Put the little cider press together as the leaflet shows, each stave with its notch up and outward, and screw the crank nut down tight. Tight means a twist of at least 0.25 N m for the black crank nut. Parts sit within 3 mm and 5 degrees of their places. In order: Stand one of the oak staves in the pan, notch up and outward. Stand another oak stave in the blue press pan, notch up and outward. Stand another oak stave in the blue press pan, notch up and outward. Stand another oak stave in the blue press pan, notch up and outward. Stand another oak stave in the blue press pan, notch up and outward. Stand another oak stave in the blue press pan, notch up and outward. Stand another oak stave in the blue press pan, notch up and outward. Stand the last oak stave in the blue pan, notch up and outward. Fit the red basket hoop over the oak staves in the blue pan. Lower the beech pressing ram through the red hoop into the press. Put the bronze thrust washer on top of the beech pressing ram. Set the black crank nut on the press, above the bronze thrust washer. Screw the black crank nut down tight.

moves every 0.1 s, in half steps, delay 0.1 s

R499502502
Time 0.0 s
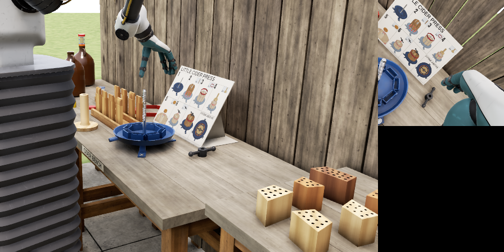C517 R471572628500600500572500569096t515488623i521606624m504606625r487607622l472604602e467475548

hold
Ri501500500r500489501l500498501
Ri502500500m501500500r500458494l502476507
Ri502500500m502500500r502437467l506446496
Rm502500500r503450448l507440468
Rl505463455
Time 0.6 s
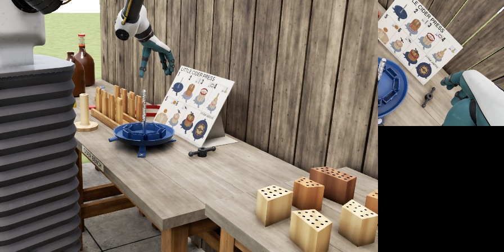C517 R471572628500600500572500569096t515488623i523605624m505606625r488561613l474576609e467475548

Rl501489465
Rl500500486
Rr500501495l500501494
R499506502
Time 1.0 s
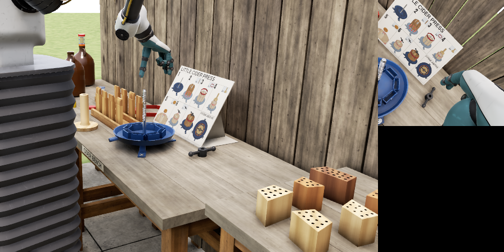C517 R471572628500600500572500569096t515488623i523606624m506606625r490539571l478538563e467475548

R499520502r500500498e501520498
R499538502r500500499e501538498
R497548500e501552496
R497538503e499548492
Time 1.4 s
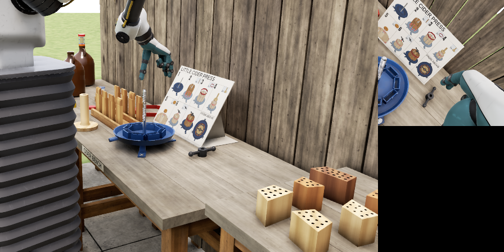C517 R471576628500600500572500569096t515488623i523606624m506606625r490540567l479539560e467478548

R497520503e496528492
hold
R499496502
hold
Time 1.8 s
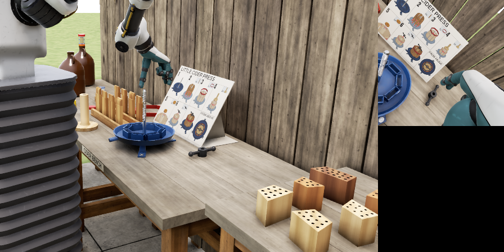C517 R471581629500600500572500569096t515488623i523606624m506606625r490540566l479539560e467485547

hold
hold
R499500502t500508501i500489501m500492500
Rt500512501i500485501m500488500
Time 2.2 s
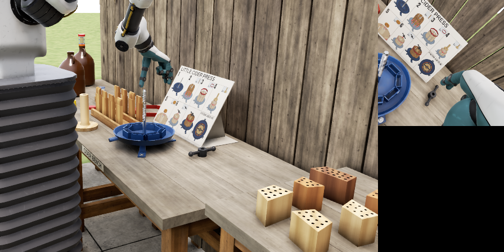C517 R471580628500600500572500569096t515488623i523605624m506606625r490540566l479539560e467484547

Rt500513501i501487500m500488500
Rt500512500i501489500m500488500
R499500502t500513500i500488500m500488500
Rt500512500i500488500m500488500
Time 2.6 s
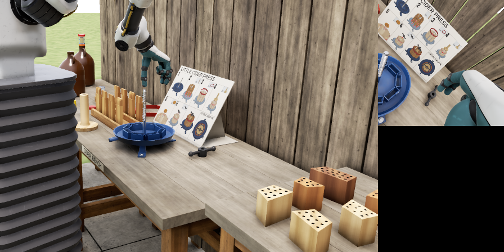C517 R471580628500600500572500569069t515505624i524586625m506590625r490540566l479539560e467484547

Rt500512500i500488500m500488500
Rt500511500i500488500m500488500
Rt500509500i500495500m500488500
Rt500508500i500496500m500495500
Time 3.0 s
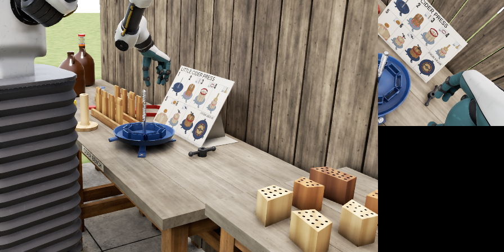C517 R471580628500600500572500569038t515519624i524571625m506574625r490540566l479539560e467484547

Rt500503500m500496500
Rt500499500i500499500m500499500
R502500501t501507498i499495499m500494498r500500499l500500499
R507496501501500496500t500502500i500499500m500499500r500501500
R519490503502500494500t500508498i500496499m500497499r500500499
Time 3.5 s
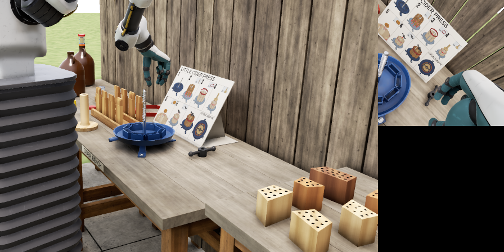C517 R471580628500600500572500569029t515524624i524568625m506568625r490540566l478539560e467484547

R529486503505502491500t499498501i500502501m500502501r500500501l500500501
R540480502507502488500i500502500
R548474501507504485500
R560466500507504482500
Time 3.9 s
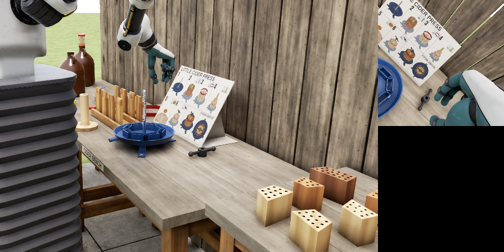C517 R478576629507600504572493569027t515526624i524568625m506568625r490540567l478539560e466487541

R568460497508504478500r500500499
R576456490509506476500
R582454483511508475500
R587450476509510474500
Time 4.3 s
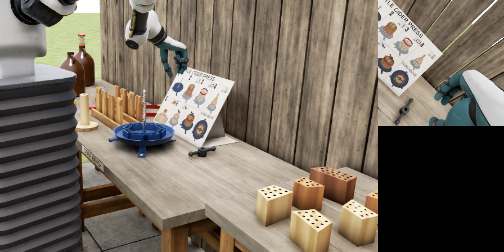C517 R490569628519598508573481566028t515525625i524568625m506568625r490540566l478539560e464491535

R590448471507512472500
R593448463507514472500
R594450456506516474500
R595454446506518474500
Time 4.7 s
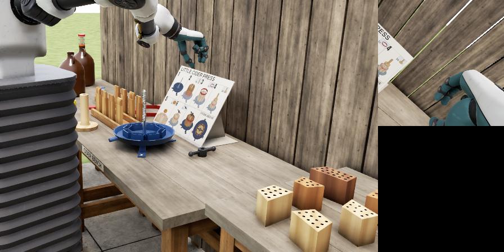C517 R509559623536592512573464559028t515525625i524568625m506568625r490540566l478539560e461502525

R590460439503520474500
R585468433502522478500
R579478430500524482500
R573490431500524484500
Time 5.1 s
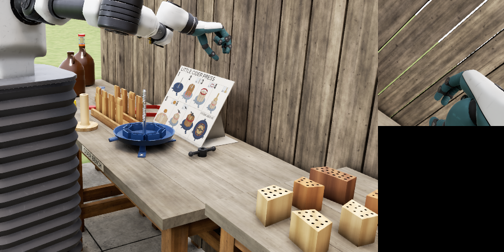C517 R528550611552585508573451548028t515525625i524568625m506568625r490540566l478539560e457519518

R566502433497524487500e482606509
R560514438496522492500e485612524
R553526445495522496500
R546538455494520501500
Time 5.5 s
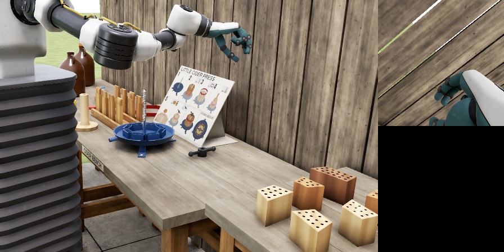C517 R543550595559581497576445536028t515525625i524568625m506568625r490540566l478539560e454545522

R538548467496518505500
R532556477495516509500
R525562489495516512500
R516566503494514516500
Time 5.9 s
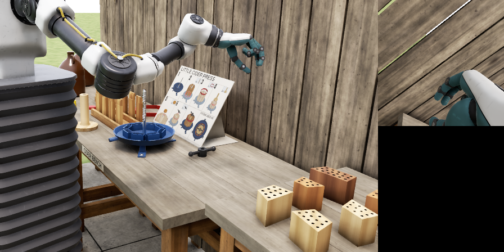C517 R550558589556582489581449529028t515525625i524568625m506568625r490540566l478539560e452558531

R509566518495510519500
R503566531493506520500
R495564543494504523500
R489560554494502526500
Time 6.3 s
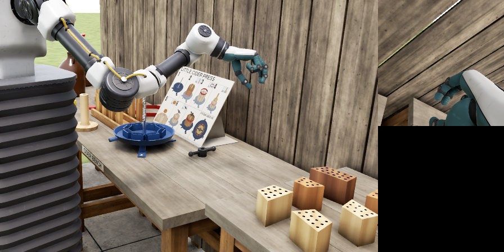C517 R552573592542589482589462524028t515525625i524568625m506568625r490540566l478539560e452573553

R484552560494500526500
R479546566495498525500
R476538569495494522500
R474532569496492520500
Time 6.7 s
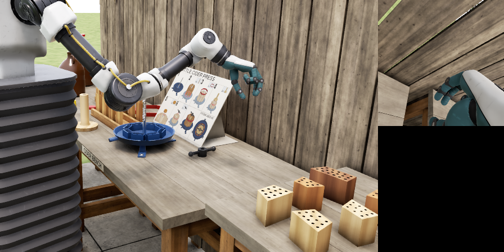C517 R549582602528594479594478525028t515525625i524568625m506568625r490540566l478539560e452577568

R473524566496492520500
R474520562496492517500
R477512556496492515500
R477510549497492513500
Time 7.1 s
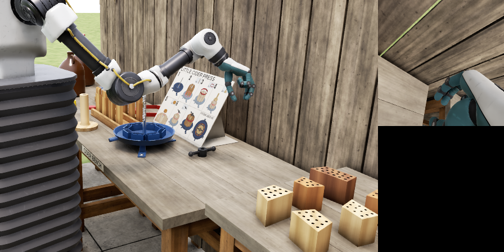C517 R544588615516596477595492531028t515525625i524568625m506568625r490540566l478539560e451577582

R479506540499492510500
R484504531499494507500
R489502519499496504500
R494500510
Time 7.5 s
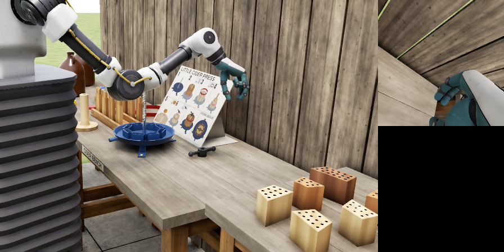C517 R540589623510597476593499536028t515525625i524568625m506568625r490540566l478539560e450576590

hold
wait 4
R496500502
hold
hold
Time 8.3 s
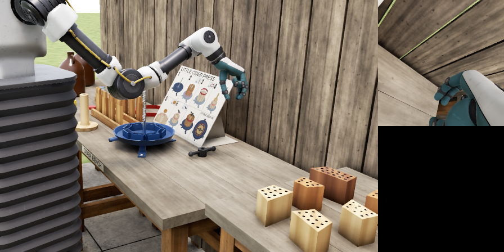C517 R540589625509597476593500537028t515525625i524568625m506568625r490540566l478539560e450576591

hold
hold
B500504501
B499512503
B499522506
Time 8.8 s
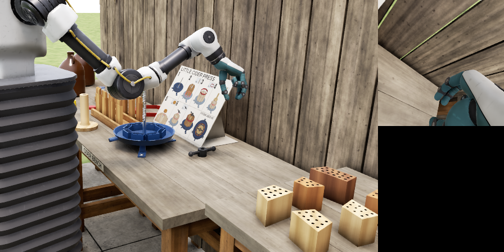C517 R539590626509597476593500537028t515525625i524568625m506568625r490540566l478539560e449576593

B499531508
B498538510
R497500500 B497545512
B497552514
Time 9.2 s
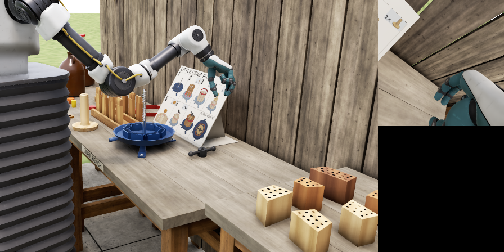C517 R526590642510597476592500540028t515525625i524568625m506568625r490540566l478539560e438576606

B497558515
B497563517
B496567518
B496569518
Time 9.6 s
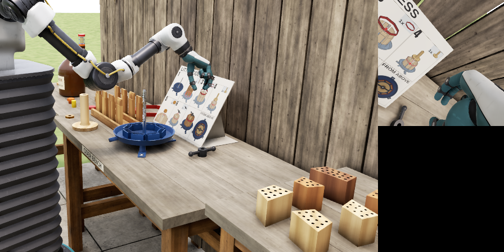C517 R508589663511597477590500543028t515525625i524568625m506568625r490540566l478539560e424576621

B496570519
B496570519
B496569519
R498500499 B496568518
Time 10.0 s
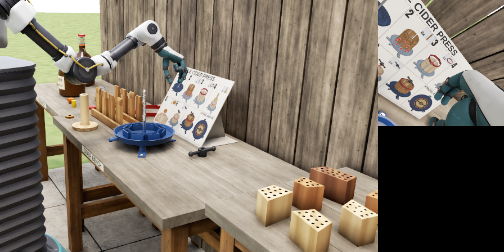C517 R480590694513597477587500549028t515525625i524568625m506568625r490540566l478539560e396576649

B497564517
B497560516
B497554514
B497548513
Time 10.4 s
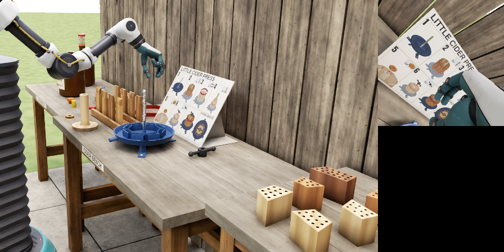C517 R460589714514597478585500552028t515525625i524568625m506568625r490540566l478539560e380576664

B498540511
B499533509
B499524506
B499515504
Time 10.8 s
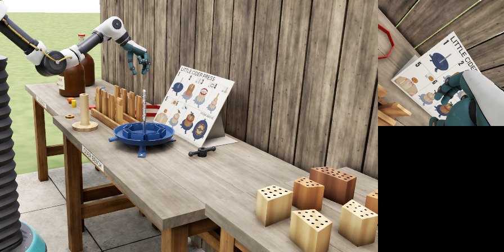C517 R445589728514597478584500555028t515525625i524568625m506568625r490540566l478539560e365576676

hold
hold
hold
hold
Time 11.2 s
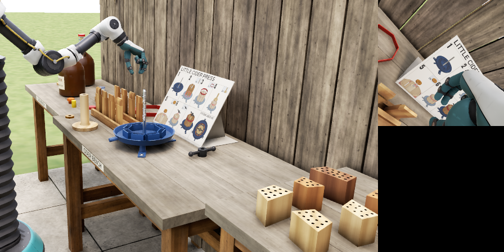C517 R443589730514597479583500555028t515525625i524568625m506568625r490540566l478539560e362576679

hold
R496522502
R500550500
R501580498
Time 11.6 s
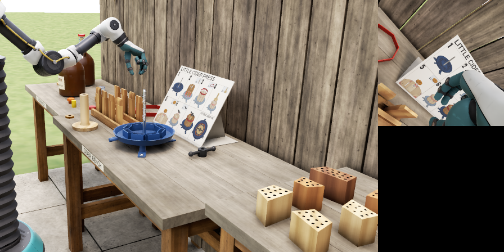C517 R443592730514597479583500555028t515525625i524568625m506568625r490540566l478539560e362576679

R503588500
R500580500
R500562500
R498532499
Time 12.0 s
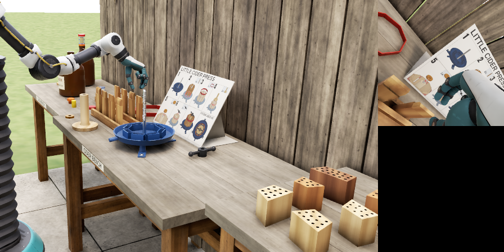C517 R443607730514597478583500555028t515525625i524568625m506568625r490540566l478539560e358580676

hold
R497500500
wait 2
R503512497t501503499m500499499
R508524494t501508499i500498500m500497499r500500499l501500498
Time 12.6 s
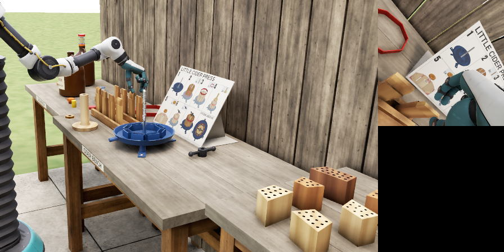C517 R443610730514597479583500555028t515525625i524568625m506568625r490540566l478539560e357580676

R508536494t500502500i500500501m500499500r499500500l501500500
R503536497t500505499i500498500m500498500r500500499l500500499
R497536500t500502501i500495500m500496501r500500501l500500501
R497530500i500494500
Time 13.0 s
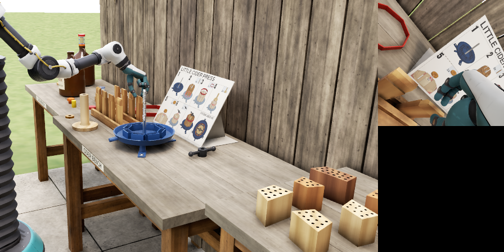C517 R445617729514597479583500555020t515531624i524567625m506566625r490540565l479539559e357581675

R497520500t500502500i500495500m500496500
Rt500505500i500495500m500494500
Ri500494500
Rt500504500i500494500m500495500
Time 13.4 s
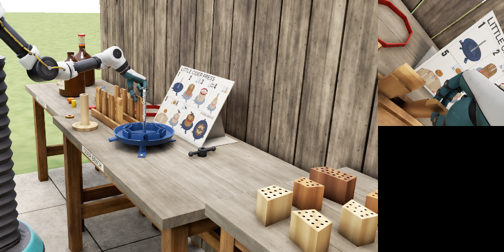C517 R445620729514597479583500555012t515534624i524561626m506560625r490540566l479539560e357581675

Rt500501499i500499499m500499499
R497496500t500507497i499498498m500497498r500500499l500500499
R497478500t501513495i499495498m500495497r500500497l501500497
R499456502t501516495i499493498m500493497
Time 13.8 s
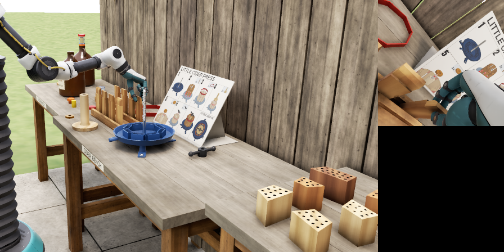C517 R445620729514597479583500555008t515535624i524558625m506558625r490540566l479539560e357581675

R500446500t501514496r500500497l501500497
R498450499r500500497l501500497
R498468499r500500497
Rr500500497l500500498
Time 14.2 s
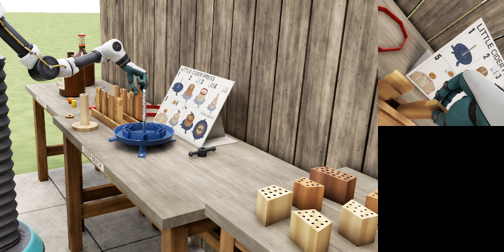C517 R445611729514597479583500555006t515537624i524558625m507558625r490540561l479539555e358580675

Rr500500497l500500498
R497500500
Rr500501498l500501498
R503492490500506500500
R516478469500516500500
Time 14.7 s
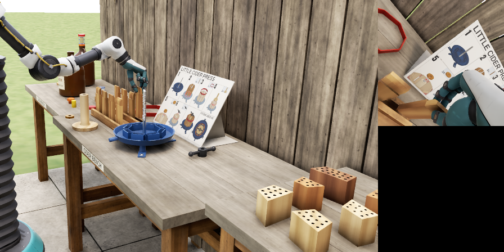C517 R445610729514597479583500555006t515537624i524558625m507558625r491540558l479540553e359580675

R533468436500528500500r499501499l500501499
R548468405502540501500
R556468383500548500500
R557468376500548500500t502513495r500502499l500501499
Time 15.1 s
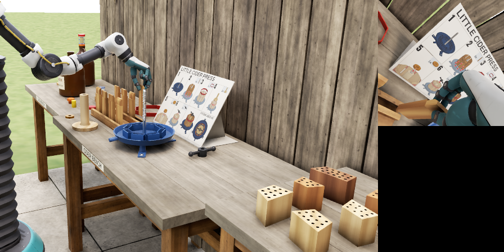C517 R450605718510597477592500540006t515537624i524558625m507558625r490541557l478541552e363578670

R554472373500544500500
R557478373500540500500
R557488373498540499500
R558498374498542499500
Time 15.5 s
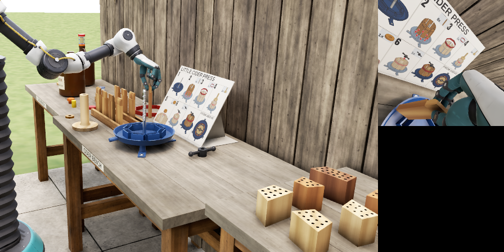C517 R462599693502597475599500511006t516537624i524558625m507558625r490543556l478542551e372572658

R552506385498540499500
R540510408500536500500
R524514440497526500500
R511516468498516499500
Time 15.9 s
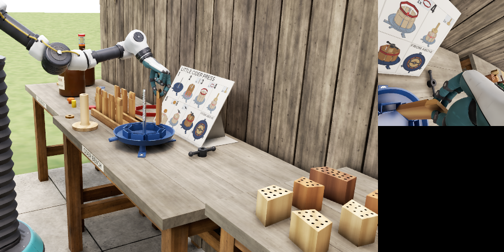C517 R472600671496597475599500484006t516537624i524558625m507558625r490543556l478542551e378566651

R502514488
R498508496
hold
hold
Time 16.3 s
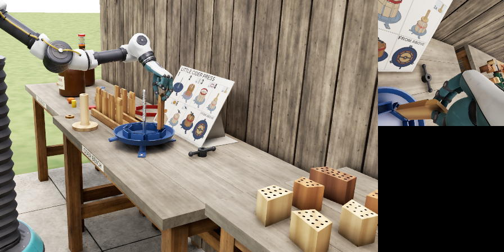C517 R474603666494597475597500477006t516537624i524558625m507558625r490543556l478542551e379565652

hold
R497510503498498499500
R496520502500496497500
R496528502500496497500
R497528500
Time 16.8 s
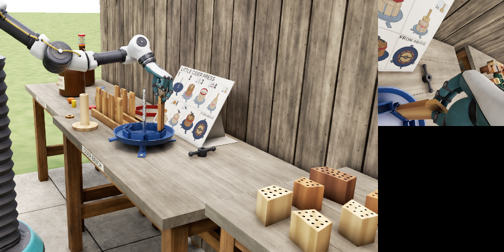C517 R474605667495597475598499478006t516537624i524558625m507558625r490543556l478542551e378566652

R499528502
R497528500
R497518500
hold
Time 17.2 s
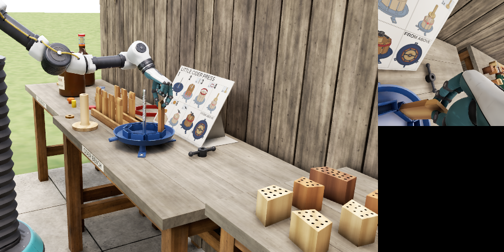C517 R474611666496597475598498479006t516537624i524558625m507558625r490543556l478542551e377567652

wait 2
Rt501507498i499496498m500496498
R497498500t500501500i500499500m500499500
Rt500498500i500502500m500502500
R500494500t500499500i500501500m500501500
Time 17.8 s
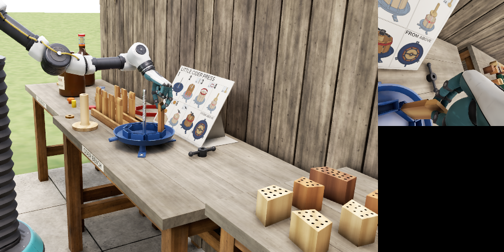C517 R474611666496597475598498479008t516536624i524558625m507558625r490543556l478542551e377567652

R500480503497498500500t500498500i500503500m500503500
R499464507496496502500t500496500i500505500m500505500
R498454522489488501500t500492500i500508500m500509500r500498503l500499501
R491452539483478502500r500498507l501498505
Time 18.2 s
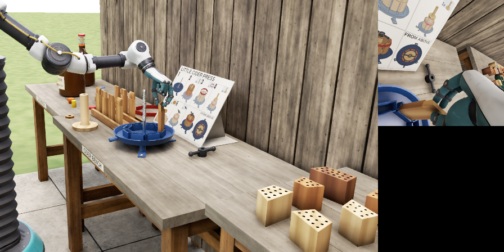C517 R474606667496596473598499481016t516532624i524563625m507563626r490543556l478542551e378566654

R465468564479470501500r500499505l500498504
R438484584476464501500t499498500r500500502l501499506
R410504592479464501500r500500502
R399512590482466500500i499500500l501499504
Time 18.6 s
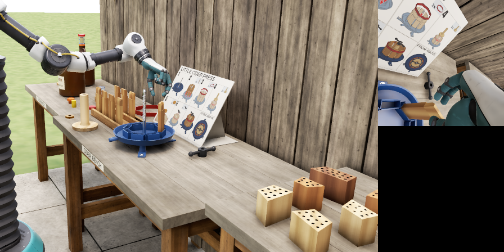C517 R469601678502592461600497499027t515526624i524568625m507569626r490541562l478540556e375570657

R394518586483468499500t500499500r500500502l500500502
R394518583482470500500r500500502l500500501
R393518585478468498500r500500502
R394518586478464495500
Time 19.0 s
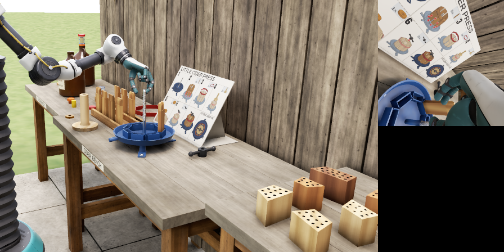C517 R447603696514585450597498524028t515525624i523568625m507569626r490541564l479539559e357584664

R399520587477460494500r500499501
R406524581480460493500
R426530566484468494500
R450532544490478497500
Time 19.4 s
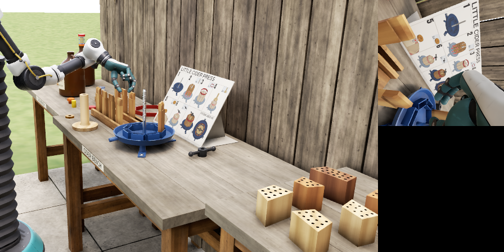C517 R430606711530577444589499546028t515525624i523568625m507569626r490540566l479539559e343590671

R474524522
hold
R499502502
hold
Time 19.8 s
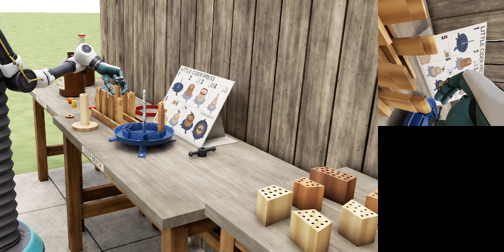C517 R424610717537574444584500555028t515525624i523568625m507569626r490540566l479539559e335592673

hold
hold
hold
R500500500
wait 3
R500516500t500502500i500499500m499498500
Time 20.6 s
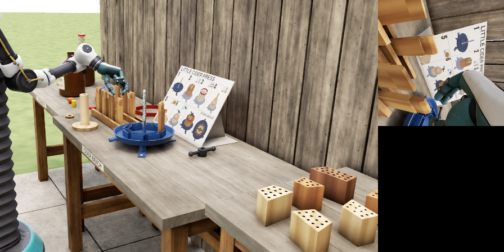C517 R424611717536574444584500554028t515525624i523568625m507569626r490540566l479539559e336592674

R500530500t501507499i500496499m499496499r500500499l500500499
R498540499t500502500i500499500m500498500r500501500l501500500
R498536499t500506499i500497499m500497499r500501499l500500499
R497534500t499502500i500496500m500495500r500500501l500500501
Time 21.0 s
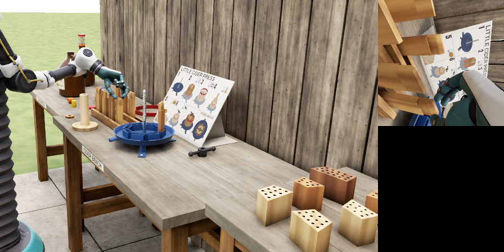C517 R425616716536574444584500554022t515529624i523566625m506566625r490540565l479539559e335592673

R497528500t500503500
R497518500m500496501
Rt500502500i500496500m500495500
Rt500502501m500495500
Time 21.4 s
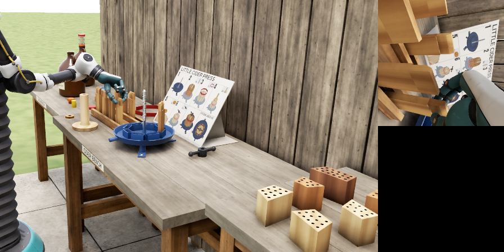C517 R425621716536574444584500554013t515533624i523561625m506560626r490540566l479539560e334593672

Rt500498501i500496501m500494500
Ri500496500m500495500
R499496502i500495500m500500499
R499478502i500494499
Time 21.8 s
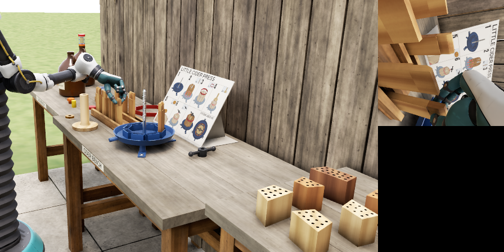C517 R425621716536574444584500554010t515530625i523556626m506555626r490540566l479539560e335593672

R497458500i500495500
R497448500t500507498i500499499m500497499
R497452500t501513496i499498498m500494498r500500498l500500498
R497468500t501516495i499496497m500492497r500500497l501500497
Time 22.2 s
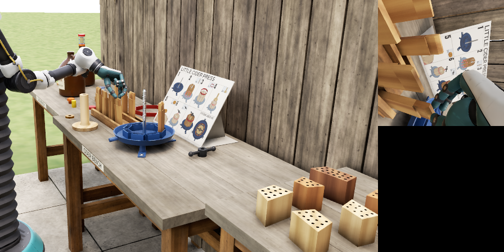C517 R424613716536574444584500555005t515534624i523552625m506555624r490540566l479539560e335592673

Rt500501501i500498501m500498501r500500501l501500500
Rt499497503i501500502m500499503r500500502
Rt499499502i500499501m500500502l500500502
Rt500503501
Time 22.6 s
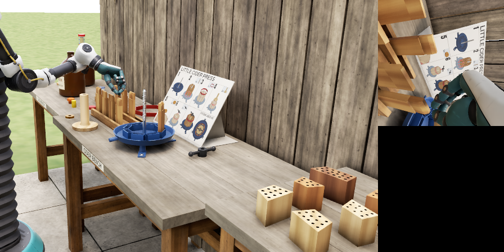C517 R424610716536574444584500554000t515538624i524551626m506551626r490540566l479539559e336592673

Rt500503500
Rt501507498i499497499m500497498r500500499l500500499
Rt501507497r500500498
R500504500t500500499i500503500m500503500r500500499
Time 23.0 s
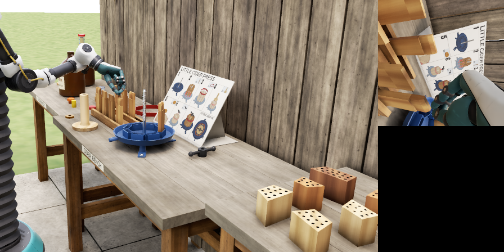C517 R424610716536574444584500554000t515541624i523550626m507550625r490540566l479539559e336592673

Rt500490500i500508499m500513500
R500504500t500485500i501515500m501515500r500500501l500500501
Rt500486500i500515500m500514500
Rt500492500
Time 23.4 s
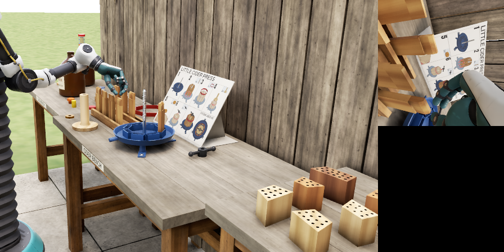C517 R425611716536574444584500554017t515531624i524561625m507563625r490540566l479539559e336592673

hold
hold
hold
hold
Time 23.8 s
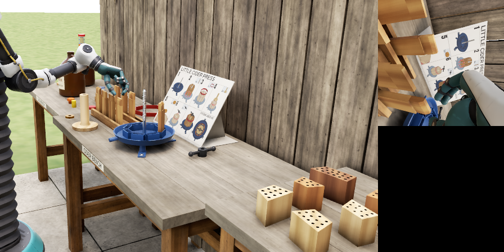C517 R425611716536574444584500554028t515525624i523568625m507569625r490540566l479539560e336592673

hold
hold
hold
hold
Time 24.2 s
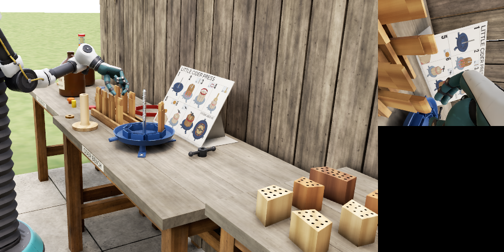C517 R425611716536574444584500554028t515525624i523568625m507569625r490540566l479539560e336592673

hold
R497516500
R496530502t500505500i500498500m500498500r500500499l500500499
R496540502t500504500i500497500m500496500r499500500l501500500
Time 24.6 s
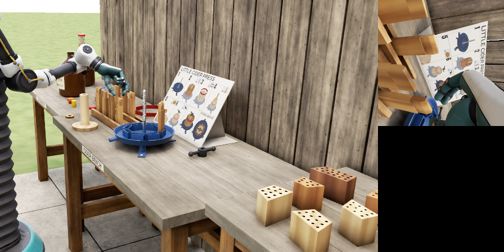C517 R425612716536574444584500555028t515525624i523568625m507569625r490540566l479539560e336592673

R497536500i500499500m500498500
R498534499t500503500i500496500m500496500r500500501
R498528499t500503500i500496500m500495500
R497516500t500503500i500496500
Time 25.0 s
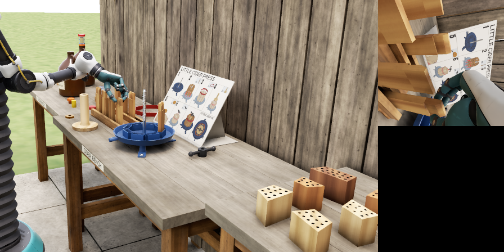C517 R425620716536574444584500554018t515531624i523563625m507563625r490540566l479539560e335593672

Rt500503500i500496500m500495500
Rt500503500i500496500m500495500
R499500502t500503500i500495500m500495500
Rt500503500i500495500m500495500
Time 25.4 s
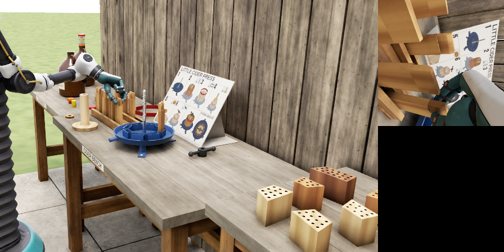C517 R424621716536574444584500554010t515533624i523559625m507558625r490540566l479539560e334593672

R499496502t500499500i500495500m499500500
R497478500t500504499i500499499m499498499r500500499
R497458500t501511497i499498499m499496498r500500497l500500498
R499446502t501516495i499496498m500494497l500500497
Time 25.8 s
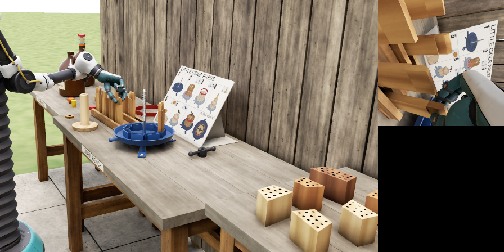C517 R424618716536574444584500555009t515533624i524557625m506556625r490540566l479539560e335593672

R500450500i499494498m500494497r500500497
R498468499i499492497m500492496r500500497l501500497
Rr500500497
Rr500500497l501501498
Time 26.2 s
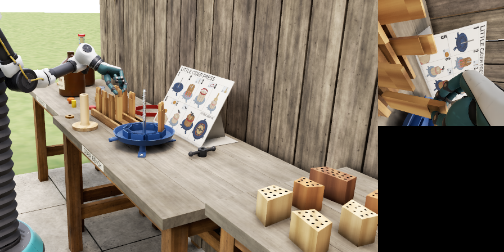C517 R425610716536574444584500554006t516535624i524557625m506556625r490540562l479539556e336592673

Rr500500497l500500498
hold
R502492491m499493497r500501497l500500498
R507478472500502500500
R516468440498504499500
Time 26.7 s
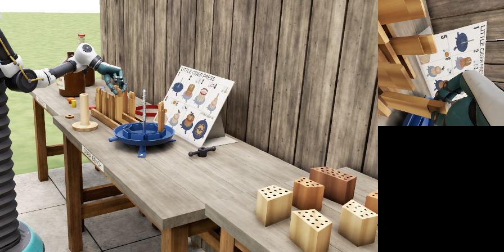C517 R425610716536574444584500554006t516535624i524557625m506556625r490540558l479539553e336592673

R523468410498506499500r499501499l500501499
R531470388
R535468380
R536470382499500502500r500502499l500501499
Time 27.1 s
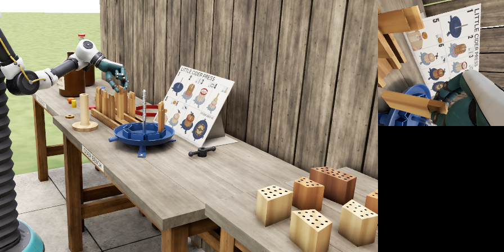C517 R429604700535574442585500552006t516535624i524557625m506556625r490541557l479541552e343593659

R532474386499498502500
R531484391499496502500
R529496399498494499500
R526508415498494499500
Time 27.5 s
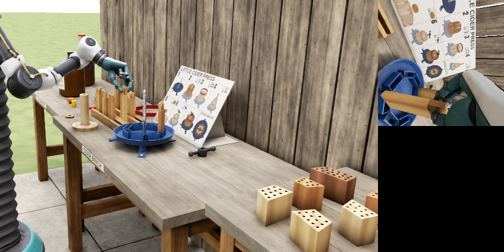C517 R437599677535574443585501553006t516535624i524557625m506556625r490543556l478542551e356584629

R523516435
R516518456
R509518476
R502514491
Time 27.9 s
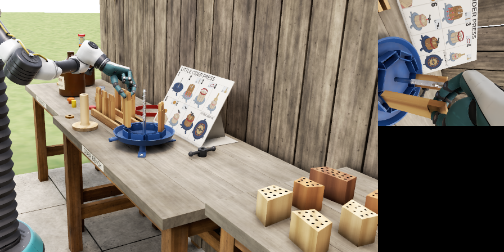C517 R441601663537573443583501556006t516535624i524557625m506556625r490543556l478542551e364566608

hold
hold
hold
R501512498497498500500
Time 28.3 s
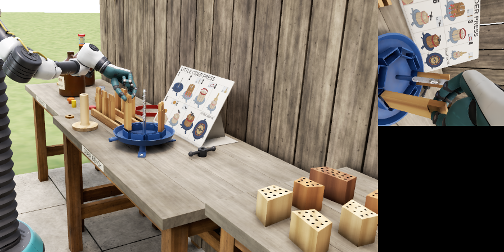C517 R442603662537573443583501556006t516535624i524557625m506556625r490543556l478542551e363565607

R501522498
R501530498498498499500
R500528503
R499528502
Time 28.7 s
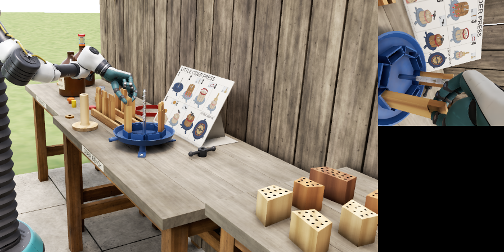C517 R442607662538573443582501557006t516535624i524557625m506556625r490543556l478542551e360569609

R499526502
R499518502
hold
hold
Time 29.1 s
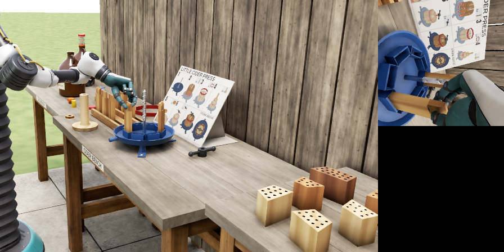C517 R443611662538573443582501557006t516535624i524557625m506556625r490543556l478542551e358573610

hold
Rt500507498i499496499m500496499
R497500500t501500500i500499500m500499500
Rt500498500i500502500m500502500
R499498502t500500499i500501500m500501500
R496486505t500499500i500502500m500503500
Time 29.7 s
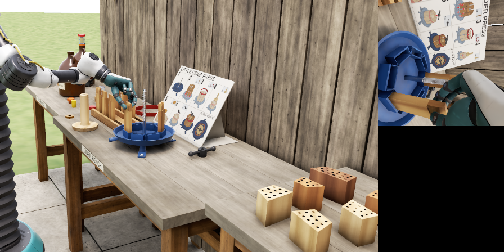C517 R442611662538573443582501557009t516533624i524558626m506557626r490543556l478542551e358572610

R491472511502502501500t500496500i500504500m500504500
R482464522t499490500i500509499m500510499r500498504l500499504
R473468535503502505500t499493500i500508500r500499504l500499503
R457476558506504508500i500506500m500506500r500498507l501498505
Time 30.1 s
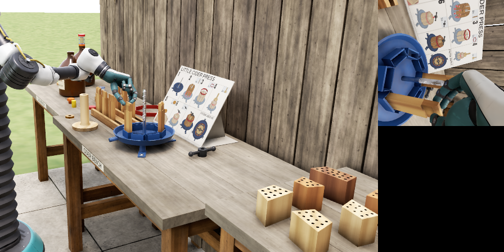C517 R441607664537573443583501556019t516529624i524562625m506562625r490542557l478541552e360571610

R446480580512504510500l500500503
R440488606517504511500r500500503l500500503
R446494621521504512500r500500502l500500502
R454504631523504514500r500500502
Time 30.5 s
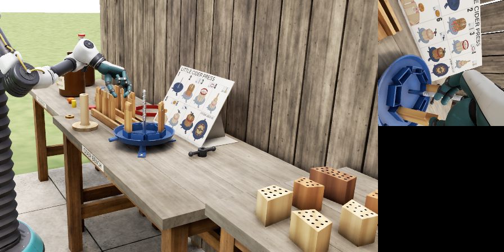C517 R431603678531579448584502554029t515525624i524568625m506568625r490540563l478540557e354583625

R461510631524502515500l501500501
R459514630524502515500r500500502l501500501
R456516630525502513500r500500501
R456516628524500512500l500499501
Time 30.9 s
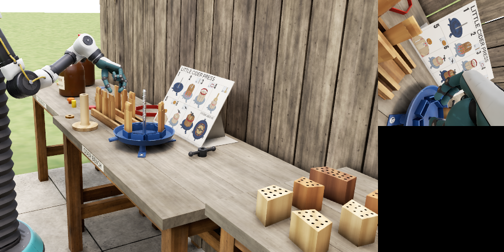C517 R423605704522589461585502553029t515525624i524568625m506568625r490540565l479540558e345592655

R460516623524496512500
R469518599519496508500
R478522570515496504500
R488518537
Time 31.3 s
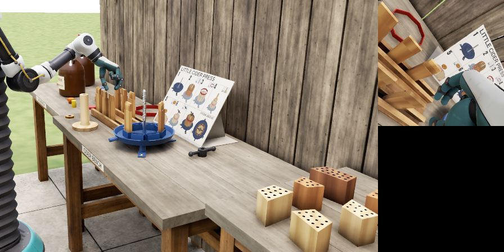C517 R415608728515596475584501554029t515525624i524568625m506568625r490540566l478539559e337592673

hold
hold
hold
hold
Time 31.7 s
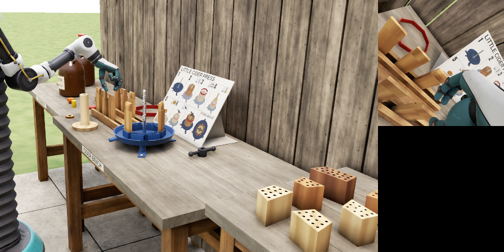C517 R413610733515596478584500555029t515525624i524568625m506568625r490540566l478539559e335591676

R498514499t500504500i500496500m500497500
R498530499i500498499m500498499
R497540497i500497500m500497500
R498538499t500503500m500498500
R497532500t500503500i500497500m500496500
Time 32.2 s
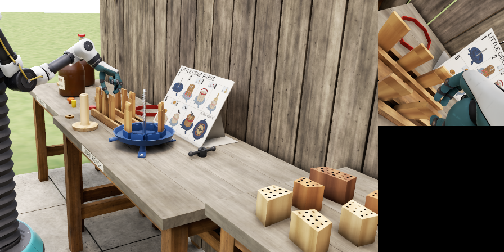C517 R413615732514596478584500555022t515528624i524566625m506566625r490540566l478539559e334592675

R497528500t500504500i500495500m500495500
R497518500m500495500
Rt500504500i500496500m500496500
Ri500495500m500495500
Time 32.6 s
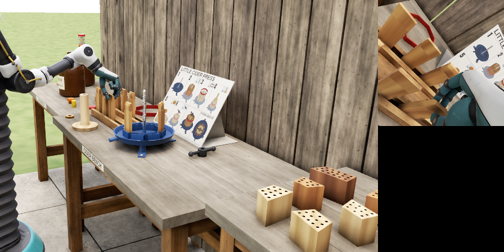C517 R413620732514596478584500555014t515532624i524561625m506561625r490540566l478539559e333593673

Rt500504500i500495500m500495500
Rt500499500i500495500m500499500
R499496502t500504499i499499499m500499499
R499478502t501511497i499498499m500497498r500500498l501501498
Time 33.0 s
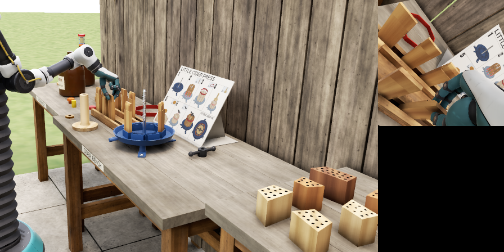C517 R413620732515596478584500555009t515533625i524557626m506557626r490540566l478539559e333593673

R499458502t501516495i498496498m500494497r500500497
R497448500i499494498r500500497l501500497
R497450500i499492497m499492497r500500497l500500498
R497468500r500500497l500500498
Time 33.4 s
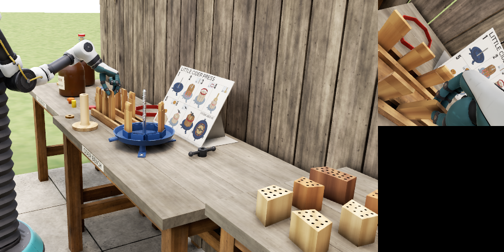C517 R413614732515597478584500555007t515536624i523558625m507557625r490540563l479540557e335592675

Rr500500497l500500498
hold
R499500502i498493498r500500497l500501498
hold
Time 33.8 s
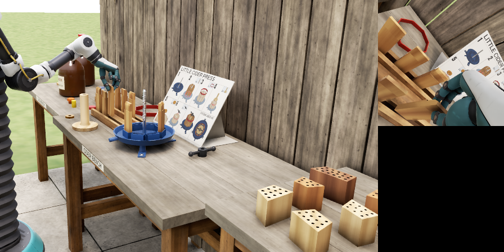C517 R413610732515596478584500555006t515536624i524557625m506557625r490540560l479540554e335591676

R509494492502496501500r500501497l500501498
R528484476502486501500
R554478454500474500500
R575480432500462500500r499501499l500501499
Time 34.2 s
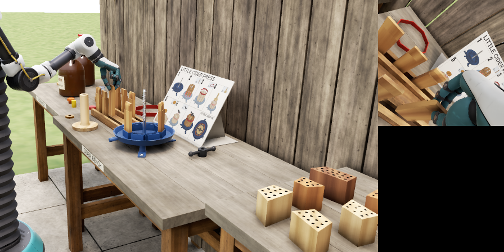C517 R416608731515597479582500558006t515536624i523557626m506556625r490541557l478541552e338591673

R588482417498456499500
R589478412500454497500
R590472411498456496500r500502499
R591470412498458499500
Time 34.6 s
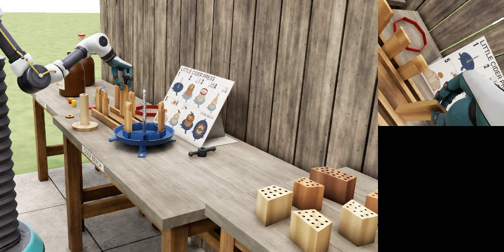C517 R435604714522596484560500580006t515536624i523557626m506556625r490542556l478542551e363581642

R594478409498458499500
R594486406501456498500
R581496412504460498500
R560504428504468498500
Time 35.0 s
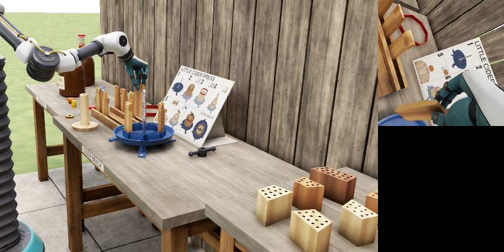C517 R451600699526596489537501593006t515536624i523557626m506556625r490543556l478542551e375565626

R537512450503476500500
R519516471
R507514488500494500500
hold
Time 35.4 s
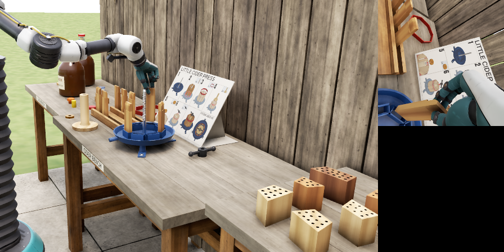C517 R461602688528596496521498598006t515536624i523557626m506556625r490543556l478542551e379555620

hold
hold
R497510500502498501500
R498520499503496503500
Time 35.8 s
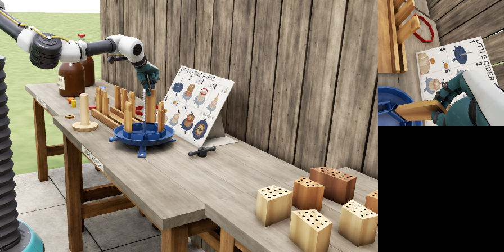C517 R461603687528596496520499598006t515536624i523557626m506556625r490543556l478542551e379555620

R500530500
R499530502
R496530502
R497526500
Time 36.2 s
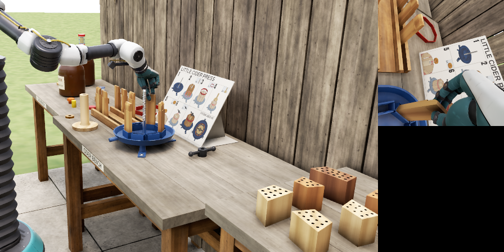C517 R461609687527596498518497598006t515536624i523557626m506556625r490543556l478542551e378558623

R497518500
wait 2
Rt500510497i499495498m500495498
R500500500t500503499i500498499m500498499
Rt500499500i500501500m500501500
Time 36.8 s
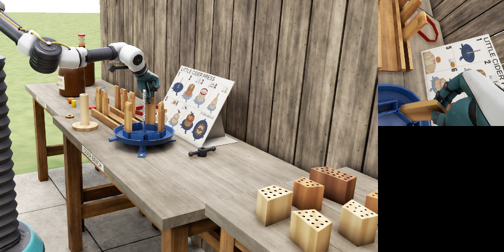C517 R461611687527596498518497598007t515535624i523557625m506556625r490543556l478542551e378560623

R499496502
R496482502499502502500t500498500i500503500m500503500
R493462505500506503500t500496500i500506500m500506500
R485448518501516506500t500490500i500510500m500511500r500499502l500500503
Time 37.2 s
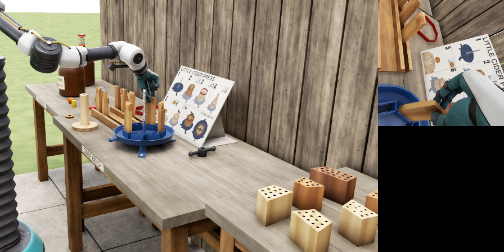C517 R461609687526596497519498598012t515533624i524559625m506559626r490543556l478542551e378559623

R473448535501528508500t500493500m500508500r500498506l501498505
R461464572501540514500r500498504l500499503
R453488604503546518500i500501500r500498506l501498504
R451510628506546518500r500499505l501499504
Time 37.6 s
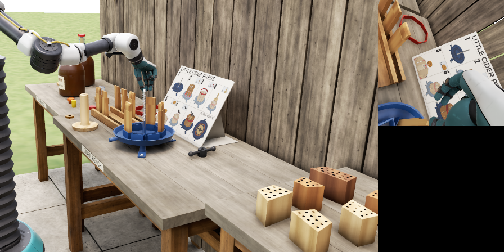C517 R455600696518598493539499592028t515525624i524569626m506568626r490541560l478540555e378559624

R452522632506542515500l501499503
R452530632507542514500r500500502l500500502
R451528631508544512500r500500501
R449522630509544508500r500500501
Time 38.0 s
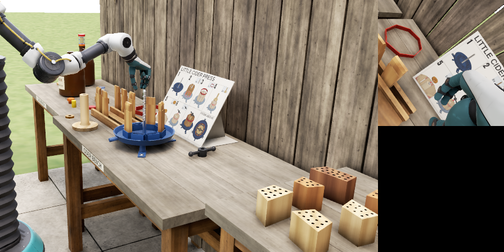C517 R446605721505600494564501577028t515525624i524568626m506568626r490540565l479539559e370575652

R450518622509542505500
R458520598507534504500
R468522567504524501500
R483516533503512500500
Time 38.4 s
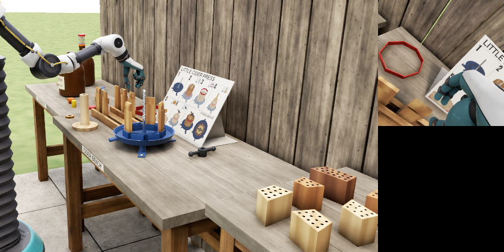C517 R437609743500600499582501558028t515525624i524568626m506568626r490540566l478539559e359579677

hold
hold
hold
hold
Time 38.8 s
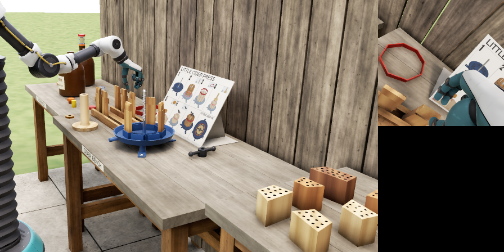C517 R435610746500600500583500555028t515525624i524568626m506568626r490540566l478539559e356579681

R497516500t500501500i500499500m500499500
R498530499500502500500t500505499i500497499m500497499r500500499
R497540497t500504500i500497500m500497500r500500501
R498536499t500504499m500498499r500500499
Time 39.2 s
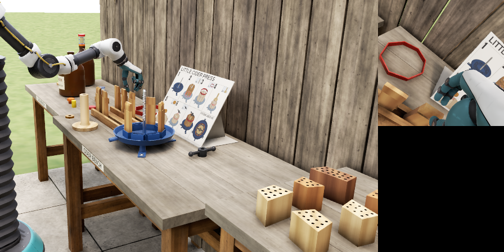C517 R435614746500600500584500555024t515528624i524566625m506566625r490540566l478539559e356579681

R497532500t500502500i500497500m500496500r500500501
R497528500t500503500i500495500m500495500
R497518500i500495500
Rt500503500i500495500m500495500
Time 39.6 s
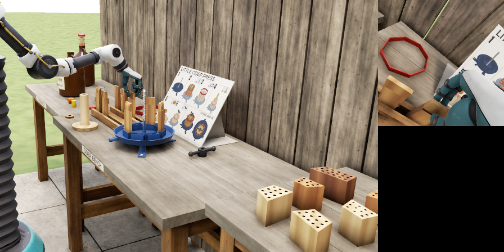C517 R435620746500600500584500554016t515531624i524562625m506562625r490540566l478539559e355580681

Rt500503500i500495500m500495500
Rt500503500i500495500m500495500
Rt500503500i500495500m500495500
R497496500t500501500i500499500m500499500
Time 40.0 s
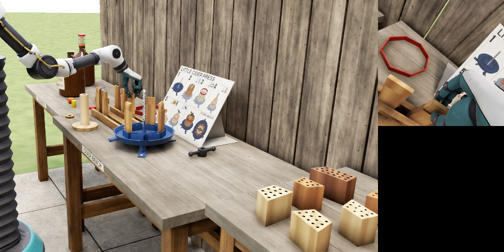C517 R435620746500600500584500554009t515533624i524556626m506556626r490540566l478539559e355580681

R497478500t501507498i499497498m500498498r500500498l501500499
R497458500t501513496i499495498m500496497r500500497l501500497
R500446500t501515495i499494497m500494496r500500497
R498450499t501513496r500500497l501500497
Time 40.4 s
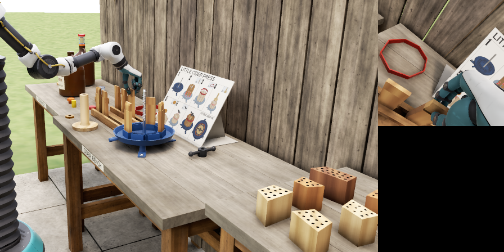C517 R435615746500600500584500554007t515534624i524556625m507556625r490540564l479539557e355580681

R498468499i498493497m499493497r500500497
R497486500t501513496i498493498r500500497l500500498
Rr500500497l500500498
hold
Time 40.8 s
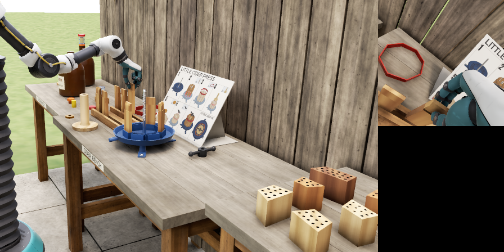C517 R435609746500600500584500554007t515534624i523556625m506556625r490540561l479539555e356579681

Rr500501497l500501498
R500496484500504500500
R502484457500512500500
R506480421500522500500r499501498l500501499
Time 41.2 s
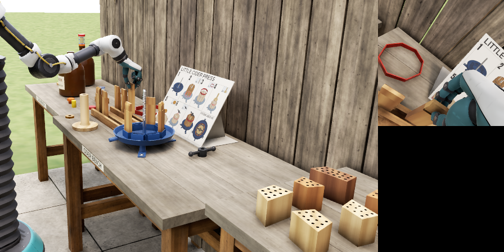C517 R436609744500600500585500553007t515534624i523556625m506556625r490541558l479540552e356579681

R508480387500534500500
R507484363502540501500
R507480355502542501500r500502499l500501499
R505476356502542501500
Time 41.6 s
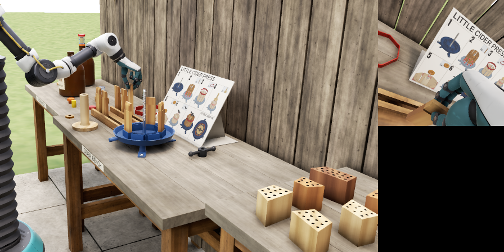C517 R437605722500600501595500533007t515534624i523556625m506556625r490542556l478541552e359583664

R504472358500542500500
R503474359499544502500
R505480363499544502500
R506490375500544500500
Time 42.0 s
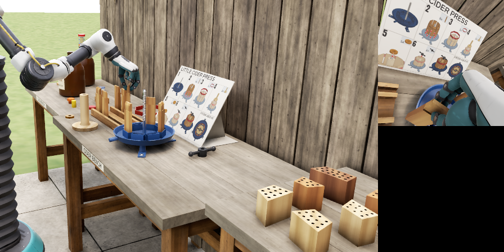C517 R439600691500600502600500500007t515534624i523556625m506556625r490543556l478542551e367574628

R508502400500538500500
R507512425500530503500
R506518458500518503500
R502516478
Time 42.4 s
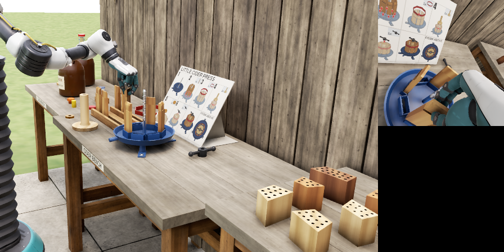C517 R440601676500600502598501481007t515534624i523556625m506556625r490543556l478542551e371560612

R499510494500504500500
R500504497
hold
hold
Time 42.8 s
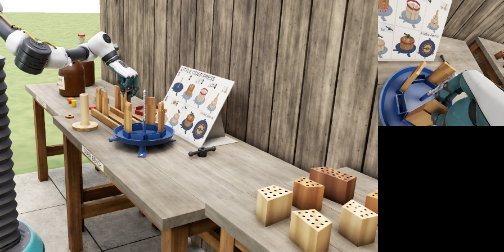C517 R441603674500600502598501478007t515534624i523556625m506556625r490543556l478542551e371558610

R499510502
R499520502
R499530502
R499528502500500497500
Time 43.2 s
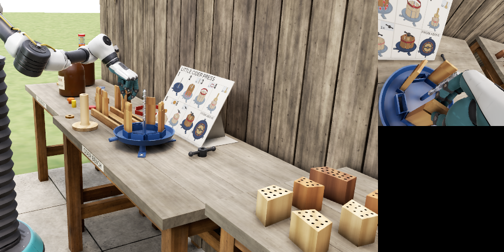C517 R441606674500600502598501478007t515534624i523556625m506556625r490543556l478542551e370562611

R499530502
R499528502
R499518502
hold
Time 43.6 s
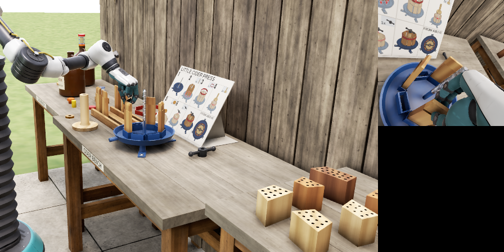C517 R441611674500600502598500478006t515534624i523556625m506556625r490543556l478542551e366567614

hold
Rt501511496i499495498m500496498
Rt500504499i500498499m500499499
R499500502t500499500i500501500m500501500
R499496502500498500500t500499500i500501500
R498484506t500497500i500503500m500503500
R495470512500494500500t500494500i500508500m500507500r500499501l500500501
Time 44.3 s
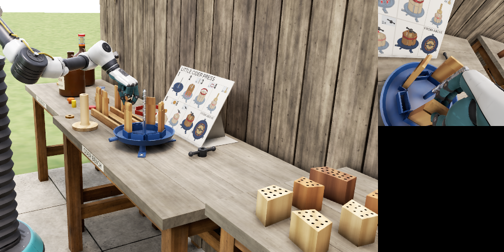C517 R441610674500600502598500479010t515533624i523558626m506557625r490543556l478542551e367567614

R494458529498488499500t500491500i500510500m500510500r500498504l500498504
R492456548498480499500t500495500i500508500l501497504
R485458581500472497500r500499506l501499503
R478466607500464497500m500502500r500499505l500500502
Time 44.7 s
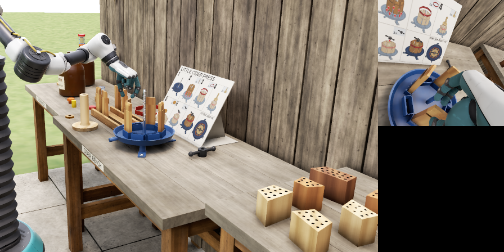C517 R440603680501600502599499488027t515525624i523568625m506567625r490541560l478540554e369566615

R470482629500460497500r500499504l500500502
R466498638500462500500r500500502
R460514641499468502500r500500502l500500502
R458520637499474504500r500500502
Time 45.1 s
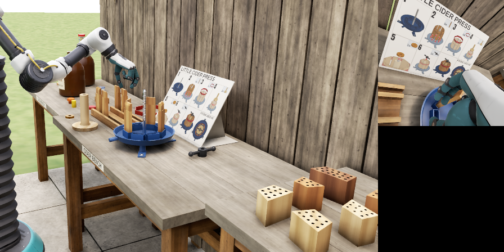C517 R434600705501600502599499513028t515525624i523568625m506568625r490540564l478540557e362581640

R457526636499476504500l501500502
R457526636499478502500
R456524637500480500500
R457518639500480500500l500499501
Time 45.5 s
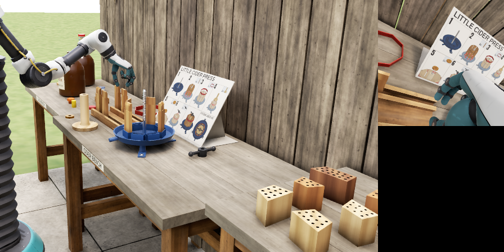C517 R426604732498600501596501529028t515525624i523568625m506568625r490540566l479540559e352586669

R457514639498478499500
R460510639500478497500
R461510637500476497500
R464510631501476498500
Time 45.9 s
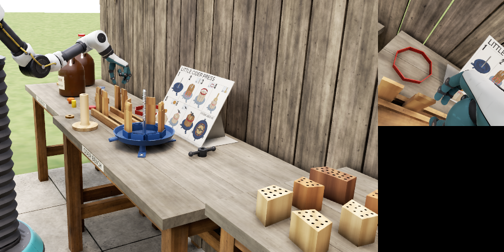C517 R418607759499600500590501543028t515525624i523568625m506568625r490540566l478539560e344581691

R468516607501478498500
R478520573501486498500
R489516535501492498500
R495506512
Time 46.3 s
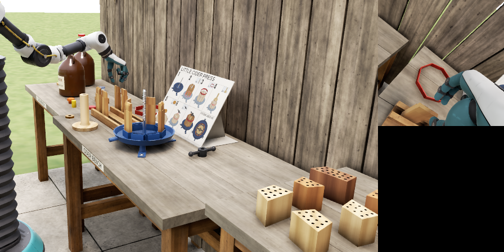C517 R413610779500600499584501554028t515525624i523568625m506568625r490540566l478539560e341571705

hold
hold
R498502499
hold
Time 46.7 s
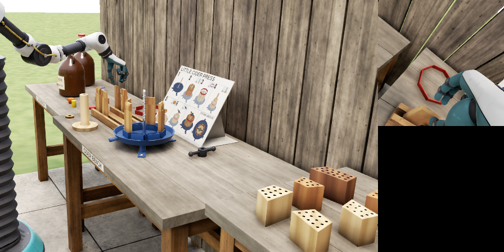C517 R413610780500600500584500555028t515525624i523568625m506568625r490540566l478539560e341570705

hold
R498514499t500501500i500499500
R500528497t501506499i500496499m500497499r500500499l500500499
R500540497t500501500i500499500m500499500r500500499l501500500
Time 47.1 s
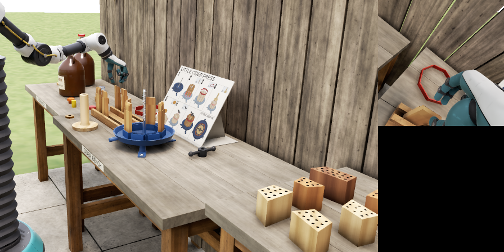C517 R413612779500600500584500555027t515526624i523568625m506568625r490540566l478539560e341570705

R498536499t500505499i500497499m500497499r500500498l501501499
R497532500t500502501i500497501m500497501r500500501l500500501
R497528500m500496501r500500501
R498518499t500502501i500496501m500497501l500500501
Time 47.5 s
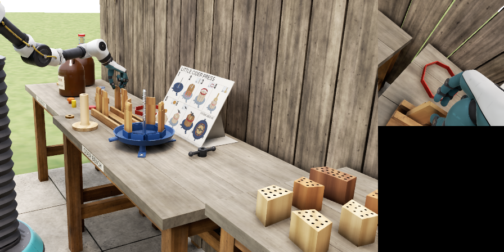C517 R413619779500600500584500555019t515530624i524564626m506565625r490540566l479539559e341571705

Rt500504500i500494500m500495500
Rt500505500i500493500m500494500
Rt500505500i500493500m500495500
Rt500505500i500493499m500495500
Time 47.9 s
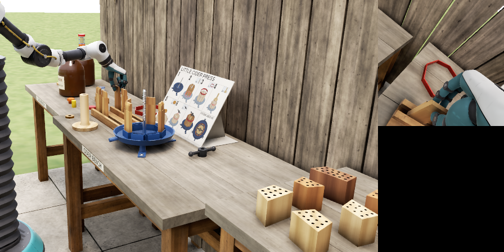C517 R413620779500600500584500555010t515534625i524558626m506559626r490540566l479539560e341571704

R497496500t500502499i500496499m500499499
R497478500t500508497i499495498m500497498r500500499l500500499
R497458500t501514495i498493497m500495497r500500497l500500497
R497446500t502517494i498492496m500494497l501500497
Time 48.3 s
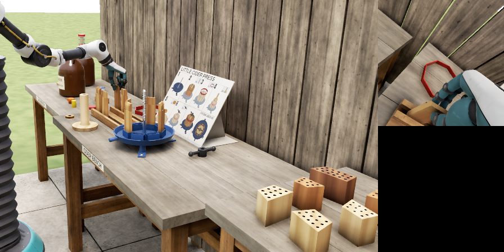C517 R413618779500600500584500555007t515534625i524556626m506557625r490540566l479539559e341571704

R497450500i498492497r500500497
R497466500i498491497r500500497l501501497
Rr500500497
hold
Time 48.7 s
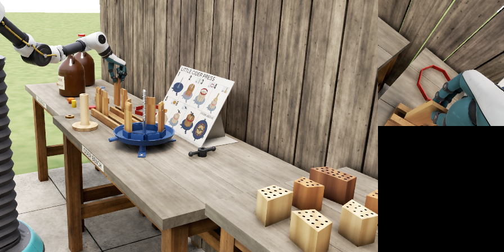C517 R413610779500600500584500555006t515535624i524556626m507557625r490540562l479540555e341570705

Rm499493497r500500497l500500498
hold
R501484498501504498500
R506456499501510498500t502515495r500501498l500501498
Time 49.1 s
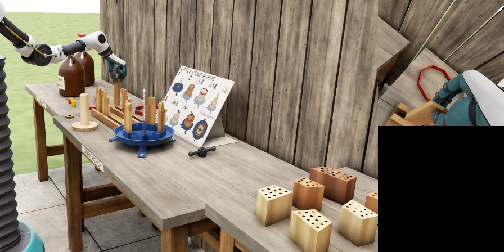C517 R413610779500600500584500555006t515535624i524556626m507557625r490540559l479540553e341570705

R514420499503518497500
R524392494501528496500
R531382482502536494500r499501499l500501499
R534384471502538494500
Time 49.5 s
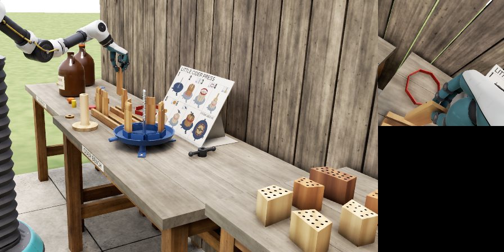C517 R417593779502600501591498542006t515535624i524556626m507557625r490541557l478541551e343567708

R540394455501538496500
R548398439499540494500r500502499
R557408420498542493500
R559420404498540496500
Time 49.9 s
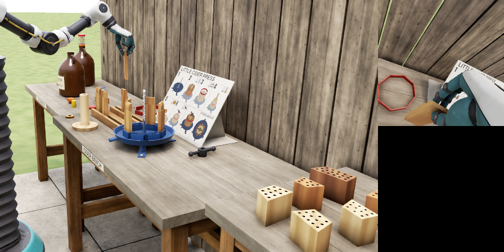C517 R426573769506600501598494517006t515535624i524556626m507557625r490542556l478542551e348559711

R558438392497536497500
R558452384497534497500
R554464379497532497500
R553472375497530497500
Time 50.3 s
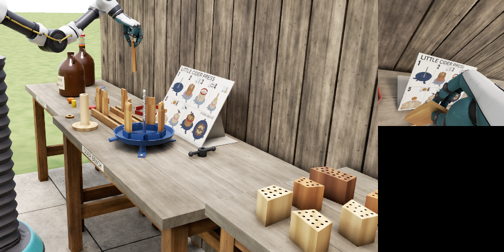C517 R438561748508600498599492492006t515535624i524556626m507557625r490543556l478542551e358556706

R552480372497526497500
R549488372498524499500
R546492369497524500500
R543498367499522502500
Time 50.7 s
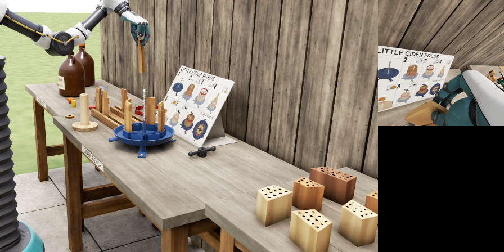C517 R449557723509600495596491474006t515535624i524556626m507557625r490543556l478542551e368558694

R542502368499520502500
R541508367500518500500
R536512369500518500500
R535518368500518500500
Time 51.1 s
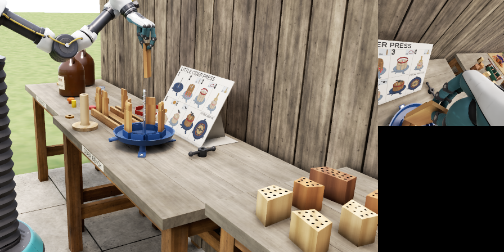C517 R458558697507600494592491462006t515535624i524556626m507557625r490543556l478542551e378560675

R533522374500520503500
R528528382500518503500
R527536387502520501500
R525550383502524501500
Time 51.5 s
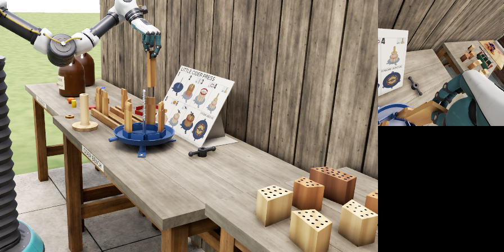C517 R464563673505600494587493450006t515535624i524556626m507557625r490543556l478542551e383559651

R521568390504532501500
R515590411504540501500
R505610444504546501500
R495624481503550500500
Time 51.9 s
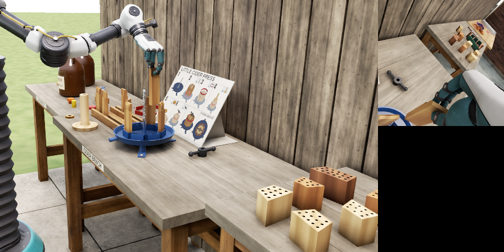C517 R469578653503600496573495432006t515535624i524556626m507557625r490543556l478542551e383555632

R489618509503546500500t503515495i498490496m499494498
R488596524501536498500
R489564522501522498500
R490540515500512500500
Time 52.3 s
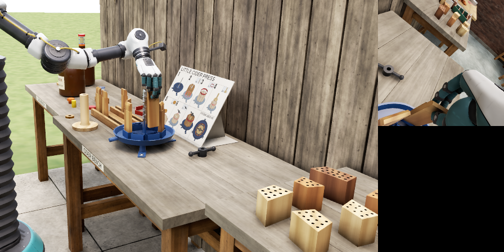C517 R467600654502600497550497413006t515535624i525555626m506557626r490543556l478542551e379565646

R494520508500506500500
hold
R499502502
hold
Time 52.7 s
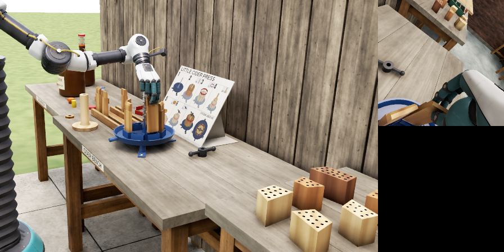C517 R466603655501600497547497412006t515535624i525555626m506557626r490543556l478542551e379565648

hold
R499508502499500502500
R499518502496500505500
R499526502
R497528500
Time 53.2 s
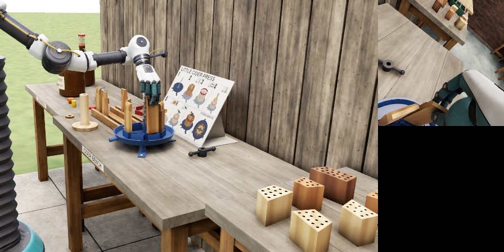C517 R467605655500600496547497412006t515535624i525555626m506557626r490543556l478542551e379565650

R497530500498500499500
R497528500
R497518500
hold
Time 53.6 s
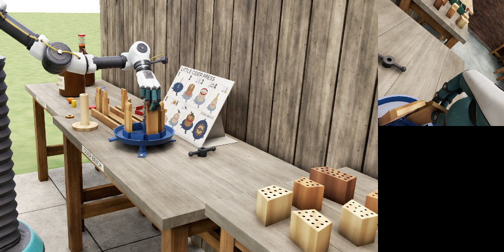C517 R467610655499600495547496412006t515535624i525555626m506557626r490543556l478542551e378566652

hold
R497500500t503512497i498493498m500495498
Rt501504499i499498499m500498499
Rt500499500i500501500m500501500
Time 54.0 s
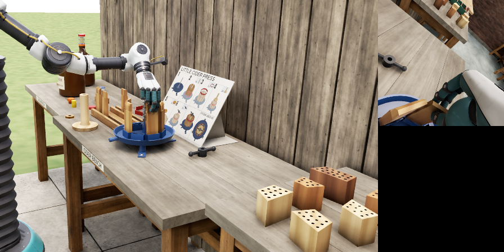C517 R467611655500600495547496412007t516535625i525556626m506557626r490543556l478542551e378566652

R500496500
R503480503499496502500t500498500i500502500m500503500
R509462508499490502500t500496500i500504500m500504500
R518450523495476503500t500490500i500512500m500510500r500499502l500499501
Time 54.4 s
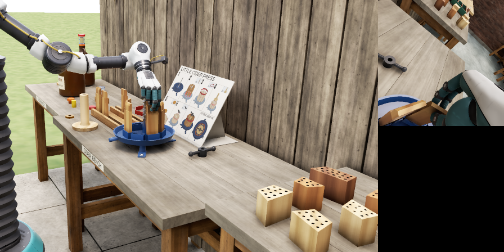C517 R468608656499600495550496413013t515532625i525559626m506560626r490543556l478542551e379565652

R524450540491464505500t500493500r500498506l501498505
R515456575486452507500i499507500r500499505l500498504
R498464605485446511500r500499503l501498504
R473472629487448513500r500498504l500499504
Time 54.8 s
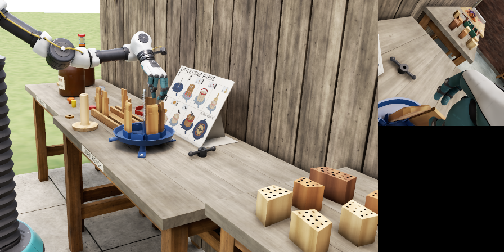C517 R471600665497599488570493428029t515525625i524569626m506569626r490541561l478540555e380563657

R455478635488454511500l501500504
R444488636488458511500r500499503
R443496634488458511500
R444508636488454511500r500501501
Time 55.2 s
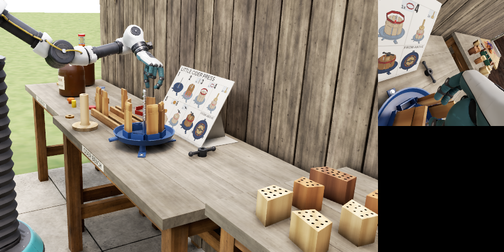C517 R462596691494597478589495454029t515525625i524569626m506569626r490539565l479539559e375565672

R446518637487448510500r500501501
R444526636485442508500
R441530630485440506500
R436532624485436503500
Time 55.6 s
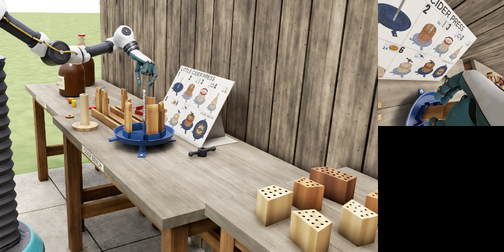C517 R452599717498594467599498489029t515525625i524569626m506569626r490540566l479539559e366567686

R430530616484434500500
R423528611483434499500
R424524598483438496500
R432518581487446494500
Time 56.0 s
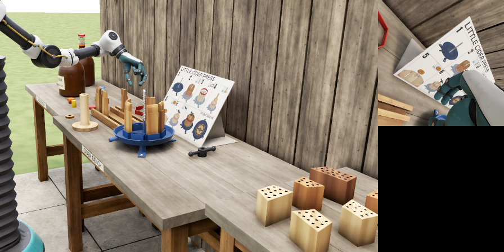C517 R439604740515590458594500533029t515525625i524569626m506569626r490540566l479539559e354571695

R447514557491460495500
R470508533494478498500
hold
hold
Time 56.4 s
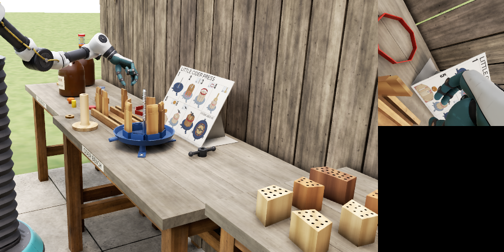C517 R431607750527586457584500555029t515525625i524569626m506569626r490540566l479539559e345575698

hold
hold
B502504500
B508515500
R496500502 B514528499
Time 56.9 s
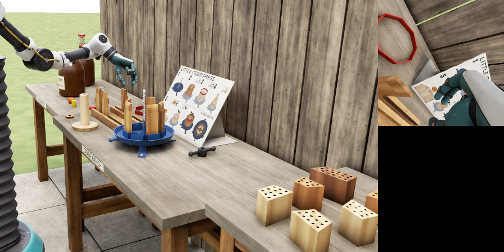C517 R431607750527587458584500555029t515525625i524569626m506569626r490540566l479539559e345575699

B518535499
B517533500
B510520500
hold
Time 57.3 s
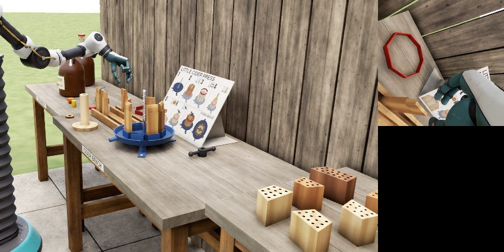C517 R422607765527586457584500554029t515525625i524569626m506569626r490540566l479539559e338575711

hold
hold
hold
hold
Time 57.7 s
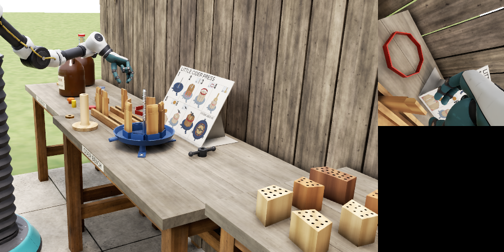C517 R423607763527587458584500554029t515525625i524569626m506569626r490540566l479539559e337575712

hold
hold
hold
hold
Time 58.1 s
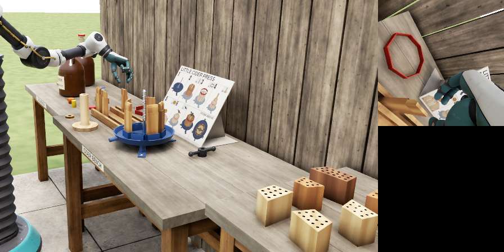C517 R423607764527586458584500554029t515525625i524569626m506569626r490540566l479539559e337575712

hold
R498520499t500502499i500497499m500499499
R500540497t500506499i500494499m500497499
R498554496t500504500i500497500m500496500
R500548497t500503500i500498500m500498500
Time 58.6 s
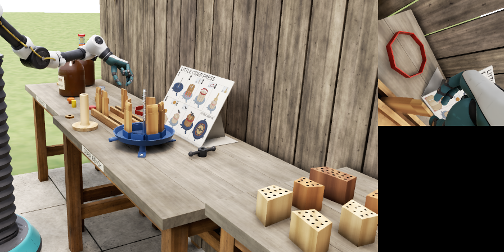C517 R423612763527586458584500554023t515528624i524565625m506567625r490540566l479539559e337575712

R498544499t500502500i500495500m500497500
R498538499t500503500i500494500m500495500
R497524500t499503500i500494500
Rt499503500i500494500m500495500
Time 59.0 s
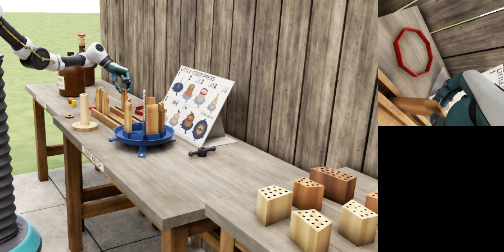C517 R423620763527586457584501554015t516531624i524560626m506562625r490540566l479539559e337576711

Rt500504500i500494500m500495500
Rt500504500i500494500m500495500
Rt500499500i500499499m500495500
R498498499i499500499m500495500
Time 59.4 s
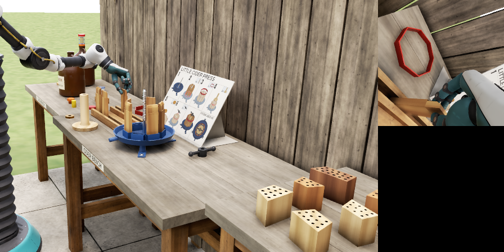C517 R423620763527586458584500554009t515533625i525556627m506557626r490540566l479539559e337576711

R498480499t501507498i499494498m500499499
R498458499t501515496i499492498m500498498r500500498l500500498
R497444500501498498500t501519495i498490497m500496497r500500497
R497450500t501517495r500500497l501500497
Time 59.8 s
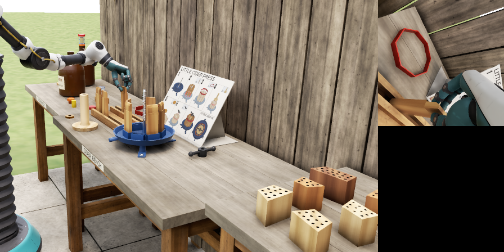C517 R424615763527587458584500554007t515533624i525554626m506556625r490540565l479539558e337576711

R496470499500500500500m499494497r500500497
R497486500t503515495m499493496r500500497l501500498
Rr500500497l500500498
hold
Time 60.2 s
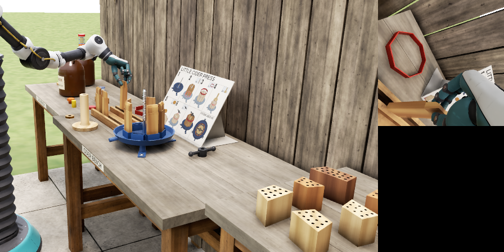C517 R423610763527587458584500555006t514534624i524554626m506556625r490540561l479540555e337576711

Rr500501497l500500498
R507496488
R524486465502498501500i497490496l500501498
R545482433r499501498
R564486405
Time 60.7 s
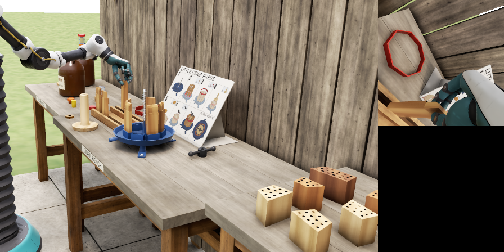C517 R425609760527587458584500555006t514534624i524554626m506556625r491541558l479540553e339576709

R575490385502502501500
R580486379t503515495m500494497r500502499l500501499
R577478382503504500500
R580474382501506498500
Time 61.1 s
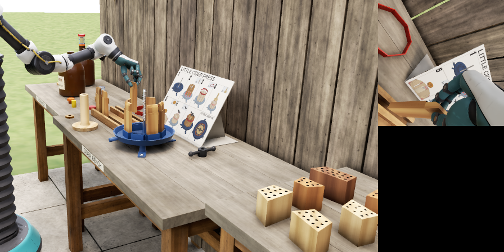C517 R439606740526588459584500555006t514534624i524554626m506556625r490542556l478541552e348579695

R581474380501508498500
R583478382500506497500
R583484385503504497500
R585490386504504495500
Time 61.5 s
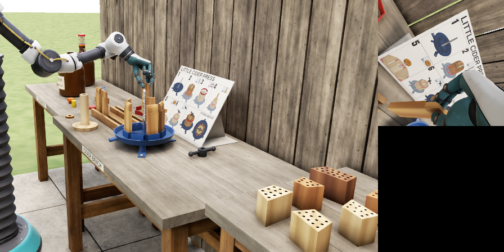C517 R456602717525588459586499551006t514534624i524554626m507556625r490543556l478542551e360575679

R583494382505504497500
R574498380507502495500
R551498386505504497500
R511502405503506500500
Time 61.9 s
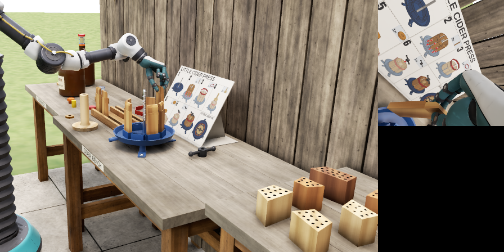C517 R473600694526588461587496549006t514534624i524554626m507556625r490543556l478542551e369568664

R484506438502506501500
R477510468
R485512490502502501500
hold
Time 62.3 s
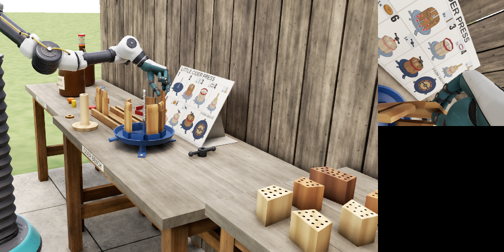C517 R473602680525589462588495546006t514534624i524554626m507556625r490543556l478542551e369566650

hold
hold
Rt504515495i498489496m499494498
hold
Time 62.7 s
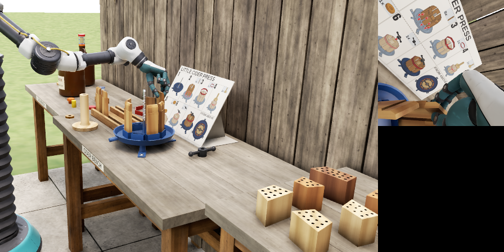C517 R472603680524590462589495546006t514534624i524554626m507556625r490543556l478542551e369566649

R497510500
R497520500499498502500
R497530500
R499528502
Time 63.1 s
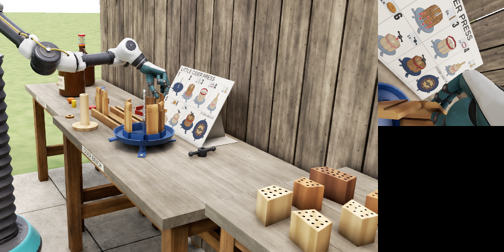C517 R472605680524590462589496546006t515534624i525554626m506556625r490543556l478542551e368567650

R499530502
R499526502
R497516500
R497506500
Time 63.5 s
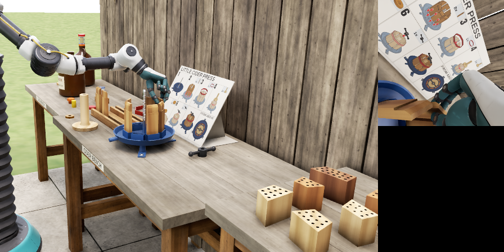C517 R473610680524590462588496547006t515534624i525554626m506556625r490543556l478542551e368568652

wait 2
Rt502508498i498495498m500497499
R497500500t501500500i500500501m500500501
Rt500498500i500502500m500502500
R497498500t500499500i500500499m500501500
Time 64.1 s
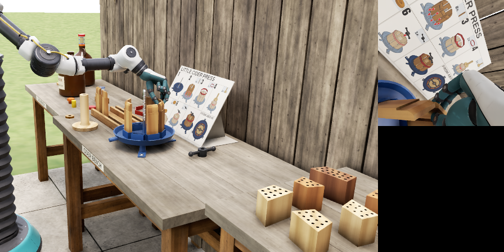C517 R472611680524589462588496547008t515533625i525555627m506556626r490543556l478542551e367568653

R496484502t500498500i500502499m500502499
R492464509503500500500t500497500i501507501m500504500
R482448522506500502500t500491499i500515498m500511500r500498504l500499501
R466446537508500506500i500518498r500499504l501498505
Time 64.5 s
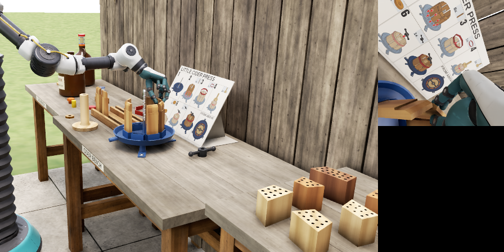C517 R472606681524590463588496547014t515528625i524555627m506560626r490543556l478542551e368567650

R443456562511498509500t500498500i499511498r500498507l500499504
R425468583514498509500i500504500r500500504l500499503
R411484595514496509500r500501503l500500502
R408496598512496507500r500500502
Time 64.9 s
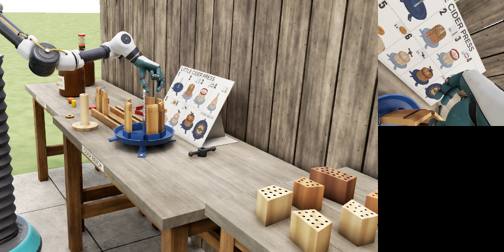C517 R462599692520593469588497547030t515524625i524569626m506568626r490541562l478540555e367568649

R404508600510494506500l501500502
R405514598510494506500
R405518598510494506500r500499501l500500502
R406520596510494506500r500499501
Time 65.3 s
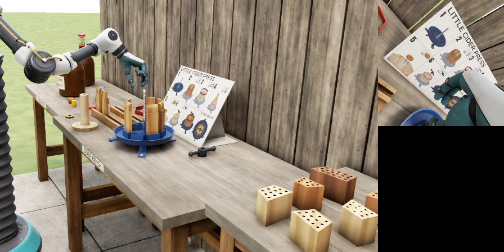C517 R444600711517596477587497550029t515525625i524569626m506569626r490541564l479540558e360577656

R408522598510494506500r500499501
R408522598512496507500r500500501
R408520601512496507500l501499501
R410520599512498510500
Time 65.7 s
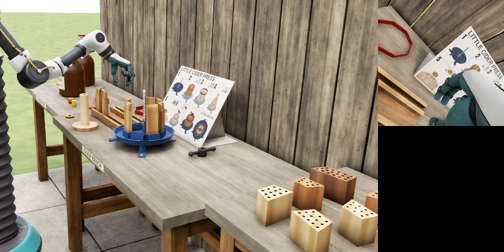C517 R426604730514598485585496553029t515525625i524569626m506569626r490540566l478540559e348586670

R410516599512498510500
R411514598512498510500
R409510596511498512500
R413510592511498512500
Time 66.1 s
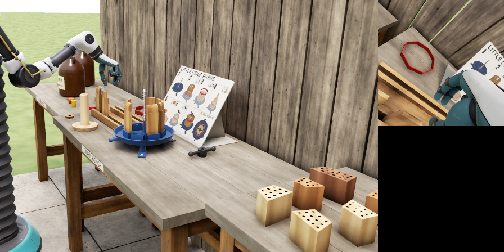C517 R408607750507599493584498554029t515525625i524569626m506569626r490540566l479539560e333590687

R429514573509498511500
R449520551508500506500
R475514526
hold
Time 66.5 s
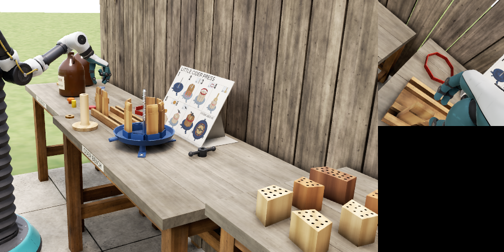C517 R393609765500600499584500555029t515525625i524569626m506569626r490540566l479539560e322590698

R497502500
hold
hold
R498514499t501504499i500498499m500498499
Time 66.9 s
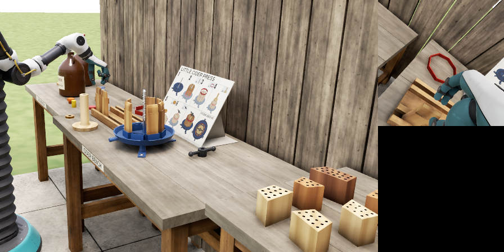C517 R392610766500600500584500554029t515525625i524569626m506569626r490540566l479539560e320590699

R500530500t501509498i499495499m500496498r500500498l500501498
R498540499t500503500i500498500m500498500r499500500l500500499
R497538500t500505499i500497500m500498500r500500499l500500499
R497534500t500501501i500496501m500497501r500500501l500500501
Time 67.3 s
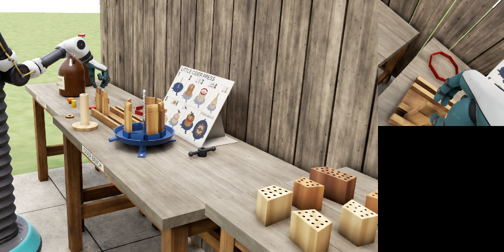C517 R392616766500600500584500554020t515530624i524565625m506566625r490540565l479539559e320590697

R499528502500498500500t500502500i500496500m500496500
Rt500502501i500495500m500496500
R498506499t500503500i500494500m500495500
Rt500503500i500495500m500495500
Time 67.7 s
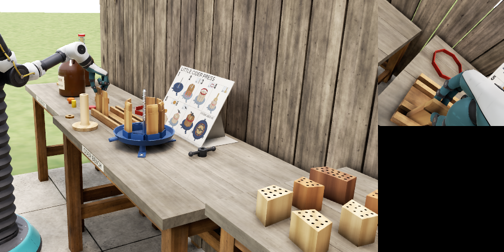C517 R392620766500600500584500555013t515533624i524560626m506561625r490540566l479539560e319591696

Rt500504500i500494500m500495500
Rt500499500i500499499m500495500
R499498502t500503499i499497499m500499499
R499480502t500509497i499496498m500498498r500500498l500500499
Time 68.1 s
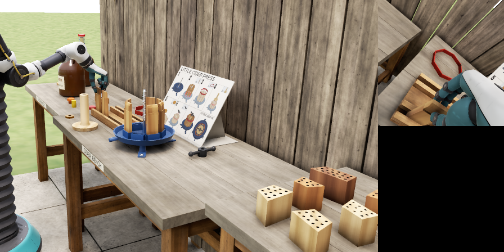C517 R392620766500600500584500555009t515532625i524556626m506556626r490540566l479539560e319591696

R499458502t501515495i499494498m500497497r500500497l501500497
R499446502t501516495i499493498m500495498
R497450500m500494498r500500497l501501497
R497468500t502513495i498492497r500500497
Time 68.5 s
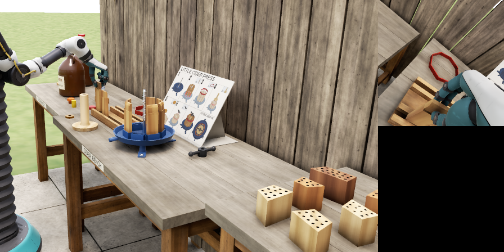C517 R393612766500600500584500555007t515535624i524556626m507558625r490540563l479539557e320590697

Rt502513496m499493497l500500498
Rr500500497l500500498
hold
Rr500501497l500501498
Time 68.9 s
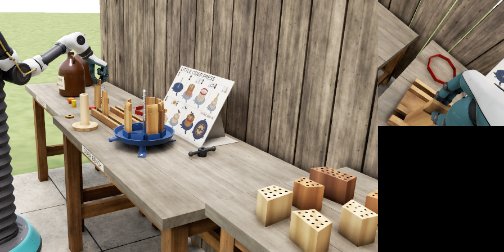C517 R392610766500600500584500555006t515535624i524556626m506557625r490540560l479540554e321590699

R506486499
R521460499502498501500
R544430497504496501500r500501499l500501498
R565410491504492501500
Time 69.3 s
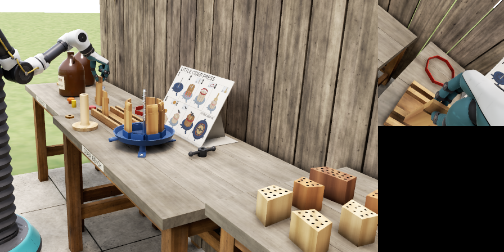C517 R397603766499600501583500556006t515535624i524556626m506557625r490541557l478541552e326588700

R579400480504488501500
R588398466504486501500r499501499
R589406449504484501500
R589414434503484500500
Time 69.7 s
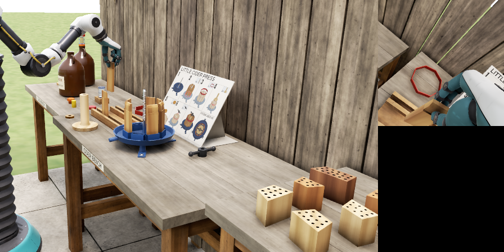C517 R411586762499600504578499562006t515535624i524556626m506557625r490542556l478542551e342581698

R585424417500482500500
R581432406498480499500
R574444395498480499500
R572450388498482499500
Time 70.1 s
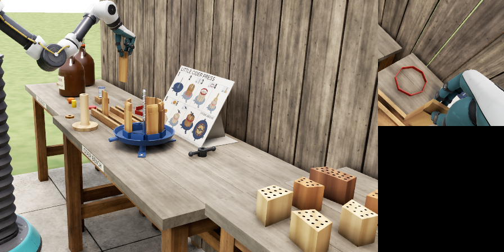C517 R428571745498600503570499572006t515535624i524556626m506557625r490542556l478542551e363571683

R566460383498482499500
R564464379497484497500
R561470377498484499500
R557474376498486499500
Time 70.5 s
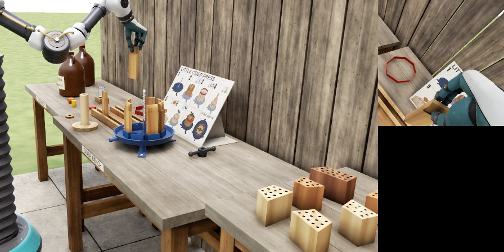C517 R442564722499600501561499579006t515535624i524556626m506557625r490542556l478542551e376557658

R557476373500486500500
R556480370500488500500
R554484370500490500500
R551492368502492501500
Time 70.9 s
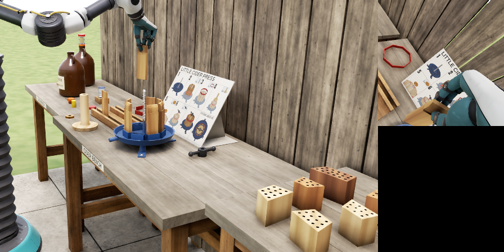C517 R454559697499600501554500584006t515535624i524556626m506557625r490542556l478542551e379538636

R544498370502492501500
R539508369502492501500
R527522374503490500500
R517540376504490501500
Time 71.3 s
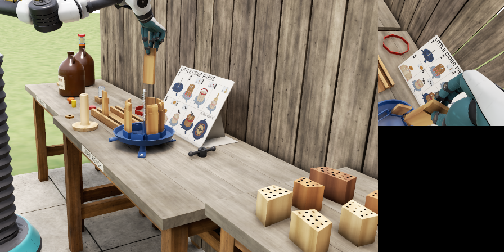C517 R463559671498600502549499587006t515535624i524556626m506557625r490542556l478542551e378526628

R501556386502488501500
R486568408502488501500
R476574428500488500500
R471568447500490497500
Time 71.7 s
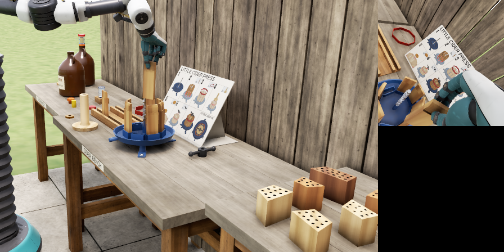C517 R464571650498600505542497591006t515535624i524556626m506557625r490542556l478542551e378524627

R468566463500490497500
R466566475500490497500
R463574485501490498500
R462586502500488497500
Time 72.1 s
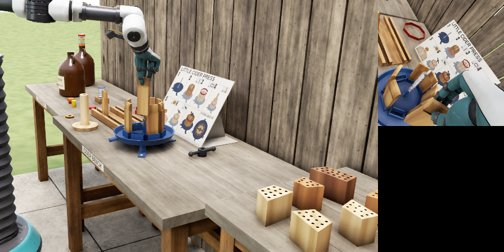C517 R458586643499600505535496594006t515535624i524556626m506557625r490542556l478542551e376519623

R462594520500488497500
R471582541501490498500t503514495i499493497r500501499
R486554554501494498500
R497528550
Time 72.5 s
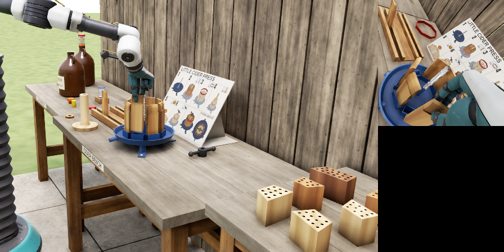C517 R453601649500600505529495596006t516535624i524556625m506557625r490543556l478542551e375527622

R499512536
R499504517
hold
hold
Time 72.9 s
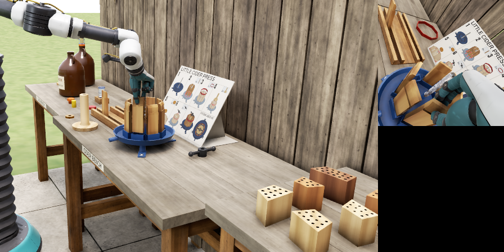C517 R454603653500600505528495596006t516535624i525556625m506557625r490543556l478542551e375530622

R497500500
R497508500498498499500
R496518502498494499500
R496526502
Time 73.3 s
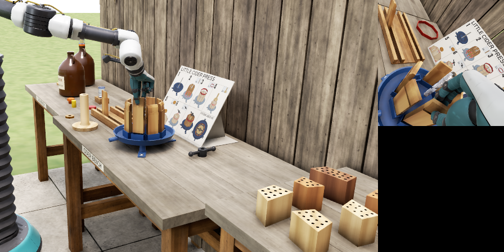C517 R454604653501600504527496596006t516535624i525556625m506557625r490543556l478542551e375531623

R497528503
R497530500
R497526500
R496518502
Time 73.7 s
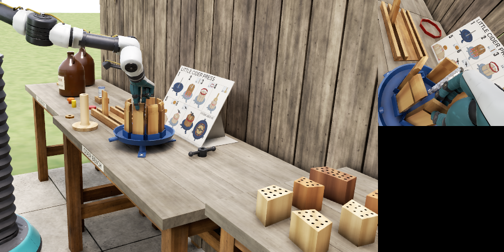C517 R454610653501600504526496597006t516535624i525556625m506557625r490543556l478542551e374538625

hold
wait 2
R497500500t502510497i498494498m500495497
Rt501503499i499498499m500498499
Rt500499500i500501500m500501500
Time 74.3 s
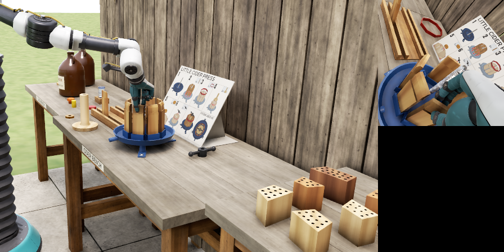C517 R454611653501600504526496597008t516534624i524557625m506557625r490543556l478542551e374540627

R497498500
R500484500t500498500i500503500m500503500
R503468500500502500500t500496500i500506500m500506500r500500501
R509452502498504499500t500490500i500511500m500510500r500499502l500499501
R516440503498508499500t500493500i500508500r500498506l501498505
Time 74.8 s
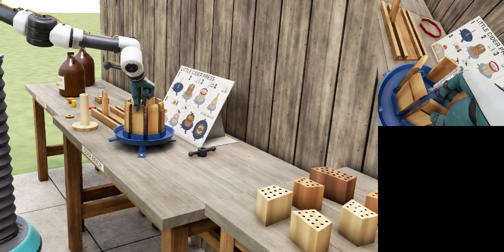C517 R454608653501600504526496596013t516532624i524560625m506561625r490543556l478542551e375538626

R529418512497514500500t499496500m500504500r500499504l500498504
R538400526497520500500r500497504l501498504
R534406562496524499500r500498504l500499505
R517430598496524499500i499500500
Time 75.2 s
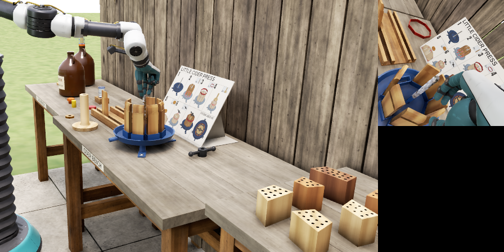C517 R460593655501600502534497594028t515525624i524568625m506568625r490541561l478539555e376530625

R494464625495522496500
R477490634497518495500r500501501
R460512636495514493500r500501501
R454516636496514492500r500501501l501500500
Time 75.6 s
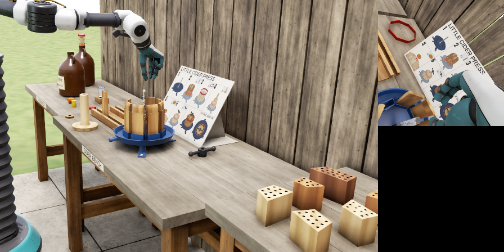C517 R461584676503600498548500588028t515525624i523568625m506568625r490539565l478539559e376528624

R451516634493516489500
R448514628492520488500r500500501
R441508620490526487500
R436504611489530485500
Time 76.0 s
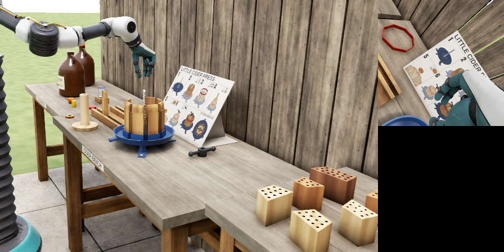C517 R452587702509599494556500583028t515525624i523568625m506568625r490540566l479539559e374550634

R430504600486532486500
R421512595486532488500
R409524591488528490500
R401538587491524492500
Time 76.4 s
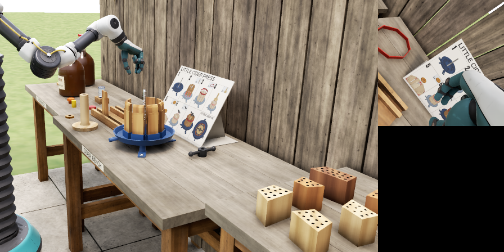C517 R438588722515598484572500569028t515525624i523568625m506568625r490540566l479539559e364573660

R397552580493520496500
R398560576496516499500
R401568569498510499500
R406572562501506498500
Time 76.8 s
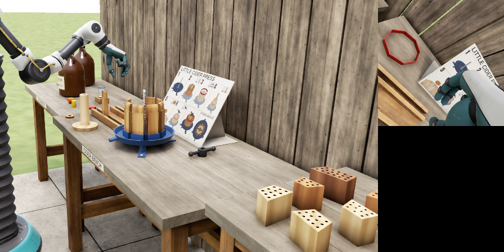C517 R419596738515596478582501558028t515525624i523568625m506568625r490540566l479539559e344586684

R423568548503504500500
R445554535
R472534518
R489514507
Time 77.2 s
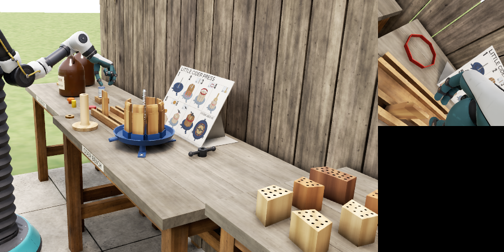C517 R403610749514597478584500555028t515525624i523568625m506568625r490540566l479539559e325591692

hold
hold
hold
R498514499t500502500i500499500m500499500
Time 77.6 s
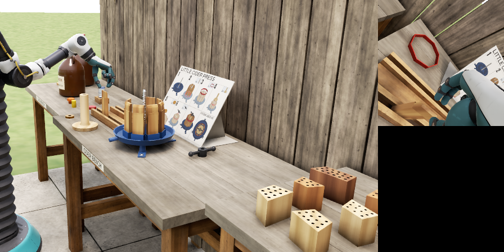C517 R403610749514597478584500555028t515525624i523568625m506568625r490540566l479539559e324591692

R498530499t501506499i500497499m500497499r500500499l500500499
R498540499t500502500i500499500m500499500r500501500l500501500
R499538502t500505499i500497499m500497499r500500499l500501499
R499532502500502500500t500502501i500497501m500496501r500500501l500500501
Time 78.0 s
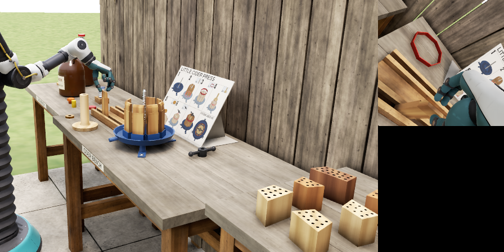C517 R403616749514597478584500555023t515529624i523566625m506566625r490540566l479539559e324592691

R497528500
R497516500500500500500t500502501i500497501m500496501
Rt500504500i500494500m500495500
Rt500505500i500493500m500494500
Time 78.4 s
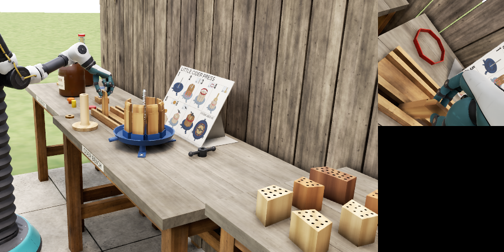C517 R403620749514597478584500555014t515532625i523561626m506561626r490540566l479539560e323593690

Rt500505500i500493500m500494500
Rt500501500i500493500m500494500
R499498502t500505498i500497498m500498498r500500499l500500499
R499480502t501512496i499496497m500497497r500500497l500500498
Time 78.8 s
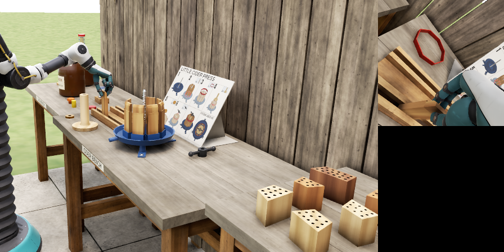C517 R403620749514597478584500555008t515533625i524556627m506556626r490540566l479539560e323593690

R497458500t502518494i499495497m500496497l501500497
R497446500m499494497r500500497
R497450500t501514495i498492497m499493497r500500497l501501497
R499470502r500500497
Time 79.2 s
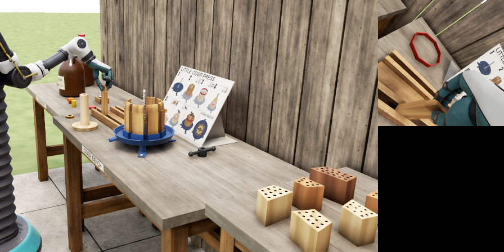C517 R402612749514597478584500555006t515536624i524557626m506557625r490540563l479539557e324592691

Rr500500497l500500498
R498498499r500500497l500500498
hold
Rr500501497l500501498
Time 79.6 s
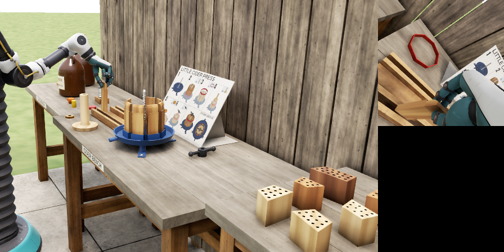C517 R403610749514597478584500555006t515536624i524557625m506557625r490540559l479540554e325591692

R507496495500494500500
R521486481500482500500
R541482464500468500500r499501499l500501499
R559486448500452500500
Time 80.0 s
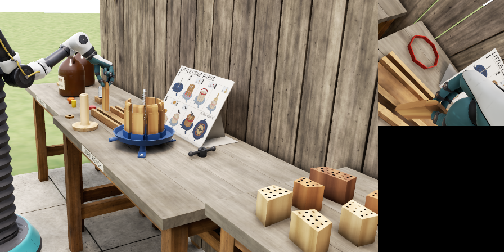C517 R405608747516597479579500561006t515536624i524557625m506557625r490541557l479541552e327591690

R569492435500444500500
R572494430500440500500r500502499
R570496426500440500500
R568496424500440500500
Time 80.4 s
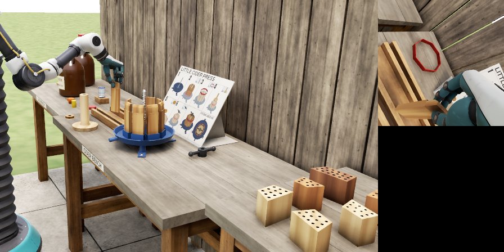C517 R419607735522596486552501586006t515536624i524557625m506557625r490542556l478542551e345588669

R564494420500444500500
R561492421502446501500
R558490418502448501500
R554486417502448501500
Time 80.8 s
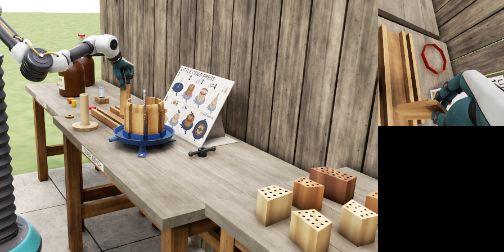C517 R432605720526596495516501599006t515536624i524557625m506557625r490543556l478542551e362571643

R549484413502448501500
R543482411502448501500
R538484407503446500500
R533488405503446500500
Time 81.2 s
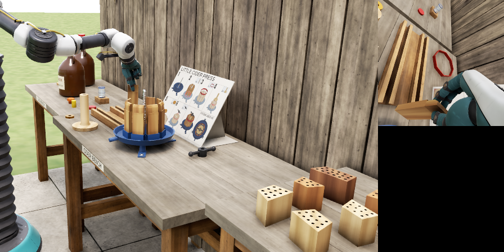C517 R442602703526597504481501598006t515536624i524557625m506557625r490543556l478542551e372552632

R526496412503450500500
R516502430503460500500
R507510454501470498500
R502512473500482497500
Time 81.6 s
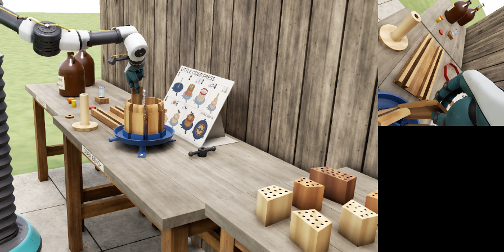C517 R448601687523596514452498588006t515536624i524557625m506557625r490543556l478542551e376547635

R499512489498490499500
hold
R497502500
hold
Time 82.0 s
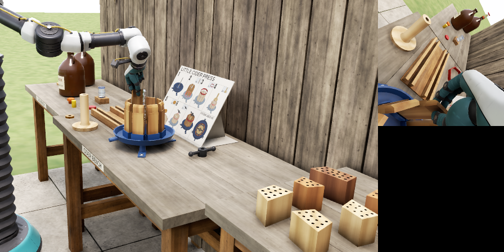C517 R448603685523596516447499585006t515536624i524557625m506557625r490543556l478542551e377548639

hold
R497510500500502500500
R497522500
R497530500
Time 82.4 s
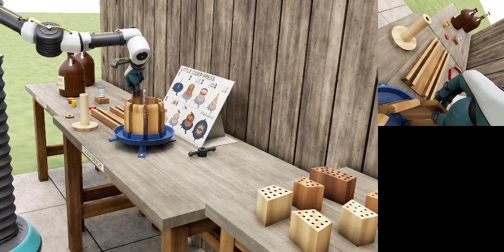C517 R448605684523596515447499585006t515536624i524557625m506557625r490543556l478542551e376548639

R496528502
R496528502
R497526500
R499518502501500498500
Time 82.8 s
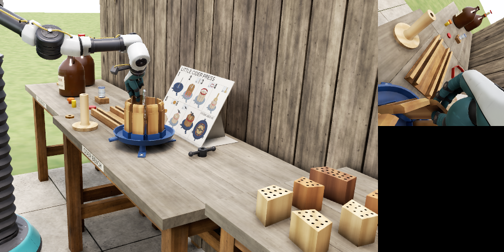C517 R448610684523596515447499585006t515536624i524557625m506557625r490543556l478542551e376550641

hold
Rt503514496l500500499
hold
hold
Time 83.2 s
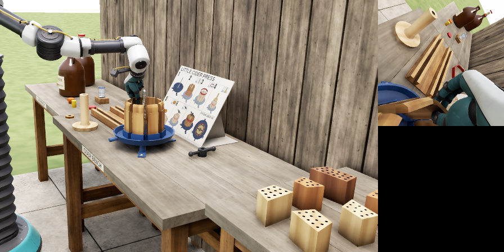C517 R448611684524596516447499585006t515536624i524557625m506557625r490543556l478542551e376551642

R497500500t501507498i499496499m500496499
Rt499500500i500499500m500499500l500500501
Rt500498500i500502500m500502500
R499498502t500500499i500500499m500500499
R499486502t500499500i500502500m500502500
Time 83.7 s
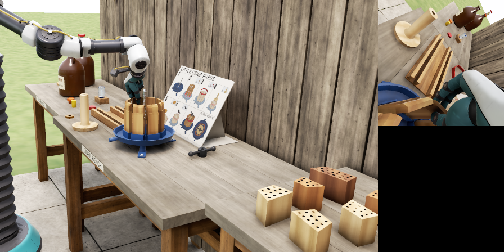C517 R448611684524596516447499585009t515534625i524558626m506558626r490543556l478542551e376551642

R496470502499500502500t500497500i500504500m500504500
R494456501499500504500t500493500i500507500m500507500r500498503l501499503
R491452495496498505500t500496500r500499503
R488454467490494499500r500498506l501498505
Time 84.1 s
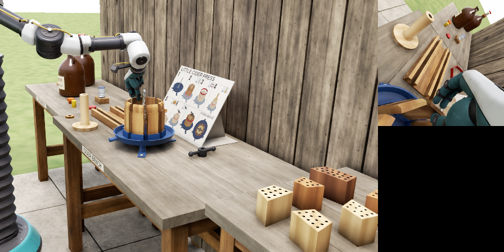C517 R448606685522596516447499585017t515530624i524562625m506562625r490543557l478541552e376549640

R482462438483490496500r500499503l500500503
R478476427483492496500l500500503
R477488437486496498500r500500502
R485498462l500500502
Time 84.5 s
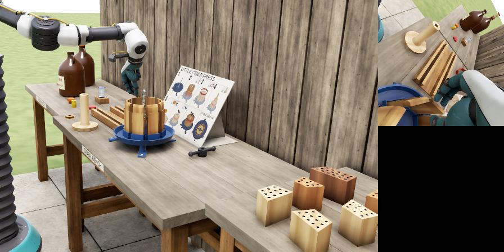C517 R445599675523597508444507582022t515528624i524565625m506565625r490541561l478540557e376540630

Rr500500502l501500501
R497500500500500500500r500500502l501500501
Rr500500502
R497500500l500499501
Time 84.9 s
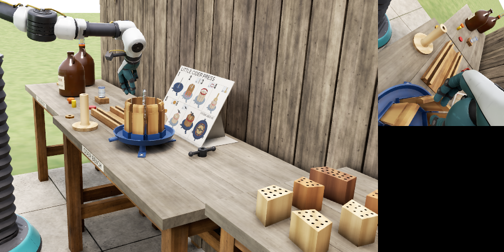C517 R444598670523597505443510582022t515528624i524565625m506565625r490541564l479540559e375534625

Rr500499501 B500500502
B502499510
Rr500500501 B504498521
B507498533
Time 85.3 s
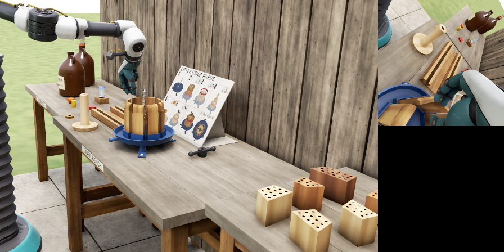C517 R444598673523597505442510581022t515528624i524565625m506565625r490540566l478539560e376534627

B509497543
B511496553
B512496562
B514496570
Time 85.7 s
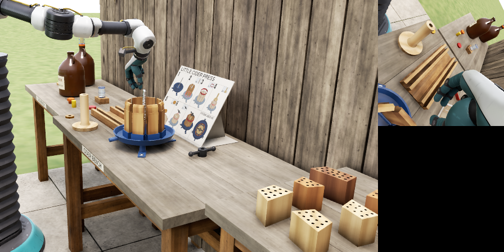C517 R448598699522597508432510572022t515528624i524565625m506565625r490540566l478539560e385534642

B515496575
B516495580
B516495582
B517495584
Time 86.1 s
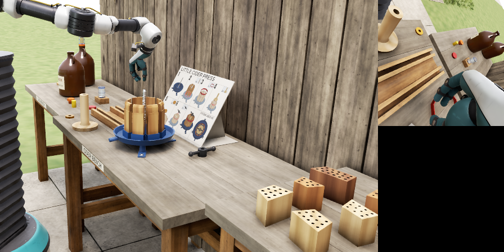C517 R446598743520597513417510556022t515528624i524565625m506565625r490540566l478539560e397534673

B517495582
B517495581
R497500500498500499500 B515495577
B514496570
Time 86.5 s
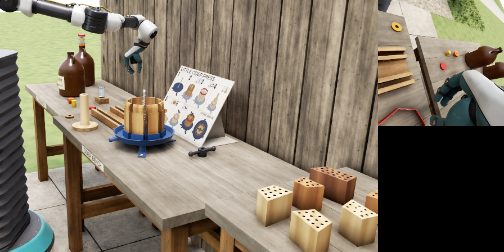C517 R433599789517597517407510535022t515528624i524565625m506565625r490540566l478539560e401534710

B513496563
B511496556
B509497547
B507498535
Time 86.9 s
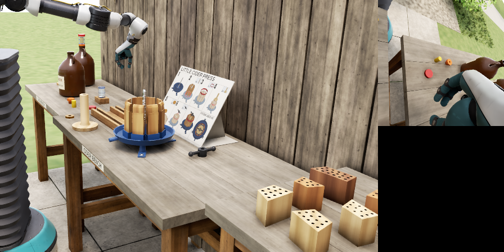C517 R414599823514597519402511516022t515528624i524565625m506565625r490540566l478539560e398535743

B505498524
B502499513
hold
hold
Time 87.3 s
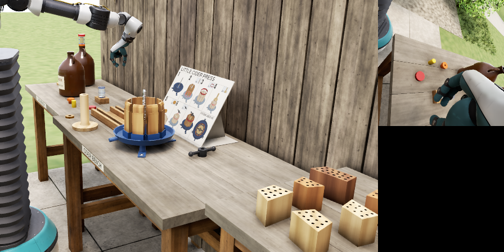C517 R409599831513597520401511511022t515528624i524565625m506565625r490540566l478539560e396535750

hold
hold
R500504497
R508518484498498496500
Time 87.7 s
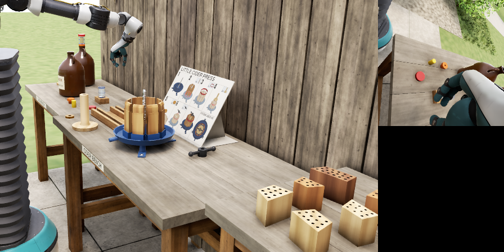C517 R409598830513597520401511512022t515528624i524565625m506565625r490540566l478539560e396535750

R519536464494496492500
R533558444490494487500
R541574432487492484500
R546584426487490481500
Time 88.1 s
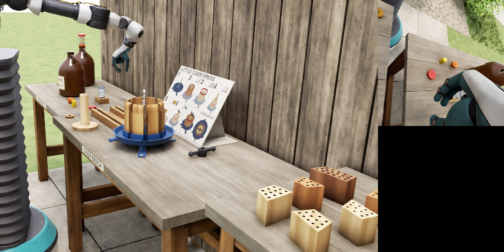C517 R414607823518597516402517508022t515528624i524565625m506565625r490540566l478539560e397534748

R544586425485488480500
R546588423487490478500
R544586422487494478500
R544582422487496478500
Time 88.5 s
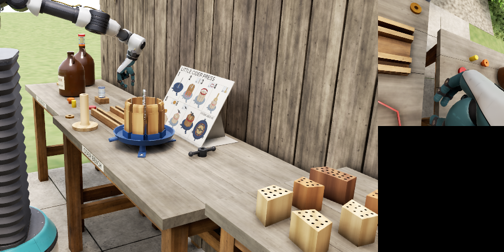C517 R424624808530595509405530499022t515528624i524565625m506565625r490540566l478539560e397539745

R540576427488496477500
R529564443493496481500
R516552462495496488500
R507528482497498495500
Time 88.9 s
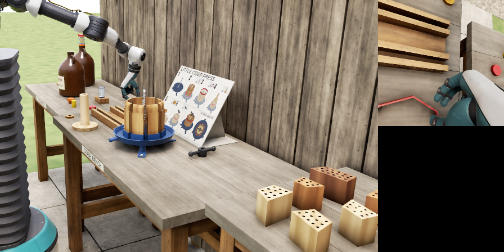C517 R433639794543590503410543494022t515528624i524565625m506565625r490540566l478539560e395547739

hold
R500500500
hold
hold
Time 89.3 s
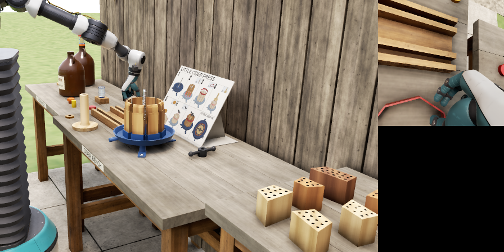C517 R433640794543590503410543493022t515528624i524565625m506565625r490540566l478539560e395549740

R498514499501500498500t500503500i500499500m500499500
R497528497t501510498i499496499m500495499r500500498l501500499
R497538497t500503499i500499499m500498499r500500499l501500500
R498536499t501510497i500495499m500495498r500500498l501500499
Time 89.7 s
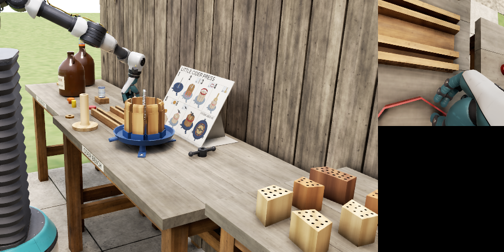C517 R433644793544590503410544494014t516534624i523563625m506563625r490540565l479539559e393552740

R498532499t500499500i500501500m500499500r500500501l500500501
R497526500t500507498i500497499m500496499r500500499l500500499
R497516500t501513496i499494499m500494498r500500497l500500497
Rt502516494i499492498m499492497r500500497l501500497
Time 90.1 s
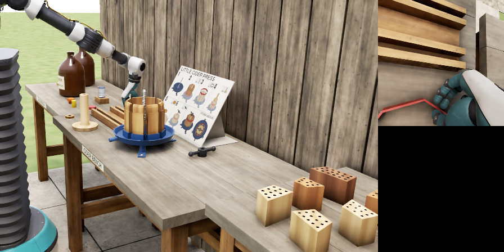C517 R433649794544590503410544494007t516538622i523561624m506559624r490540565l479539559e388559743

Ri499494498m499493497r500500497l501501497
Rt501512495r500500497l501501498
Rt501513495l500500498
Rt502514494i499496499m500493497r500500497l500500498
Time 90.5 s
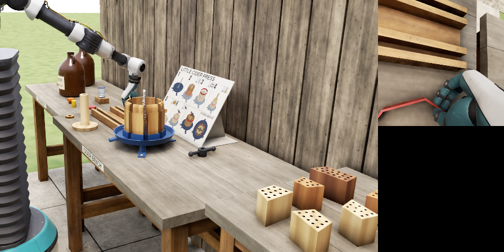C517 R433650793544590503410544493001t516541622i523557623m506558623r490540561l479540555e388560744

Rl500500498
Ri500495499m500492497r500501497l500501498
hold
hold
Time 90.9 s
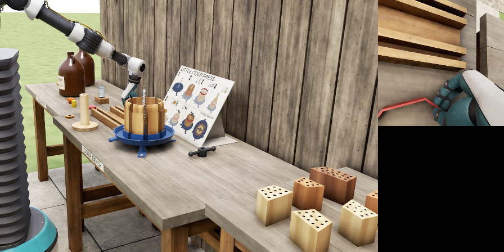C517 R433650794544590503410544494001t516541622i523557624m506557623r490541557l479540552e388560744

Rt501515494i499495498r499501499l500501499
R498498499
R498480499
R500460500t501516494m500491497r500502499
R500446500
R496450499
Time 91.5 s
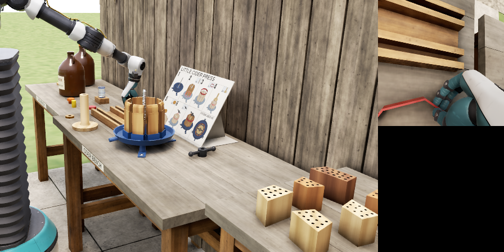C517 R433646794544590503410544494002t516540622i523557624m506558624r490542556l478542551e390556742

R496468499
hold
hold
hold
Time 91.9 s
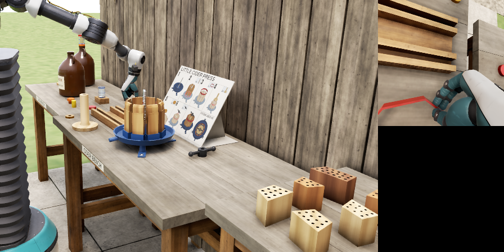C517 R433640793544590503410544494003t516540623i523557623m507558625r490543556l478542551e395548739

R481478510500496497500t502520491m499489495
R461456525500490497500t502521490i499494498m499489494
R434436544500482497500t502523490i499493498m499487494
R413430555498476499500t501522490i499492498
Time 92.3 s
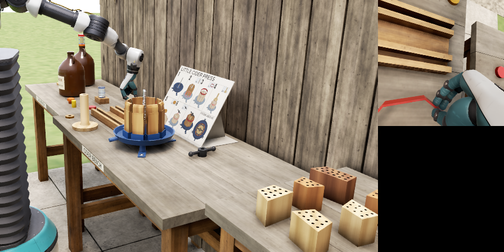C517 R430636796544590504411544491003t517540623i523557624m507558625r490543556l478542551e397543739

R402426561498474499500
R402422561497474497500
R403418560497474497500
R404414556497474497500
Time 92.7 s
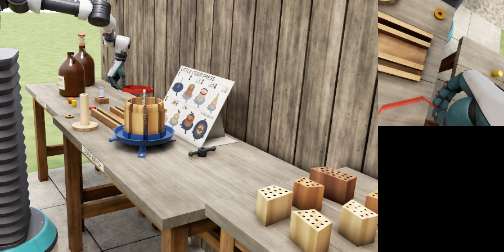C517 R410620809543589511415545474001t516540623i523556624m508557625r490543556l478542551e399528745

R405412548498474496500
R401410540501472496500
R401408532505470497500
R399408525507468498500
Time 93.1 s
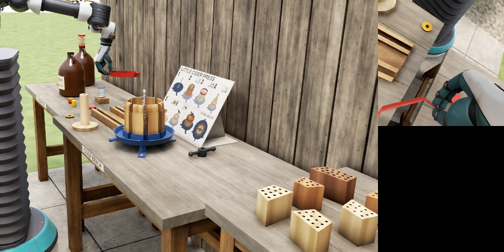C517 R394605817542589517421546460001t516540623i523556624m508557625r490543556l478542551e398532746

R401404519507468498500
R409406515508468499500
R429418511508474499500
R445438506506480499500
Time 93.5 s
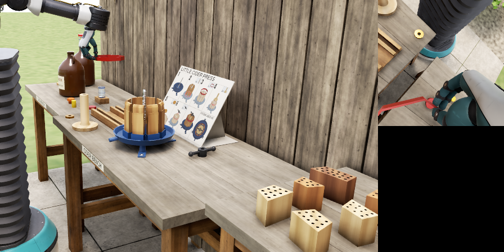C517 R375586822538588530431548446001t516540623i523556624m508557625r490543556l478542551e396536749

R468466504
R486488501i499495498
hold
hold
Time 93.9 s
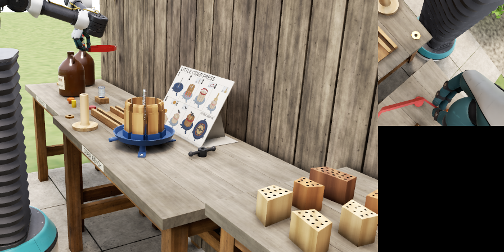C517 R367578823534587535436549441001t516540623i523556624m508557625r490543556l478542551e393542753

hold
hold
R497500500
hold
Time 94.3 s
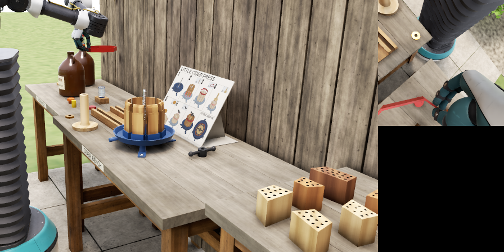C517 R367578823534587535436549441001t516540623i523556624m508557625r490543556l478542551e393542753

hold
hold
B498499497
Rm498487493 B492498489
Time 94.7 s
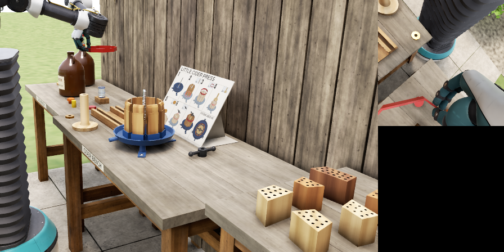C517 R367578823534587535436549441001t516541623i523556624m508557625r490543556l478542551e393542753

B484495477
B476492465
R501498493 B468489454
B460488445
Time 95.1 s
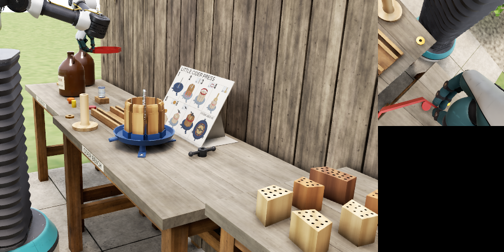C517 R377578813537587533433549445001t516541623i523556624m507557625r490543556l478542551e399542741

B455487437
B451486431
B448486426
B446485424
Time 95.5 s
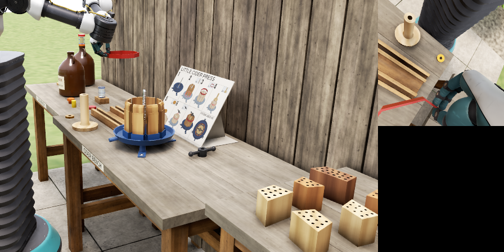C517 R403578778542587526424549457001t516541623i523556624m507557625r490543556l478542551e411543703

B447485424
B450486428
B453487433
B458488440
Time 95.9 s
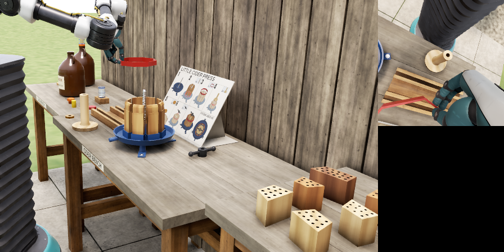C517 R426578728546587517416549475001t516540623i523556624m507557624r490543556l478542551e418543654

B463489447
B470491457
R499500504500500497500 B478493469
B487495482
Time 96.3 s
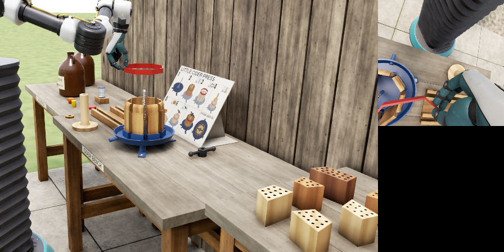C517 R435578690548587510414549488001t516540623i523556624m507557624r490543556l478542551e416543619

hold
hold
hold
hold
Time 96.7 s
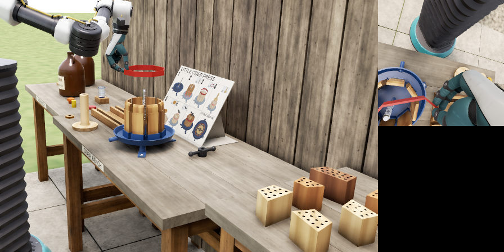C517 R436578683549587508414550491001t517540623i523556624m507557624r490543556l478542551e415543611

R497500497
hold
hold
Rt501522489i499495498m498487493
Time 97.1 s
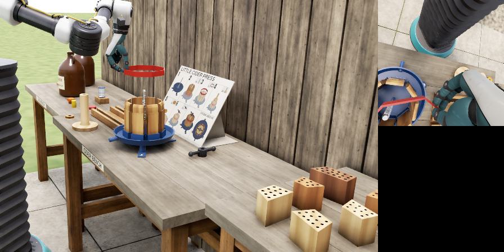C517 R436578683549587508414550491001t517540623i523556624m507557624r490543556l478542551e415542611

hold
hold
R502504501501512498500
R507514504501526498500
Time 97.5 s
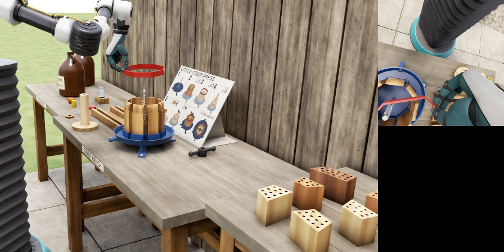C517 R436578683549587508414550491001t517541623i523557624m507557624r490543556l478542551e415542611

R515538504501542496500
R520562507501554496500
R525576511501560496500
R528578516502564494500
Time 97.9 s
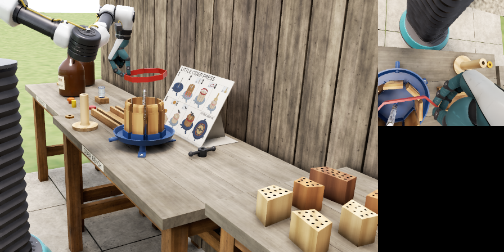C517 R439585683551586496415551513000t517542622i523557624m507557624r490543556l478542551e413549613

R528566523501564493500
R524550525499564492500
R519526521498562493500
R513506513498560493500
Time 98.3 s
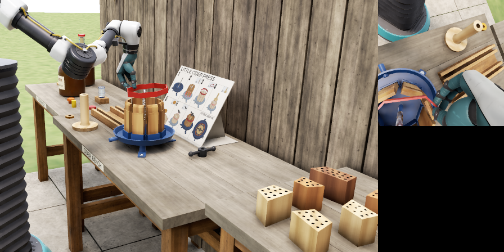C517 R445598686546585475429553548001t517541623i523557624m507557624r490543556l478542551e405565623

R510498506499550494500
R504500501498536496500
R503504500498522496500
R499508502498512499500
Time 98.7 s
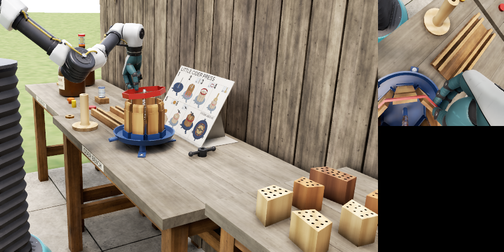C517 R447599687537584460451555568001t517542622i523557624m507557624r490543556l478542551e403568628

R497506500498504499500t500520490
R497504500
hold
hold
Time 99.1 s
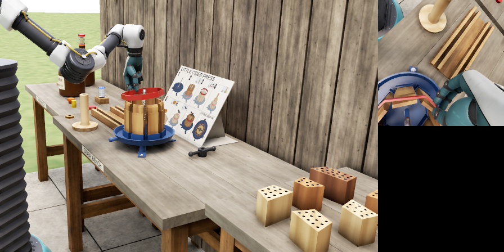C517 R447601687535583457455555570001t517542622i523557624m507557624r490543556l478542551e402569629

hold
hold
hold
R498496499
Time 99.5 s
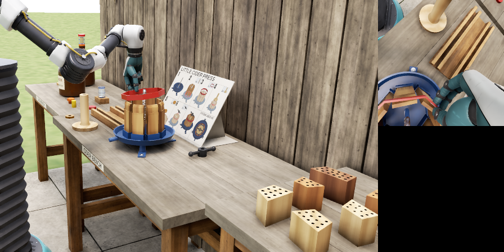C517 R447601687536583458455555570001t517541622i523557624m507557624r490543556l478542551e402569629

hold
hold
hold
R498500499501498506500
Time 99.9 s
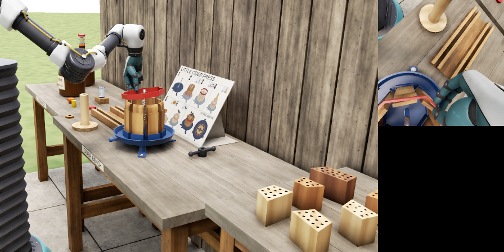C517 R447600687536583458455555570001t517541622i523557624m507557624r490543556l478542551e403568629

R498502499504496511500
R500502497505494512500
R500502497505492512500
R500502497505492512500
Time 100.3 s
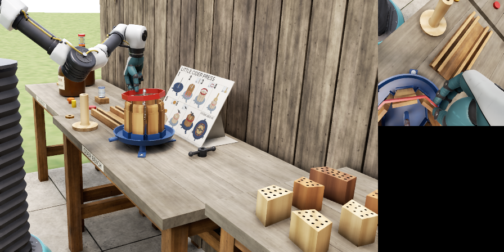C517 R447601687532586460450551570001t517541622i523557624m507557624r490543556l478542551e404566627

R500502497507494514500t499520490
R500502497507496511500
R500504497508498509500
R500504497508500506500
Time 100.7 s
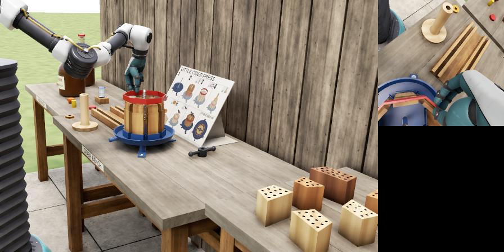C517 R448602686525591466443542570001t516541622i523557624m507557624r490543556l478542551e406563625

R500506497509500505500
R500506497509500505500
R500508497509500505500
R500506497509500505500
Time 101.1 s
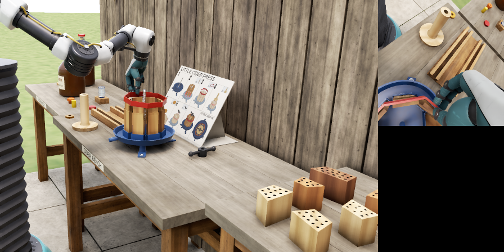C517 R448603686521594473440534573001t516541622i523557624m507557624r490543556l478542551e408560620

R500506497509500505500
R500506497509500505500
R500506497509500505500
R498504499506500502500
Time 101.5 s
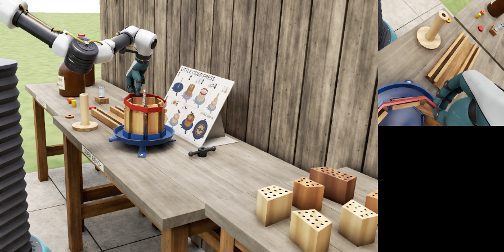C517 R448605686517596479439527575000t516542622i523557624m506557624r490543556l478542551e409557617

R498500499
hold
hold
hold
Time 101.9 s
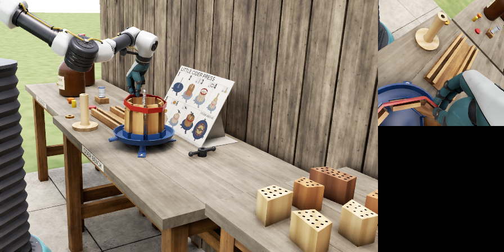C517 R448605686516597481439525575000t516542622i523557624m506557624r490543556l478542551e410556616

hold
R497500500495502496500
R497500503490504494500
R496500505486506491500
R496498505485506490500
hold
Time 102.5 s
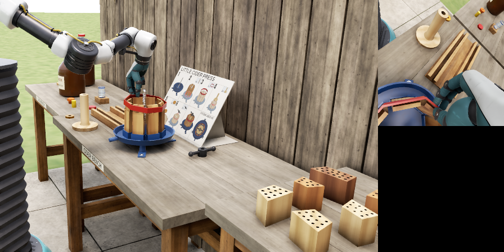C517 R448606686518595476442530575000t516542622i523557624m506557624r490543556l478542551e409559618

R497498500495504496500
R498500499500502500500
R500500497505502504500
R500498497509500505500
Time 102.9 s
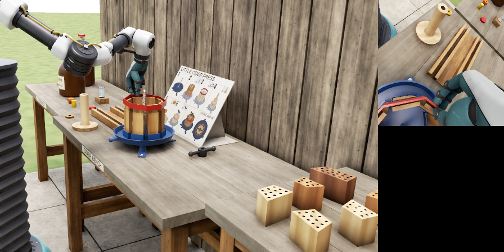C517 R448605686520594472445535576000t516542622i523557624m506557624r490543556l478542551e408560620

R498498499509500505500
R498498499509500505500t500520491i500495499m499486493
R498500499509500505500
hold
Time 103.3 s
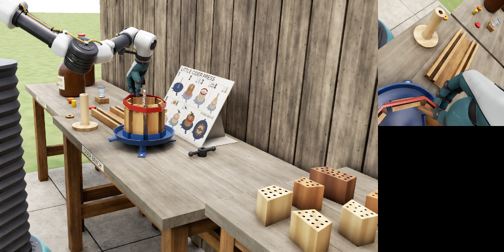C517 R448605686516596478443528578000t516542622i523557624m507557624r490543556l478542551e409557616

hold
R497500500500500500500
hold
hold
R499500502500500500500t500511496i500498500m498493497
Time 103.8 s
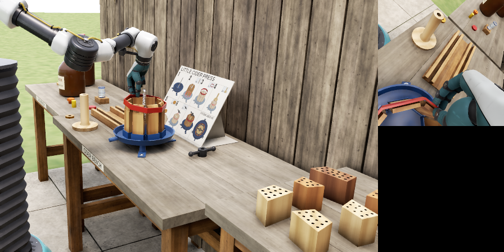C517 R448605686515597481443524578000t516541623i524556624m508556624r490543556l478542551e410555615

Rt501500500i500500501m500499500
R497498500t500498500i500502500m501502500
Rt500498500i500502499m501503500
hold
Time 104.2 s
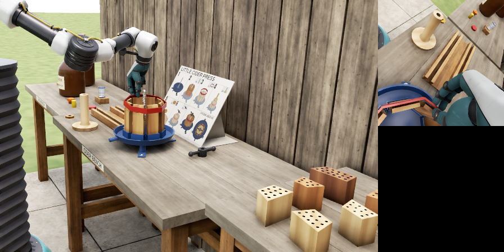C517 R448605686514597481443524579003t516539623i524558625m508556624r490543556l478542551e410555615

R497498500t499493500i500506500m499506500r500498504l500500502
R497484500t499487501i500510501m499510501r500499503l500499503
R499466502t499488501m499509501r500498507l501497504
R499456502t500492501m499506501r500500504l501498505
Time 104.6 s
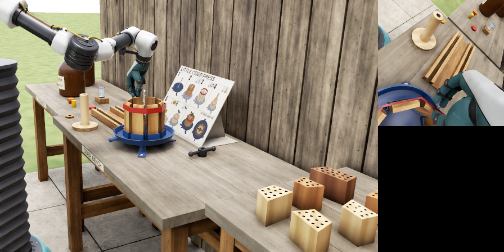C517 R448604686515597481443524578016t515533623i524564625m507563624r490542558l478541553e410554614

R497460500i500502500r500500504l500500503
R497474500r500500502l500500503
Rt500499500r500500502
hold
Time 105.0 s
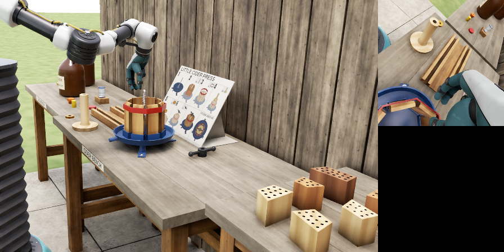C517 R448596686515597481443524578029t515525624i524569625m506569625r490541564l478539558e412549613

Rr500499501l501500501
Rr500499501
hold
Rt504502501i500505501m500501500
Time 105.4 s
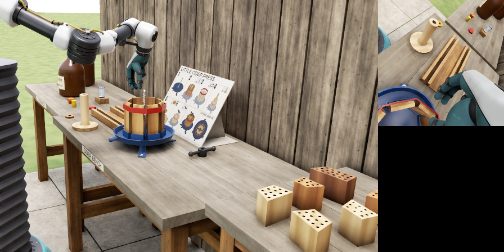C517 R448596686515597481443524578030t515525624i524569625m506569625r490540565l479539559e412549613

Rt528515498i501524500m500512503r500499507l500500502
Rt547535485i502549491m500542502r499506532l500499513
Rt546552468i502557479m499560493r494546553l492520540
Rt520558457i501547473m498565475r494598528l483562538
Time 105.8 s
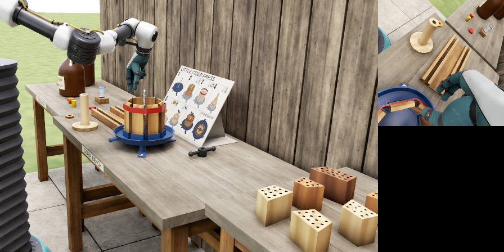C517 R448596686515597481443524578037t544539622i525595625m507586629r489539577l479538564e412549613

Rt494547463i500525481r496590502l478578512
Rt487527478i500511490m499519484r495551482l487557489
Rt493509494i499500501m499504496l498517491
Rt499494505i494478519m499479515r499495504l501503497
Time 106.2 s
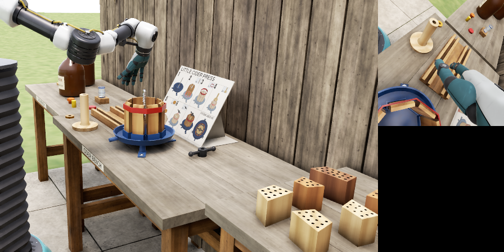C517 R448596686515597481443524578031t561600576i526642599m505650605r484636606l459612595e412549613

Rt495479513i491445530m499431519r502457516l502484508
Rt482466512i492420522m501402487r505414497l511444505
Rt468459502i497435508m502422457r506416460l516428477
Rt465457495i500464498m502464457r505451451l513447462
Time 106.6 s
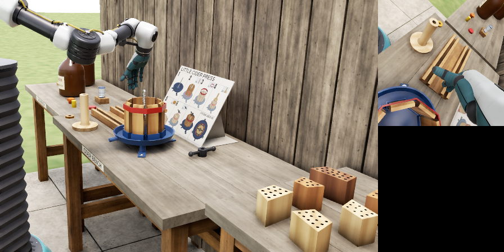C517 R448596686515597481443524578000t557588586i517590628m504579621r485588620l464591603e412549613

Rt469458495i500487498m501492479l508483466
Rt472459492i499492498l503498484
Rt473458490m500499498r500500494l501500494
R507496495503504503500t473458490i499494498m500499498l501500497
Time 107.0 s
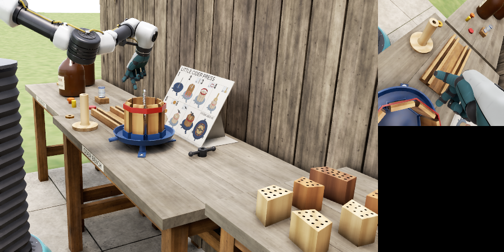C517 R448596686515597481443524579000t552587591i515560628m506543579r490540571l477539563e412549613

R523488485508514506500t474458490i498494499m500499498
R547488472515526510500t488457485i498496499m500500498l500500499
R567496460525540513500t490469495i497497499
R579506452533548514500t496491498i497499499m500501499
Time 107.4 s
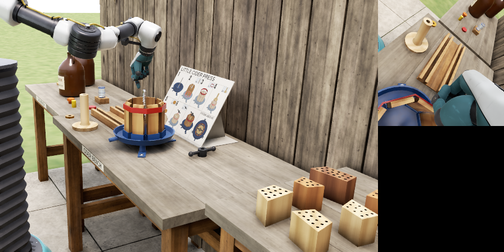C517 R452595683509598484449518584000t530555582i516554626m506542576r490540567l478539560e414543609

R586510444537550512500t498495498m500501499
R586516441538550511500t498497499i497499500
R582518439538550508500t497498500
R570520444535546505500i498496499
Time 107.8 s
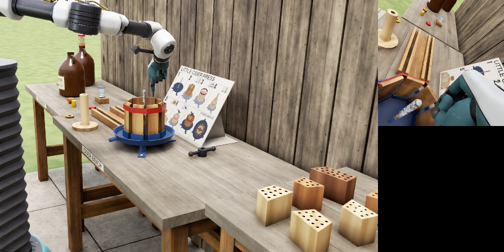C517 R468597674499600506478494597000t525544580i516554626m506543575r490540567l478539560e416525603

R551518457526536501500t498500500
R532518474517524498500t498500500i499496499
R516518487508514499500
R504516495503506500500i499498499
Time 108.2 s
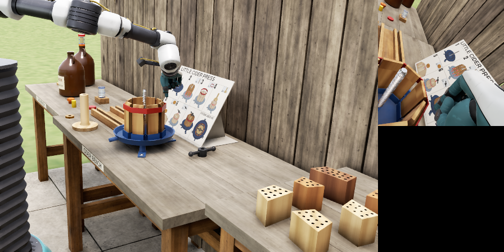C517 R481600665501597525504475597000t522544580i517550625m506544575r490540567l478539560e416526602

hold
Ri499500500
Ri499502501
hold
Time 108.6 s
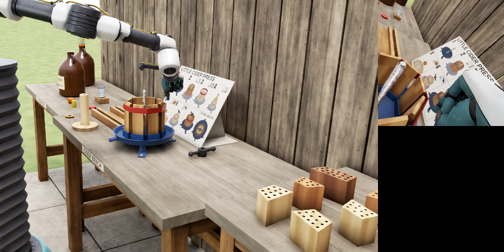C517 R482602665502597526507474596000t522544580i517547624m506544575r490540567l478539560e416529602

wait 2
Ri500501500
R496500502
hold
Ri500502501
Ri500502501
hold
R496502499
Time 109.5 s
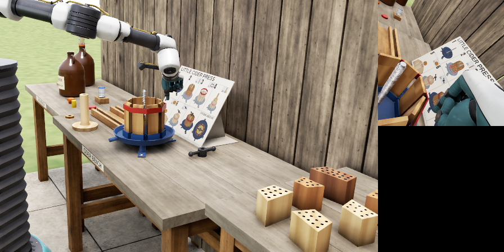C517 R481602665502597526506474596000t521544580i518547624m506544575r490540567l478539560e416529602

R496516499
R497532500
R496542502
R496540502
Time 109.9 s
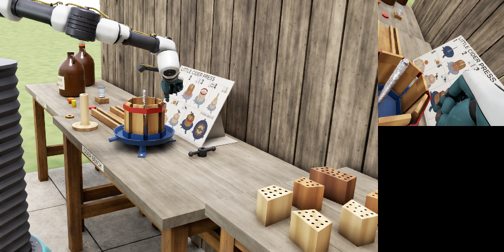C517 R481606665502597526506474596000t522544580i518548624m506544575r490540567l478539560e414535603

R493528502
R490514502
R487504503
R489500501
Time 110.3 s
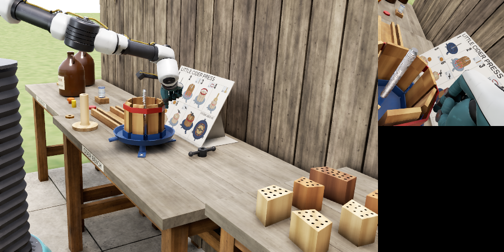C517 R480611665502597526506474596000t522544580i518548624m506544575r490540567l478539560e414538603

R490500502
hold
Ri499500500
hold
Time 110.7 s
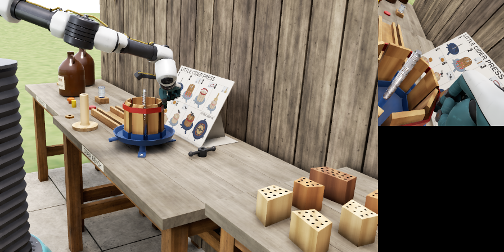C517 R479611665502597526507474596000t522544580i518548624m506544575r490540567l478539560e414537602

hold
hold
R506486499
R513470497
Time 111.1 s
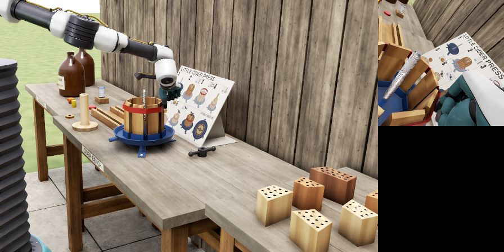C517 R479611665502597526506474596000t522544580i517548624m506544575r490540567l478539560e414537602

R511446496
R503434497
R497436500
R496452502
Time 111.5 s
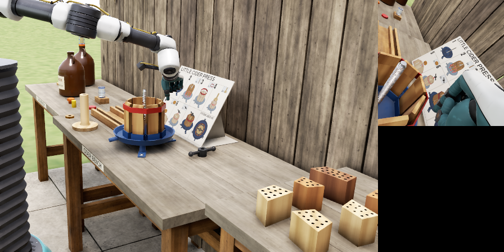C517 R482601665502597526507474596000t522544580i517548624m506544575r490540567l478539560e416528602

R496476502
hold
hold
hold
R496494499
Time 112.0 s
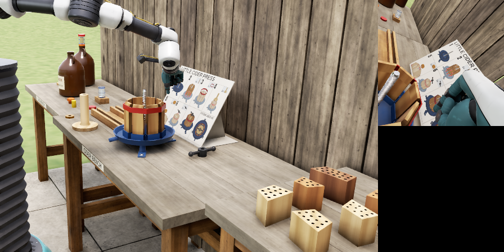C517 R482596665502597526506474596000t522544580i517548624m506544575r490540567l478539560e417519604

R497490500
hold
hold
hold
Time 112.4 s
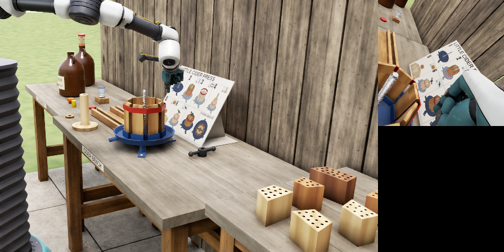C517 R482595665502597526506474596000t522544580i517548624m506544575r490540567l478539560e417517605

Ri500501500
Rt499501508i499509503m500500504
Rt497492529i499527505m499503521
Rt495468542i501543503m499525541l501500500
Rt495449533i504543499m500548542
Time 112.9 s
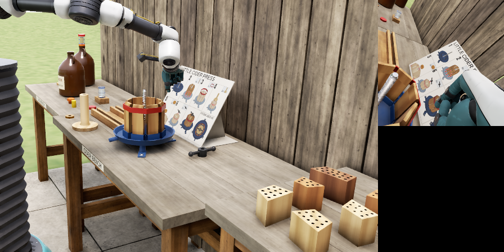C517 R482595665502597526506474596000t520541600i516564628m505544590r490540567l478539560e417517605

Rt497455514i506532496m501557526l501500500
Rt499473500i504520496m501535509
Rt500489498i504511497m501519501
hold
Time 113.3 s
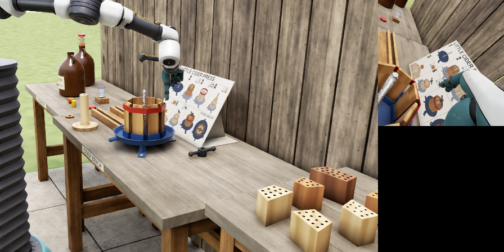C517 R482595665502597526506474596096t515489624i523604625m506603626r490540567l478539560e417517605

hold
Ri500501500
hold
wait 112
R485492524498488496500t499516502i500489501m500489500
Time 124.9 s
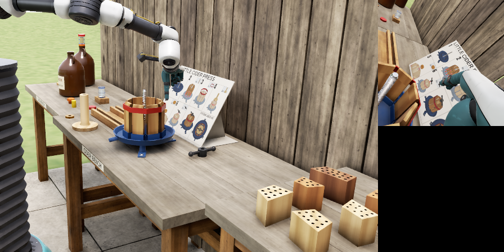C517 R482595665502597526506474596096t516488623i524604625m506607626r490540567l478539560e417517605

R472488552496476489500t499517502i500488501m500488500
R454494584496464483500t500515501i500489500m500489500
R440504601495460478500t500510500i500491500m500489500
R426508610498460475500t500503500i500490500m500488500
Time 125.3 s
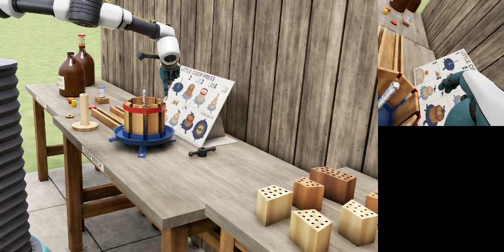C517 R477594673504597524492476597075t515504625i523592626m506595626r490540566l478539560e417521604

R416510610499464473500t500502500i500501500m500498500
R406512604503470471500t500508500i500500499m500500499r500500499l501500499
R398514594505476473500t500501500i500498500m500496500l501500500
R392514582507482472500t500502500i500497500m500495500
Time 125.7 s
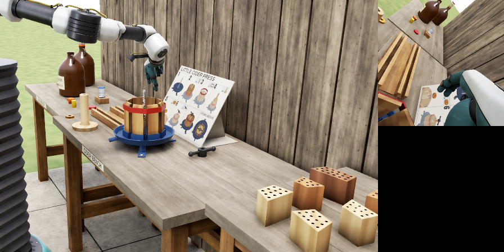C517 R462596695514596526465481592063t515510625i524588626m506588625r490540566l479539559e415533604

R392514574509484474500t500501499i500499500m500499500
R385518566511484475500t500499500m500499500
R379524561512484473500t500505500i500497500m500495500
R372528550516482469500t500499500i500499500m500499500
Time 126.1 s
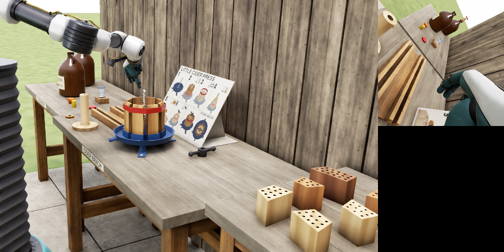C517 R438599711529590534449484585058t515511625i523585626m506583625r490540566l479539559e409549602

R369530539515478466500i500498500m501500500
R365526525517474464500m500502500
R361522514516474462500
R361514504518474463500
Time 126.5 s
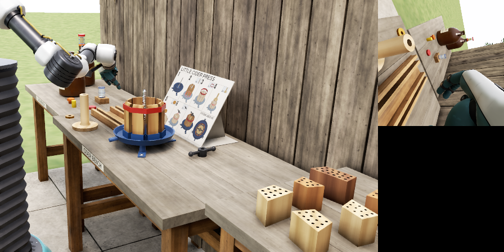C517 R416603718540579546436488576056t515511624i523583626m507582625r490540566l479539559e395570602

R367508501517476464500
R386510499514478470500
R415516499512484476500
R450516500506490487500
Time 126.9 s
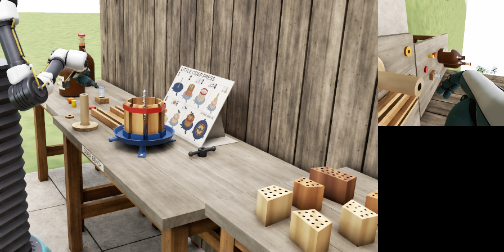C517 R391604719548562562423497563057t515511624i523582626m506583625r490540566l479539559e365590602

R479510501502496494500
hold
R499502502
hold
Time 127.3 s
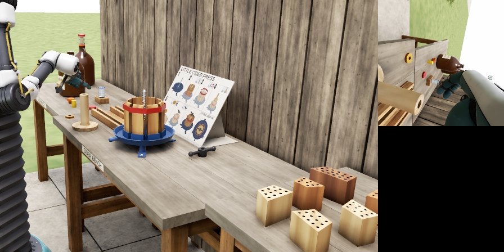C517 R385606719550557566420500560057t515511624i523582626m506583625r490540566l479539559e354593603

hold
hold
hold
R499504502
hold
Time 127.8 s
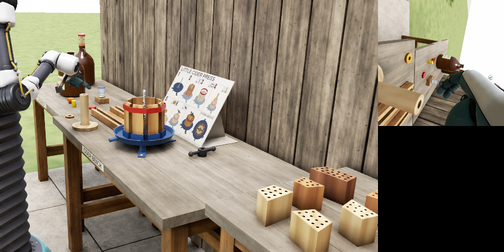C517 R385606719549557566420500560057t515511624i523582626m506583625r490540566l479539559e354593603

R499504502
hold
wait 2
R500520500i500499500m500499500
R498536499t500507500i500497500m500497500
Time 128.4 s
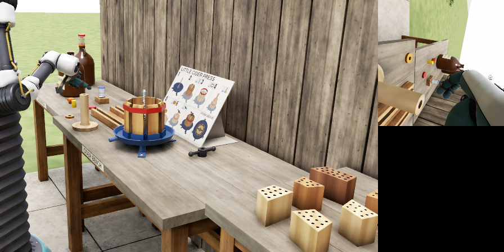C517 R385606719549557566420500560057t515511624i523582626m506583625r490540566l479539559e354593603

R498546499t500505500i500496500m500495500
R497542500t500506500
R499540502i500496500m500496500
R499536502t500504500i500495500m500495500
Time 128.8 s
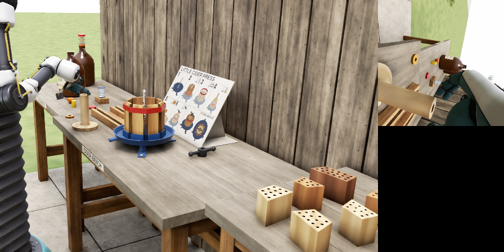C517 R385613719549557566420500560047t515516624i523579626m506578625r490540566l479539559e351593602

R499524502t500504500i500495500m500495500
Rt500504500i500494500m500495500
Rt500504500i500494500m500495500
Rt500504500i500494500m500495500
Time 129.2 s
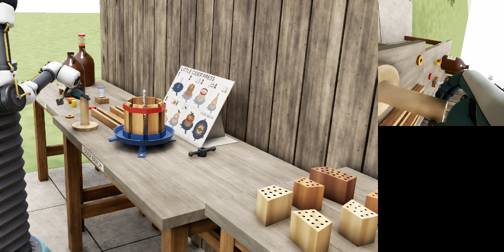C517 R385618719549557566420500560036t515521625i523572626m506572625r490540566l479539559e350594602

Rt500501500i500498500m500499500
Rt500510498i500495499m500496499r500501499l500500499
Rt501519495i499491497m500493497r500500497l500500497
R499498502t502524493i499488497m500490496
R499480502r500500497l501501497
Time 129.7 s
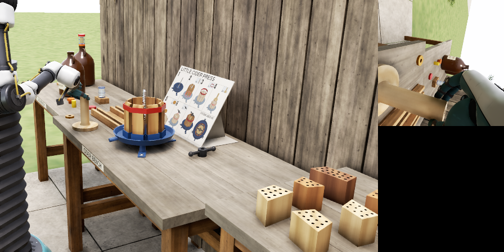C517 R385618719549557566420500560032t515523624i524570625m506570625r490540564l479539557e350594602

R497460500t502523493i498487497m499488496r500500497
R497448500m499488496l501501498
R497452500r500500497l500500498
R499468502
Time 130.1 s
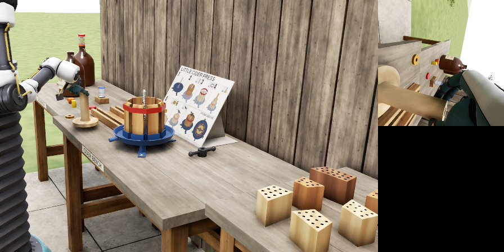C517 R385612719549557566420500560031t516524624i523570626m506569625r490540561l479540555e352593602

Rm500489496r500501497l500500498
hold
hold
R514478496500512500500r500501498l500501499
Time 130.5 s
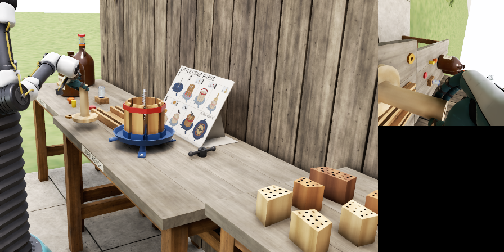C517 R385608719549557566420500560031t516523624i523570626m506569625r490541558l479540553e353593602

R530452489500528500500
R554428482503546500500
R569422477503558500500r499502499l500501499
R582418470501566498500
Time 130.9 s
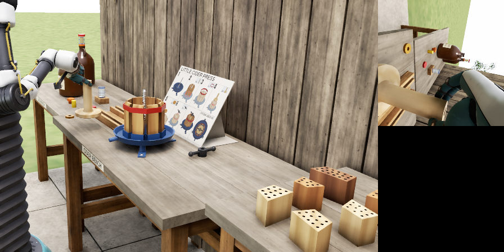C517 R391600716559557557431499572031t516523624i523570626m506569625r490541556l478541552e353593603

R589418465501570498500
R593418460500570497500
R597416456500570497500
R599414450497568497500t500523494
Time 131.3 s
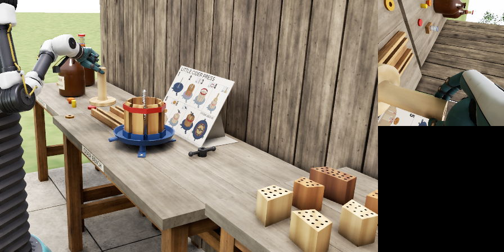C517 R409584709578557527468499595031t516523624i523570626m506569625r489543556l478542551e356595611

R599416447498568499500
R600416443498568499500
R597418440498570499500
R592428436497570500500
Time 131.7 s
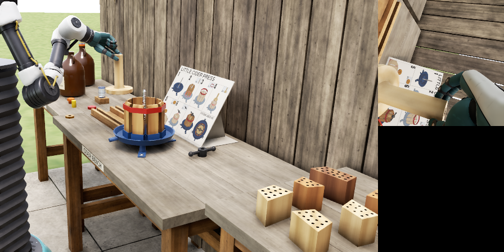C517 R429568697582557490513499599031t515523624i523570626m506569625r489543556l478542551e376589620

R589438434499570502500
R586458428500570503500
R581474424500568503500
R565494432500558503500
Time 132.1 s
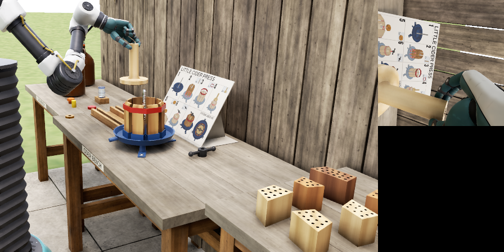C517 R446556683568558455555500583031t515523624i523570626m506569625r489543556l478542551e394578627

R548504446502544501500
R528514466502528501500
R513516482500516500500
R504512493
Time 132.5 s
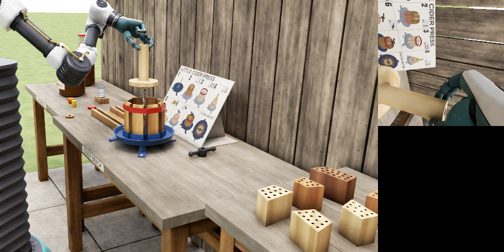C517 R456556672550560437579500562031t515523624i523570626m506569625r489543556l478542551e401570624

hold
hold
hold
hold
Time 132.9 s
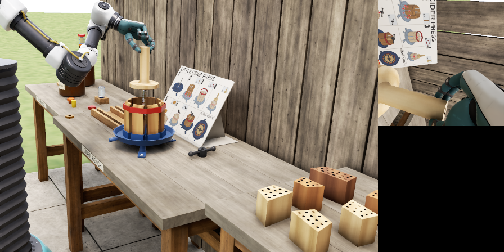C517 R457558671548559435580500559031t515523624i523570626m506569625r489543556l478542551e401570623

hold
R496498502
hold
hold
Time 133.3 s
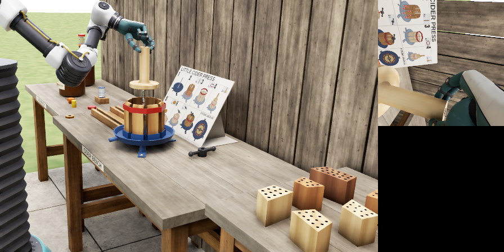C517 R457558671548559435580501559031t515523624i523570626m506569625r489543556l478542551e401570623

hold
R497510500
R497522500
R497532500
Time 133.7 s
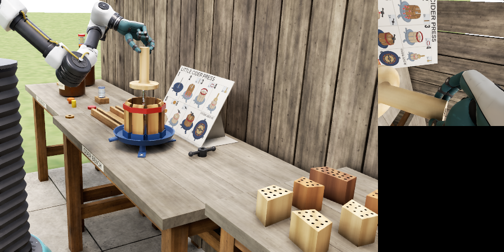C517 R457559671548559435580501559031t515523624i523570626m506569625r489543556l478542551e400571623

R499538502501500498500
R499554502
R497572500
R497588500
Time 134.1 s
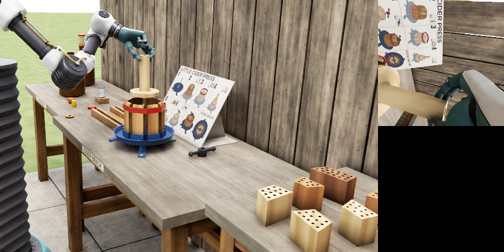C517 R457568671548559435580500559031t515523624i523570626m506569625r489543556l478542551e398573621

R497594500
R499598502
R499598502
R497596500
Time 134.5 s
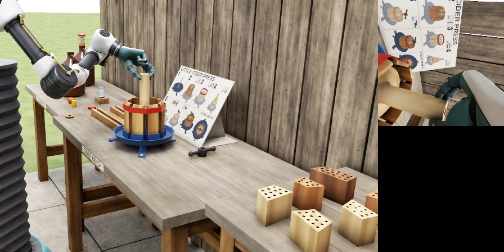C517 R457586671548559435581500559031t515523624i523570626m506569625r489543556l478542551e389580618

R497592500t503524493
R497574500
R499556502
R499536502
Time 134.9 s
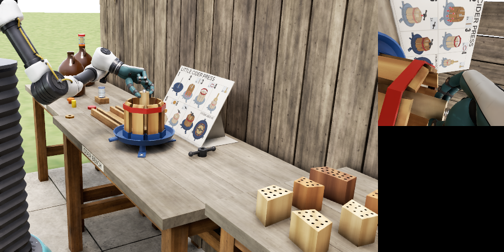C517 R457603671548559435581500559031t515523624i523570626m506569625r489543556l478542551e381586617

R497524500
R497512500
hold
hold
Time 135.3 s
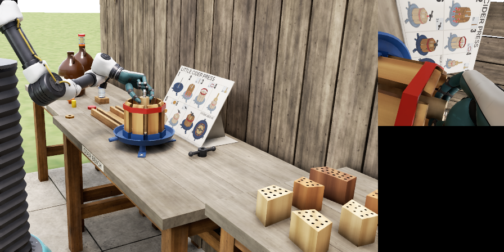C517 R457607671548559435580500559031t515523624i523570626m506569625r489543556l478542551e379588618

hold
Rt501512498i500494499m500495499
Rt501500500i500499500m500499500
Rt500498500i500502500m500502500
Rt500496500i499504500m500504500
R499500502t500495500i500507500m500507500r500499502l500499501
R499494502i500505500m500505500r501497503l501497503
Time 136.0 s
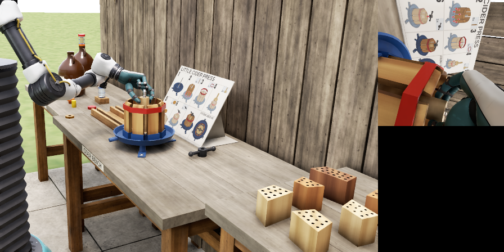C517 R457607671548559435580500559037t515520625i523572626m506572625r489543556l478542551e379588618

R499474502t500498500r500499505l500499504
R497450500r500499503l501499503
R497438500i500499500r500501505l500501504
R497442500t500501500r500499505l501499504
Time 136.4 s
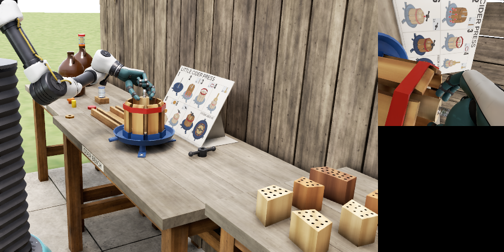C517 R457602671548559435580500559045t515517625i523577626m507576625r490541560l478540555e381586617

R499466502r500499505l501499504
R499486502r500500502
Rr500500501
hold
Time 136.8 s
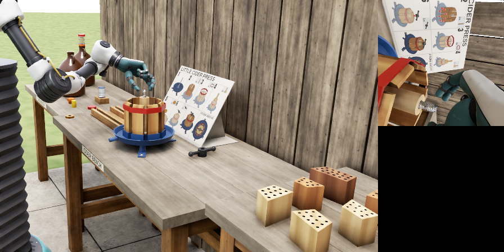C517 R457595671548560435580500559044t515517625i523576626m506576625r490540566l479539559e384584617

hold
Rt500499500i500502500m500499500
Rt500493501i499509501m499490495
Rt500483501i496519501m498475479
Rt500475499i495522499m499470460
Rt500478497i494519496m501481462
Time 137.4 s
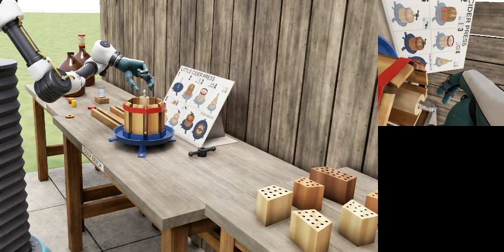C517 R457594671548559435580500559050t515510626i522586627m505563618r490540566l479539559e384584617

Ri495511497m501492476
Rm501499489
Rm500499494
Rm500500496
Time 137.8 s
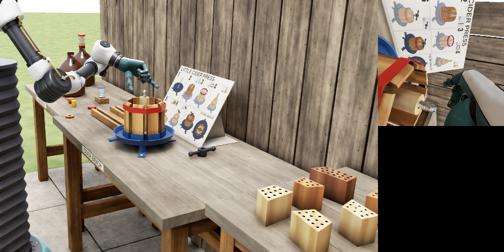C517 R457595671548559435580500559071t515488623i515606624m506543578r490540566l479539559e384584617

hold
hold
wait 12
R480502517508492506500t500516502i500489502
R458504535515486513500t500518498
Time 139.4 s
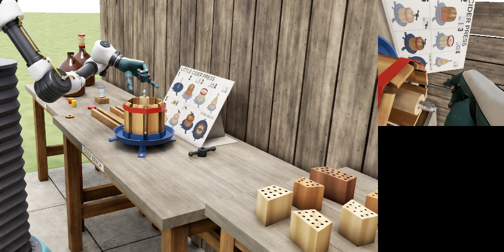C517 R457595671548560436580500560071t515489623i515605624m506543575r490540566l479539559e384584617

R431518557525476520500t500515496i500487500
R417534571528472526500t500511489i500489492
R408544579530468530500t500503495i500489488
R406546581528468532500t500504493i500496492
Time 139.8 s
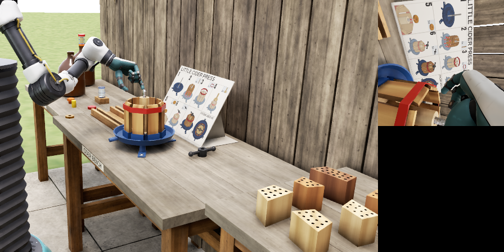C517 R444599683547575454570500572040t515510617i515586621m506543575r490540566l479539559e379587618

R406544581527468533500t500503494i500497493
R408542582523468535500t500505497i500497501m500500499
R407542584522470536500t500501497i500498496m501500500
R408542582520470535500t500505498i500495499m500500499r500500499l500500499
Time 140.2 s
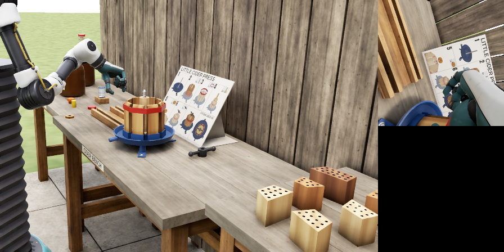C517 R425608700536591477552501585033t515514611i515581614m506543574r490540566l479539559e367593622

R408542582519470534500t500510498i501490498m500500497r500500497l500500498
R408544582516470534500t500499500i500501500m499500500r500500501l500500501
R406546581513470534500t500495500i500504498m500500501r500500501l500500501
R405548582512470536500
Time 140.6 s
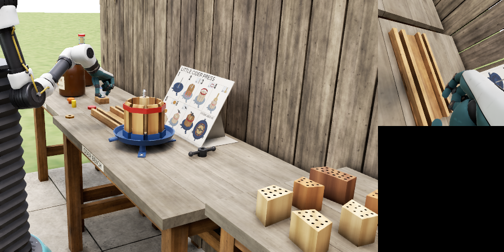C517 R406617716516598493534501594027t515518610i516576612m506543573r490540565l479539559e357597631

R406548581509470536500i500502499
R409548581509470536500
R408548582508468538500
R407548584505468538500
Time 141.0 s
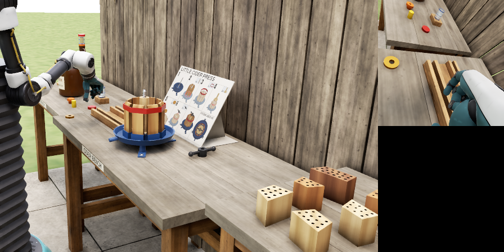C517 R385627734490599500511501599034t515513609i515580611m506543574r490540566l478539559e349597644

R407546587502466538500
R410546586501466540500
R416544581499468538500
R426542573497472534500
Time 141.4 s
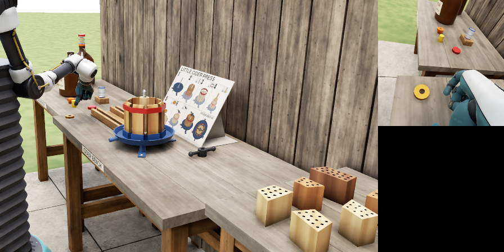C517 R368635749467594496491501600034t515513609i515580611m506543574r490540566l478539559e348594656

R441540558497478526500
R457536542497484519500
R478524520
hold
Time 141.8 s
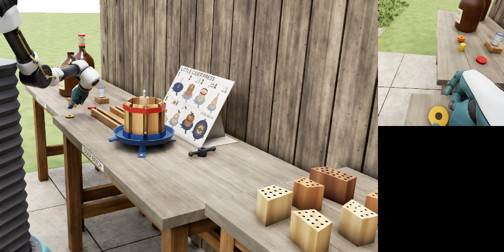C517 R357642759453587489476500597034t515513609i515580611m506543574r490540566l478539559e351586672

R498502499
hold
hold
hold
hold
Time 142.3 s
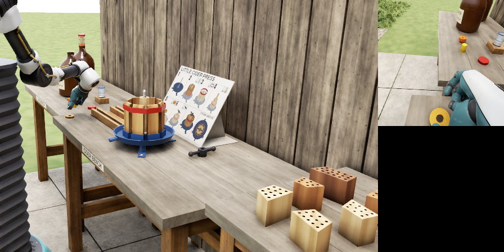C517 R357642759453587489477500597034t515513609i515580611m506543574r490540566l478539559e351585673

R501502498
hold
hold
R498500499
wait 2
R498520499t500502500i500498500
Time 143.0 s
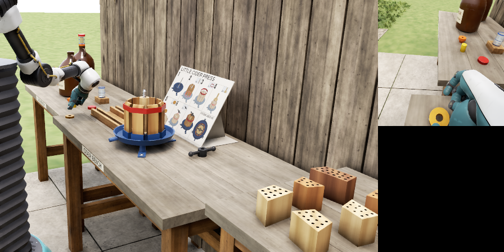C517 R357642759453587489477500597034t515513609i515580611m506543574r490540566l478539559e351586673

R498538499t500505500i500495499m500500498r500500498l501501499
R498550499t500502500i500498500m500501500r499500500l501500500
R500546500t500504499i500497499m500500498r500500498l500500499
R500544500t500506499i501495499m500500497r500500497l500500497
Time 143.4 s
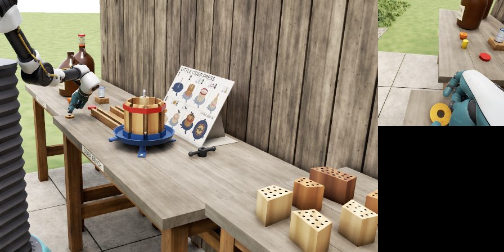C517 R357648759453587489476500597029t515516609i516576610m506544573r490540565l479539559e352585674

R500538500t500506499i501494498l501500497
R497524500t500496499i499505499m500500503r500500502l500500502
Rt500493500i499507500r500500502l500500502
Rt499493500i499507500r500500502
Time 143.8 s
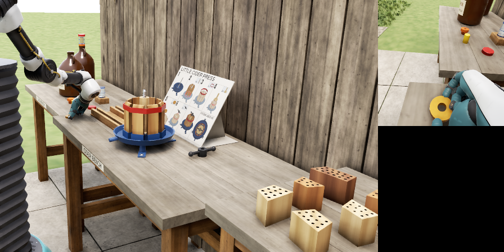C517 R357655759453587489477500597024t516520608i516574609m506544571r490540563l479539557e354582677

Rt500499499i501496499r500500502l500500501
Rt500503498i501496499
Rt500504499r500500501
R498504499500498500500t500505500i501495500
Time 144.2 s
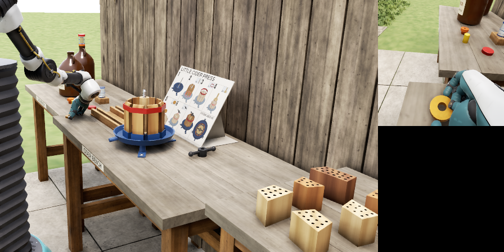C517 R357655759453587489477500597027t517518606i517575607m506544574r490540566l478539559e354582677

R498502499t500504500i500495500
Ri499500500
Rt499501499i500499499
Rt500503499i501496499m500500497r500500498l501500498
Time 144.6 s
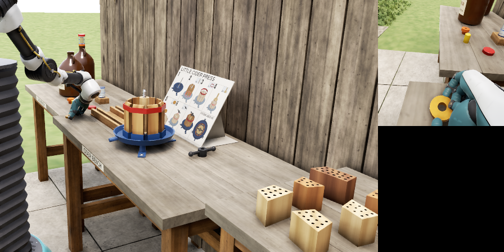C517 R357655759453587488476500597023t517520607i517573608m506544574r490540566l478539560e354582678

Rt499506499i501492498r500500497
Rt500507499m500500497r500500497l501501497
Rt500508498i501492497m500500497r500500497
Ri501492498m500500497r500500497l501501498
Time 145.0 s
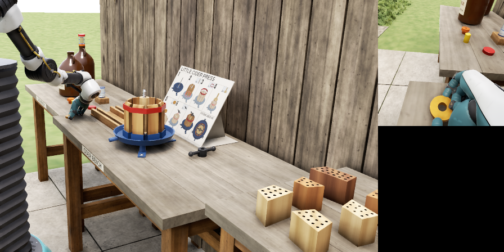C517 R357655759453587488476500597022t517520606i517572607m506544571r490540563l479540557e354582678

Rt500507498i501493498m500500497r500500497l500500498
Rt500504499i501495499m500500497r500500497l500500498
Ri501496499m500500497l500500498
Rt499503499m500500497r500501498l500501498
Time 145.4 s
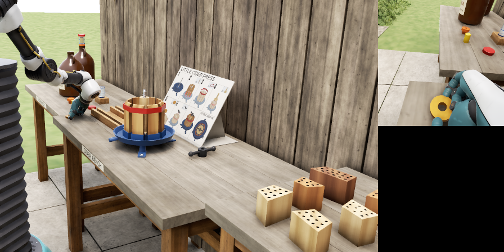C517 R357655759453587488476500597022t517521606i517572607m506544567r490540560l479540554e354582678

R498500499m500501498
R498484499
R497466500r500502499
R497454500
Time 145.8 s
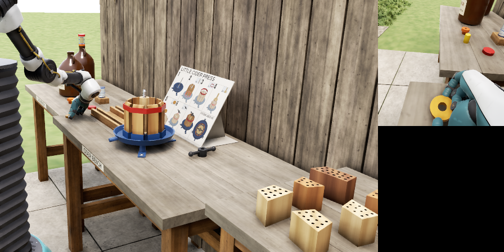C517 R357652759453587488476500597023t516521606i517572608m506545564r490541558l478541553e354583676

R497458500
R498476499t500504499i500494498
Rt501505499r499500499l500501499
Rt501506499i501493498m500500499
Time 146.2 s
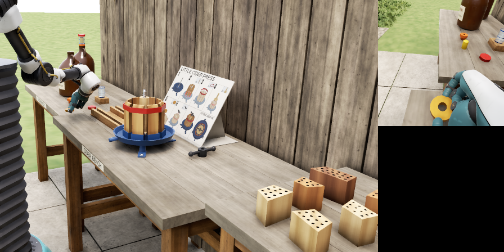C517 R357647759453588488476500597023t516521606i517572608m506545564r490542557l478541553e352585674

R499500502t501507498i501492497
Rr500501499l500500499
R511490491t500508498i501491497m500500499
R529472475500502500500
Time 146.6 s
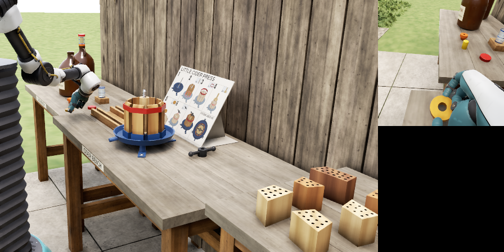C517 R357646759453587488476500597023t517521607i517572607m506545564r490543556l478542551e352585674

R557456454500504500500
R579450433502504501500t501508498
R598448417500504503500
R603448411500504503500
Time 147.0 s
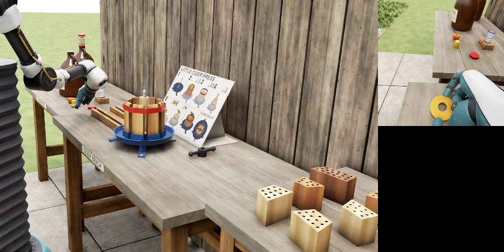C517 R369638749452587490478499598023t517521607i517572608m506545563r490543556l478542551e357588666

R601448413500504503500
R601448413500504503500
R601446413499504504500
R600446411
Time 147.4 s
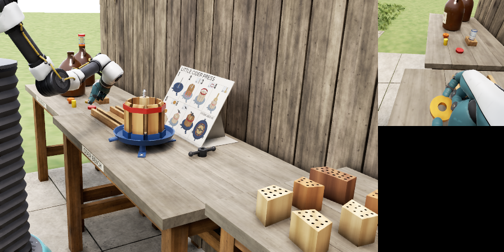C517 R390627732451587492481498598023t517521607i517572608m506545563r490543556l478542551e375588648

R600444409499502504500
R596444410
R596442410497502503500
R593440411
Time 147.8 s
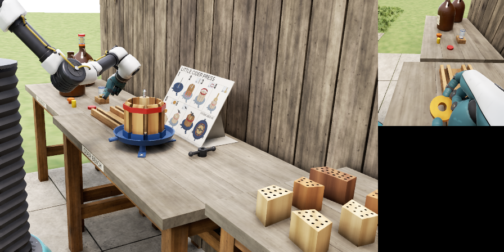C517 R410616715449586492483498598023t517521607i517572608m506545563r490543556l478542551e394578631

R594438412497502500500
R593436411
R593436411497502497500
R594436409497502497500
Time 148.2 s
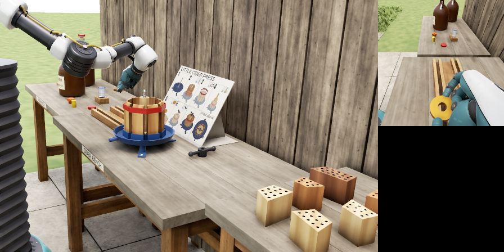C517 R428604697449586492484500599023t517521607i517572608m506545563r490543556l478542551e407560618

R594444406498504496500
R595454405500504497500
R587470408500504497500
R570488426500504500500
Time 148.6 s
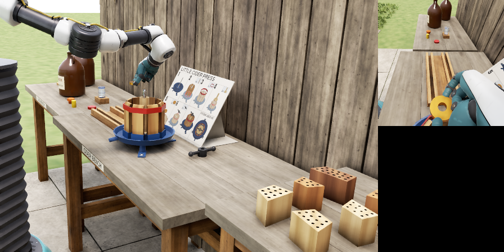C517 R448594679451587492487501599023t517521607i517572608m506545563r490543556l478542551e414544611

R548504449500502500500
R523514472
R507516488
hold
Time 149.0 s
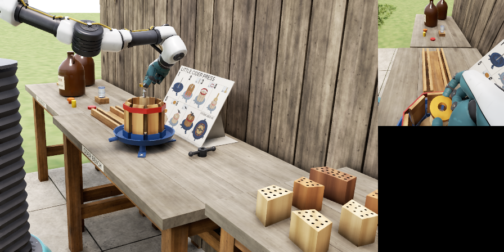C517 R457594670450587494488500599023t517521607i517572608m506545563r490543556l478542551e415543615

hold
R497500500
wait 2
R496508502
R496518502498502499500
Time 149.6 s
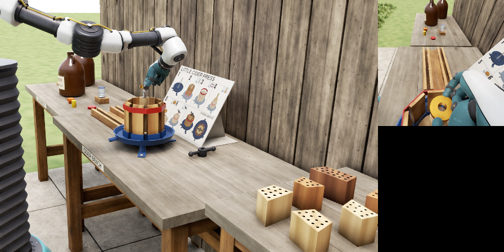C517 R457595669451587493488501599023t517521607i517572608m506545563r490543556l478542551e415544616

R496526502
R497526500
R497528500
R497528500
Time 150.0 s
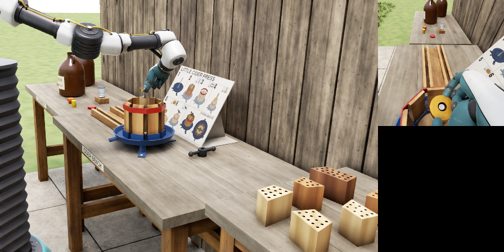C517 R457599670451587493489501599023t517521607i517572608m506545563r490543556l478542551e415546617

R497526500
R497524500
R497516500
hold
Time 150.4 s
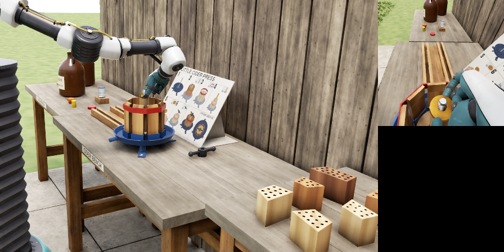C517 R457604670451587493489501599023t517521607i517572608m506545563r490543556l478542551e414549619

hold
R497500500t500506498i501494498
Rt500502500i500498500
Rt500499500i500501500
Rt499497500i499503500
R497500500t498495501i499505500
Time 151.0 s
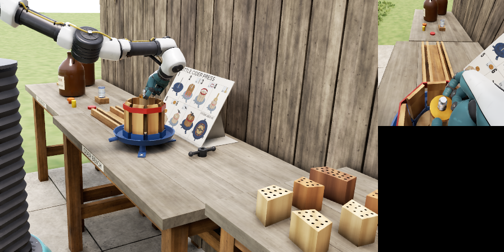C517 R457605670451587493489501599025t517519607i516574608m506545563r490543556l478542551e414549620

R497496500t498494501i499506500m500499505r500498503l501498504
R497476500t500497500i500504500m500498507r500499503l500499503
R497454500i500501500m500498507r500498506l501498505
R497444500m500500506r500499504l500500503
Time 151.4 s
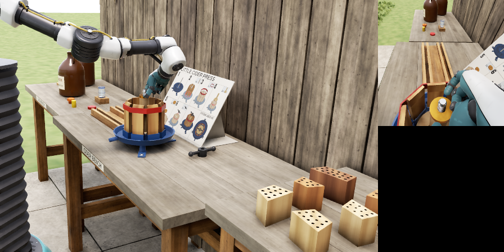C517 R457602670451587493489501599032t516514608i516579608m506543569r490542559l478540554e414548619

R497448500t500501500m500501504l500500503
R497468500m500501503r500500502l500500502
Rr500500502
Rr500500502l501500501
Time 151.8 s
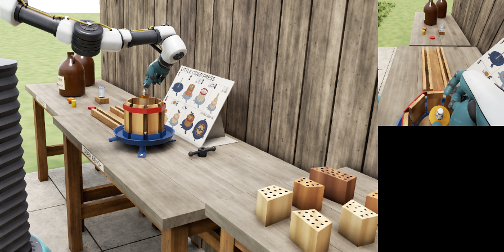C517 R457594670451587493489502599031t516515607i516578608m506544574r490541563l478540558e415543614

Rr500500502l501500501
R497500500
Rl500500501
hold
R497498500
hold
Rl501499500
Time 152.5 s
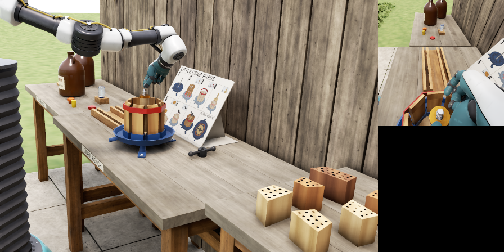C517 R457594670451587493489501599031t516516607i516578608m506544574r490541565l478540559e415543614

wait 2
Rt500500501i500501502m500500501
Rt501496508i500507510m499501512
Rt502487515i502517516m499514535
Rt498478514i504522513m499537546
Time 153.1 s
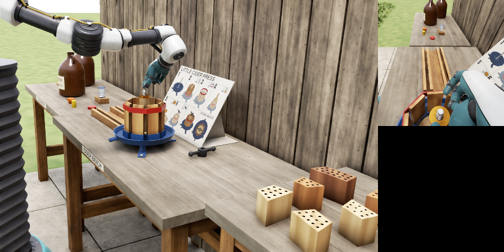C517 R457594670451587493489501599036t517513613i516584615m506543582r490541566l479539559e415543614

Rt499479507i507517505m501557535
Rt501487501i505505501m501543515
Rt500494499i504503500m501527502
Rm501511500
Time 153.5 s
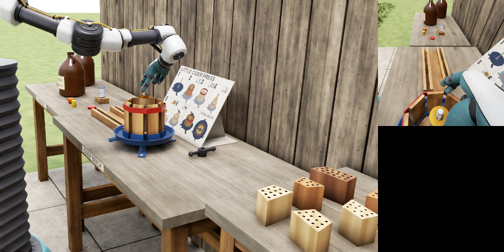C517 R457594670451587493489501599096t517490624i522604625m506598626r490541566l479539559e415543614

Rt498498500
Rm500502500
hold
hold
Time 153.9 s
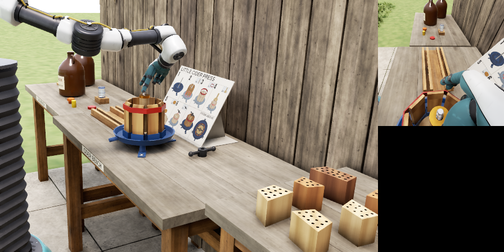C517 R457594670451587493489501599096t515487623i524606624m506606626r490541566l479539559e415543614

R496486502t500512501i500485501m500488499
R496470502t500514501
R497460500t500514501i500487500m500488500
R496464499i500489500m500487501
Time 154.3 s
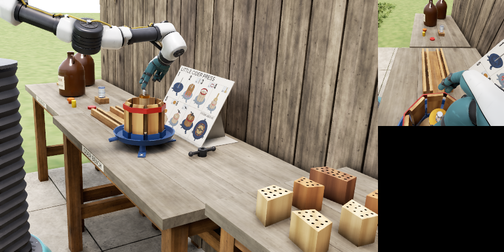C517 R457590670451587493489501599080t515498624i524592625m506595625r490541566l479539559e416541613

R497478500i500494500m500488500
R497492500t500502498i500495500m500494500
Rt500509500i500496500m500495500
R497500500t500503500i500497500m500498500
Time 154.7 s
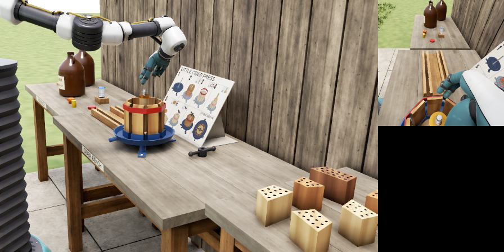C517 R457586670451587493489502599063t515505624i524583625m506584625r490541566l479539559e416538612

Rt500503500i500498500m500497500
Rt500503500m500499500
hold
Rt500504500i500497500m500497500 B500499500
Rt500502500i500499500m500499500 B498497501
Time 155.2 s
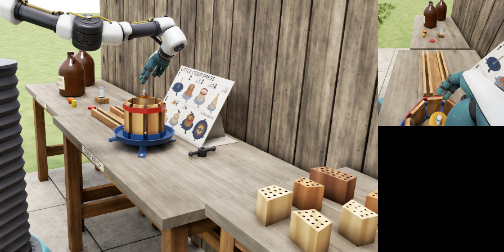C517 R457586670451587493489502599054t515512625i524581625m506581625r490541566l479539559e416538612

Rm500501500 B496494503
Ri500501500 B493490505
Rm500501500 B491487506
B489483507
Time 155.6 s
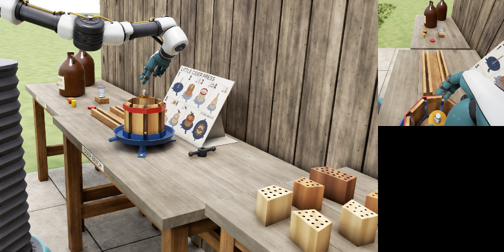C517 R458586669451587493488502599052t515513625i524580625m506580625r490541566l479539559e418538610

B487480509
B485478510
B483476511
B481472512
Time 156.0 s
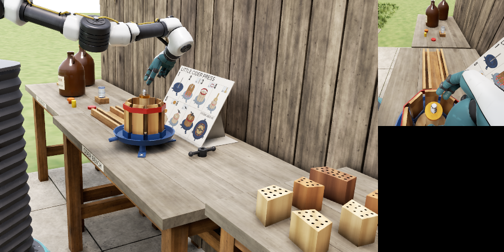C517 R463586665451587492486501599052t515513625i524580625m506581625r490541566l479539559e424538606

B480470513
B479468514
B478467515
B477466516
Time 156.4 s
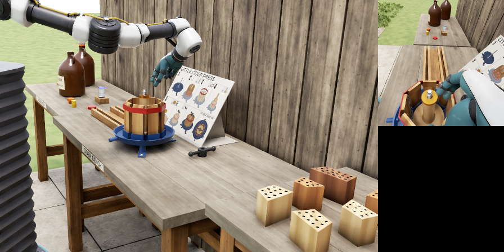C517 R470586659451587490482501598052t515513625i524580625m506581625r490541566l479539559e434538598

B477465516
B476464516
B476463516
B476464516
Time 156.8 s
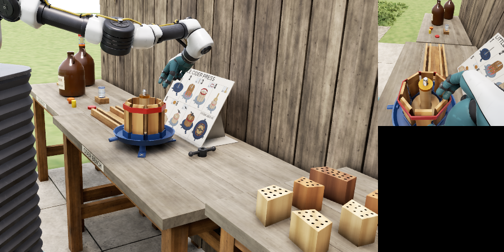C517 R480586652452587487477502597052t515513625i524580625m506581625r490541566l479539559e448538588

B476463516
B476464516
B477465516
B478467515
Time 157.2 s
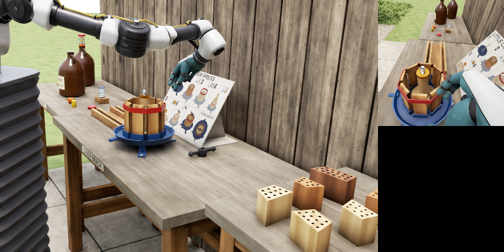C517 R489586646453587485473501596052t515513625i524580625m506581625r490541566l479539559e458538582

B479468514
B480470513
B482472512
B483475511
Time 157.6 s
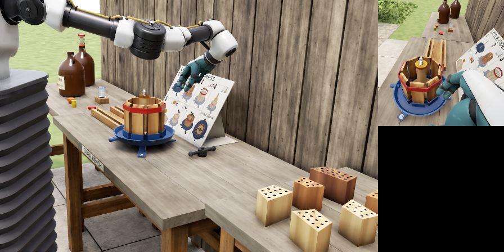C517 R497586641453587483469501595052t515513625i524580625m506581625r490541566l479539559e469538576

B485478510
B487481509
B490484507
B491487506
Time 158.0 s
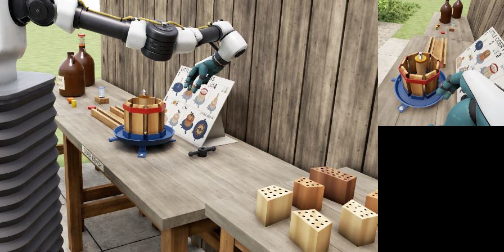C517 R504586637454587482466501594052t515513625i524580625m506581625r490541566l479539559e478538572

B493491504
B496494503
hold
hold
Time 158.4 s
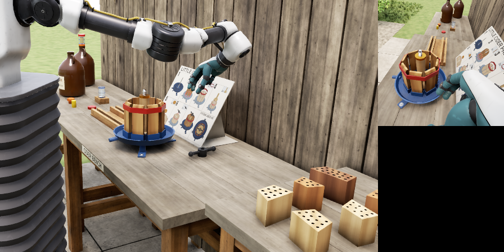C517 R507586636454587482465501594052t515513625i524580625m506581625r490541566l479539559e482538570

hold
hold
hold
R502526504505496488500
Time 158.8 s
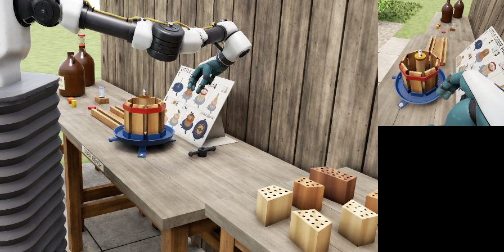C517 R507586636454587481465502594052t515513625i524580625m506581625r490541566l479539559e482538570

R505556509511490475500
R508590515518484460500
R512610517524480452500
R515624520528478448500
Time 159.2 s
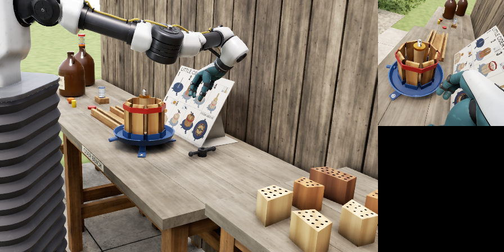C517 R509599639472595486458501591052t515514625i524580625m506581625r490541566l479539559e480542567

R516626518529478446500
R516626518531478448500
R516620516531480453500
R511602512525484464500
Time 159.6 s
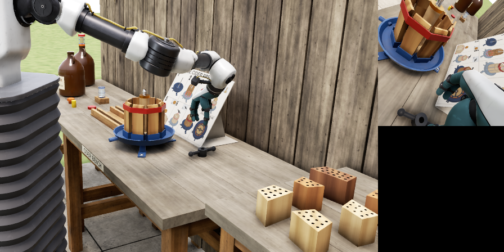C517 R513620642503600502446500584052t515514625i524580625m506581625r490541566l479539559e477550565

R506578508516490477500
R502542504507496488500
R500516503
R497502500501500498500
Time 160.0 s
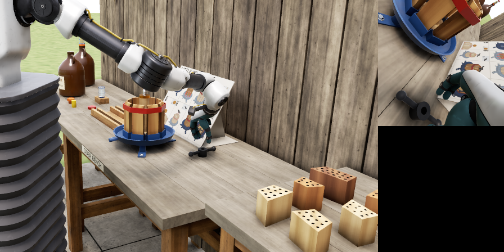C517 R516636645520597515440500580052t515514625i524580625m506581625r490541566l479539559e472560566

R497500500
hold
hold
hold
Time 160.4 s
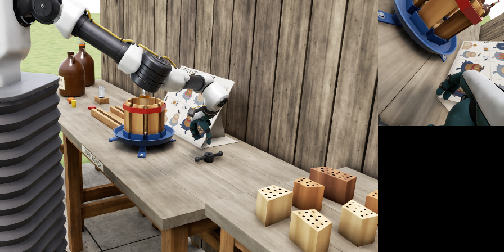C517 R516636645521597516440500580052t515514625i524580625m506581625r490541566l479539559e472560566

R506494487
R514490467
R523494444502502501500
R525504430500504503500
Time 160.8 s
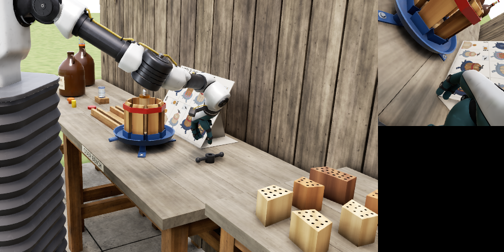C517 R517635642521597516440500580052t515514625i524580625m506581625r490541566l479539559e473558564

R523512438
R516516459498500499500
R507512480
hold
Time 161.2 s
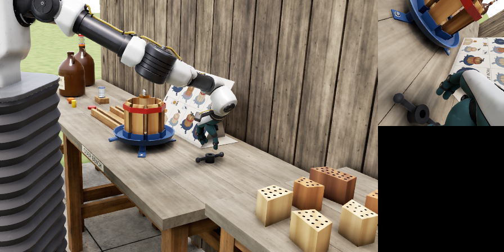C517 R522637631520597516441499581052t515514625i524580625m506581625r490541566l479539559e476553560

hold
hold
R497518500500500497500
R499534502t500506500i500497500m500497500
R497544500t500503500
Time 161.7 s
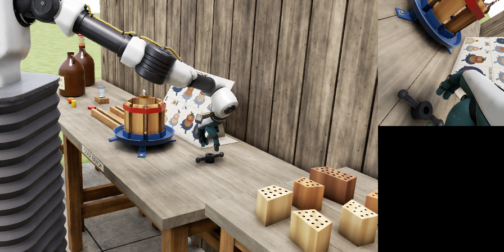C517 R523638630521597515441500581052t515514625i524580625m506581625r490541566l479539559e475554560

R499540502t500506499i500497499m500497499
R498536499t500504500i500495500m500495500
R497530500t500504500
R497520500t500503500i500496500m500496500
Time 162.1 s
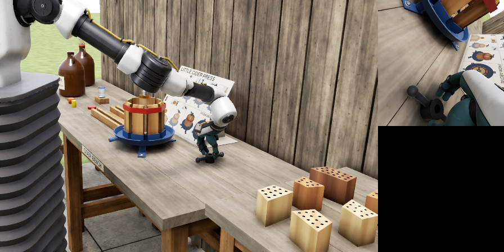C517 R523646630521596515441500581042t515520624i524576625m506576625r490541566l479539559e472561566

R497508500t500504500i500495500m500495500
Rt500504500i500495500m500495500
Rt500504500i500496500m500495500
Rt500499500i499500500m500495500
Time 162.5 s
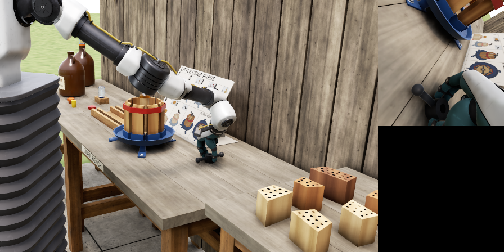C517 R523649630521596515441500581032t515523625i524570625m506570625r490541566l479539559e471562568

Rt500506499i500498499m500498499
Rt501514497i499494499m500495498r500500498l500501498
R498496499t502522494i499491498m500493497r500500497l501500497
R500478500i499490498m500491497l501500497
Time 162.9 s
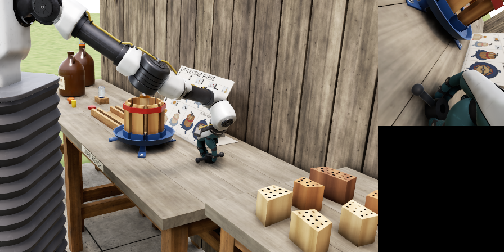C517 R523649630521596515441500581030t515524624i524569625m506569625r490541564l479539558e471562568

R499458502i499489497m500490496r500500497l501500497
R499448502r500500497
R496450499l500500498
R496468499r500500497l500500498
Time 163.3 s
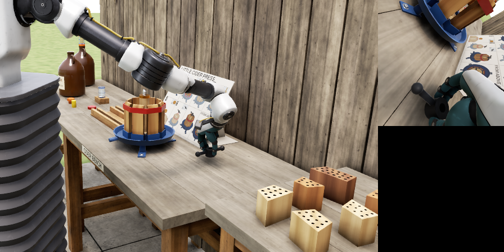C517 R523642630522596515441500581029t516525624i524569625m507568625r490540561l479539555e473558563

hold
Rm499491497r500501497l500501498
R499498502
hold
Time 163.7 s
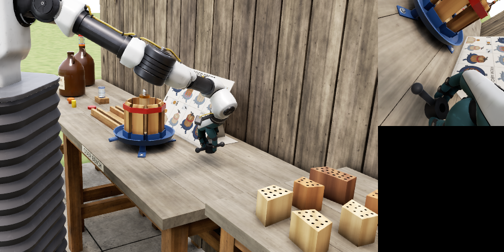C517 R522639630521596515441500581029t516525624i524569625m506568625r490541558l479540552e475554560

R491486505500498500500
R477466515500496500500r499501499l500501499
R457442532499494502500
R435426550499490502500
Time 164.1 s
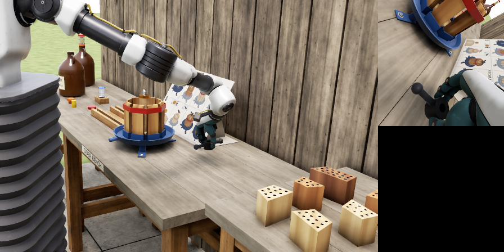C517 R520635632521596516440500580029t516525624i524569625m506568625r490542557l478541551e476551559

R419418563499488504500r500502499l500501500
R414416566499486504500
R414414569497488503500
R415414567497490503500
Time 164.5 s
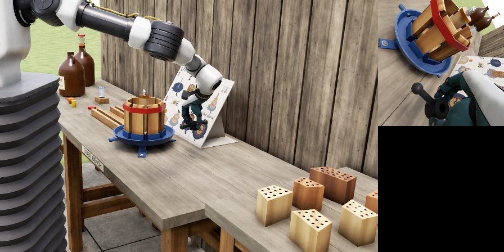C517 R503617645518597516433500574029t516525624i524569625m506568625r490543556l478542551e482533558

R416412566497492503500
R415410562499494502500
R413412558
R405416554500498500500
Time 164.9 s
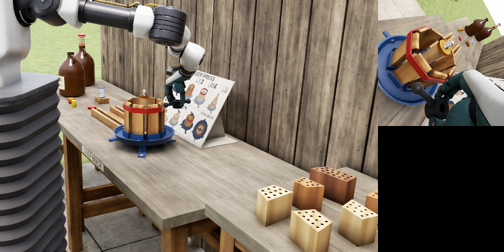C517 R488602656516598515430501571029t516525624i524569625m506568625r490543556l478542551e484527560

R398426550
R392438548502498501500
R397458542503498500500
R413480532503496500500
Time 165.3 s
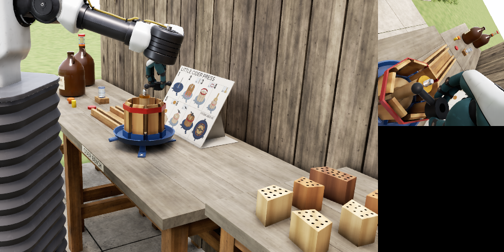C517 R466588667516598516429500570029t516525624i524569625m506568625r490543556l478542551e478547565

R438498521
R465510510501498498500
R483512504
hold
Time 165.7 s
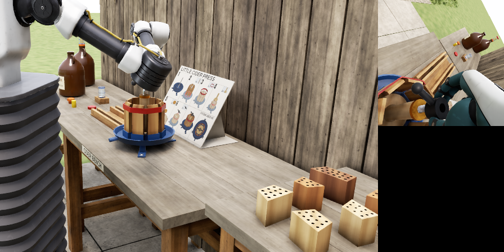C517 R458588670516597517428500569029t516525624i524569625m506568625r490543556l478542551e472560570

hold
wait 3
R497502500
hold
hold
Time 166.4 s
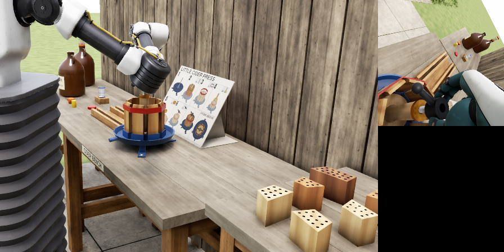C517 R458589670516597517428500569029t516525624i524569625m506568625r490543556l478542551e471562570

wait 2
R498502499
R497504500
R497508500
R497510500t500519495i498488497m500491497
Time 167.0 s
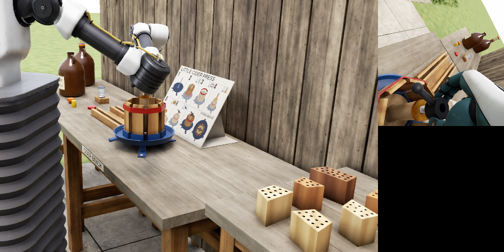C517 R458589670516597517428500569029t516525624i524569625m506568625r490543556l478542551e471562570

R498510499
R498510499
R497510500
R497512500
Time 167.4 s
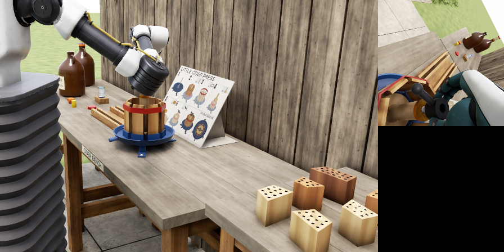C517 R458592670516597517428500569029t515525624i523569625m506568625r490543556l478542551e470563570

R497512500
R500512500
R500510500500498500500
R497498500500500500500
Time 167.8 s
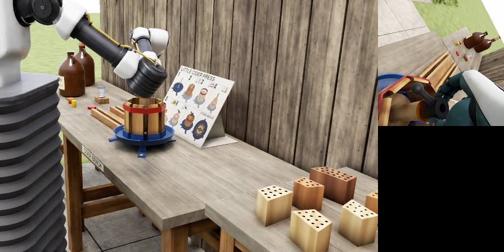C517 R458594670516597517428500569029t515525624i523569625m506568625r490543556l478542551e468565570

R500498500
hold
hold
hold
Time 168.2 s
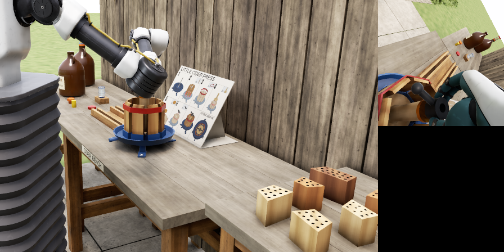C517 R458594670516597517428500569029t515525624i523569625m506568625r490543556l478542551e469565569

hold
R499500502500530500500
R496500502500562500500
R496502502500582500500
R497502503500584500500
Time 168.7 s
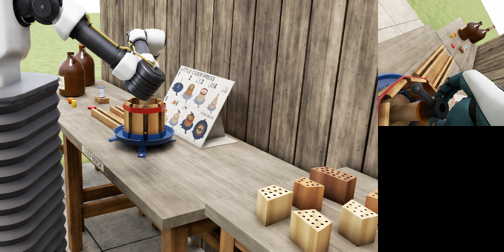C517 R458594670519597512447500585029t514525624i523569625m506568625r490543556l478542551e463572569

R497500503501584498500
R499500504500582497500t503520495
R499500504498582499500
R499500504498582499500
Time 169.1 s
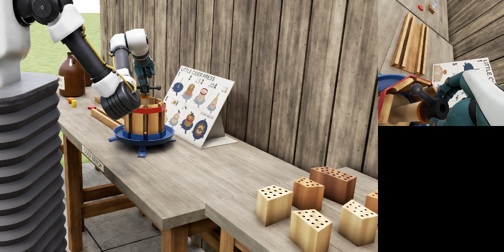C517 R457594670522597501500499600029t515525624i523568625m506568625r490543556l478542551e438590580

R497502503498584499500
R497502503500578497500t502515496i499492498m500494498
R499502502500550497500t501505499i500497499m500498499
R497502500t501499500i500501500m500501500
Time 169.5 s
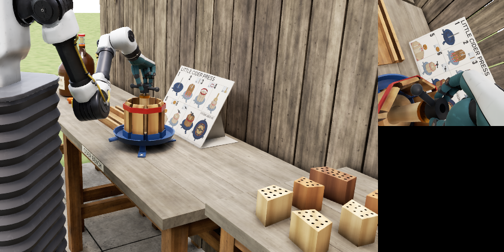C517 R457594670520598490547499588029t514525624i523568625m506568625r490543556l478542551e421593592

R498502499498504499500t501497500i500503500m500503500
Rt501495500i500505500m500504500
Rt501494500i500506500m500506500r500498503l501498503
Rt500496500i500504500m500504500r500499503l500499503
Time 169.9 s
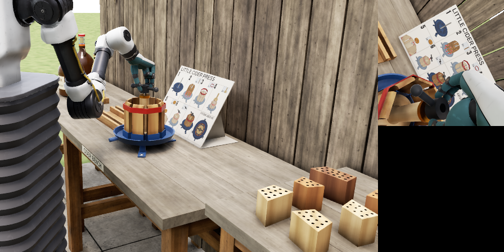C517 R457594670519597488555499583037t515520624i524573625m506572625r490543556l478542551e417593594

Rt500499500r500498506l500499504
R497496500r500499503l500499502
R497480500l500500502
R502462501503500500500r500500502l500500502
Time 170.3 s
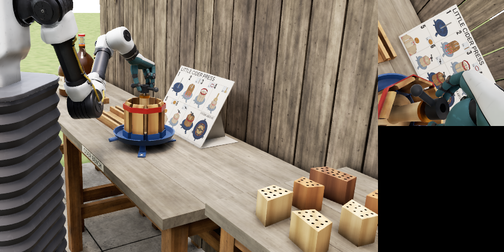C517 R457594670519597488555499583043t515518624i524576625m506575625r490541561l478540555e417593594

R514456502514498502500
R531464500529496503500r500500502l501500502
R543482499537496505500r500500502
R543494499542496506500r500500502
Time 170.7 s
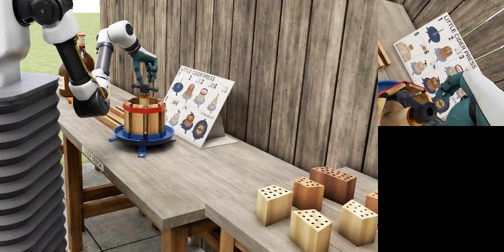C517 R460587671519598497554492584043t515518624i524576625m506575625r490541563l478540557e425592593

R533502501535498505500l500499501
R520502501525498505500r500499501
R507502504513498503500r500499501
R502500501l501500501
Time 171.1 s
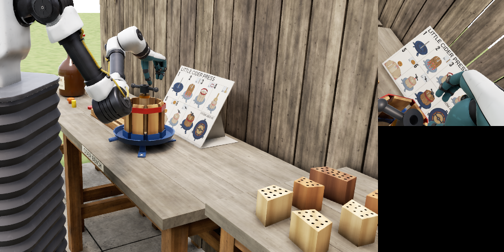C517 R467586671515597519554476581043t515518624i524576625m506575625r490541565l478539559e443588574

hold
hold
hold
Rt504502500i500504500m500501500
Rt529517498i501520499m500513503r500500505l500499501
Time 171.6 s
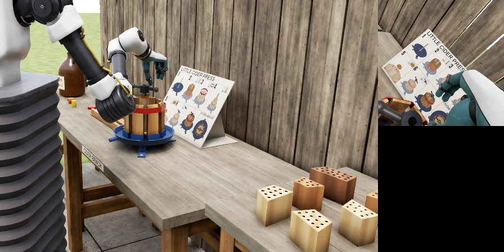C517 R468586672514597522553474581043t515518624i524576625m506575625r490540566l479539560e445587572

Rt549538485i502542492m500539501r498509535l499500516
Rt547557468i502554479m499559489r494551554l492520539
Rt519563457i502545474m498559476r492595530l482563536
Rt491551462i501523481m498536478r494588499l480577511
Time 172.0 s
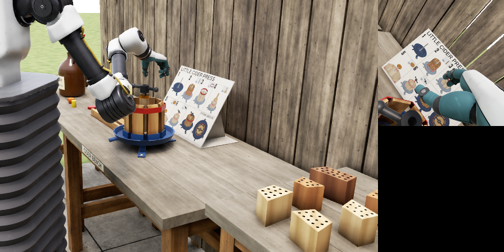C517 R468586672514597522553474581048t571564603i526627612m506627622r486568617l476548591e445587572

Rt484529478i500508491m499515487r499549482l485558488
Rt492509493i499498502m500502497l495523486
Rt498494506i493477519m499479515r501495504l499504496
Rt494479513i490445529m499432519r502454516l503481511
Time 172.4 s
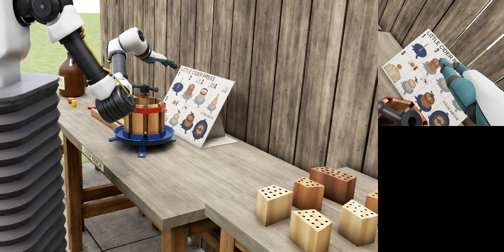C517 R468586672514597522553474581027t559602574i526639601m504649606r483638604l457618590e445587572

Rt484465513i493421521m501403487r505413496l513440509
Rt472457502i498433506m502422457r507416458l518427482
Rt472464495i500461497m503464457r506453451l515446461
Rt481477494l510481463
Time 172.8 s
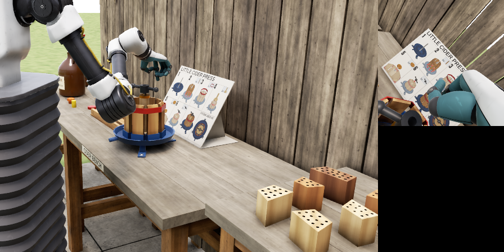C517 R468586672514597522553474581000t537562587i517557627m506547589r489543587l471546588e445587572

Rt490488497i500494498m500498493
Rt496498497i500497499m500500495r500500494l501500493
R497512500t499499499i500498499l500500498
R496530502t498499498
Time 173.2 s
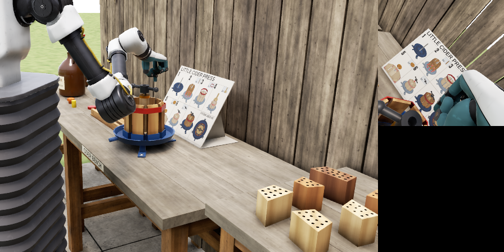C517 R468586672514597522553474581000t523546582i517548625m506544576r490540568l478539560e445587572

R495544503
R496544505
R494532485
R492516454
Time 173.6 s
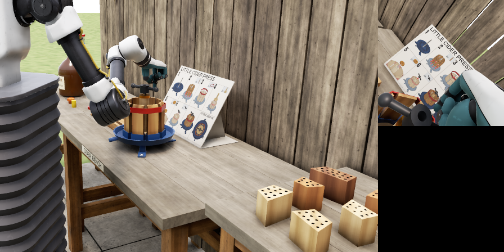C517 R467594672514597522553474581000t521544580i517548624m506544575r490540566l478539560e441589569

R474504434
R452502439
R431504464i500502501
R423502496
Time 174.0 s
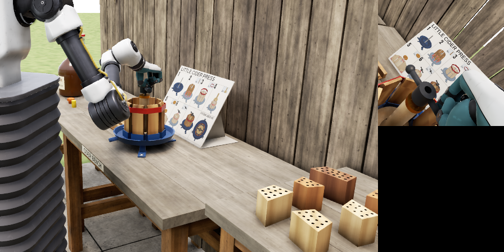C517 R462595661514597522553474581000t521544580i517551625m506544575r490540566l478539560e442588559

R430502528i500500501
R445502556i501496499
R473504573i501495499
R504502579i501495499
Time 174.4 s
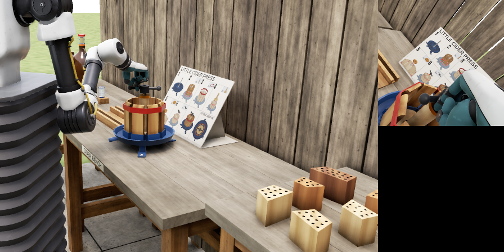C517 R449595667514597522553474581000t521544580i517550625m506544575r490540566l478539560e416598569

R536502569i500495498
R562502544i500498499
R572502513i500499499
R575500479i499502501
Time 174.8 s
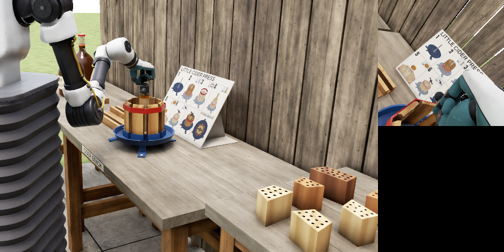C517 R457595678514597521553475581000t521544580i518543623m506544575r490540566l478539560e419596582

R558502449i499503501
R531502429
R496502424i500501500
R464500431i500501500
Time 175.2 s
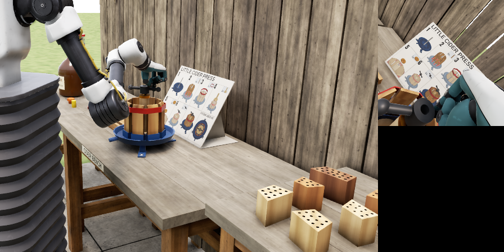C517 R467595667514597522553474581000t521544580i518546624m506544575r490540566l478539560e443588563

R439502452i500501500
R423502480i499502501
R424504513
R434502544
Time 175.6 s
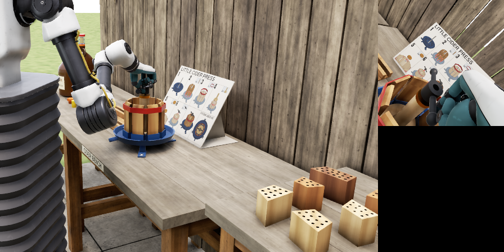C517 R456595661514597522553474580000t521544580i517547624m506544575r490540566l478539560e433592559

R459504568i499502501
R489502579
R524502572
R553502555
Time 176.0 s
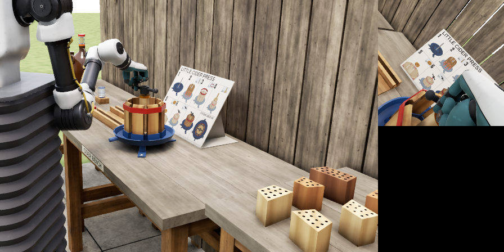C517 R451596675514597521553474581000t521544580i517547624m506544575r490540566l478539560e413598579

R569502526i500501501
R575500495
R565500463i499502501
R545502436
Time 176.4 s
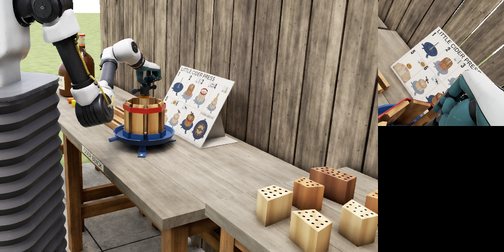C517 R463596677514597521553474581000t521544580i518546624m506544575r490540566l478539560e428594579

R513502425i499503501
R479502425
R449500442
R427502465
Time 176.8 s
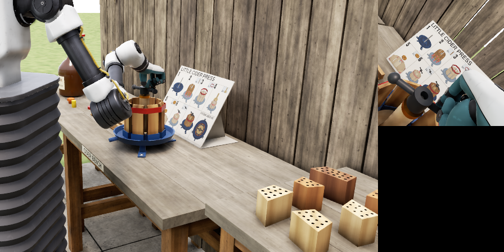C517 R465596663514597522553474581000t521544580i516552626m506544575r490540566l478539560e444587561

R422502497i500497499
R428504531
R447502557i500497499
R476502576i500497499
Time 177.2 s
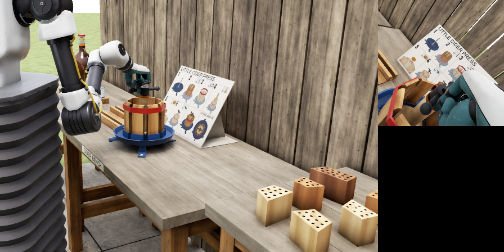C517 R451596664514597522553474580000t521544580i517549625m506544575r490540566l478539560e421597564

R508502577
R540502565
R562502541
R575502510
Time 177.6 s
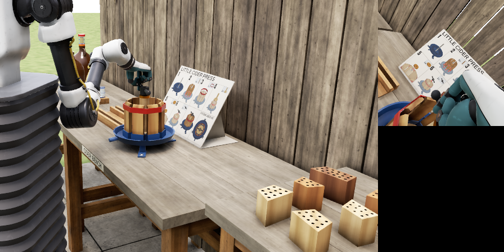C517 R456597678514597521553474581000t521544580i518545624m506544575r490540566l478539560e420596581

R572502476i499503501
R556502445i500502501
R526502428i500501500
R492502423i500501500
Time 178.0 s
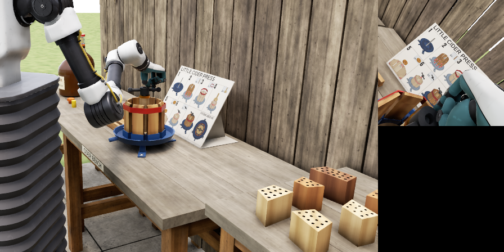C517 R467597672514597522553474581000t521544580i517548625m506544575r490540566l478539560e436591572

R461502434
R436502455
R425502484i499503501
R423502517
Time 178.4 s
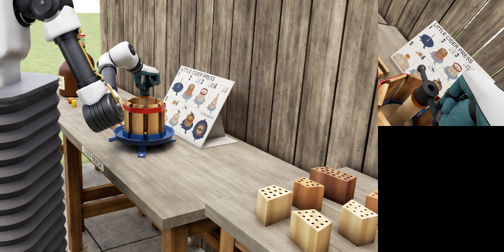C517 R459597660514597522553474581000t521544580i517547624m506544575r490540566l478539560e439590557

R437502547
R462502570
R493504577i499500500
R528502573
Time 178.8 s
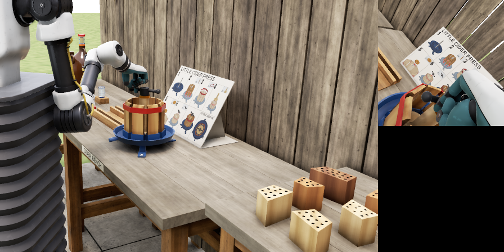C517 R449597670514597522553474581000t521544580i517548625m506544575r490540566l478539560e413598572

R546502554
R548500530i499501500
R538500511
R528500500
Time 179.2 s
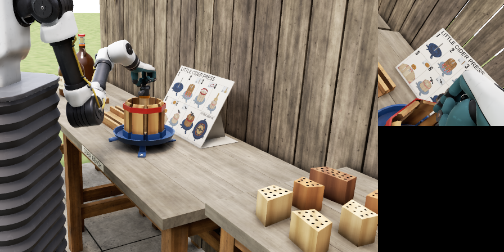C517 R457597679514597521553475581000t521544580i517547624m506544575r490540566l478539560e420596581

R518500497i499502501
R511502496i499503501
R507500498
Ri500499500
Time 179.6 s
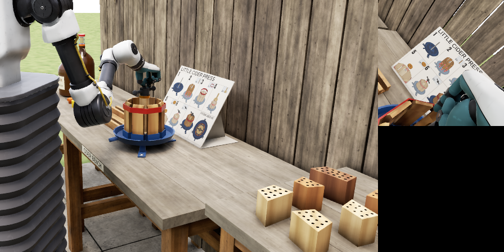C517 R461597679514597522553474581000t521544580i517549625m506544575r490540566l478539560e426595579

hold
R498502499
hold
hold
R498500499
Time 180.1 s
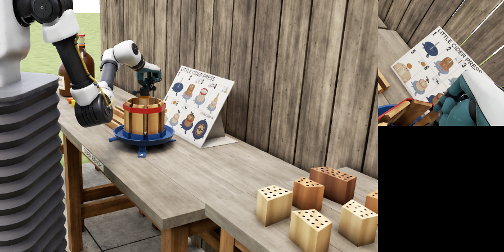C517 R461597679514597522553474581000t521544580i517548625m506544575r490540566l478539560e427594579

R501500498
R503500497
R503502497
R503502497
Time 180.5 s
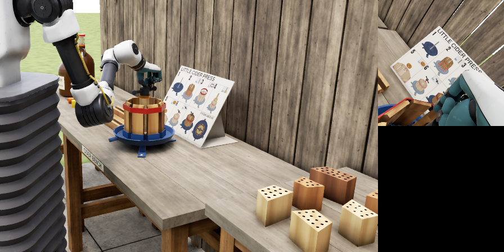C517 R462597678514597522553474581000t521544580i517548625m506544575r490540566l478539560e428594579

hold
R503500497
R503500497
R503500497
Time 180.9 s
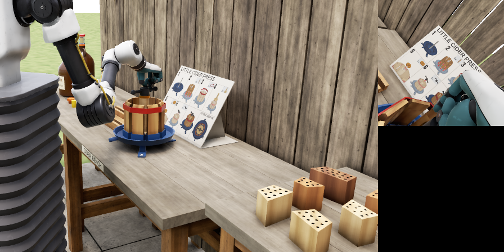C517 R463597678514597522553474581000t521544580i517548625m506544575r490540566l478539560e429594578

R501500498
R503500497
hold
R503500497
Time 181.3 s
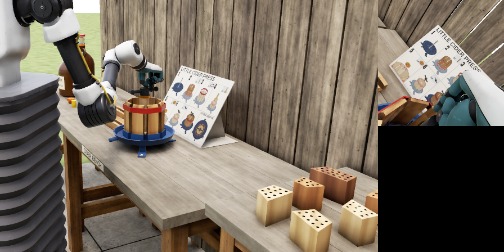C517 R463597678514597522553474581000t521544580i517548624m506544575r490540566l478539560e430594577

R503500497
R503500497i500500499
R503502497
R504502495i500498499
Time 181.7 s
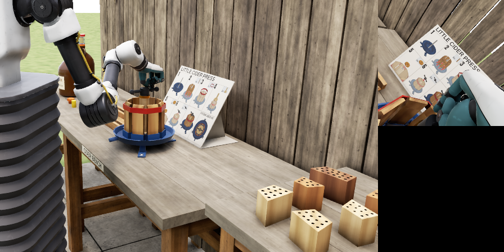C517 R464597677514597522553474581000t521544580i517547624m506544575r490540566l478539560e432593576

R502500494
R505500491i500499500
R507500488i500497499
R509500486
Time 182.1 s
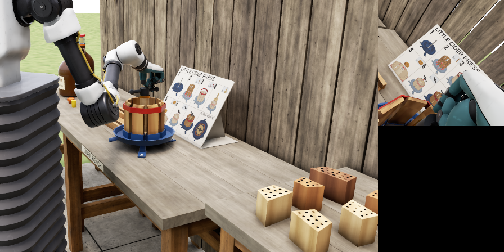C517 R464597677514597522553474581000t521544580i517547624m506544575r490540566l478539560e433593575

R510500485i501496498
R508500484i501495498
R507500482i501495498
R506500484
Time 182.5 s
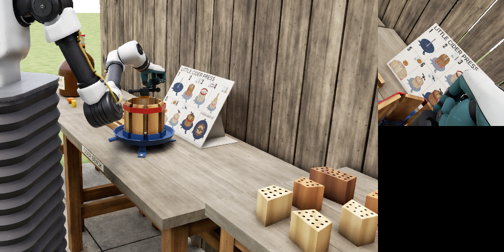C517 R466597675514597522553474581000t521544580i518546623m506544575r490540566l478539560e436592573

R506500484i501493497
R504500483
R503500481i501492497
R503500481
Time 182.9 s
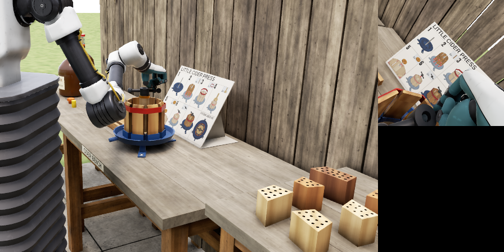C517 R467597673514597522553474581000t521544580i518546624m506544575r490540566l478539560e439590569

R501500480i502490496
R501500480i501492496
R499502479
R498502477i500489495
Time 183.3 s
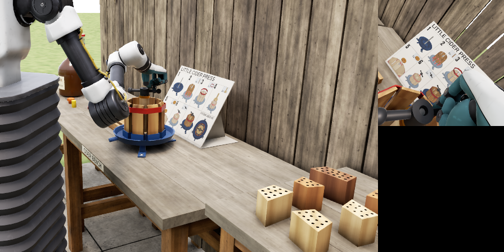C517 R467597671514597522553474581000t521544580i519550625m506544575r490540566l478539560e441589566

R499502476i502488495
R499502473i502485495
R498500499500500500500i502483494
hold
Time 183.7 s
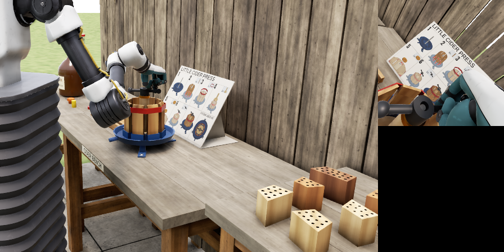C517 R467597669513596523553474581000t521544580i516557627m506544575r490540566l478539560e443588563

hold
R498500493i503484493
hold
Ri503482493
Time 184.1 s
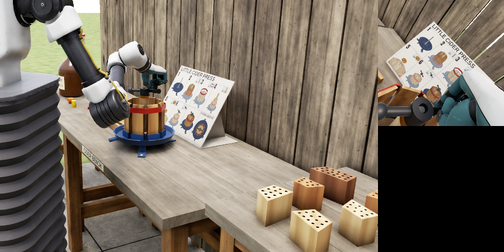C517 R467597670513596523553474581000t521544580i517552626m506544575r490540566l478539560e442589565

R496490499i504481492
R495472509i503482492
R489446509i502484493
R482414493
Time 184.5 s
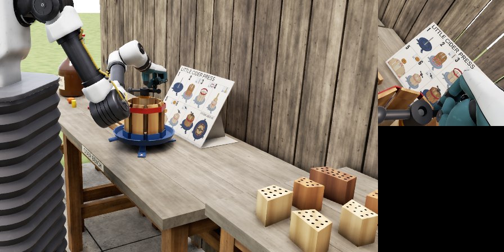C517 R467596671513596523553474581000t521544580i517546624m506544575r490540566l478539560e441589568

R469404472i500498499
R454414449i499504502
R448436441i499506503
R454454449i499505503
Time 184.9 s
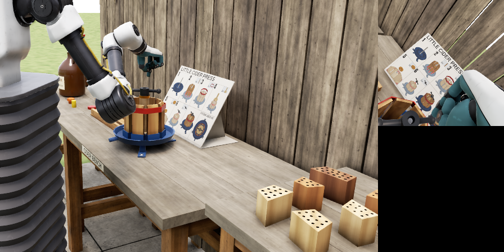C517 R462579667514596523553473581000t521544580i519538621m506544575r490540566l478539560e446586571

R470474467i499504502
R485490487i499503501
hold
Ri500503501
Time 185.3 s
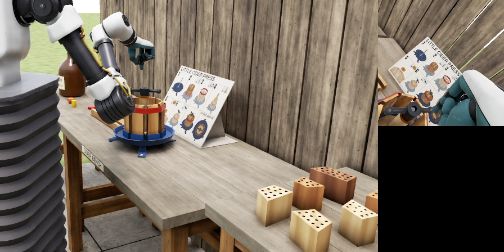C517 R456572659514596523553473581000t521544580i518545624m506544575r490540566l478539560e445587570

hold
hold
hold
R496500502
hold
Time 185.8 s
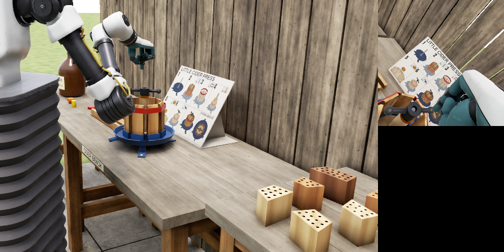C517 R456572659513596523553474581000t521544580i518548625m506544575r490540566l478539560e445587571

hold
hold
hold
Rt500500508i499508502m500500504r500500501
Rt498492529i499527504m500501520r500499513l501498505
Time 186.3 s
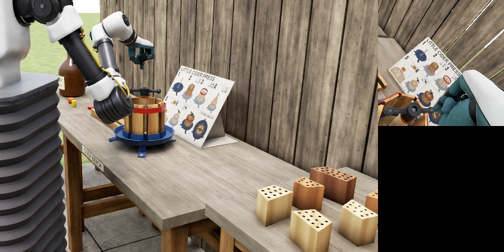C517 R456572660513596523553474581000t521544580i518549625m506544575r490540566l478539560e444587571

Rt496467542i501543502m498522541r498513541l500501526
Rt495449533i503541499m498555544r497544552l497525546
Rt497455514i504532495m499553527r497560539l493560537
Rt498473500m500537508r500548514l493560515
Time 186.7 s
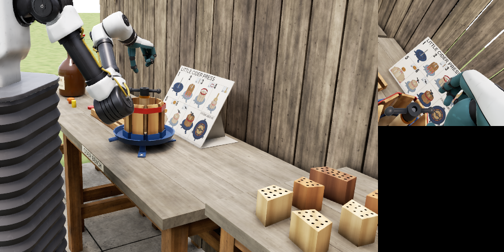C517 R456572660513596523553474581067t516505625i519595627m503580624r488566618l475550600e444587571

Rt499489498i502507498m500517500r500525500l499536497
Rr500512498l501513495
Rl501506497
Rl500505498
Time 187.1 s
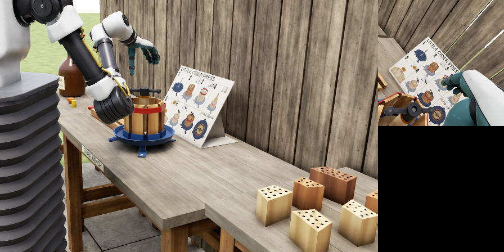C517 R456572660513596523553474581096t515488623i521606624m504606626r487605622l473601604e444587571

hold
hold
hold
hold
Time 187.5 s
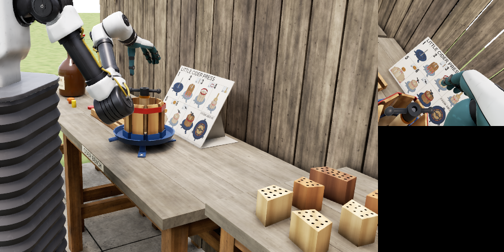C517 R456572660513596523553474581096t515488623i521606624m504606626r487606622l473603603e444587571

hold
hold
hold
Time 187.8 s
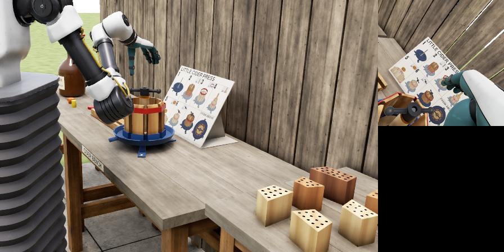C517 R456572660513596523553474581096t515488623i521606624m504606626r487606622l473603603e444587571

hold
hold
hold
hold
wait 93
done
